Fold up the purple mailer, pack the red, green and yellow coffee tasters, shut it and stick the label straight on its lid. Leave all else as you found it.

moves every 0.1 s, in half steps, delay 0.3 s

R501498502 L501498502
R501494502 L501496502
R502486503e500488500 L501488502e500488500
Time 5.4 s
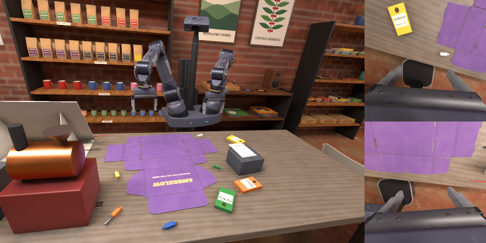C523 R452587483500600500407500463110e459505558 L552590500500600500407500463110e577510571

R502474503e500474500 L501474504e500474500
R499464503e499462498 L501462504e500462500
R499454503e500458500 L501454502e500458500
R501444502e501456502 L501444502e500456500
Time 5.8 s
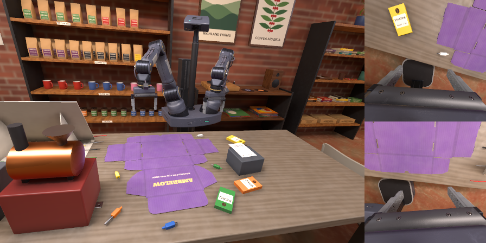C523 R452584483500600500407500463110e459502558 L552587500500600500407500462110e577507572

R502446503e501458502 L502448503e501458502
R502452503e500458500 L499452503e500458500
R501458502e499460498 L499460503e499460498
R501456502e499458498 L501458502e499458498
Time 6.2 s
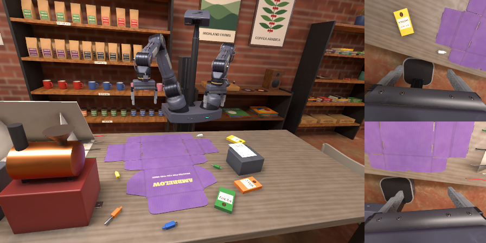C523 R452573483500600500407500463110e459493559 L552576500500600500407500463110e577498572

R499456503e502458499 L502458503e500458500
R501458502e502458499 L502458503e500458500
R501460502e499460498 L502460503e499460498
R499458503e499458498 L501458502e499460498
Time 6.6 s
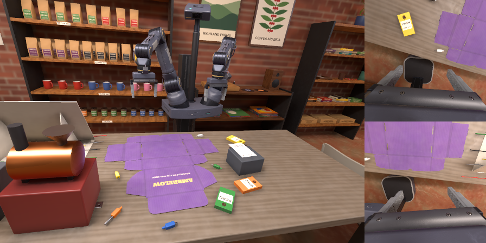C523 R452564483500600500407500463110e459484559 L552567500500600500407500463110e577488572

R502456503e500458500 L499456503e499460498
R502456503e500458500 L499456503e500458500
R501458504e499458498 L502458503e500460500
R501456502e499458498 L502458503e500458500
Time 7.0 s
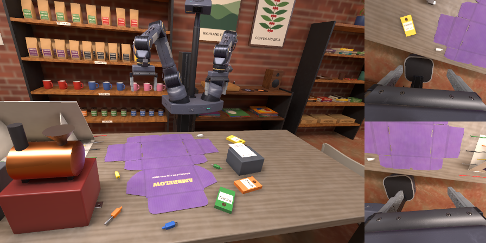C523 R452555483500600500407500463110e459475559 L552558500500600500407500463110e577479572

R501458502e501460497 L502460503e501460497
R501464502e501458497 L501464502e501460497
R502476503e499466496 L501476502e499468496
Re501482497 L499488503e499482498
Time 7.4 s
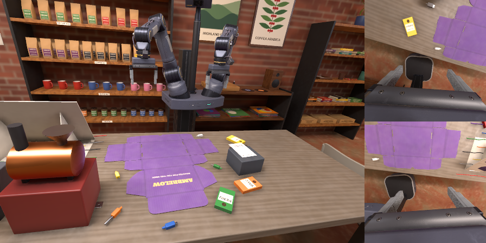C523 R452546483500600500407500463110e459466559 L552549500500600500407500463110e577470572

R501496504
hold
L502496503
hold
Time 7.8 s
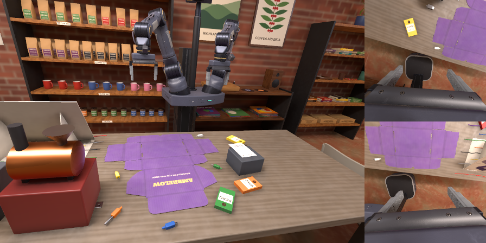C523 R452543483500600500407500463110e459461558 L552546500500600500407500463110e577466571

hold
B501496499
B502487497
B503476494
B505465492
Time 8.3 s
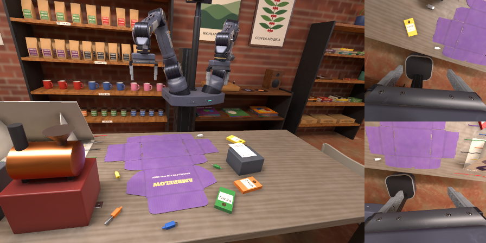C523 R452543483500600500407500463110e459461558 L552546500500600500407500463110e576466571

B507456490
B508449488
B508442486
B509437485
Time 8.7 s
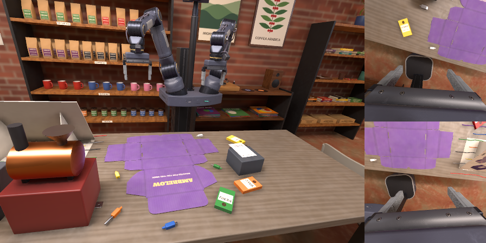C523 R439543479500600500407500464110e445461552 L540546494500600500407500464110e563466563

B509434484
B509433483
B509436484
B509438485
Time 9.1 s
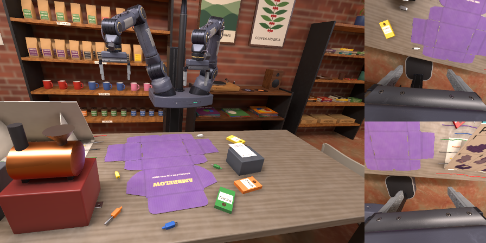C523 R411543470500600500405500469110e419461543 L512546480500600500405500468110e538466548

B508444487
B507451488
B506457490
B505468492
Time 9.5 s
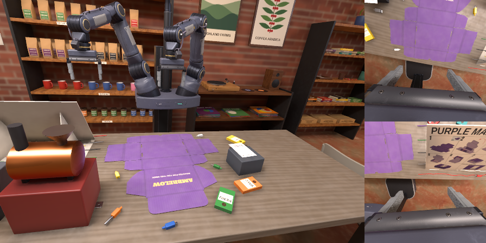C523 R380543462500600500404500473110e394461535 L482546467500600500404500473110e512466535

B504478495
B502490498
hold
hold
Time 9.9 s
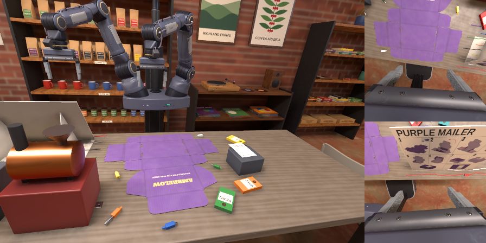C523 R361543458500600500403500476110e379461531 L463546460500600500403500476110e497466527

hold
hold
hold
hold
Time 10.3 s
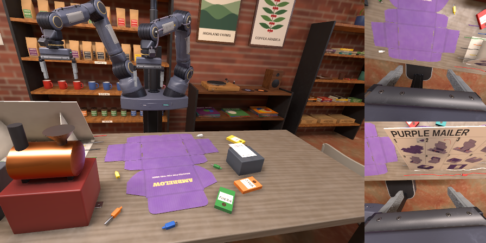C523 R361542457500600500403500476110e378461530 L463546460500600500403500476110e497466527

hold
R531512499502512499460 L508514512500488500460
R562528492504524495460 L513530523500476500460
R592540486506534494460 L520544533500466500460
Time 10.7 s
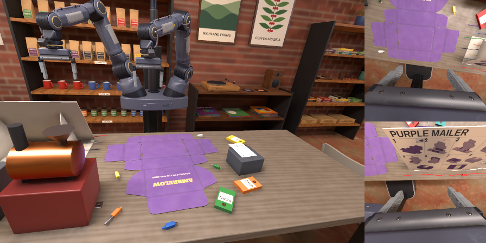C523 R360543457500600500403500476110e378461530 L462546460500600500403500476110e497466527

R607546484506540494500 L524550539500460500460
R614550484507544493460 L525554541498456501460
R617552484509544492460 L523556542498456501460
R619552483510546493460 L523556542500456500460
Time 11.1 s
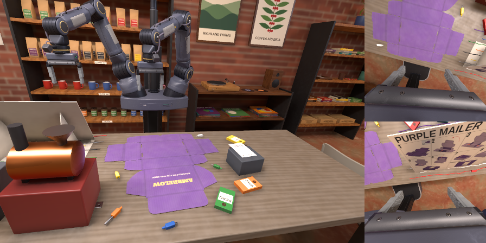C523 R375550454504600503400504496098e378462524 L465554465500600500410500457083e497464530

R616550482508546494460 L524554539500456500460
R614550484509544496460 L522554540500458500467
R617552484511544495460 L522556540500456500500
R614552484511544495469 L523554538500456500500
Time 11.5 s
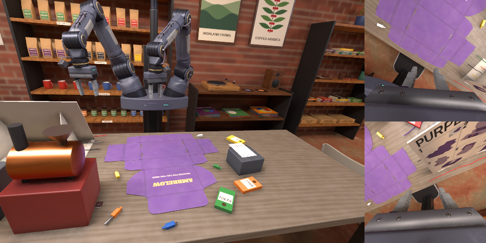C523 R400561450510599508405507529052e382466511 L470566473500600500429500430026e496463533

R617554484512546497500 L522556540500456500500
R616552482512544497500 L521556539500456500500
R615550481514544496500 L523558538500456500500
R618552481515544497500 L519560535500456500500
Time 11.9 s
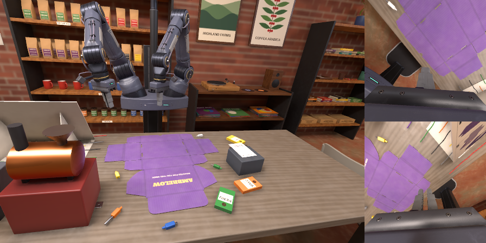C523 R425573446516598512420506559000e392472496 L475579481500600500456500410000e493464532

R616552482515544497500 L517560532500456500500
R616552482515544497500 L512564528500456500500
R613554482516544499500 L510566525498458501500
R610564481514540500500 L505568518498460501500
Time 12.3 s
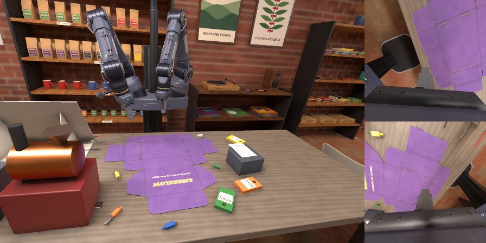C523 R450585442522596517443499582000e407481483 L479592488500600500487500401000e488467528

R601574485512532499500 L501568512500466500500
R583590490507520500500 L496570508500480500500
R562600495502508499500e549590465 L494568502
R539588500 L493554500
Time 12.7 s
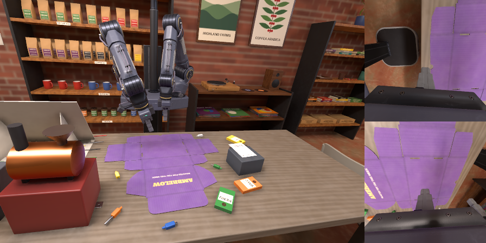C523 R474598438528594521470488595000e424496473 L480606493500600500518500402000e482475518

R517562501 L493534500500500500500
R506536501 L496518501
R500522500 L500510500
R499514498 L502506499
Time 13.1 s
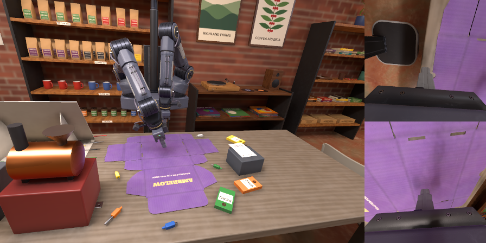C523 R486618437530593522476485596000e432511468 L479620493500600500524500403000e479485509

R500512500 L502504499
R499506503 L500502500
R499504503
hold
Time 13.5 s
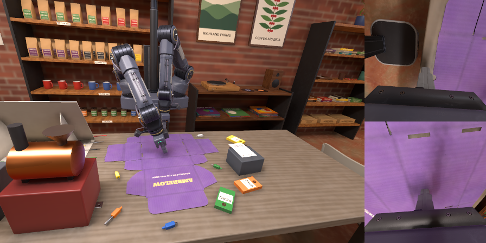C523 R487623437530593521476486596000e432514467 L479622492500600500524500403000e480487508

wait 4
L499498503
hold
L501498502
L501498502
L503500501
R499510506 L504508492
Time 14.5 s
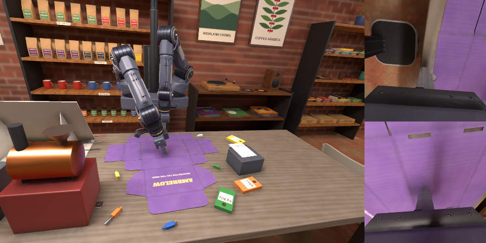C523 R487623437530593521476486596000e432514467 L479622492500600500524500403000e480487508

R497514507 L506516484
R498514508 L506514484
L506506484
L504500488
L504496488
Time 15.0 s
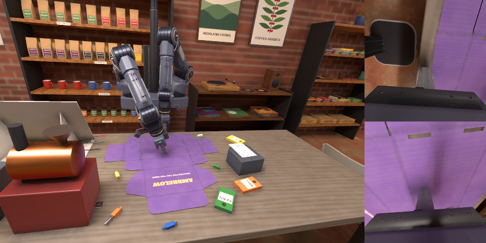C523 R487623437530593520476487596000e432514467 L480624490500600500524500403000e480489505

L504486488
L503472486
L502462484
L500462486
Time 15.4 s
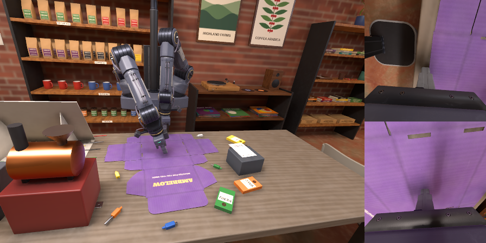C523 R487623437531593520476487596000e432514467 L481624489500600502524502403000e481489505

L497478499
L492502517
L493524522
L497538514
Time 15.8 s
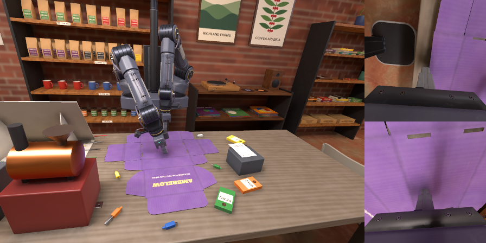C523 R487623436531593520476488596000e432514467 L481618488500600502524502403000e481484509

L501530502
L503514491
L504502488
L504496488497500499500
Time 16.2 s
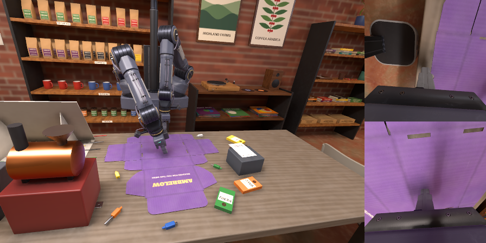C523 R487623437530593520476487596000e432513467 L480624491500600500524500403000e480489506

L502488492489500498500
L503480491475500495500
L504474488463500491500
L503468483456500488500
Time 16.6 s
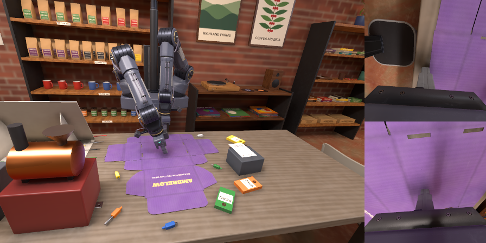C523 R487623437530593520476487596000e432513467 L480624489500600499524499403000e480488506

L503464479454500490500
L505462475457500490500
L509462467466500492500e455496537
L512462461475500495500
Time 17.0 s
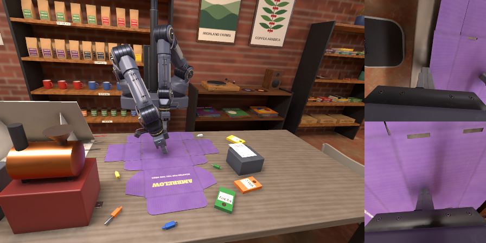C523 R487623436531593520476488596000e432514467 L481619487507596474523473407000e470485514

L516468453489500498500
L522474447503500501500
L528484441514498503500
L534494439521498505500
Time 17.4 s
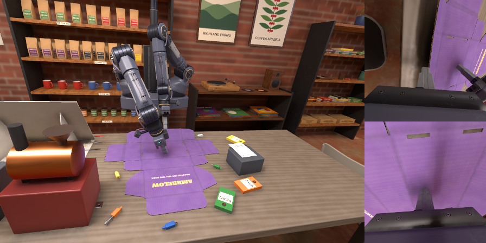C523 R487623436531593519476488596000e432514467 L483611482511589455521454414000e466482520

R502500499500500500510 L489506527494502499500
R502498499499500498505 L474500554483502497500
R499500503
R501502502500500500500
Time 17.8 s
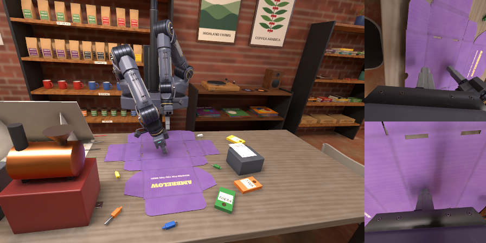C523 R487623437530593520476487596000e432513467 L487608470508592463523462410000e473480518

L503500501
R503496498501502502500 L501506519497502499500
R506488494501506502500 L497516550496504498500
R506490491501506502500 L497528560493504497500
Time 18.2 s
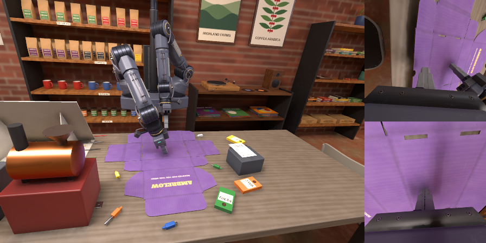C523 R487623436531593520476488596000e432513467 L484609477510590457521456413000e469480520

R505502489 L494536545491504497500e461546481
R503514493 L497540524493502497500e464552476
R500518500 L499538506497500499500e481546472
R499516503 L502528489e500532471
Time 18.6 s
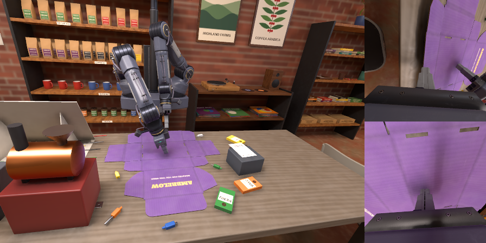C523 R488622434530593519480486597000e433514467 L484613486510588453518452414000e464486517

L505516475e512516478
R498516504501500502500 L507498471e516496492
L508476476e518474509
L509462477e524460518
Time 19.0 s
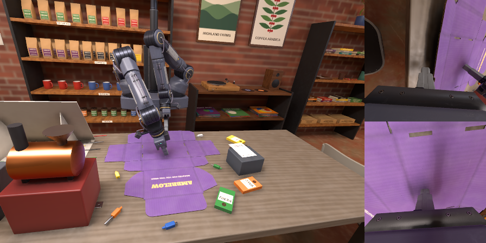C523 R488623434531593519479487597000e433516467 L483620486510587451518450415000e462493512

L510458472503500501500e529458519
L513464465506500501500e535462513
L518468459507500503500e539468508
R498516504 L522474454512500504500e548474499
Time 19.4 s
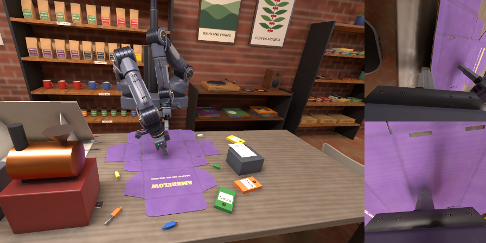C523 R488623434531593520480486597000e434516467 L485615480510587452517450415000e467486515

L525480447519498504500e557480488
L528490445522498504500
L530502444519500504500
L529514447517500503500
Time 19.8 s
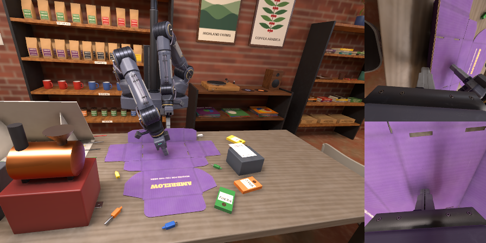C523 R488623433531593519480487597000e434516467 L488610471508591459518458411000e477480514

L522522454514498503500
L515528466511498502500
L510530476
L507530486
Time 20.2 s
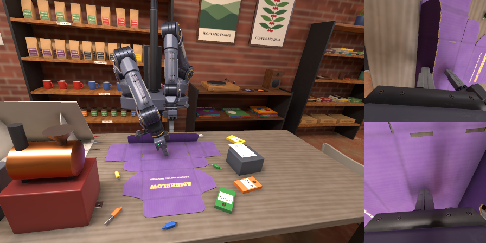C523 R488623433531593519480487597000e434516467 L493611460505596473520473406000e486484507

L506532491499500498500
L506532494
hold
hold
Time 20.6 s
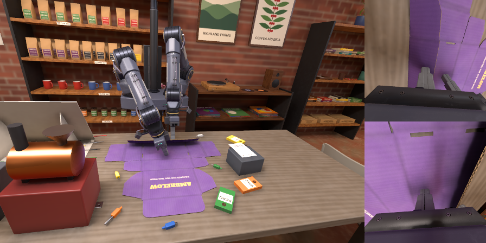C523 R488623433531593519480487597000e434516467 L495615455504597476520476405000e487488503

hold
hold
hold
L505522504
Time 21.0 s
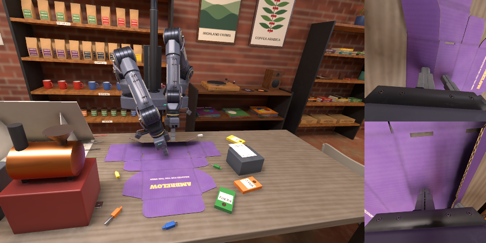C523 R488623433531593519480487597000e434516467 L495616454505597475520474405000e487489502

L504526502
L504528502
L504528502
L503528505
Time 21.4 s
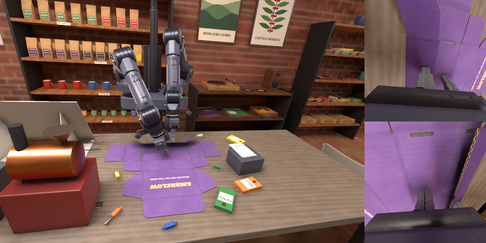C523 R488623433531593519480487597000e434516467 L495617454505597475520474405000e488490502

L503528505
L503528505
L503526508
L503528508
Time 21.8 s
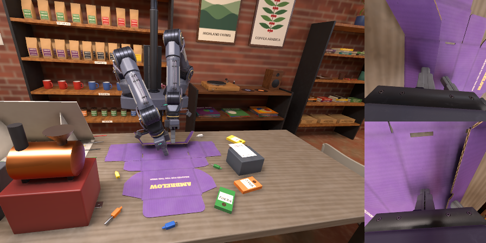C523 R488623433531593519480487597000e434516467 L495619453505597474520474406000e488492501

L504530507
L504532507
L503534505
hold
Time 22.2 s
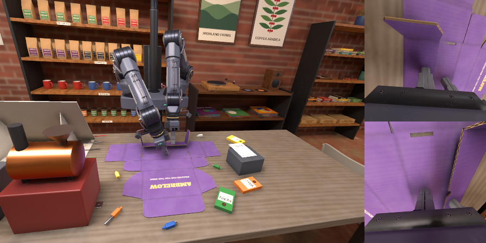C523 R488623433531593519480487597000e434516467 L495620452505596474520474406000e488492500

hold
L503536505
hold
hold
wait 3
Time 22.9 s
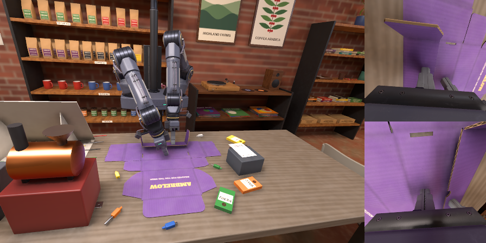C523 R488623433531593518480487597001e434516467 L495620452505596474520474406000e488493500

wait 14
L504530507
L502502513507500500500
R493512507 L498472523
R478498503 L494458538
R457478497 L490456550
R434454491 L486464562503500501500
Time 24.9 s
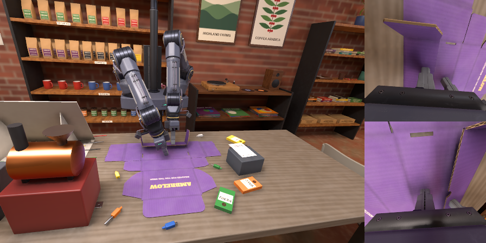C523 R488623433531593519480487597000e433516467 L495618453505597476520475405000e487490502

R421438486 L485470568506500501500
R412442484498504504500 L486478565511500502500
R411446485498510508540 L491482562517496503540
R411452497496518515500 L521468556514478507500
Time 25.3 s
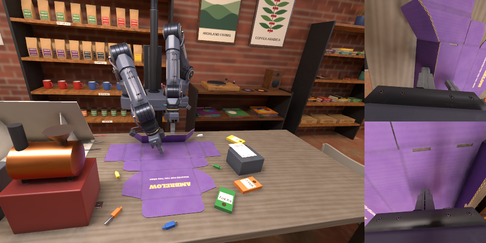C523 R478616431530593520480486597000e425507468 L493610464504597478520478405000e486480511

R410454512493524519500 L558452550510458508500
R422462542492524520500 L592464540510448508500
R429472567492526520500 L608484531510444508500
R449486585492526520500 L594498521506454506500
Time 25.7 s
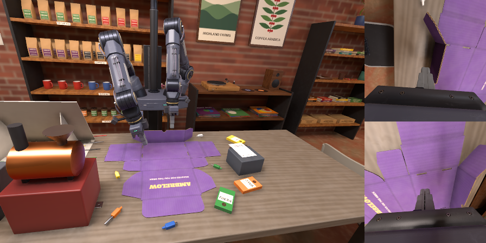C523 R459605429525596514490488599000e417493473 L495603476502599488531487406000e490473518

R461494596492526520500 L568502515504468502500
R466498604491528518500 L537502509503482501500
R470498599490526517500
R475498582490520514500
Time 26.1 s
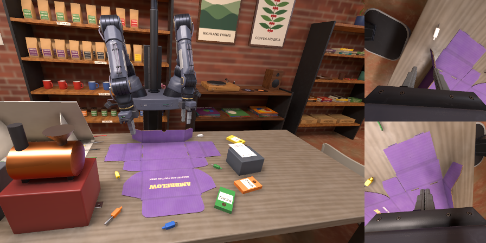C523 R445600444513599504511494599015e418478487 L515600482501600494563495423040e501471518

R481498561492516510500e526480538
R490500531e512492518
Re505500504
R499500503
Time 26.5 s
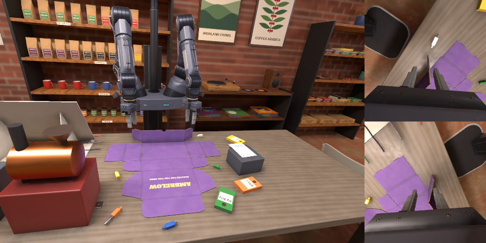C523 R439599463502600495529504596040e425470499 L518600483501600495567496426040e502471518

hold
hold
hold
R501500502
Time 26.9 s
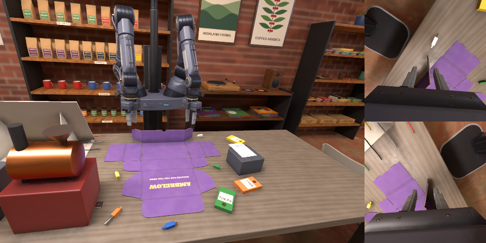C523 R438599466501600495531505595040e426470500 L518600483501600495567495426040e501472518

R501500504
R501500504
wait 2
R507526500507504503496 L504524492506504501496
R514550500512508504484 L509546482514506503484
R512554497508506502500 L509552484511504502500
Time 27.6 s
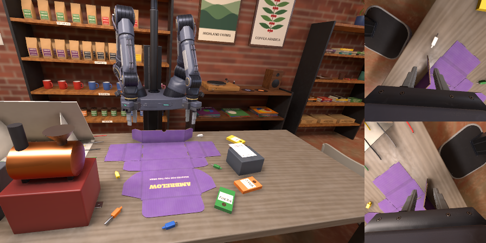C523 R439600466501600495531505595040e426470500 L518600483501600495567495426040e501472518

R503542501503502501460 L502542496503502501460
R499522506 L498524504
R501506504
hold
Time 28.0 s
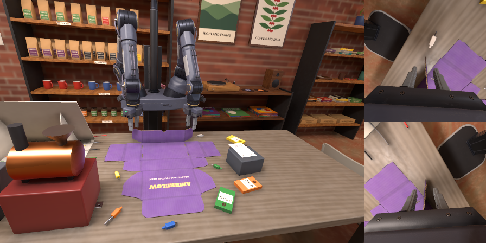C523 R441609465499600501534499594028e432478491 L520609479500600502565501424028e503480508

R503500498501494497500 L494498499498504501500
R499500481498476497500 L506500484498524501500
R494500463496452498500 L519500468497548502500
R498500453499424498500 L520500458498576501500
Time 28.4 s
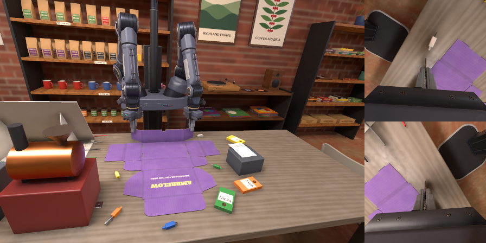C523 R440611466498600501535500594004e432479490 L520611480501600501565500424002e503481507

R503500450501402497500 L516500453498596501500e553512493
R511500449501394497500 L506500448498604501500e552516492
R523500451499390498500 L496500447498608501500e544518490
R533500459499388498500 L484500448500610500500e534520489
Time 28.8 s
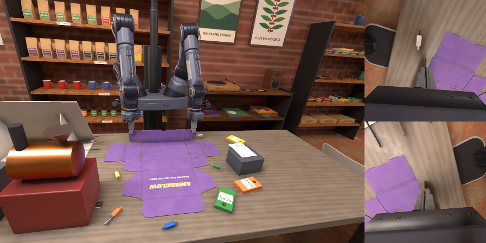C523 R439611458499600500494500600002e425481485 L524611473501600500527500404002e511483506

R540500466500390500500 L475500452499608498500e525520488
R547500473500390500500 L465500459497608499500e520520487
R551500483500392500500 L458498466498608501500
R553500496499394498500 L451498477500606500500
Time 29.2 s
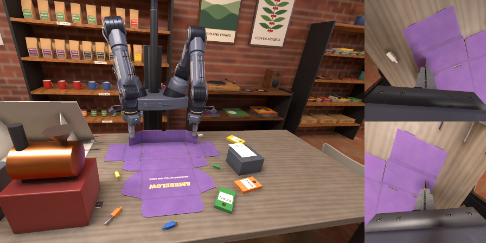C523 R444611447499600500424500564002e418486479 L523611462500600500450500413002e519487504

R554500505499392498500e494528480 L446498484499608498500
R552500516500392500500e495526482 L445498496498606501500
R548500525500394500500 L446500505498606501500
R543500536500392500500 L446500517500608500500
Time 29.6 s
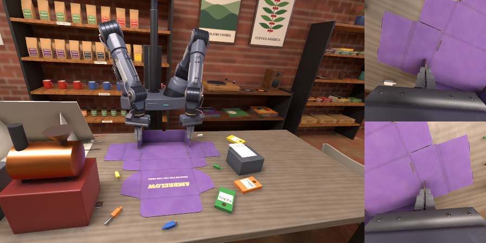C523 R454611444499600499401499488002e416491475 L514611455501600500403501477002e521490502

R535500541500394500500 L450500526500604500500
R527502547501392502500 L458500538500606500500
R518502548501400502500 L465500541499600498500
R508502533500440500500 L480500528499562498500
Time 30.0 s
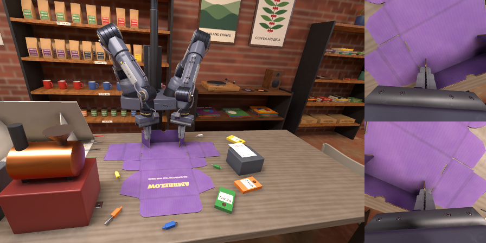C523 R464611450500600499439499420002e416494473 L503611456500600499416501554002e523491502

R503502515500478500500
R502502503
R502502499501506502500 L497500499500494500500
R499502484500538500500 L507500486500462500500
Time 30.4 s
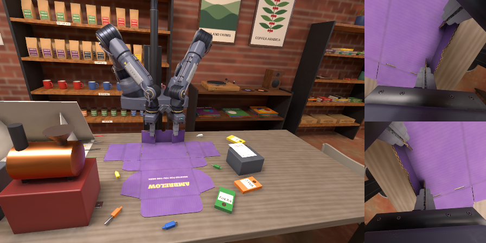C523 R467611457500600499493499400002e416495472 L497611463500600499459501591002e525490503

R492502467500574500500e503504498 L519500471500424500500
R481502457499598498500e503500501 L533500466498400501500
R471502457497608499500e503494505 L540500470498394501500
R464500464497608499500 L544500480497396499500
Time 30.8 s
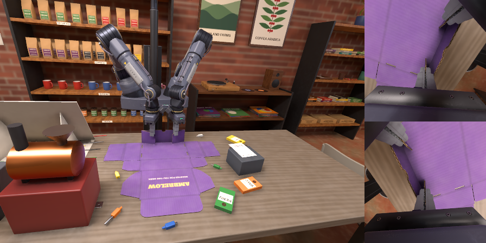C523 R467611455499600500474499403002e416495472 L499611460500600500442500582002e524491502

R461500473497602499500 L547500488497400499500
R462500482497590499500 L543500495497414499500
R468500492497570499514 L534500501497434499514
R481500496499542498500 L518500502499462498500
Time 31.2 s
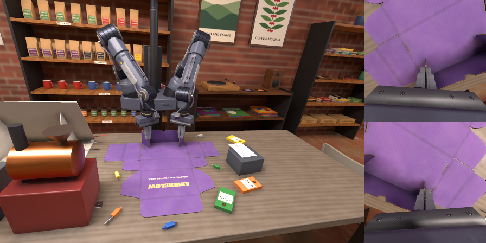C523 R460611446499600500415499448002e416493474 L508611455500600500402500518002e522490502

R493500500 L507500503499486498500
R498500501498504501500
hold
L501498502
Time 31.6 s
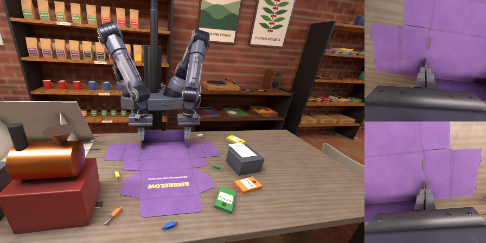C523 R455611444500600500401500486002e416491475 L513611455500600500402500478002e521490502

hold
hold
hold
hold
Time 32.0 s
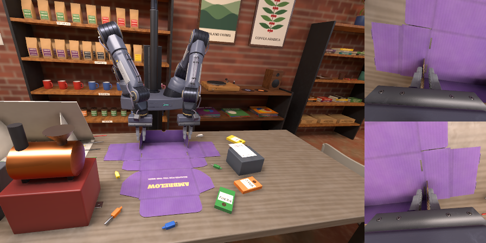C523 R455611444500600499401499487016e416491475 L513611454500600499403500478016e521489502

hold
hold
R498498501
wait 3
R495514511503502501497 L507472496
R492528517506504501484 L515446487498500501484
R494522513506502501500 L537440465492500503500
R497506507 L558448447486500507500
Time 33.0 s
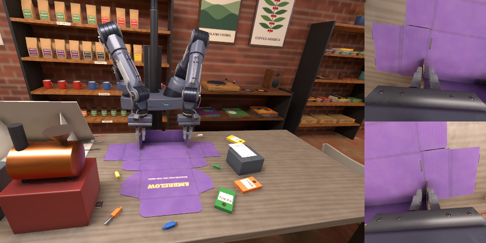C523 R454612445499600500401499488016e416492475 L514609454500600499403500478016e521488503

L573468429476500511500
L576492427470500513500
R498500501499498496500 L578514426468502514500
R498500501497498492500 L570532429468502514500
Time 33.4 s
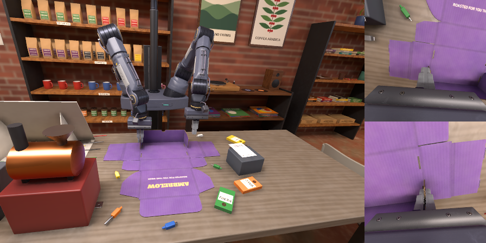C523 R453615446499600502401499489003e417493474 L525598443495599489403493478000e531487507

R497502502499498488500 L551562444469502511500
R497502502500498486500 L534586461469500511500
R496502501501500487500 L511578481481500508500
R496502501501500490500 L496558493
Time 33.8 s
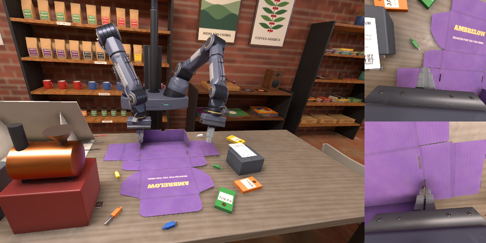C523 R453615446504600502401504487002e413493473 L540606428486593467404479483000e547499507

R497502502500500493500 L471528496
L459506496
R499502503498500501500 L461480495
R502502503497500507500 L472466497
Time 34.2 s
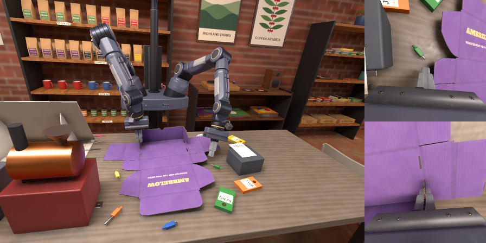C523 R453615446511599503401511488002e408494473 L540619425482590460405474485000e552510504

R508502502497500509500 L466466499
R508502502497500509500 L456474498
R507504500497500509500 L445478496508502502500
R506506501496502505500 L441484494517504503500
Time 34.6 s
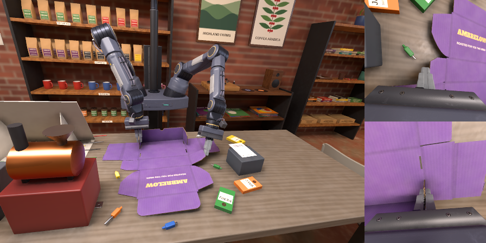C523 R453615446505600503401505487002e412494473 L533613423483590459405474484000e547505503

R504506502497502502500 L438490491522508504500
L438498491528508505500
R501504502 L440508492531508506500
L444520492529508504500
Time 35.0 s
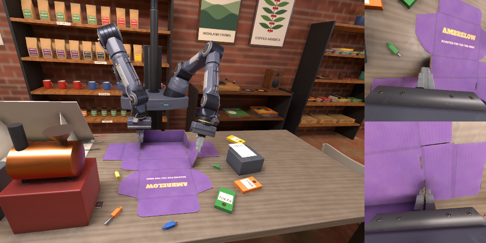C523 R453615446500600502401500487003e417493474 L521610422480593469405474485000e539504499

L452530493524506500500
L461536495520504494500
L474536498513502487500
L483534499507502481500
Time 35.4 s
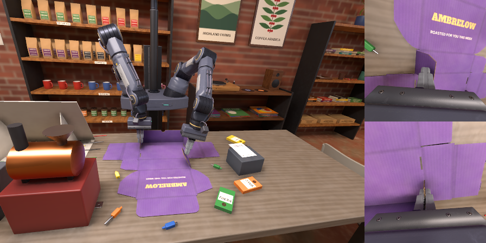C523 R453615446499600502401500487002e417493474 L509614420476597491404475484000e529515491

L488528501504500478500
L493522500503500479500
L498512501500500486500
hold
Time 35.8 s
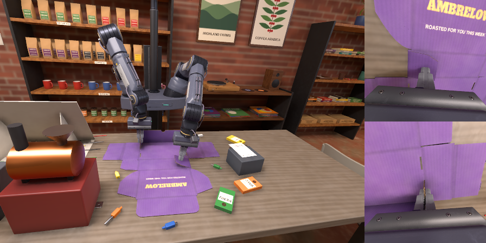C523 R453615446499600502401500487002e417493474 L505621419489599499402489484000e518522487

hold
hold
hold
L501502502499500503500
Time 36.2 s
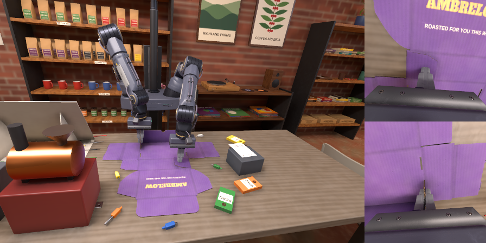C523 R453615446499600502401500487002e417493474 L505622419495600499401495484000e514522486

L505484504497500514500
L513462506495500525500
L532444508495500528500
L547444509495500525500
L558456511497500517500
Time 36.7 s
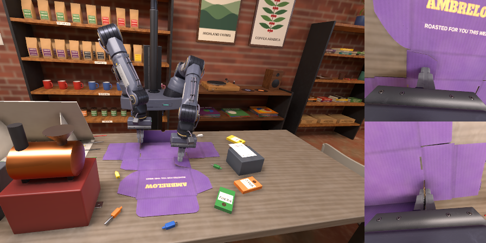C523 R453615446500600502401500487002e417493474 L506619419486599497402486484000e520519488

L563472511498500508500
L558488511503500501500
L549494515503500493532
L523478538501498487500
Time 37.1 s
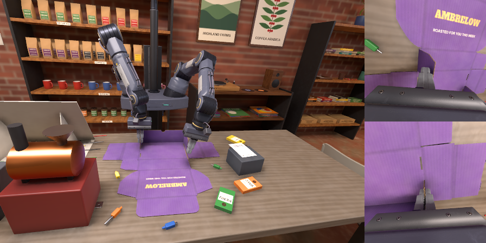C523 R453615446499600502401500487002e417493474 L518610421474596495405473485000e533515493

L499454563502498484500
L481452583505498482500
L470466592504496481500
L460482599504496481500
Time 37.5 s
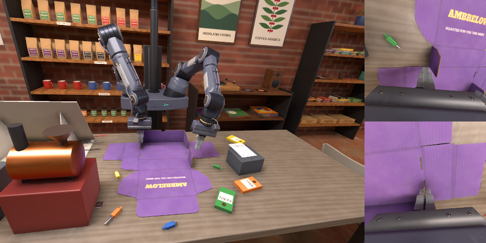C523 R453615446499600502401500487002e417493474 L523605429481598496403481483010e535504497

L456496597505496482500e457440529
L463502578504496485500
L474502554502498489500
L486500529501498494500
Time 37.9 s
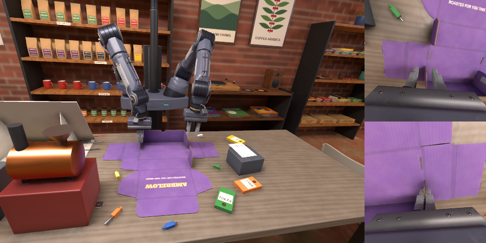C523 R453615446499600502401500487002e417493474 L516601449495600499402495480032e526487505

L496500512
hold
hold
R498498504498502501500 L496528498502504499497
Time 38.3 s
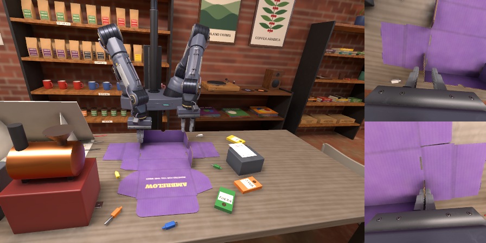C523 R453615446500600501401500487002e417493474 L512601456500600499402500479032e522483507

R494494506498504501514 L492556496502506499488
R493494504 L493562497
L498546501498500501500
R499498503 L499524503
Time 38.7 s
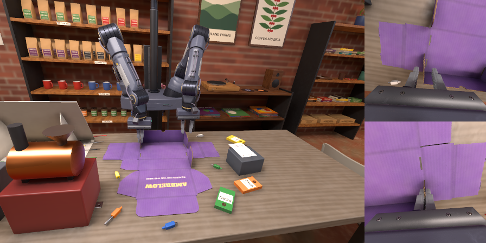C523 R453615446499600501401499489002e417493474 L512607455500600500402500481032e521487504

R499494503 L499508503500500500494
R498468497 L498502501500500500500
R493440486499500498484 L500504500500500500486
R479428461501500494500 L501504502
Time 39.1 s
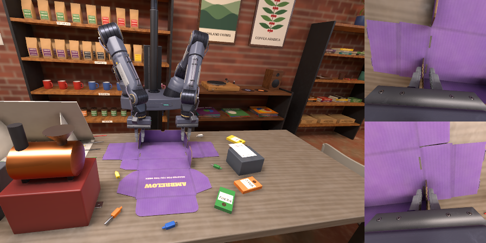C523 R452614447499600501401499489016e417492474 L511614455500600500402500481014e520491500

R463430434502500489500 L499502503
R451456413503498486500e423520486
R446482399502498482500
R445508397501498480500 L499504503499502503500
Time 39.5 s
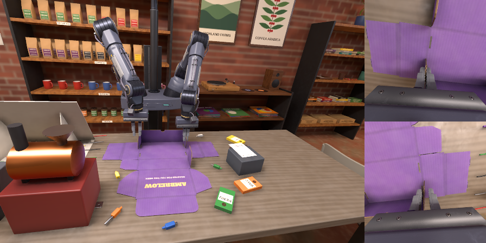C523 R448601438503600501401503489016e407487478 L511614455500600500402500481002e520492500

R450526401501498480500 L501506502498502508500
R463560424499496481500 L502506503499502513500
R479586447501498483500 L505506504497502514500
R491582472501500490500 L505506504499500513500
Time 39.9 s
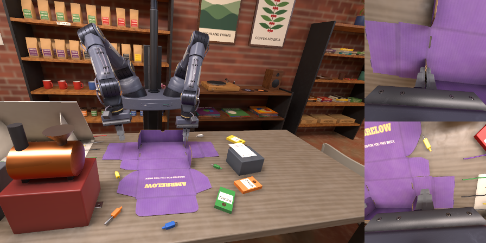C523 R436601416517598503402518487000e393500471 L511614455498600500402498482002e523492500

R504560492 L504506502499500510500
R525530505 L502506503499500506500
R542506508
R539482508 L499506503499500498500
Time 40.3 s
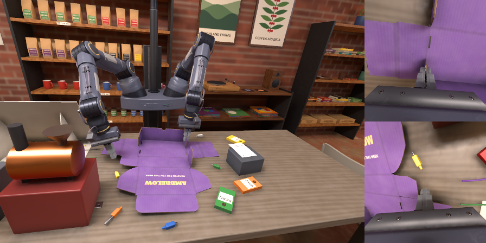C523 R434617408525597504404526487000e391516464 L512614455489599499402489482002e529493502

R529466507 L497506502501500494500
R536464510 L491506501502502492500
R547470512 L491506501502502489500
R554480512 L494508502502500492500
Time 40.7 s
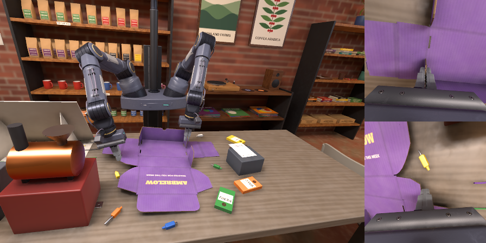C523 R440615409525597503404525487000e395514464 L512614455492600500402492482002e528493501

R559484513 L496510501501500494500
R561492512 L497512502501500497500
R561498512
R560510510
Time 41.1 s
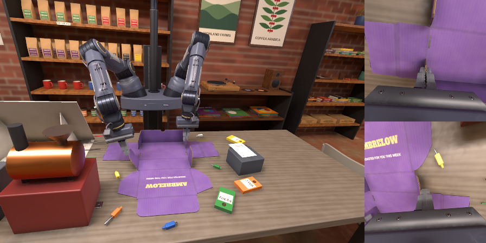C523 R451610411525597504404525486000e401511465 L512614455499600501402499482002e521492500

R556520508e536524493
R546530508499500503500e536528493
R536534507498500508500e542528494
R528536505496498515500
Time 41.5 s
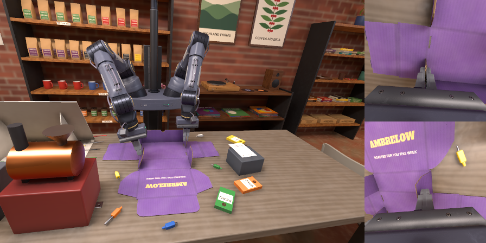C523 R464612413525597504404525486000e409514463 L512614455500600501402500482002e521492500

R518534505496500519500
R509528503497500521500
R506522501497500521500
R503512501497500514500
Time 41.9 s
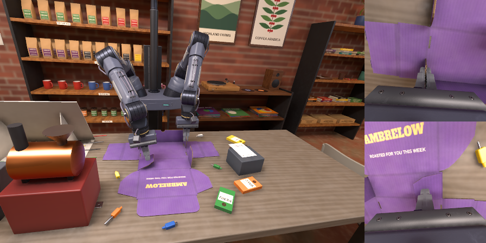C523 R470620414515599502402515486000e419518463 L512614455500600501402500482002e521492500

R501506502
hold
hold
hold
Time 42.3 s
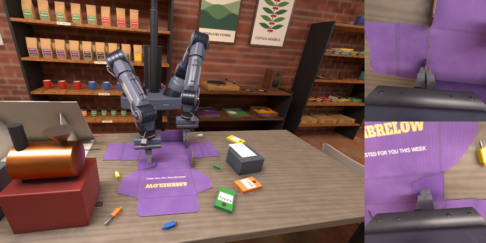C523 R470622414504600501401504486000e426520464 L512614455500600501402500482002e521492500

R499502503501500497500 L494510502
R496486501503500486500 L494506502
R488464501504500473500 L494502502500500500514
R469444497503500472500
R451440495503500476500
R441456494503500483500
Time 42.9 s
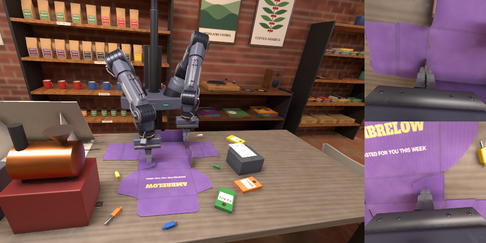C523 R470620414511599502402511486000e420518463 L512614455500600501402500482002e521492500

R438472494502500492500 L501494502
R441488494500500500500 L500468500
R453496495499500506530 L493442497498500501484
R475488495499500513500 L473426485498502508500
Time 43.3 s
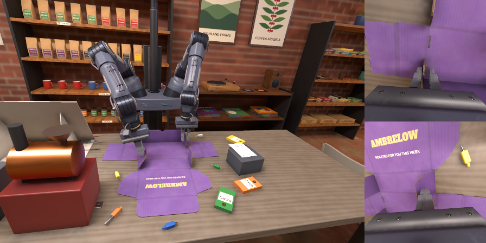C523 R459610412526597504404526486000e404511464 L511615455500600501402500482016e520492500

R500472493499500520500 L447426471497502517500
R521462488501500526500 L423454460495502525500
R532460483500498529500 L404488454494504531500
R530470484500498524500 L405526455495502532500
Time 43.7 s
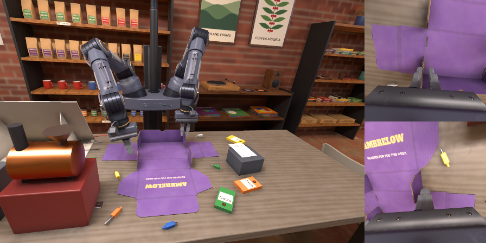C523 R451608410520598503403520486003e405509465 L507602452496600500402496483016e522486505

R525482490499500517500 L410548459493502533500
R512492497499500510500 L426574472495502528500
L446592484495502518500
R499498503 L466582492497500509500
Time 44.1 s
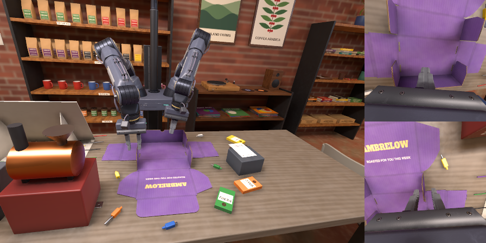C523 R457601407502600504401502486030e419510466 L487602443474597497405474485000e524495499

L480562499
L493544500
L499534503
L501518502
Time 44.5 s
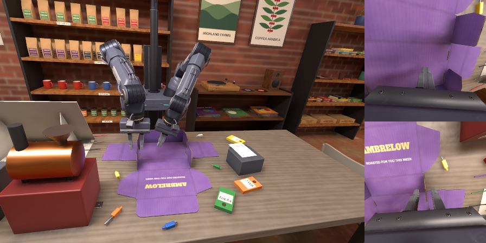C523 R458600406499600504401499486030e420510466 L477619439463593495408463487000e523510491

hold
hold
hold
R497530499500500500494 L501514502
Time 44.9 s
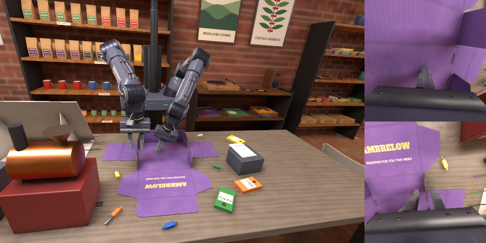C523 R458600407499600503401499485030e420510466 L476623439463593495408462487000e523512490

R496560498500498500484 L502516499
R496564498 L502516499
R499544498
R498526501
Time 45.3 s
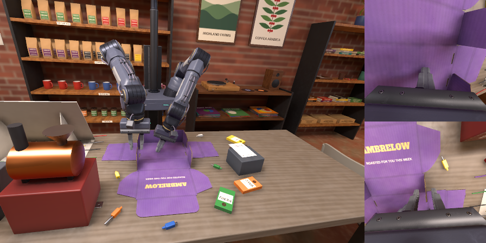C523 R458605407499600504401499485030e421514464 L476624439463593495408462487000e523513490

hold
hold
R501498502500500500486
hold
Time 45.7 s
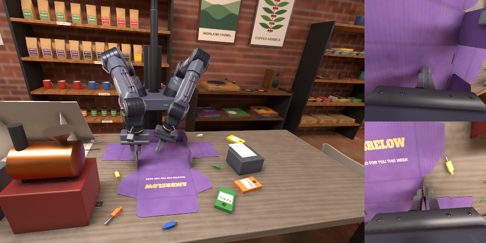C523 R458613406499600504401499485014e422519463 L476624439463593495408462487000e523513490

hold
R498498501
hold
hold
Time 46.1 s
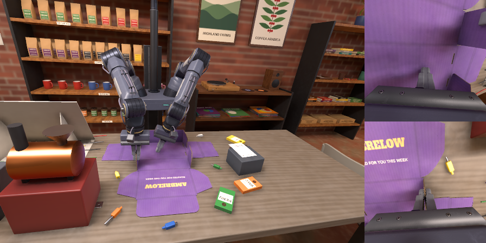C523 R458613406499600504401500485003e422519463 L476624439462593495408462487000e523513490

R497496502498500501500
R497490509
R496484519496500501500
R495476532496500501500
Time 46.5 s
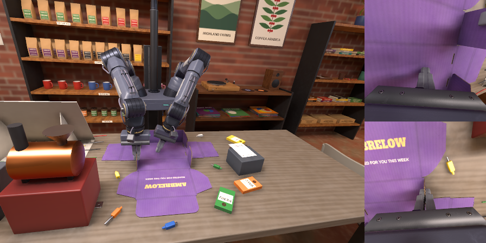C523 R458613406500600503401500485002e421518463 L476624439462593495408462487000e523513490

R493474543496498501500
R492476553494498502500e480444521
R491482562494498502500
R490490564496498501500
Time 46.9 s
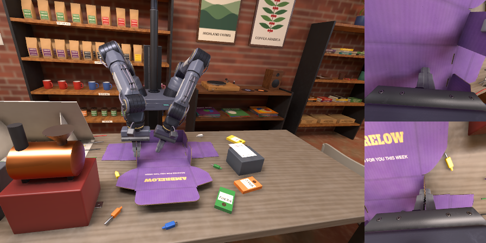C523 R458610411501600497401500485003e419508466 L476624439462593496408462487000e523513490

R490500564496498501500
R490510564496498501500
R492520560496498501500
R492528553497498502500
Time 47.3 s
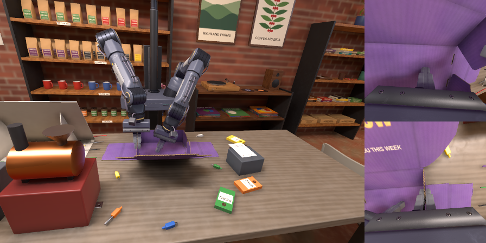C523 R456608422502599490401500485003e416497471 L476624439462593496408462487000e523513490

R492532546497498502500
R493534533491498501500
R496534522486498500500
R496530512484500498500
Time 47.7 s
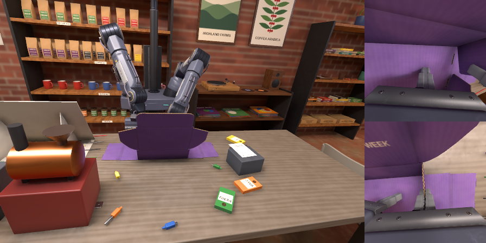C523 R454612432503598483401500485002e419492475 L476624439462593495408462487000e523513490

R499524506487500499500
hold
hold
hold
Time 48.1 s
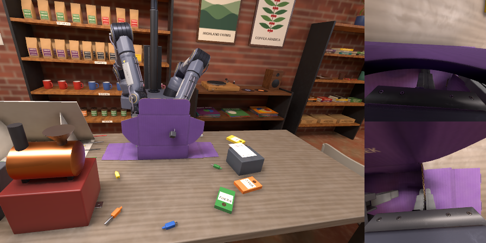C523 R454616435505596471401500485003e431490480 L476624439462592495408462487000e523513490

R500508500 L508484504
R501508502 L516448506
L529410512
L547388516
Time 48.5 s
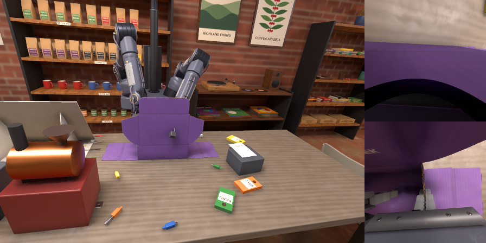C523 R454616435504595471401500485003e433490480 L477622439463593495408462487000e523512491

L574400518497498502500
L598418516493498504500
L615444517492498506500
L621464515492496506500
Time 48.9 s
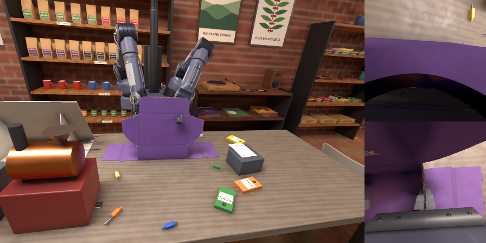C523 R454617434504595470401500485002e433490480 L487602441463592493408462487000e531496500

R499504506 L630478514492496506500
L627490513492496506500
L626502512492496506500
R499504506 L628514511493496504500
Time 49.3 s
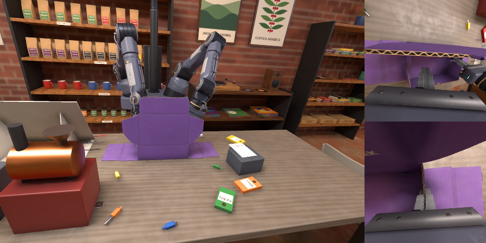C523 R454617435504595470401500485002e433490480 L513593444459590486410457487000e548492513

R499504506502498496500 L624528508493498504500
R496504505503498493500 L619544509492498506500
R495504503503500491500 L594570507493496504500
R495504503504500488500 L567592506495496503500
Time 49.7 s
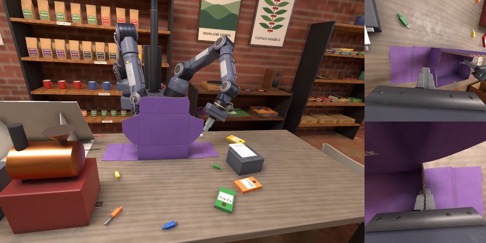C523 R454617435505595470401501485002e432490480 L541596446456588480413453487000e562498521

R495502503504500488500 L533584502e529576493
R495502503504500488500 L507566503e516556492
L474532498e499520488
L453504495499500498500e489494488
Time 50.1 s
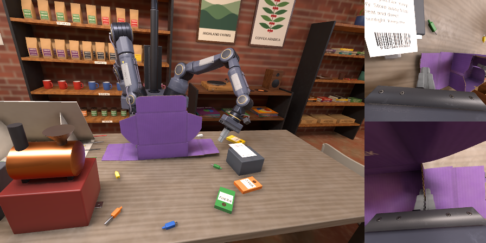C523 R454617435512595472402508484002e426490478 L557613447453585476415450487000e571514521

R501504504499500503500 L451456495e482460495
R506504506499498506500 L451420495500500500522
R510504508500496507500 L444412492
R510506508500496507500 L438428491501500502540
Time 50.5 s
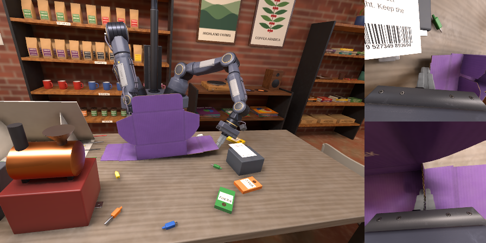C523 R452617434512595472401509486003e425490478 L551614446454586476414451487000e570513520

R509508506500496507500 L431448491499502503540
R509510506502496506500 L430466492498502501540
R505510504502496503500 L432478492500500500540
L431484491500500500540
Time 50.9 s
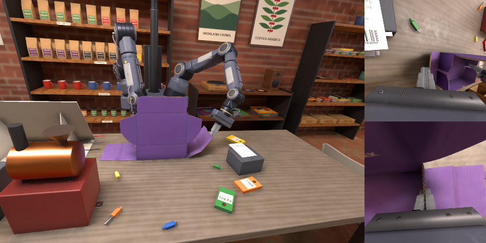C523 R454617435505595470401501486003e433490480 L539599444454585476414450488014e564501521

L425492492501500502529
L416500489500502500500
L413510489495500496500
R507504507502496499500 L421518490492496491500
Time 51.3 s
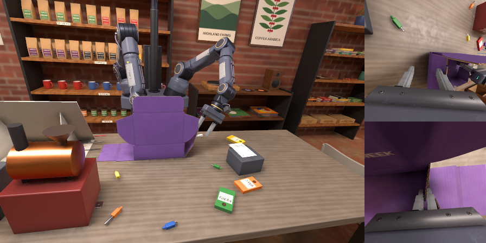C523 R453617434503595470401499487012e434490480 L527595443454585475414450487066e559496519

L445526494490492485500
L459536496489494481500
L471548500492494474500
L482556502492494467500
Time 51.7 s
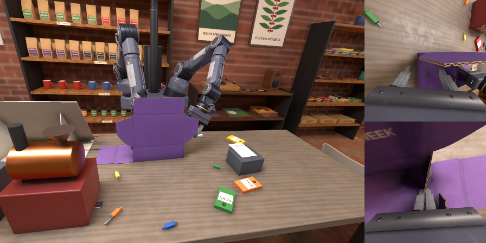C523 R454618435503596471401499485003e435491480 L511599440460587470412455487070e550494513

R501502502 L494554502493496464500
L499550503493498464490
L505546504491498465500
L512544504490498468474
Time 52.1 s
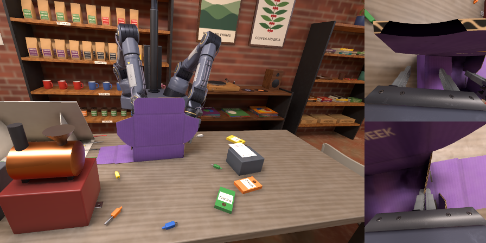C523 R454618435503596471401499485003e435491480 L506610440480591463405473486070e531491504

L517532503497498473500
L519516504500498478462
L521498503500500486500
L521492505501500494465
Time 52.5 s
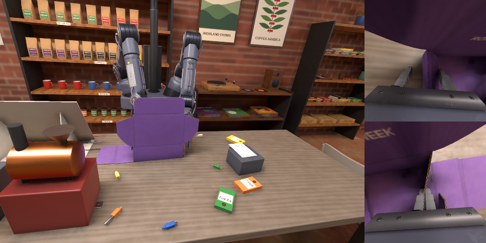C523 R454618435504596471401499485002e435491480 L508618440501591458401494486049e507493497

L514492503
hold
hold
hold
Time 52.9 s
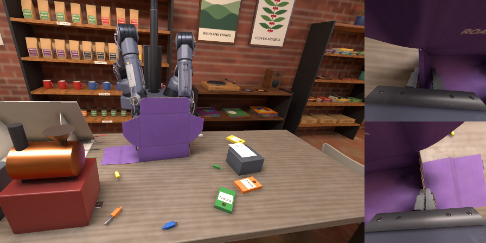C523 R455618435505596471401500484002e434491480 L511618440505591458401499485022e504493498

hold
hold
hold
L495494503
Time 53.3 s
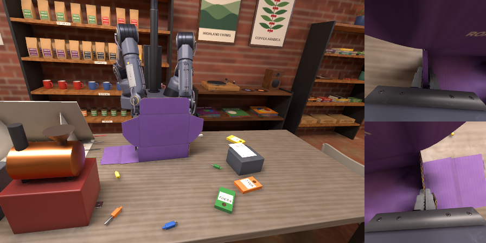C523 R455618435504596471401500484002e434491480 L512618440506591459401500484013e503493497

L492488503498504501528
hold
hold
hold
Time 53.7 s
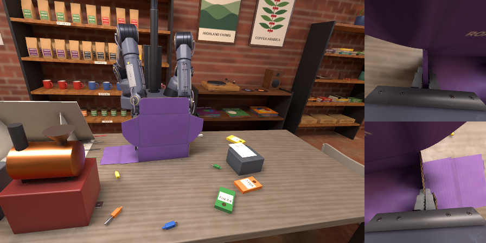C523 R454618435505596471401500485002e434490480 L512617440508591459401502484012e500493498

hold
hold
L501500502500500500489
L502506503500500500500
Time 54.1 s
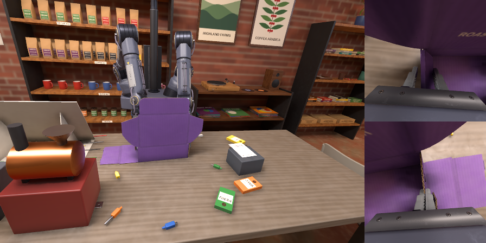C523 R454618435504596471401500485002e434491480 L511616440507591458401500485040e502492498

L504512502
hold
hold
hold
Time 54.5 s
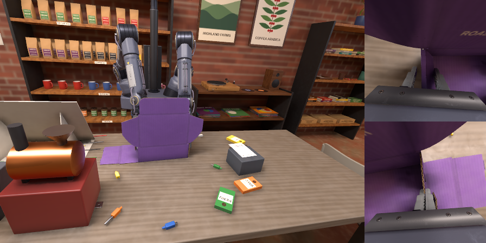C523 R454618435504596471401500485002e434491480 L511618441506591458401500485039e503493497

L500498500500500500470
hold
hold
hold
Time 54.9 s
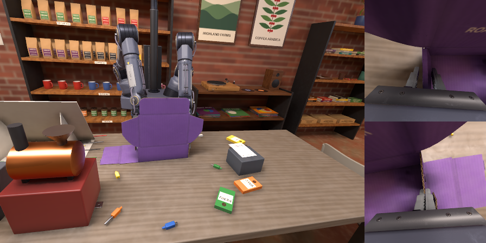C523 R454618435504596471401500484002e434491480 L511618440506591458401500486020e503494497

hold
hold
L495494503
L492490503499504503529
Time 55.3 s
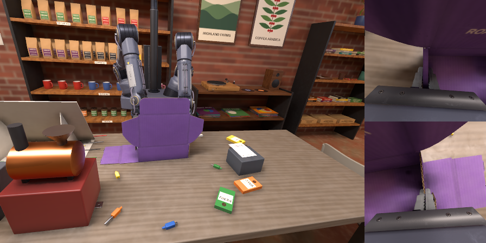C523 R454618435504596471401500484002e434491480 L512618440508591459401501484011e501494497

L492490503
hold
hold
hold
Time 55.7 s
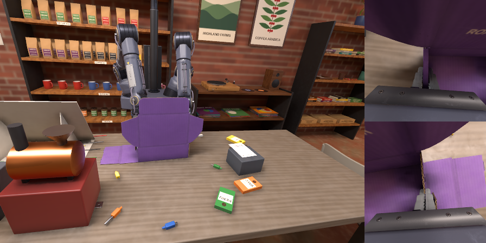C523 R454618435504596471401500485002e434491480 L512617440509591459401502483011e500493498

hold
hold
hold
L498500501500502500490
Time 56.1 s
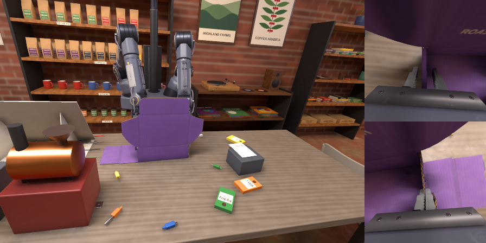C523 R454618435504596471401500485002e434491480 L511617440507591458401500485040e502492498

L501504502
L504508502
L504506502
hold
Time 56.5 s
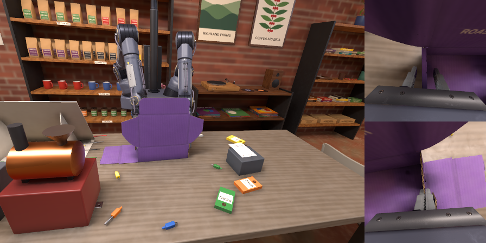C523 R454618435504596471401500485002e434491480 L511617440506591458401500486039e503493498

hold
L498498501500500500470
hold
hold
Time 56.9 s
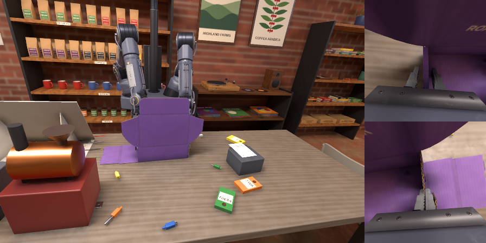C523 R454618435504596471401500485002e434491480 L512618441506591458401500486030e503493497

hold
L498500504498502501500
hold
hold
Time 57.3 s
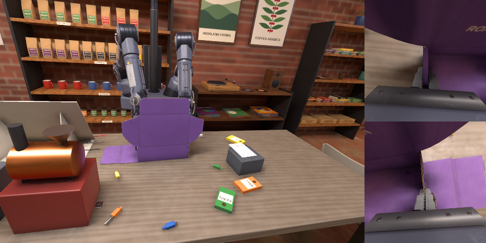C523 R454618435504596471401500485002e434491480 L512618440507591459401501485011e502494497

L498504504499504503505
L498512504
L498522504501504497500
L501530504502504492500
L502534503503504491500
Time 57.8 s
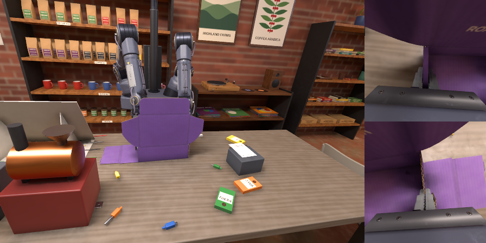C523 R454618435504596471401500484002e434491480 L512618440508591458401501484011e501494497

L502532503502502492500
L505530504
L503532505501500494505
L505532504
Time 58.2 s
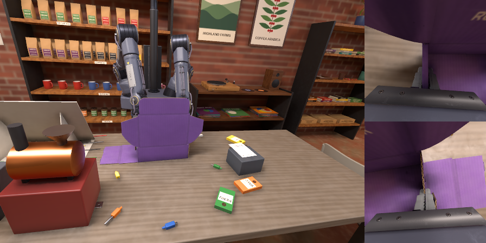C523 R454618435504596471401500485002e434491480 L512621440511590459401505486012e496497496

hold
hold
hold
R501498502 L501516502497490502490
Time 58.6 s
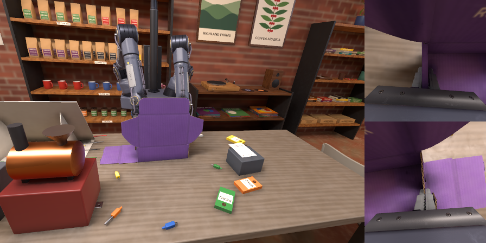C523 R454618435504596471401500485002e434491480 L512622441511591460401506486011e497497495

R501498502500500500512 L497502502495482511500
L497500499496484508500
R501498502 L497500499
L497500499496498501500
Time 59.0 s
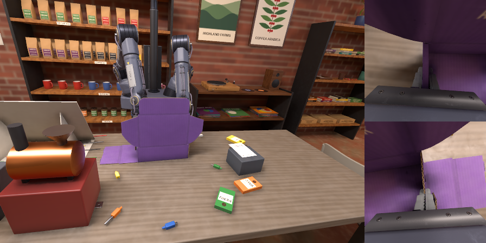C523 R454618435504596471401500485002e434491480 L512622441509591460402501480010e499497496

hold
hold
R499492503
R505458504
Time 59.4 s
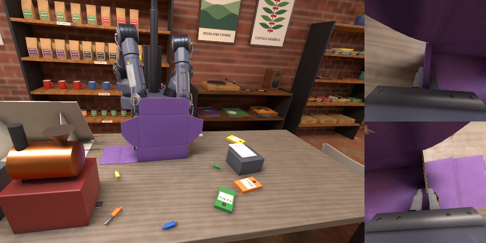C523 R455618435504596471401500485014e434491480 L511622440509591460403500477009e499497496

R509420506
R508398512 L498498501
R503404512502500499486e432448531 L501494502
R493442500502498489500 L519496507
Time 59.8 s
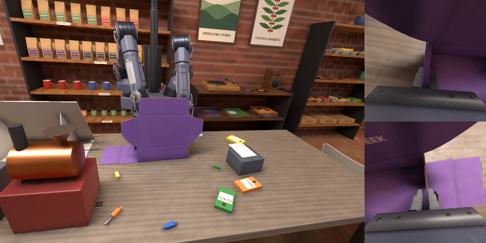C523 R456609436504596471401500485014e430485483 L511622440509591460403500477009e499497496

R480482485502498477500 L538496510
R473504477502496470500 L559498516500500500500
R473504477502496470500 L570498518
R471502478500498468500 L578500520
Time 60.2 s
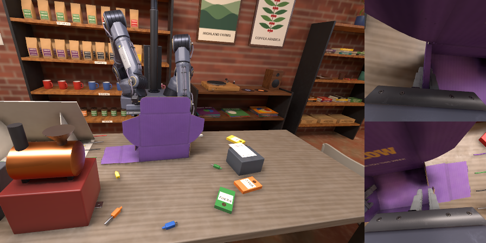C523 R454596435512595472402508484002e414478486 L515621442510591459403500477009e502496496

R474502476500498468500 L578498520
R473504477500496468500 L577498521
R473504477500496468500 L574498520
R477502480501498473500 L560498518
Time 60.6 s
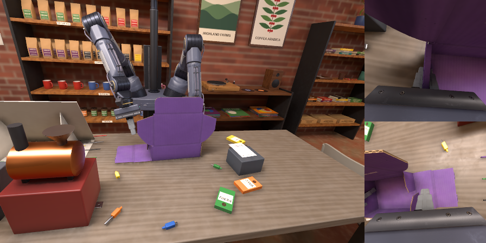C523 R448597430534590473406530482000e390485481 L531621445510591459403500477009e518495498

R483504485500498478500 L542500513
R490522492 L522504507498500504500
R497544499499500496500 L509506503498500508500
R504566502 L504504502498500511500
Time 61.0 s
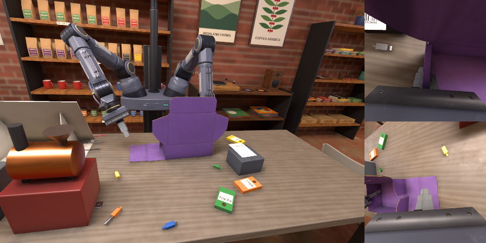C523 R443598425552581474415548480000e368500481 L544621448510591459403500477009e531495501

R502580503 L503502501493500512500
R502566503 L501502502493500512500
R505544504 L500502500494500509500
R524522508 L500500500
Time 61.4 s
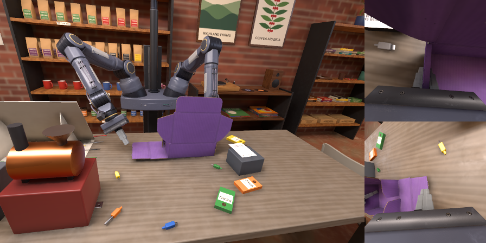C523 R443611425554580474416550479000e367510476 L545622449503591459403493476009e541496505

R542500513
R545456513 L500502500496500498500
R543420514500500500522 L497502499498500494500
R553412518 L489502498499502491500
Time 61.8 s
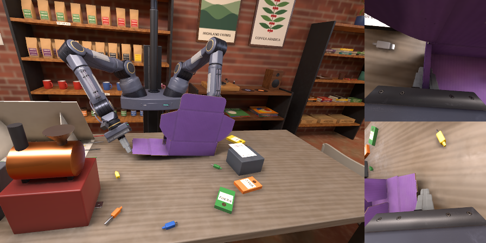C523 R448617426554580474416550480000e372513472 L546622449500591458403489476009e546497507

R560428518502498499540 L489504498499502491500
R567450518500498500540 L492506498499502491500
R567468518500500500540 L493508500497502492500
R566478516500500500540
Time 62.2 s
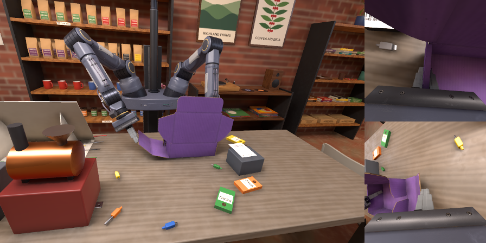C523 R458601429554580474416550480009e381498475 L546622449507591460403496476009e537496503

R564484517500500500532 L494508499
R567492518
R568498519
R566508519498500504500
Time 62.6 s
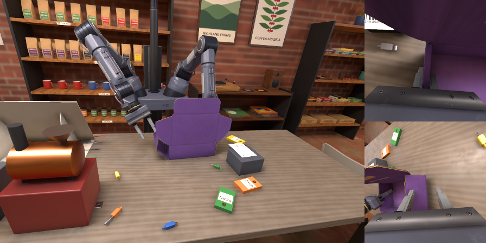C523 R472596432554580474416550479067e395492475 L546622449510591460403500476009e533496501

R562518516497502509500 L494508499496500498500
R552530516494502513500
R539538512494500516500
R523546509492500524500
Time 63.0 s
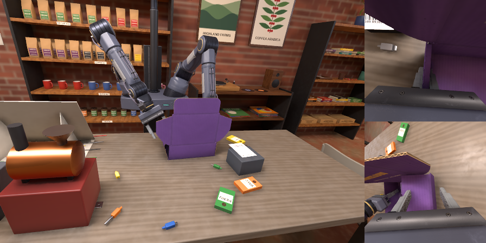C523 R486598435551582473414547480071e414489476 L546622449510591460403500477009e532496501

R511550505491502530500 L496508501496500501500
R505550504490500531500
R501546502490500531489
R493544500490500531500
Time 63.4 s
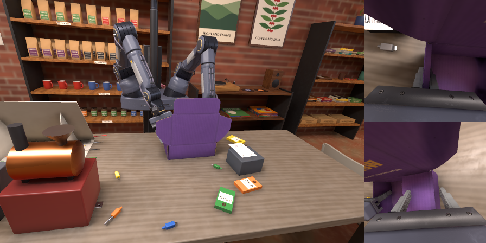C523 R493607437537587468408531478071e439490483 L546622449510591460403500477009e533496501

R490542499490500528474
R484530498492500524500
R483514497493500519460
R479502497496502512466
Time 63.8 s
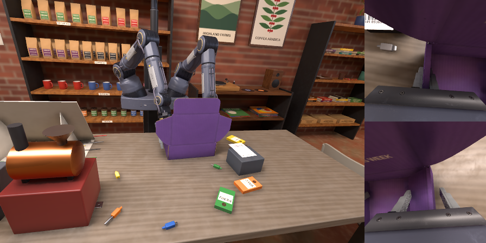C523 R492617437518591462403509476071e460496493 L546622449510591460403500477009e533496501

R479492497
R482492498
R486496497501500502471
hold
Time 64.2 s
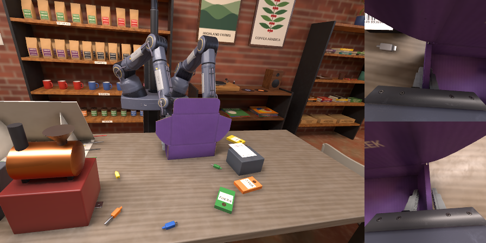C523 R490618436510591459403500477029e466498498 L545622448509591460403499477009e533496501

R489500498499500503500
hold
hold
hold
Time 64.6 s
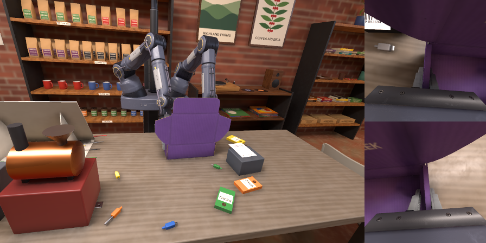C523 R488618436510591459403500477017e464498497 L545622448509591460403499477009e533496501

R499498503
hold
hold
R499506503500500500505
R499514503
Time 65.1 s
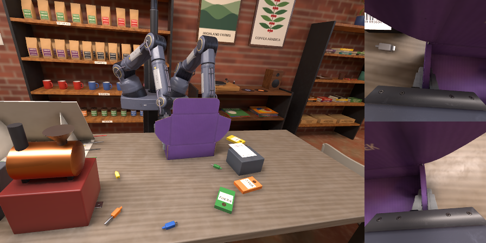C523 R488618436509591459403499477009e465498497 L545622448509591460403500477009e533496501

R498522501499500506500
R497532502498500511500
R496536501496500512500e529538507
R494532502498500511505e527536508
R494534502498502511500e528536510
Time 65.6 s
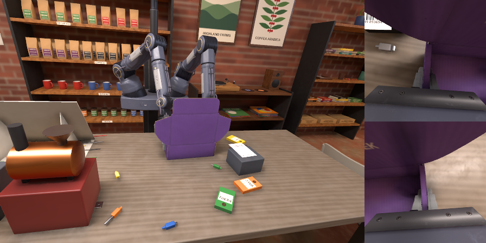C523 R488620436508591459403498476011e467500498 L545622449509591460403500477009e533496501

R496534501497502509505
R496534501
hold
hold
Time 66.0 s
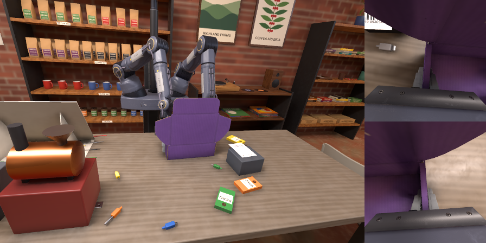C523 R488622436506591459403495475012e467502497 L545622449509591460403500477009e533496501

R498514501498504497490 L498502501
R501500502499502491516 L498496501497500499519
R500496500497500492500 L498494501
R500496500
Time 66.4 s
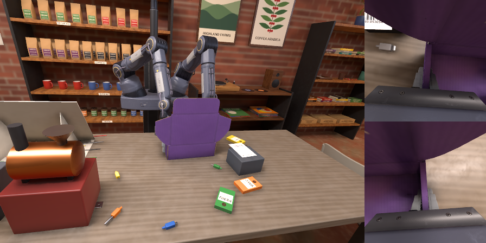C523 R488622436506591459403495475011e466501495 L545622449509591460403500477009e533496501

hold
hold
hold
hold
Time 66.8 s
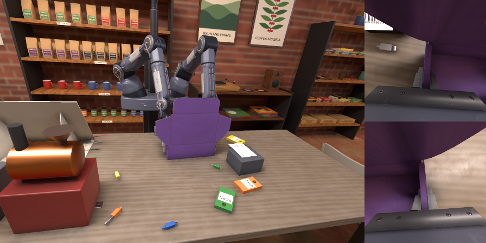C523 R488621436510591460403500476010e464500495 L545621449510591459403500477023e532495502

hold
R498494501 L498494501
R497466502 L498464501
R497432502 L499428503500498500500
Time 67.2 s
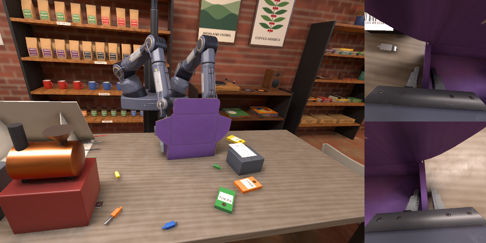C523 R488621436509591459403499476028e465500496 L545621449509591459403500477028e532495502

R490398507 L500396507505492504500
R476382511 L507386517513486508540
R437412521 L541432547521478513540
R397446530 L581480574526470517540
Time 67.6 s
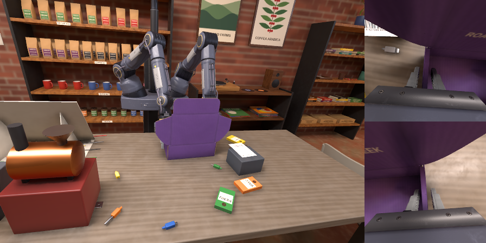C523 R488611436510591459403499476028e459490499 L546611449510591460403499475028e531485509

R378472536 L606506586528466517540
R378478536 L612504581527466515540
R400480534 L614504580528464513539
R431484527 L609506576528466510500
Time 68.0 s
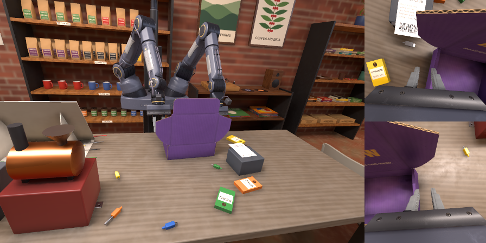C523 R472595441510591459403500476028e445474504 L557599460506597476409495458037e541480520

R464492515 L582512558521476505500
L552516538511488502500
L525512519506494501500
hold
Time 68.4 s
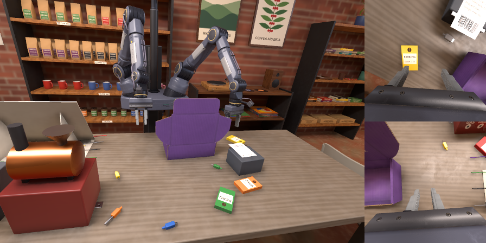C523 R454591448510591459403500476028e435468507 L581600476501600496423498436083e551485522

L497500502
hold
L498502501
L500520500
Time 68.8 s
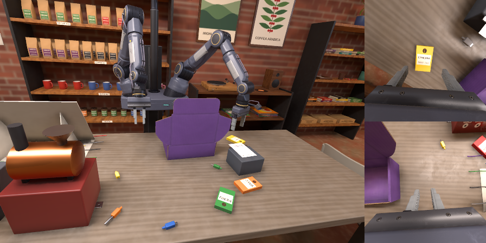C523 R453591448510591459403499476028e435468507 L586603479500600500426500433083e552487522

L503544501500502500500
L504568499
L503580498499502498500
L500570500499502498500
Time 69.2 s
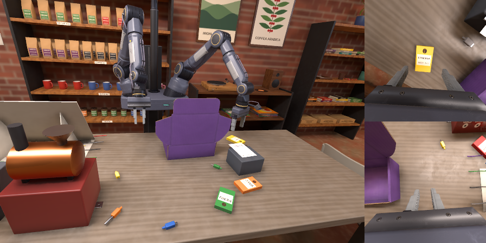C523 R453591448510591459403499476028e435468507 L586606480500600500426500433083e554490520

L498546501
L498524501
L498510501
hold
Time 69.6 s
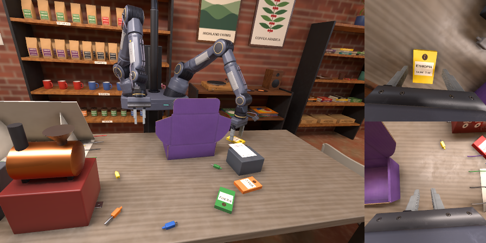C523 R453591447510591459403499476028e435468507 L587621479500600500425500434083e558500515

hold
L497498502500500500460
L497498502500500500460
L498498501500500500460
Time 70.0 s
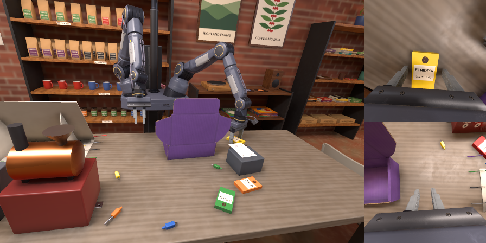C523 R453591448510591459403499476028e435468507 L587624479500600500425500434083e558501514

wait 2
L498498501500500500460
L498498501500500500460
L498498501500500500490
L497498502500500500490
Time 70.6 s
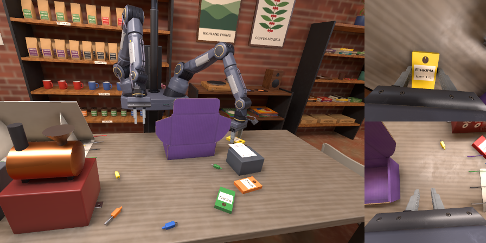C523 R453591448510591459403499476028e435468507 L587624479500600500425500434057e558501514

L497498502500500500490
hold
L498498501
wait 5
L497498502
hold
hold
hold
L488466496
L475434488500504500500
L449418474500512500500
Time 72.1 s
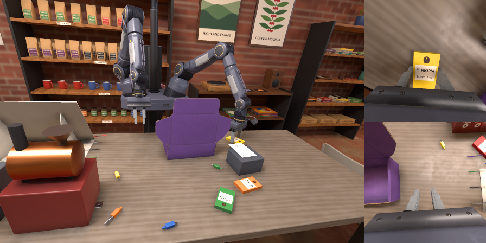C523 R453591448510591459403499476028e435468507 L587624479500600500425500434056e558501514

L422418463500520500500
L406426453500524500500
L396438449500526500500
L389448447500526500500
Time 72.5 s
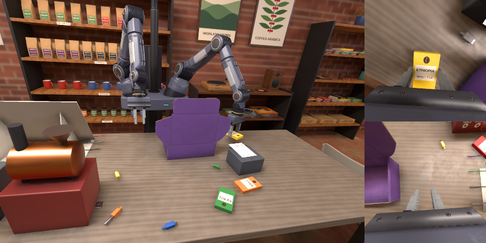C523 R453591448509591459403499476028e435468507 L577608474500600500419500441056e550489516

L386458449500524500500
L381470448500524500500
L381488452500524500500
L385516454500524500500
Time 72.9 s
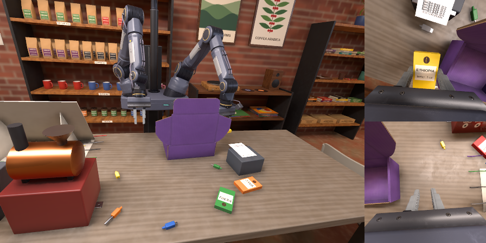C523 R453591448509591459403499476028e435468507 L553597462500600500410500457056e537482515

L395550462500524500500
L427586474
L458608485
L482598495498500501500
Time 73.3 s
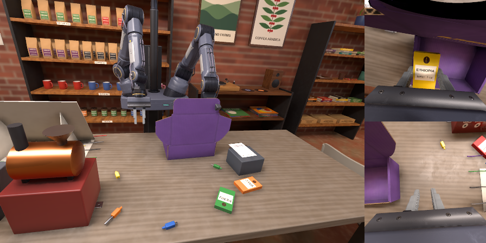C523 R453591448510591459403499476028e435468507 L530600453500600500403500474056e525485507

L496566501
L499538503
L501514502
hold
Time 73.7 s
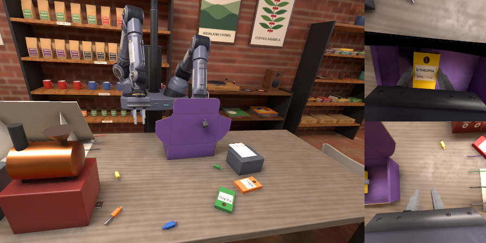C523 R453591447510591459403499476028e435468507 L524620450500600500403500476056e523498497

L499500503
hold
hold
R475498495 L500498500500500500516
R447498490 L499492503
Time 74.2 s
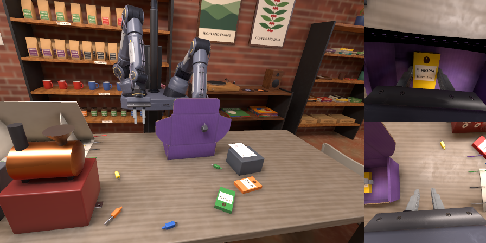C523 R453591448510591459403500476028e435468507 L524623451500600500403500476056e523499496

R421498483 L496466505
R410498481 L496434512
R424498484 L493408533
R447498490 L487400559
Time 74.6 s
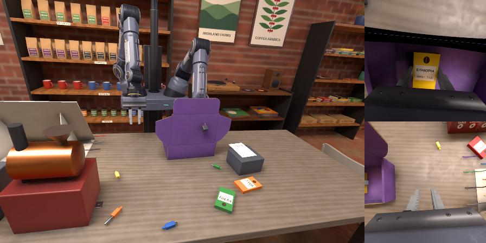C523 R443591445510591459403499476028e427468504 L524620451500600500403500476068e523497497

R475498495 L480422588
L476448612
L473472622
L470484628
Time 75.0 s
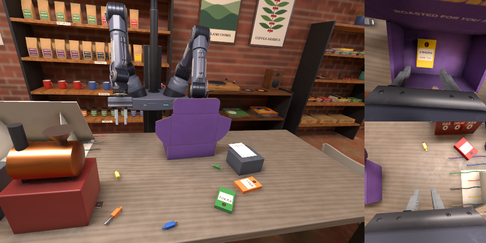C523 R431591442510591459403500476028e416467500 L521601463500600499403500476072e522480511

R499498503 L469492627
L466494629
L465496627
L467496623
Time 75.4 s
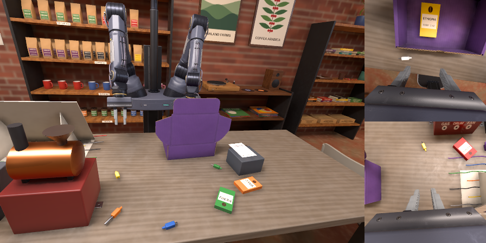C523 R431591442510591459403499476028e416467500 L515597489500600499403500476072e519468525

L472498598
L481498566
L490500536
hold
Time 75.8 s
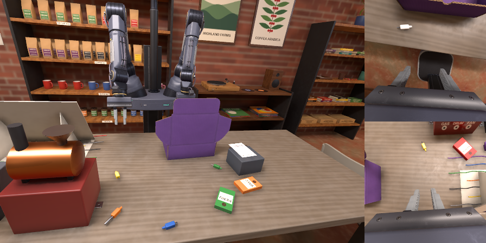C523 R431591442510591459403499476028e416467500 L508596514500600499403500476072e513462535

hold
hold
hold
hold
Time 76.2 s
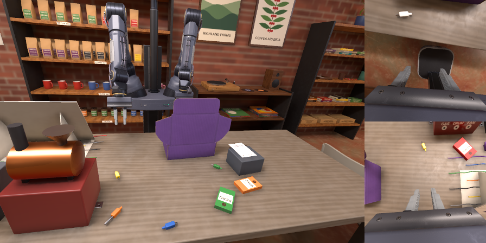C523 R431591442510591459403499476028e416467500 L507596518500600500403500476072e512461536

L501500502
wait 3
B503501500
B511503500
B524506500
B536509500
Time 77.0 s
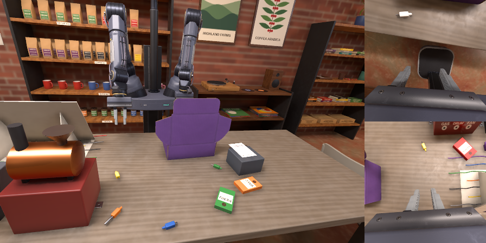C523 R431591442510591459403500476028e416467500 L507596518500600500403500476072e512462535

B545511500
B554513500
B559514499
B560515499
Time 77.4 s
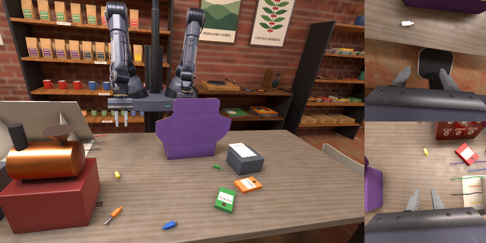C523 R437591432510591459403500476028e423467487 L513596508500600500403500476072e519462522

B561515500
B559515500
B551513500
B544511500
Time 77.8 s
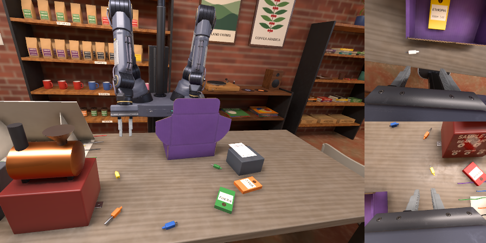C523 R449591408510591459403500476028e436467463 L525596484500600500403500476072e532462498

B533508500
B520505500
B509502500
R498498504
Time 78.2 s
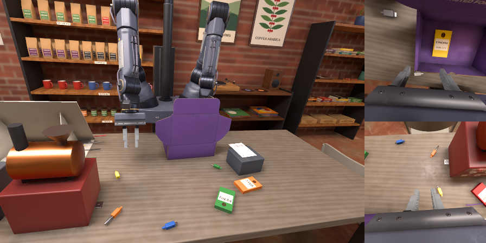C523 R459591389509591459403499476028e445467446 L536597465500600500403500476072e541461481

hold
hold
hold
hold
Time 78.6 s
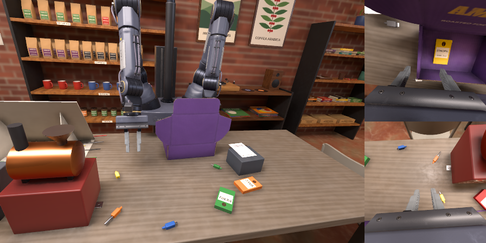C523 R461590386510591459403500476028e446467444 L537596462500600500403500476072e542461479

hold
R468496502505512497500 L504468492500504500500
R433494504509526496500 L510434479500508500500
R401492506514536496500 L515404468500512500500
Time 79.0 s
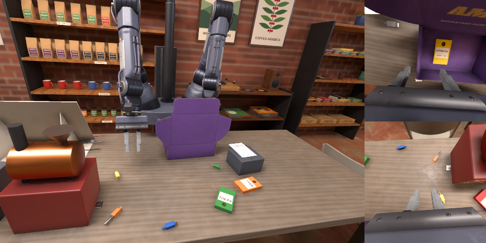C523 R461591386509591459403499476028e446467444 L537596462500600500403500476072e542462479

R383494509517544493540 L519386463500514500500
R371496509517548493540 L519370463500516500500
R370500510517550496540 L520362465500516500500
R375512507516550499540 L520360465500516500500
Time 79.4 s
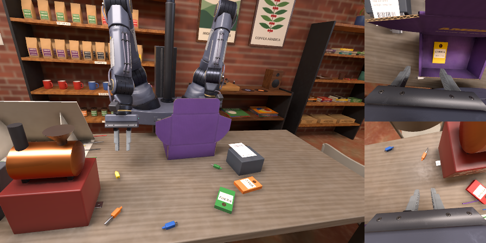C523 R445590386504594465400504497028e429467445 L540581457500600500402500483072e554457502

R375526504514552500540 L518364459502516499512
R377538500513552501540 L517386428502516499500
R384544499511548502539 L515418396502516499500
R412542499508534502500 L508474376501516497500
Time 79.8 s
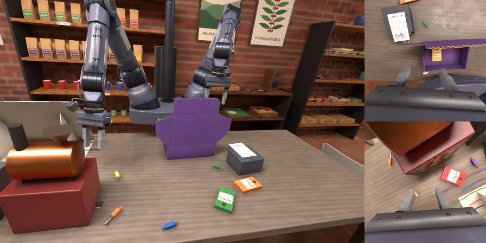C523 R417591388496597477406505534064e418470444 L544552449499600499400499494072e562459517

R446536498504520502500 L501528372499516498500
R477520501501510502500 L499570380500516500500
L497592391498516501500e454532367
L498606400497516499500e462544371
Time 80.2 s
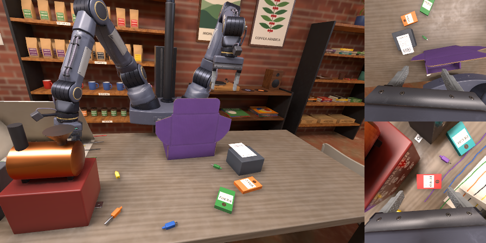C523 R396601388490599486421501561110e413477435 L546540426500600500400500506084e552458497

L498606407497516499500
L501606408498518501500
L502604407498516501500
R501498502 L503600411497516499500
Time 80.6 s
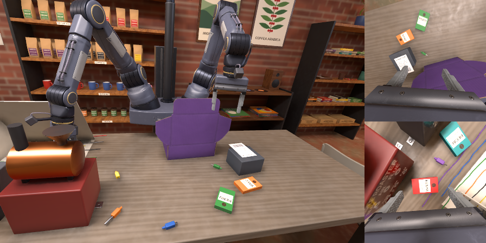C523 R394602388489599487423500563110e413478435 L545559403500600501402500517084e544466470

L503602411497516499500
L501600412497516499500
L501598420498514501500
L502586438498512501500
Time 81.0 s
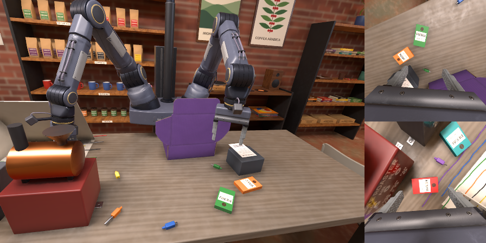C523 R394602387489599487423500563110e413478435 L545581383500600501404500530084e543485448

L502562463
L501532483497504499500
L501510497
hold
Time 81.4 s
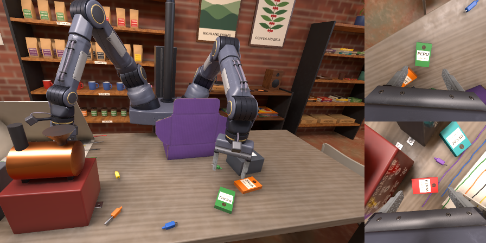C523 R394602387489599487423500563110e413478435 L546600368500600501408500538084e543504436

hold
hold
hold
hold
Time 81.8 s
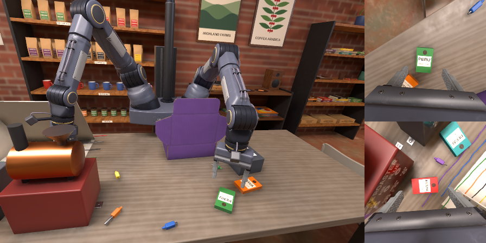C523 R394602388489599487423500563110e413478435 L546602366500600500408500539084e543505435

hold
R503496501
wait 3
R501522504 L502522503
R502548503 L502548503
R502570503 L502572503500498500500
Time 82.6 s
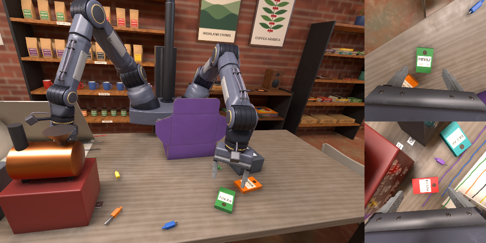C523 R394602387489599487423500563110e413478435 L546602366500600500408500539084e543505435

R502580503500502500500 L501580504
R502566503 L501568504
R502546503 L501546502498500501500
R502524503498500501500 L501524502
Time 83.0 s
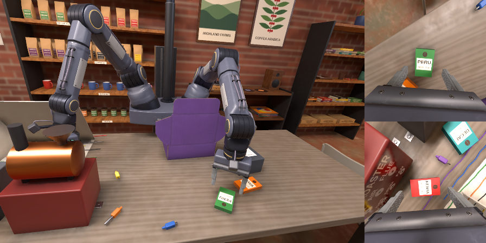C523 R394614388489599487423500563110e412487426 L546614367500600501408500538084e543514432

R499510503 L502512503
R499502503
hold
R501498502500500500460 L501498502500500500460
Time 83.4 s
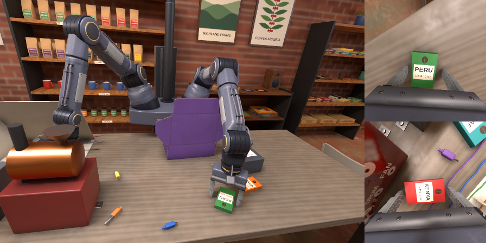C523 R394623388489598487423500564110e412492422 L546623367500600500408500538084e543519430

R501498502500500500460 L501498502500500500460
R501498502500500500460 L499498503500500500460
L499498503500500500460
R501498502500500500460 L501498502500500500460
R501498502500500500490 L501498502500500500460
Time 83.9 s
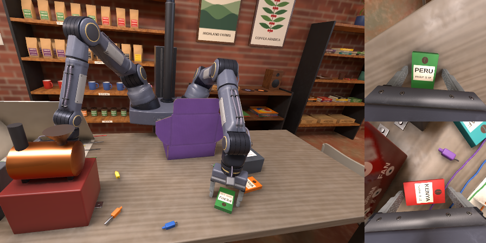C523 R394624388489599487423500564102e412493422 L546624367500600500408500538075e543519430

R501498502500500500490 L502498503500500500490
R501498502500500500490 L502498503500500500490
L501498502498500501490
hold
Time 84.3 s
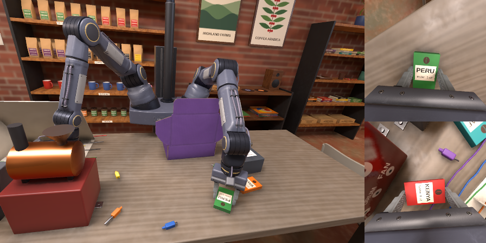C523 R394624388489599487423500564093e412493422 L546624367500600500408500538056e543519430

L501498502500500500500
hold
hold
R505468504 L502464503
R512434507 L505428504
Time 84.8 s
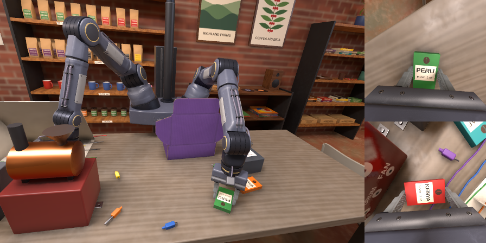C523 R394624388489599487423500564093e412493422 L546624367500600500408500538056e543519430

R531408513 L512392507
R551402519 L521376510
R574414528 L530370509e508430533
R594432533 L538370510
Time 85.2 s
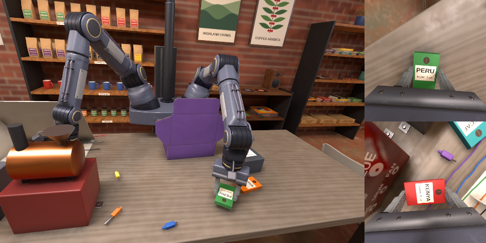C523 R396614388489599487423500564093e415483429 L546614367500600500408500538056e544509434

R608454539 L543374514
R608468539 L552376516
R586480531 L557378517
R559488523500500500500e534490515 L556384515
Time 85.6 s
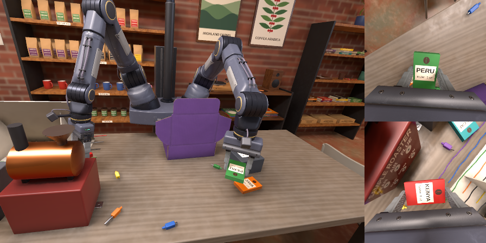C523 R413598394489599487423500564093e429470440 L553586369500600500408500538056e547494442

R531494513e514496507 L542408513
Re503500501 L528438510
L514468507
L505490504
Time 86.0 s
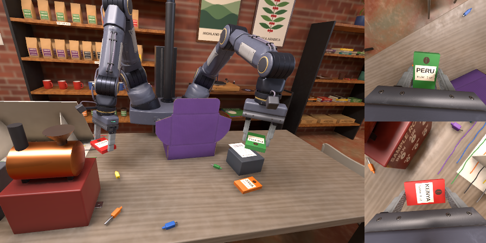C523 R430594400489598487423500564093e438467444 L565560371500600500408500538056e552486448

hold
hold
hold
hold
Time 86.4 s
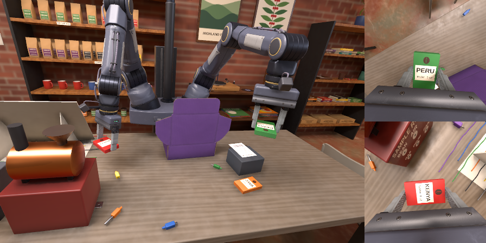C523 R430594400489599487423500564093e438467444 L568554372500600500408500538056e553486449

hold
L497498502
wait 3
B497501500
B488503500
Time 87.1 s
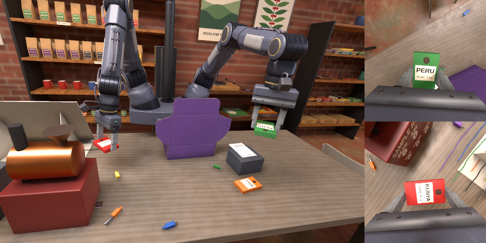C523 R430594400489599487423500564093e438467444 L567554372500600500408500538056e553486449

B475506500
B463510500
B452513500
B445515499
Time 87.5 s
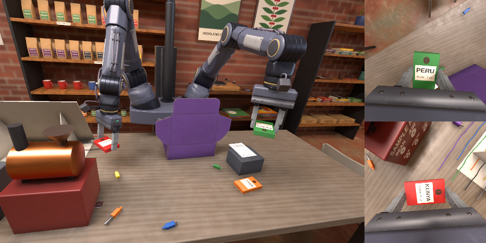C523 R430594405489599487423500564093e438466450 L567555377500600501408500538056e553485454

B442515499
B441515500
B442515500
B449514500
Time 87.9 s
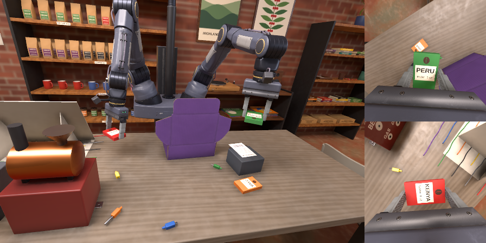C523 R430594429489598487423500564093e438466473 L568554401500600500408500538056e553485478

B455512500
B466509500
B479505499
B492502500
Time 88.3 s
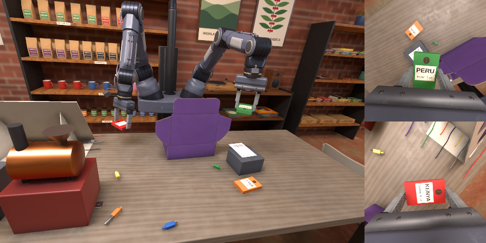C523 R431594452489598487423500564093e439467496 L568554425500600500408500538056e554486501

hold
hold
hold
hold
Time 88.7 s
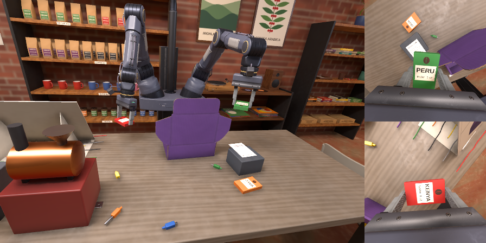C523 R431594457489599487423500564093e439467502 L568555430500600500408500538056e554486506

hold
hold
L499496506
L487480523500494500500
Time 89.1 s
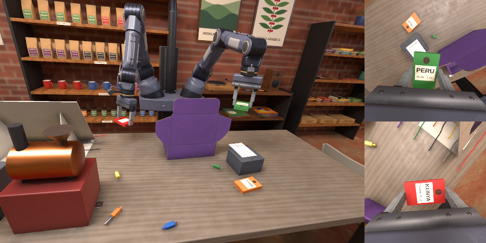C523 R431594458489599487423500564093e439467502 L568554430500600500408500538056e554486506

L470460544500490500500
L452442566500484500500
L441436581500482500500
L430444586500480500500
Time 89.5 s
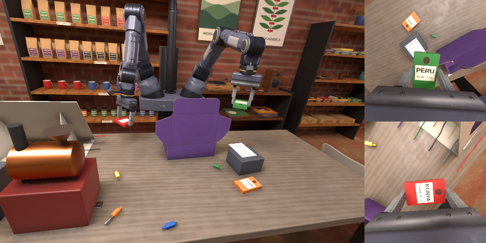C523 R431594457489599487423500564093e439467502 L565551434500600500406500535056e552480511

L419462581500480500500
L410502563503480501500
L406542539503478501500
L414572515502480499500
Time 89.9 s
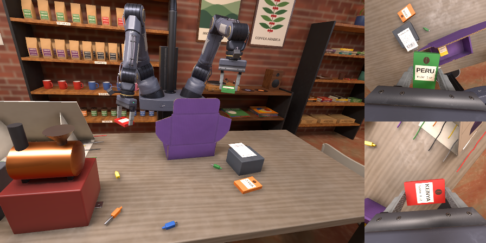C523 R431594458489599487423500564093e439467502 L550540451500600499402500521056e548466529

L421590497500480500500
L429596487499480503500
L436598483498480501500
L437602482498480501500
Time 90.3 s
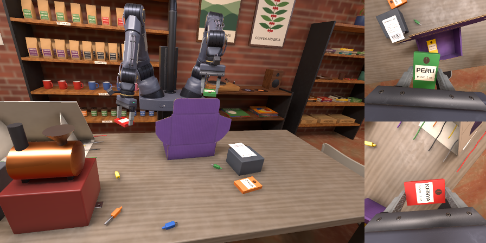C523 R431594457489599487423500564093e439467502 L531554455501600500400501506056e540466527

L439602481498480501500
L442606481500480500500e442556442
L447608482500480500500e443562444
L456612484498482501500
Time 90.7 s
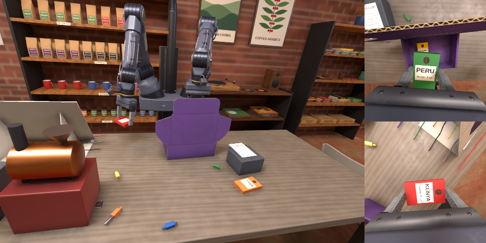C523 R431594458489599487423500564093e439467502 L517576451500600500400500490056e530474516

L462614487498484501500
L473618492
L485614496
L494592499
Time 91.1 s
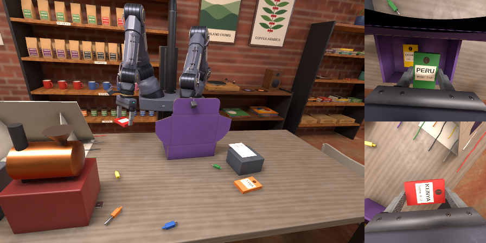C523 R431594457489599487423500564093e439467502 L507600447500600501403500477056e519489504

L497562499
L501534502
L501514502
hold
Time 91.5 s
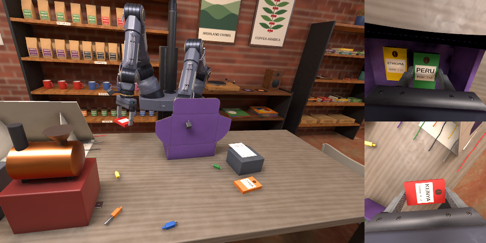C523 R431594457489599487423500564093e439467502 L505621446500600501403500476056e515502496

L501500502
hold
hold
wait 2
L502498503
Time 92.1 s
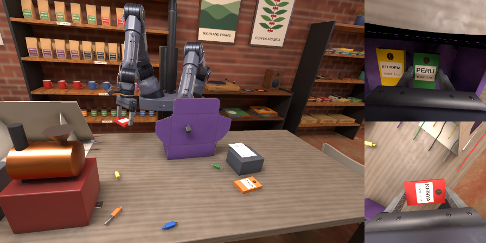C523 R431594457489599487423500564093e439467502 L505623446500600500403500476056e515504495

L504496502
hold
hold
hold
L501500502500500500516
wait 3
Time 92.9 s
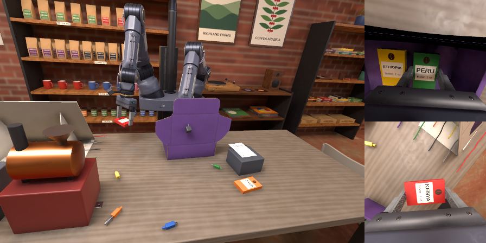C523 R431594457489599487423500564093e439467502 L505623446500600500403500476056e515504496

hold
hold
R520498501500504500500 L502480503
R551500497500510500500 L506448506
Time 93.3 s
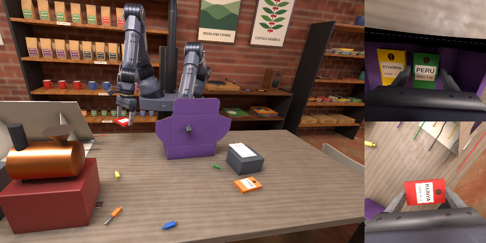C523 R431594457489599487423500564093e439467502 L505623446500600501403500476072e516504495

R585504494500518500500 L522418512
R615506492500526500500 L544398523
R630504492500528500500 L569402535
R633504493500528500500 L592422547
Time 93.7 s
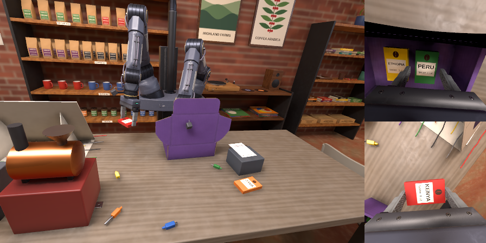C523 R441595456488599488428500570093e447468501 L507613447500600500403500476072e518496499

R631502491499528498500 L608450553
R633500490499528498500 L616470557
R634500492499528498500 L619482560
R631500494500528500500 L618486558
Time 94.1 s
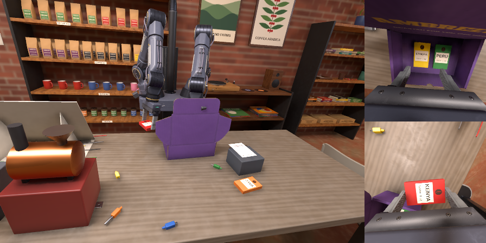C523 R469596454485599491445500584093e469473503 L525596456500600500403500476072e531480509

R628502494500528500500 L618486558
R631506494500528500500 L619486560
R606536496499522498500 L603488553
R564584498499514498500 L578490541e537492526
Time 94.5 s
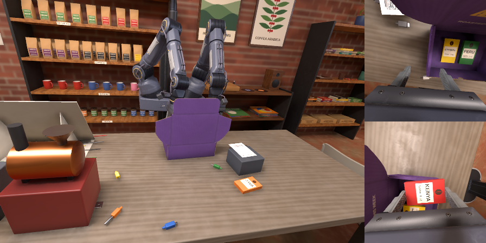C523 R498596452483598494465499594093e488482507 L552593468500600500403500476072e547473518

R523602499 L544494523
R503584498 L516496509
R497552499
R496526501
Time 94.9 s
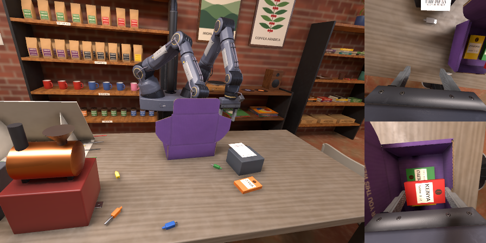C523 R514611451483598496476499597093e499498504 L570591477499600500403500476072e556471524

R497508502
hold
hold
hold
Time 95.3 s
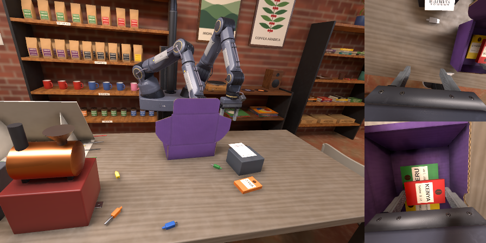C523 R514618451483599496476500597093e501503502 L570591477500600500403500476072e556471524

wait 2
R496500501 L496498501
hold
L496498501
R497498502
hold
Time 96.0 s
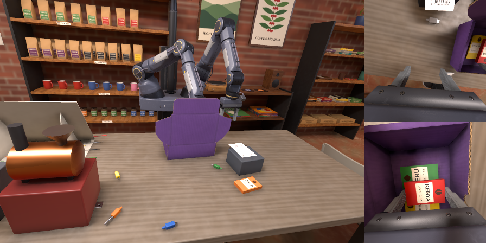C523 R514619451483599496475500597093e501503502 L570591477500600500403500476072e556471524

R498498501500500500513 L497498499498502501500
L499490488496516505500
R498496501 L500480476495534511500
R498484501 L500470464494552516500
R498468501 L499464452491564518468
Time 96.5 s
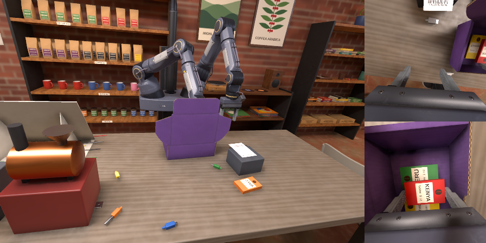C523 R514619451483599496475500597093e501503502 L569590475498600499402498481072e558471525

R497454502 L498464451486566519500
R497444502 L497464449483568521500
R495442503501492502500 L495464450482566519500
R494442506503478501500 L494464448478566517500
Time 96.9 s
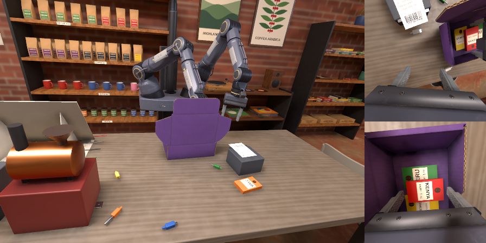C523 R514613451483599496476500597106e499499503 L570583466484599496404486525072e568474526

R494442506509458499500 L492466448473566518500
R493442507512438499460 L492466448472564519500
R489442509512428499460 L492468448471564517500
R489442512512428499460 L491468451467560515500
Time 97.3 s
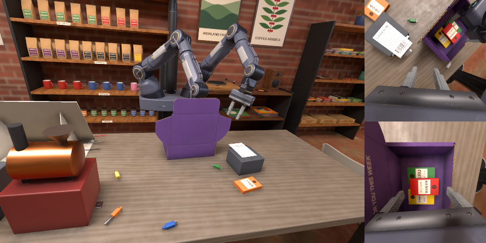C523 R513600452484599496459497591106e494490506 L569576454468594493431481570040e577480525

R487444513512428499500 L490474461472546512500
R486444512511428498460 L494482473481532508500
R490444507511430498460 L494492487491516504500
R494440499511428498460 L498496497
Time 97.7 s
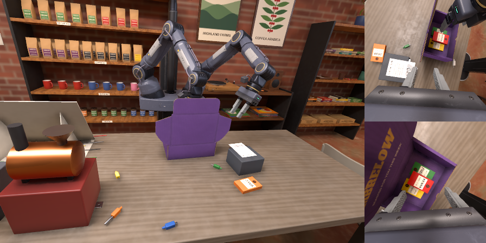C523 R511588454487599496418491556081e483480505 L568570444453588490469494595040e583488521

R497444492509428499460
R500444486509428499460
R501446480509428499460
R502448477508428497466 L497498502
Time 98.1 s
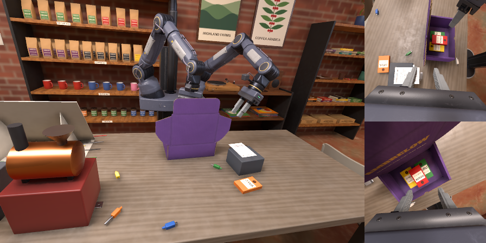C523 R510575454490599497401490504048e472474504 L567569442451587490476497597040e584490520

R505450475507428496500
R507448474505426497500
R505450472505426497500
R506452469505428497500
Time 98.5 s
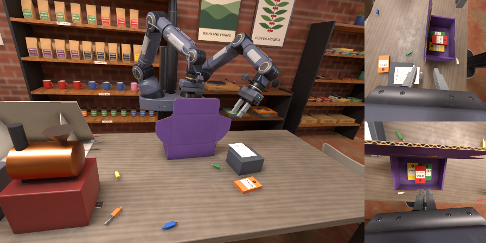C523 R511564449493600498413493452000e465473500 L567569442451587490476497597040e584490521

R505454468505428497500
R507456467503428498500
R507460464503428498500
R508462461502426496500
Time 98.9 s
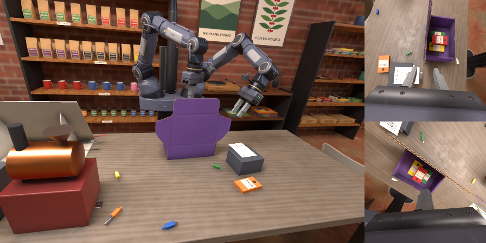C523 R513554442496600499451498413000e461475495 L567569442451587490476497597040e584490521

R507466457502426496500
R507474457502432496500
R504490466501456497500
R501504480499482498500
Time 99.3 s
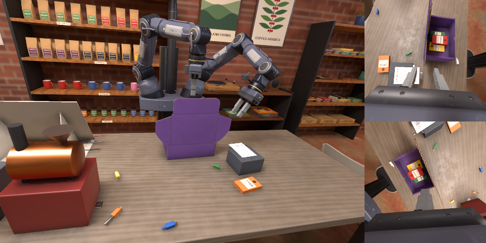C523 R515545433499600500504500400000e461480489 L567569442451587490476497597040e584490521

R500506493
hold
hold
R497498502
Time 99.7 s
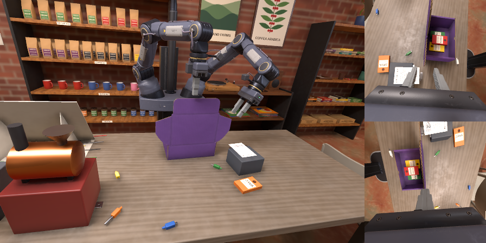C523 R516545427500600500525500403000e463485485 L567569442451587490476497597040e584489521

R497500502
R497514502
R498526504
R493526519
R489518534
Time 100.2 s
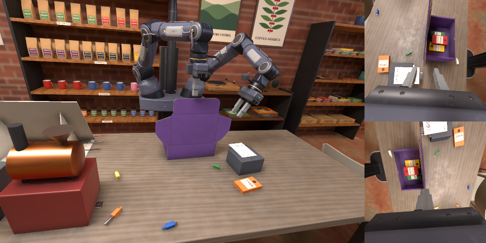C523 R516546427500600500525500403000e463485485 L567569442451587490476497597040e584490521

R486522548
R485526553
R485534553
R484544552
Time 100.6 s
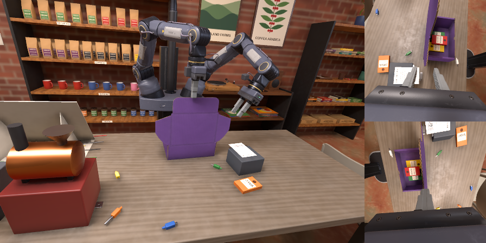C523 R514548433501600499524499403000e459480488 L567568442451587490476497597040e584490520

R485558546
R487562538
R490558528
R492554517
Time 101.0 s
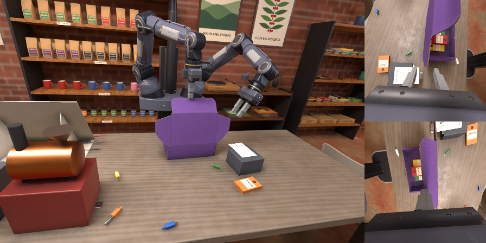C523 R512555444500600500525500403000e454475493 L567569442451587490476497597040e584490520

R494544506
R497534499
R497520499
R498502501
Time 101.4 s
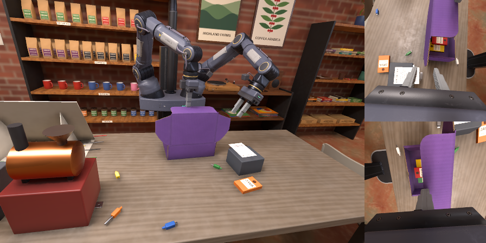C523 R511566448500600500525500403000e454476492 L567569442451587490476497597040e584490520

R497474502
R490448499
R468422485502500492500
R443410469503502483540
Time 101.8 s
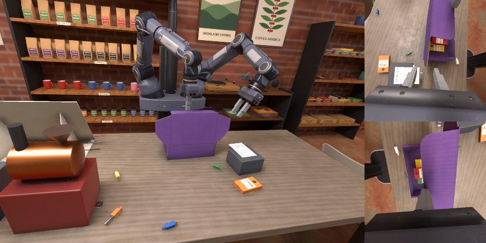C523 R511567447500600500525500403000e454476492 L567569442451587490476497597040e584490520

R412434451505502475500
R392474440508500468500
R381502430509500463500
R384520428508502461500
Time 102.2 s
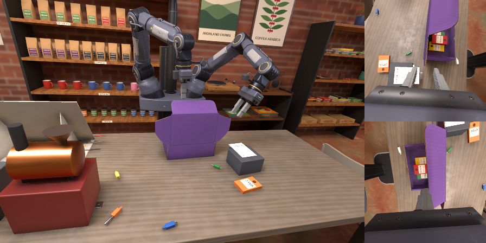C523 R500551441511599502524499403000e441472495 L567569442451587490476497597040e584490520

R403548435509502463500
R424574440508502466500
R458578459505500475500
R488560479501500487500
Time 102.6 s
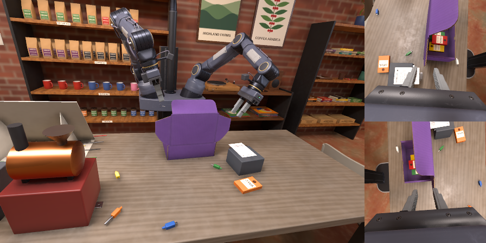C523 R476555426538592508523499403040e422478489 L567569442451587490476497597040e584490521

R501532494
R503510501
hold
hold
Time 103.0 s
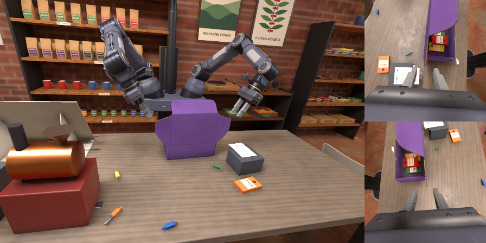C523 R470569419549587510523499403040e416488482 L567569442451587490476497597040e584489521

R499498503
hold
hold
R502498503
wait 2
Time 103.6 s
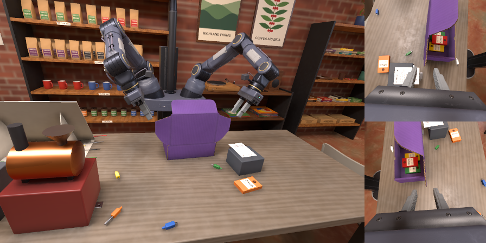C523 R471569419549587510522499403040e417488482 L567569442451587490476497597040e584490521

hold
R517530503502500499500 L481530501497498499500
R535560505503502501496 L463560498494496499496
R543576507 L455576494
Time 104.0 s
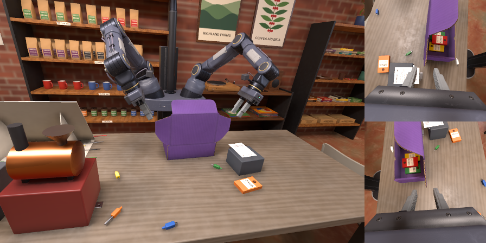C523 R471569420549587510522499403040e417488482 L567569442451587490476497597040e584490521

R542572508500500500484 L458572492497500499484
R533558509 L467558493
R524540510499500498460 L476540497500500500476
R512518507 L488518501
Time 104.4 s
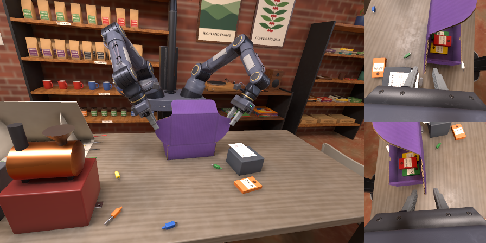C523 R479584420548587511522501402040e421494476 L559583440452587487474500597024e584494517

hold
L499500503
R499500503500504500500 L498500504500496500500
R498500508500520500500 L497500509500478500500
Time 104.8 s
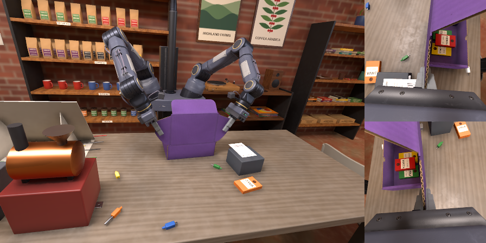C523 R483589421549586511522500402003e422497474 L555589440452587487474500597003e583496514

R498498516500540500500 L494500516500456500500e488460522
R501498523501560502500 L487498521500438500500
R503498529501576502500 L482498524500424500500
R507498532501584502500 L477498523500416500500
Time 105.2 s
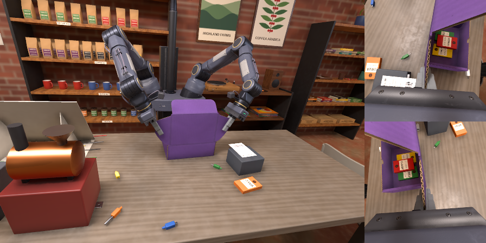C523 R483589423550586503507500400003e421493477 L555589441454587479458500591002e582491517

R511498531501584502500 L473498521500416500500
R516500528498582501500 L471500515497418499500
R519502528494582499500 L468502514493418500500
R523504528489580495500 L467504512488420501500
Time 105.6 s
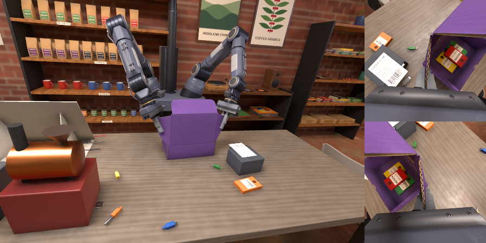C523 R484589429544586474450500414003e427480486 L551589446474586457414500551002e572479522

R522506526486576490500e638486545 L469506511482424502500
R520508523479566487500e603506525 L472508509475434502500
R512512521473552485500e564522498 L479512512468448500500
R502520521463532484500 L487520516459470493500
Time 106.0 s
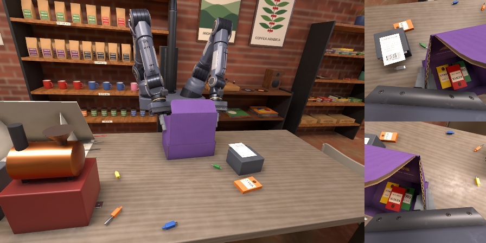C523 R488590434523581447409498458003e455473496 L545590449505582442400501493002e545472518

R495522518455510487500 L495524518454492490500
R491524516453496491500 L499526517452504486500
R490526514452492493500 L499526517454508482500
R492526513455490497500 L501526516458508480500
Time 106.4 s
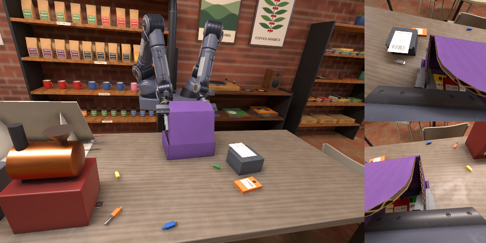C523 R489594438516562423402503481003e464481490 L541594451522562425405498470002e540481509

R492522510458490499525 L502524513462508482500
R496514508473494499500 L501514509475506488500
hold
L500500500
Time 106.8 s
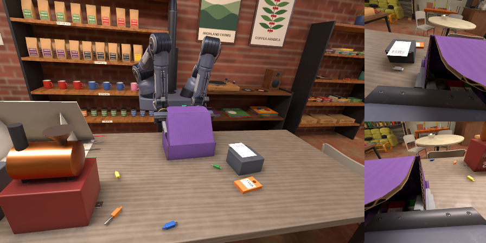C523 R488599441525533409404498473003e476503479 L541599454522534408403501477002e534503493

hold
hold
R499500506503500501500
R493496529510502501500
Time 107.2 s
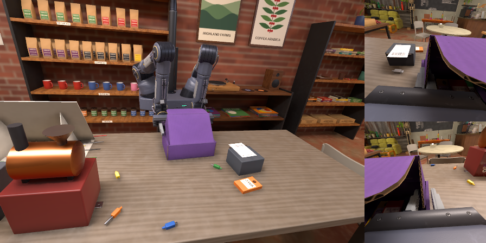C523 R488600441525529408404498473028e478507478 L542600455522530407403502478002e533506492

R489492556520506501500
R485492570527504504500
R480494567531502506500
R470494537521500505500
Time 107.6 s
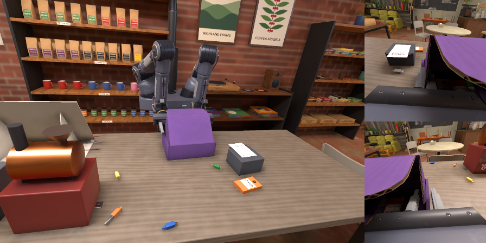C523 R486599447524536410403499475028e477502480 L542600455522530407403502478002e533506492

R457490507
R437480489503498505500
R424466484505494511500
R436450483513484527500e427396563
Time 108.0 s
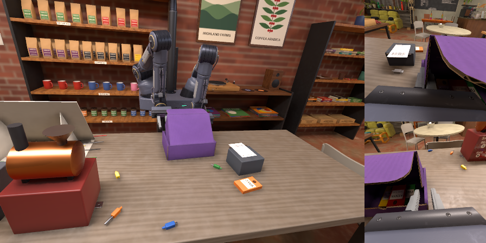C523 R480598455522550416403500475028e471494482 L542600455522530407403502478002e533506492

R450438483522474543500e425366618
R471430488526468550500
R486428490527466547500
R501422490527462544538
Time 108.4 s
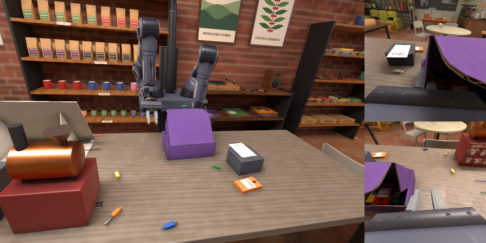C523 R466588451520562424408484463028e455473495 L542600454522530407402502478002e533506492

R518422495531458542500
R535424498532454541500
R558436507534448540500
R576460516536442539500
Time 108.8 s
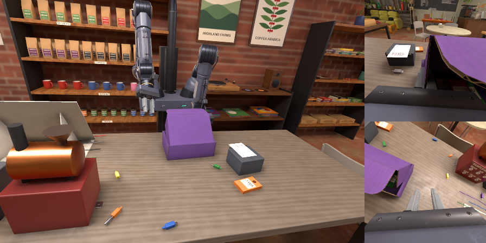C523 R465572449515581444432468435028e446458522 L542600455522530407403502478002e533506492

R588490523538440535500
R588510527539440529500
R591524531542436523500
R589530532543436517500
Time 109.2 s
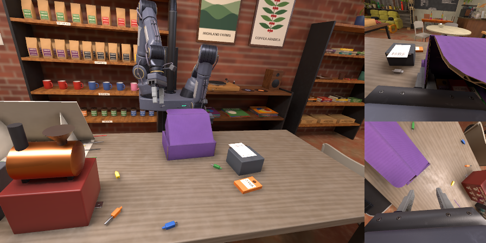C523 R480563451507596472474475407066e452458525 L542600454522530407403502478002e533506492

R582540529533452509500
R578548527522470504500
R554544519510486501500
R531532510 L499498503499500498526
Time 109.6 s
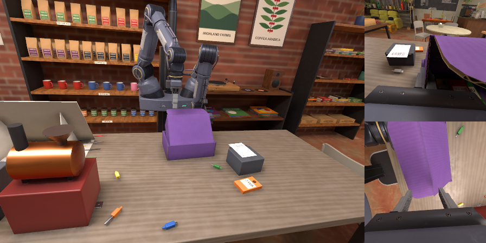C523 R499570457499600503519503402066e465467510 L542600454522530407403502478002e533506492

R513518506e521510498
Re513504501
R499500503 L498500501498500501500
hold
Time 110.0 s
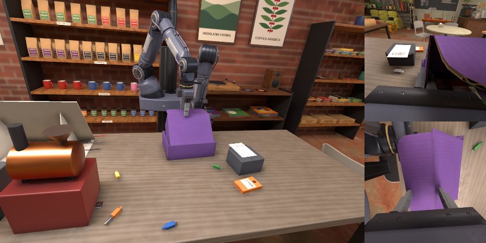C523 R508577460498600507525507403066e472472507 L542600455522530407403503478010e533506492

hold
L499496506
L492494527508498504500
L484494552517494508500
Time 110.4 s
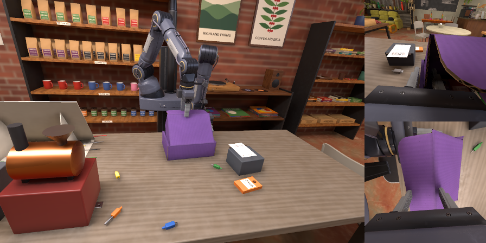C523 R508577460498600507525507403066e472472507 L542600455522529407403502478028e533507491

L481494566526496509500
L482494570530498509500
L500494550522500507500
L521494527509500503500
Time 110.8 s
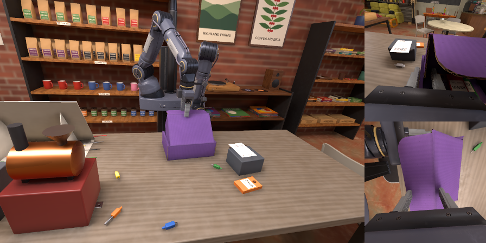C523 R508577460499600507525507403066e472472507 L539599464522541412403500476028e534500494

L540496517
L549494515502502499531
L553492515512512492500
L553492510526524485500
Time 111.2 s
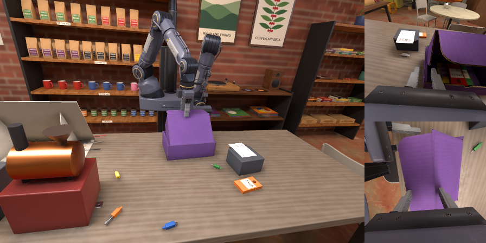C523 R508577460499600507525507403066e472472507 L542598471521550416403500475028e539494498

L551492504540540478500
L547492495548554475500
L538492482548562478500
L523496470545564484500
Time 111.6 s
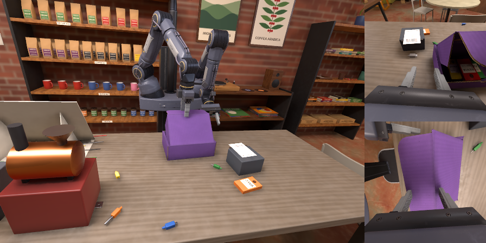C523 R508577460498600507525507403066e472472507 L554597473513563423401512494058e549482508

L513496469535554488500
L507498478522538493500
L497500485514528496500
L496500486511526498500
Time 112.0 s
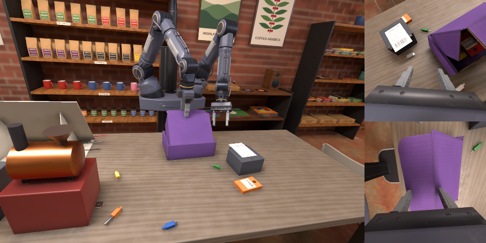C523 R508577460498600507525507403066e472472507 L560596467492583445412520543059e565473525

L494498484509524499500
L497498485509524499500
L492498484510526501500
L480504477514544503500e565576497
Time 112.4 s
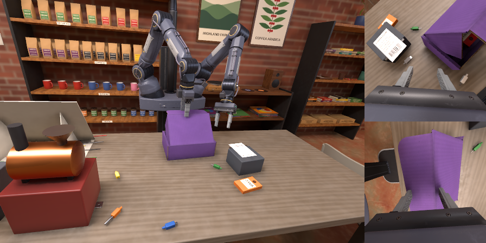C523 R508577460498600507525507403066e472472507 L560596463485588455423517561059e585480533

L467508472519564507500e560600474
L455510472517570510500e545606460
L449510479513564513500e523594451
L453510488507542510500
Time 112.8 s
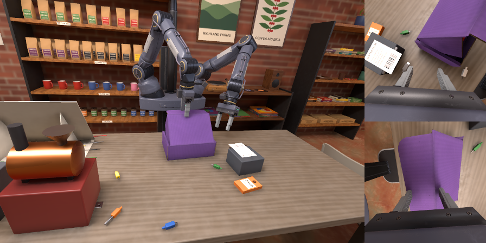C523 R508577460498600507525507403066e472472507 L557597458471592473446508584059e599497532

L461508492
L478504496500502500500
L490500499
hold
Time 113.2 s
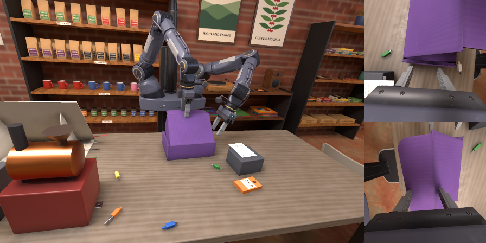C523 R508577460498600507525507403066e472472507 L548599454459590489475500597059e601510524

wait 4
R496500501
hold
hold
L491518501
R497502502 L486534500
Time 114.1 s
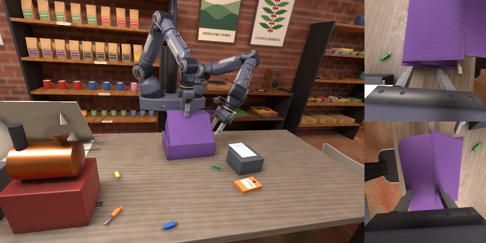C523 R508577460498600507525507403066e472472507 L547599454459591490475500597059e601510523

R497508499498500501500 L487532499
R494516499494498499500 L494520499
R494522499485498496500 L498510501
R496530498477500494500
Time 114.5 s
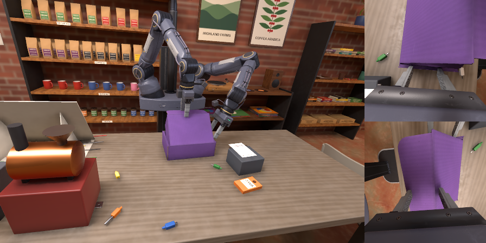C523 R507578459498600507525507403066e472472507 L545605454459591490475500597059e600513521

R500538493466500492500
R501542487457500490500
R502540484456500488500
R502538484458500487500
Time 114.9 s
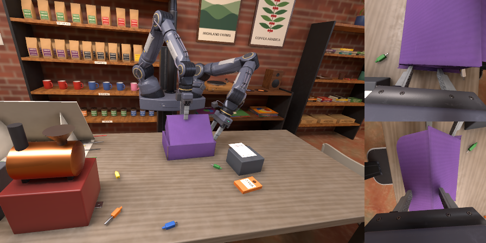C523 R507584459503599490525489404066e474471510 L545605454458590489475500597059e600514521

R501538490473500492500
R499538496
R500534500501500502500
R497532507509500503509
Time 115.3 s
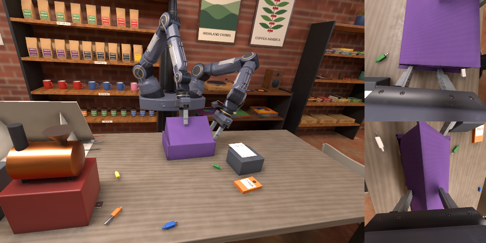C523 R508593456510593463523462410066e483474516 L545605454458590489475500597059e600514521

R494530516526500507500
R491524523538500510511
R492520520541500511500
R493520519538498510500
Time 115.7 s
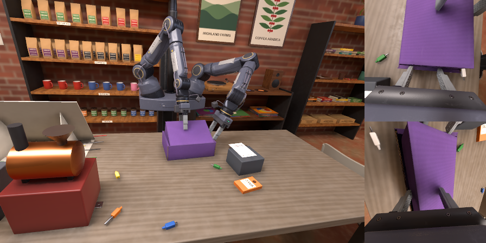C523 R508600458508595470524469408068e484477511 L545605454458590489475500597059e600514521

R496520512529500507500e493528457
R497520509519500504500e503524472
R497514507511500502500
hold
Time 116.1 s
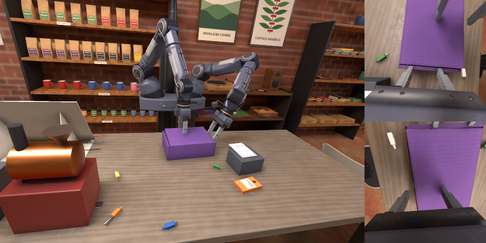C523 R507604461501600495526495403079e480481500 L545605454458590489475500597059e600514521

hold
R494486499 L509490506
R493466493503500501460 L522472507496500498473
R485450471500500500460 L536466503475508495500
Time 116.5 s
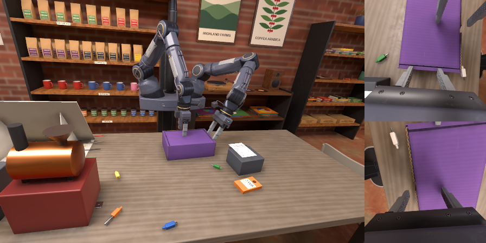C523 R507605461500600499526499403079e480482498 L545605453458590489475500597059e600514521

R479450454500500500460 L549474501451516492500
R472466440 L559480499439520488500
R469480429 L564480495435522486500
R467488426500498500460 L563482494436522483500e545530588
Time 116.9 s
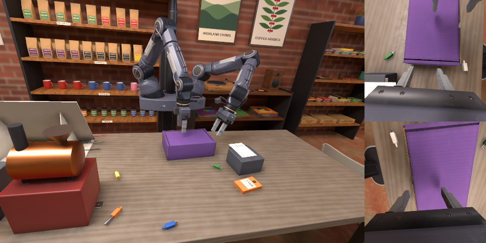C523 R504597455500600500526500403078e475479498 L553600454460588475481518596042e605510530

R468490430500498500460 L564482495433520480500e543544589
R472492444500500500462 L563480496434518477500e538558585
R483494463 L558480497438514476500e535578588
R489498481 L548486497451510480500e525584570
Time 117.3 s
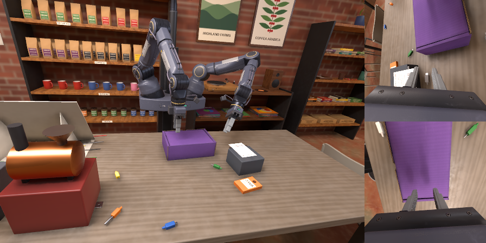C523 R497594439500600500526501404031e469482491 L567596452464572441501563577032e614514550

L532490498467506486500e515574550
L516494499482502491500e507548529
L503498501493500497500e503518512
Le501506502
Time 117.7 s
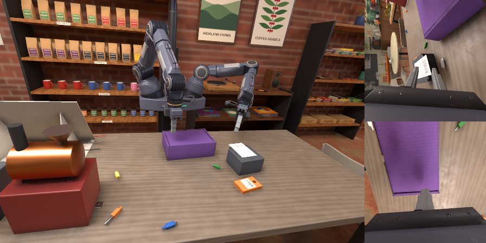C523 R495593434500600501526501403000e468484488 L578593452467552421517585549032e620530565

hold
hold
L497516499487500506500
L497532495473502511500e491676554
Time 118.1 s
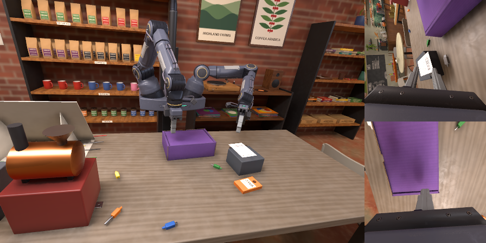C523 R495593434500600500526500403000e468484488 L578593451468550420518587546032e620532567

L498536489467500512500
L494534484467500512500e431716544
L493532483467500512500e406692525
L489528476473500511500
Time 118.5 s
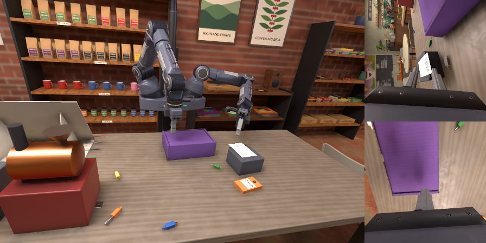C523 R495593434500600500526500403000e468484488 L578598450464534413513594532032e617562576

L484518465484500506500
L480510460492500503500e479532461
L482504466497500499490
L485500474
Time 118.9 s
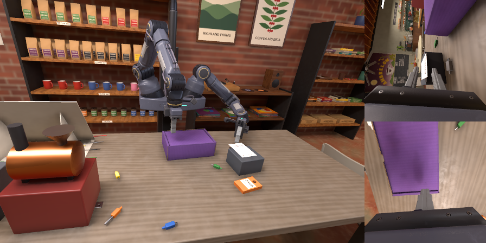C523 R495593434500600500526500403000e468484488 L576604444462515409505599514032e600593576

L489498481500500500468
L493498490
hold
hold
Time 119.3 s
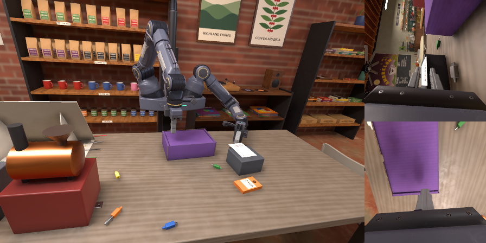C523 R495593434500600500526500403000e468484488 L574605438462514409505599513009e600594570

hold
hold
L488470503
L474442505
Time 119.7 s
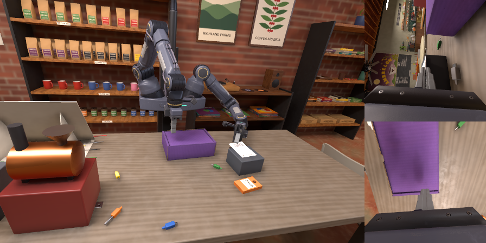C523 R495593434500600500526500403000e468484488 L573605437462513408504599513001e600594569

L444426513504502499500
L418430521507502503500
L398440527506502506500e568318433
L389454531507502507500e535340416
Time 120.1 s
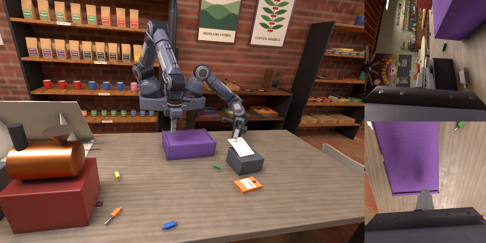C523 R495593434500600500526500403000e468484488 L568595439462515409504599514000e609581568

L389468531509500506500e505384410
L384476532509500506500e486416404
L387484530509502506500e476446407
L385490529509502506500e467472404
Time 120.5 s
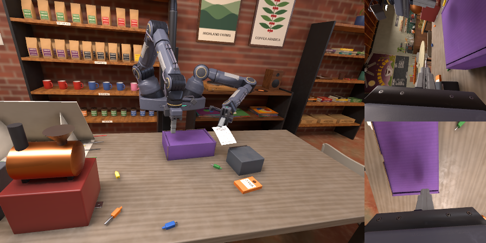C523 R495593434500600500526500403000e468484488 L545585445460518410500598520000e618547551

L381504531510502508500e451484391
L389516531509502506500e441502395
L411520526506500506500e450520418
L442522517505500504500e464530450
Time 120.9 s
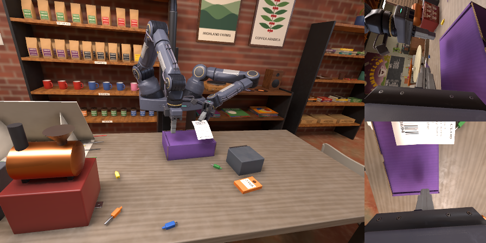C523 R495593434500600500526500403000e468484488 L521584451458522412495596527000e611539530

L471514510e484524480
Le494508494
L498498501
hold
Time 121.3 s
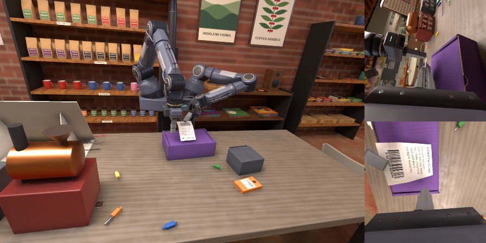C523 R495593434500600500526500403000e468484488 L507588455457524413492595530000e603544518

R502500503 L498500501
R522502507 L502508503
R544506512 L503518505
R557514517 L501524509503500501500
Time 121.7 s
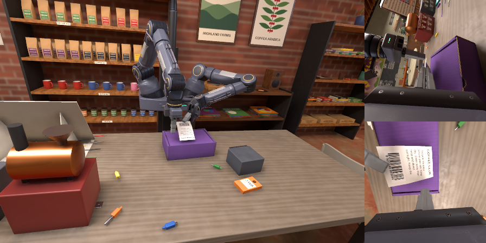C523 R495593434500600500526500403000e468484488 L507588455457524413492595530000e603544518

R560520518 L497528514507500503500
R552526516 L496530515509500503500
R538528513 L496530512512500504500e498512501
R517530508 L496530508514500503500e501510502
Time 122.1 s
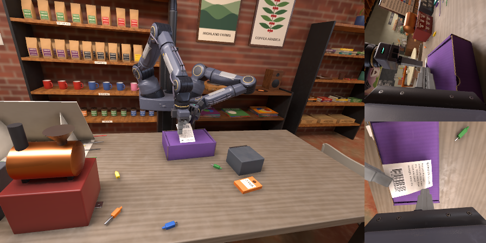C523 R506596437499600500526501403000e475488489 L507593457457526413491594532000e603547519

R505530504 L496526505514500503500
R498528501 L498516504508500502500
R498524501 L498504501503500501514
R498514501 L498494501
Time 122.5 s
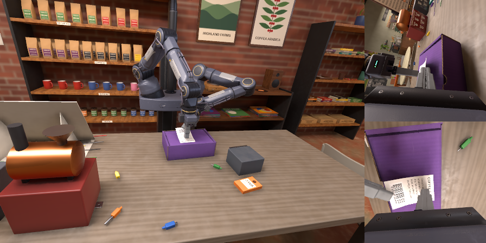C523 R512603439499600500526501403000e479492488 L507600458456533416489590541000e603550519

L498488504
hold
L501494504
Re507508500 L509492520508500502500
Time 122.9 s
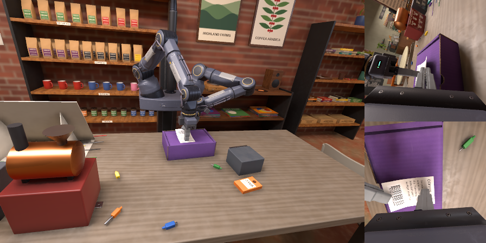C523 R512605438500600500526500403000e480494487 L507599459456534417488590542014e603549519

R498510504 L521482539514500503500
R496498508 L536458539512498492500
R493486519 L548440525509494482540e506374520
R487486542 L566442519507494478540e510368544
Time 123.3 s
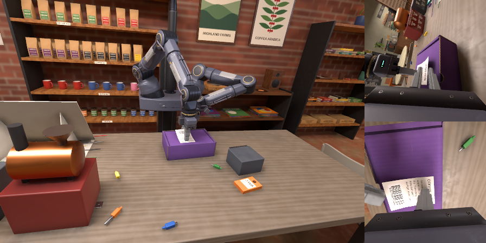C523 R512605438500600500526500403000e480494488 L509597463456538419487587547014e605543521

R483496557 L580458516505494482540e515388569
R486512543 L591466514503496483540e512396586
R493522514 L590470512503496483540e504404589
R497518502 L592468511505496482531e492406592
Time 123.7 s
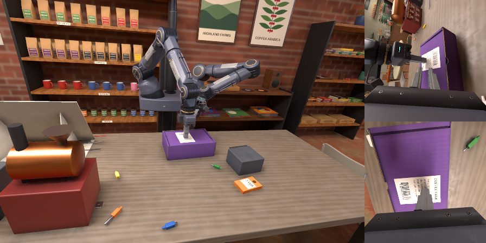C523 R510603446500600500526500403000e479488492 L524586467465547419497586552015e608517531

R497510499 L593468512505496482500
R496496505 L592470511503494483500
R493484514 L586470510504494485500
R485484539 L572474510504496488500
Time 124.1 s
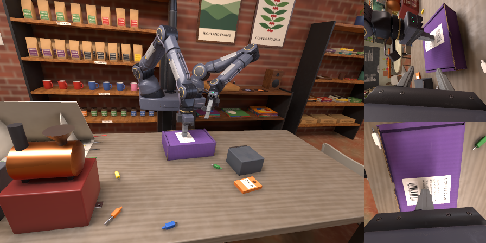C523 R509605448500600500526500403000e480488492 L544580470474554420506584554054e607497551

R483496557 L548482511503498491500
R487514542 L526488507
R494524513
R497518502 L499498498499500498500
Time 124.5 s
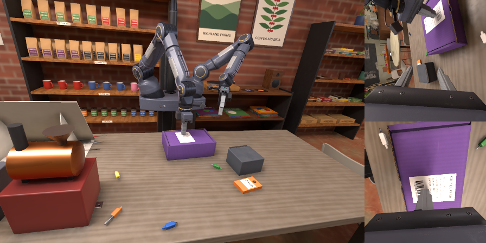C523 R507603455500600500526500403000e478484496 L560575472481558421512581557060e601485564

R498512501
hold
hold
R493480500500500500540
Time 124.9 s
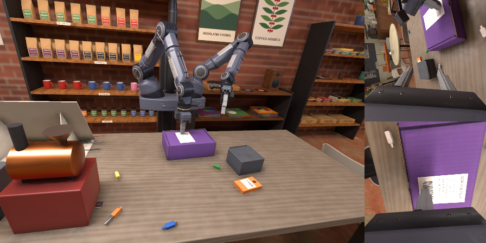C523 R507605457500600500526500403000e479484495 L561574472482559421513581557060e601485565

R482448498500500500540
R456418491500500500540e453448527
R426410487500500500540e434442527
R401422482500500500540e420448517
R387440479500500500540e417460512
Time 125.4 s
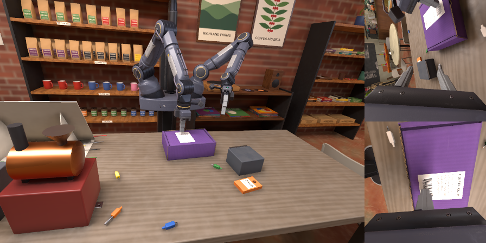C523 R504598456500600500526500404000e473478499 L561575472482559421513581557060e601485565

R383448477500500500538e418468511 L498500501
R385450479e424474512
R410462484e443482512
R438474491e464492507
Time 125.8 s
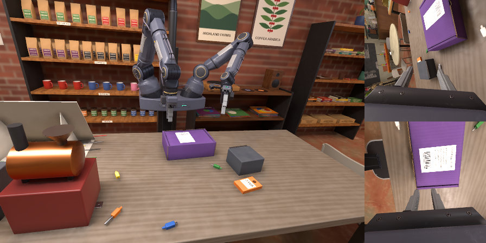C523 R483582452500600500526500404043e455468503 L561575472482559421513581557060e601485565

R468486495
hold
hold
hold
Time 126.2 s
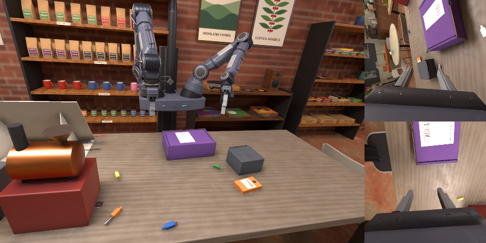C523 R465575449500600500526500404059e446465505 L561575472482559421513581557060e601485565

hold
hold
hold
hold
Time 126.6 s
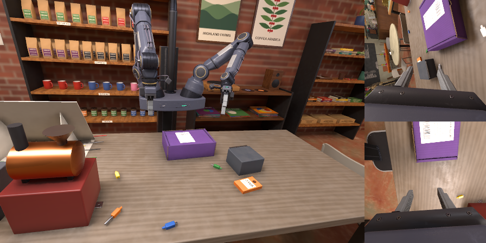C523 R465575449500600500526500404059e446465505 L561575472482559421513581557060e601485565

hold
hold
hold
hold
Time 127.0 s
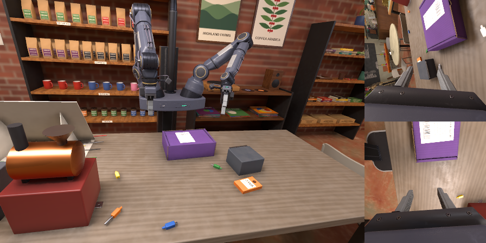C523 R465575449500600500526500404059e446465505 L561575472482559421513581557060e601485565

hold
hold
hold
hold
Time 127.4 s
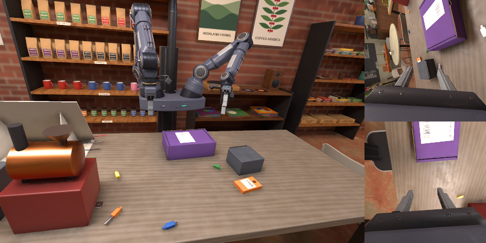C523 R465575449500600500526500404059e446465505 L561575472482559421513581557060e601485565

done
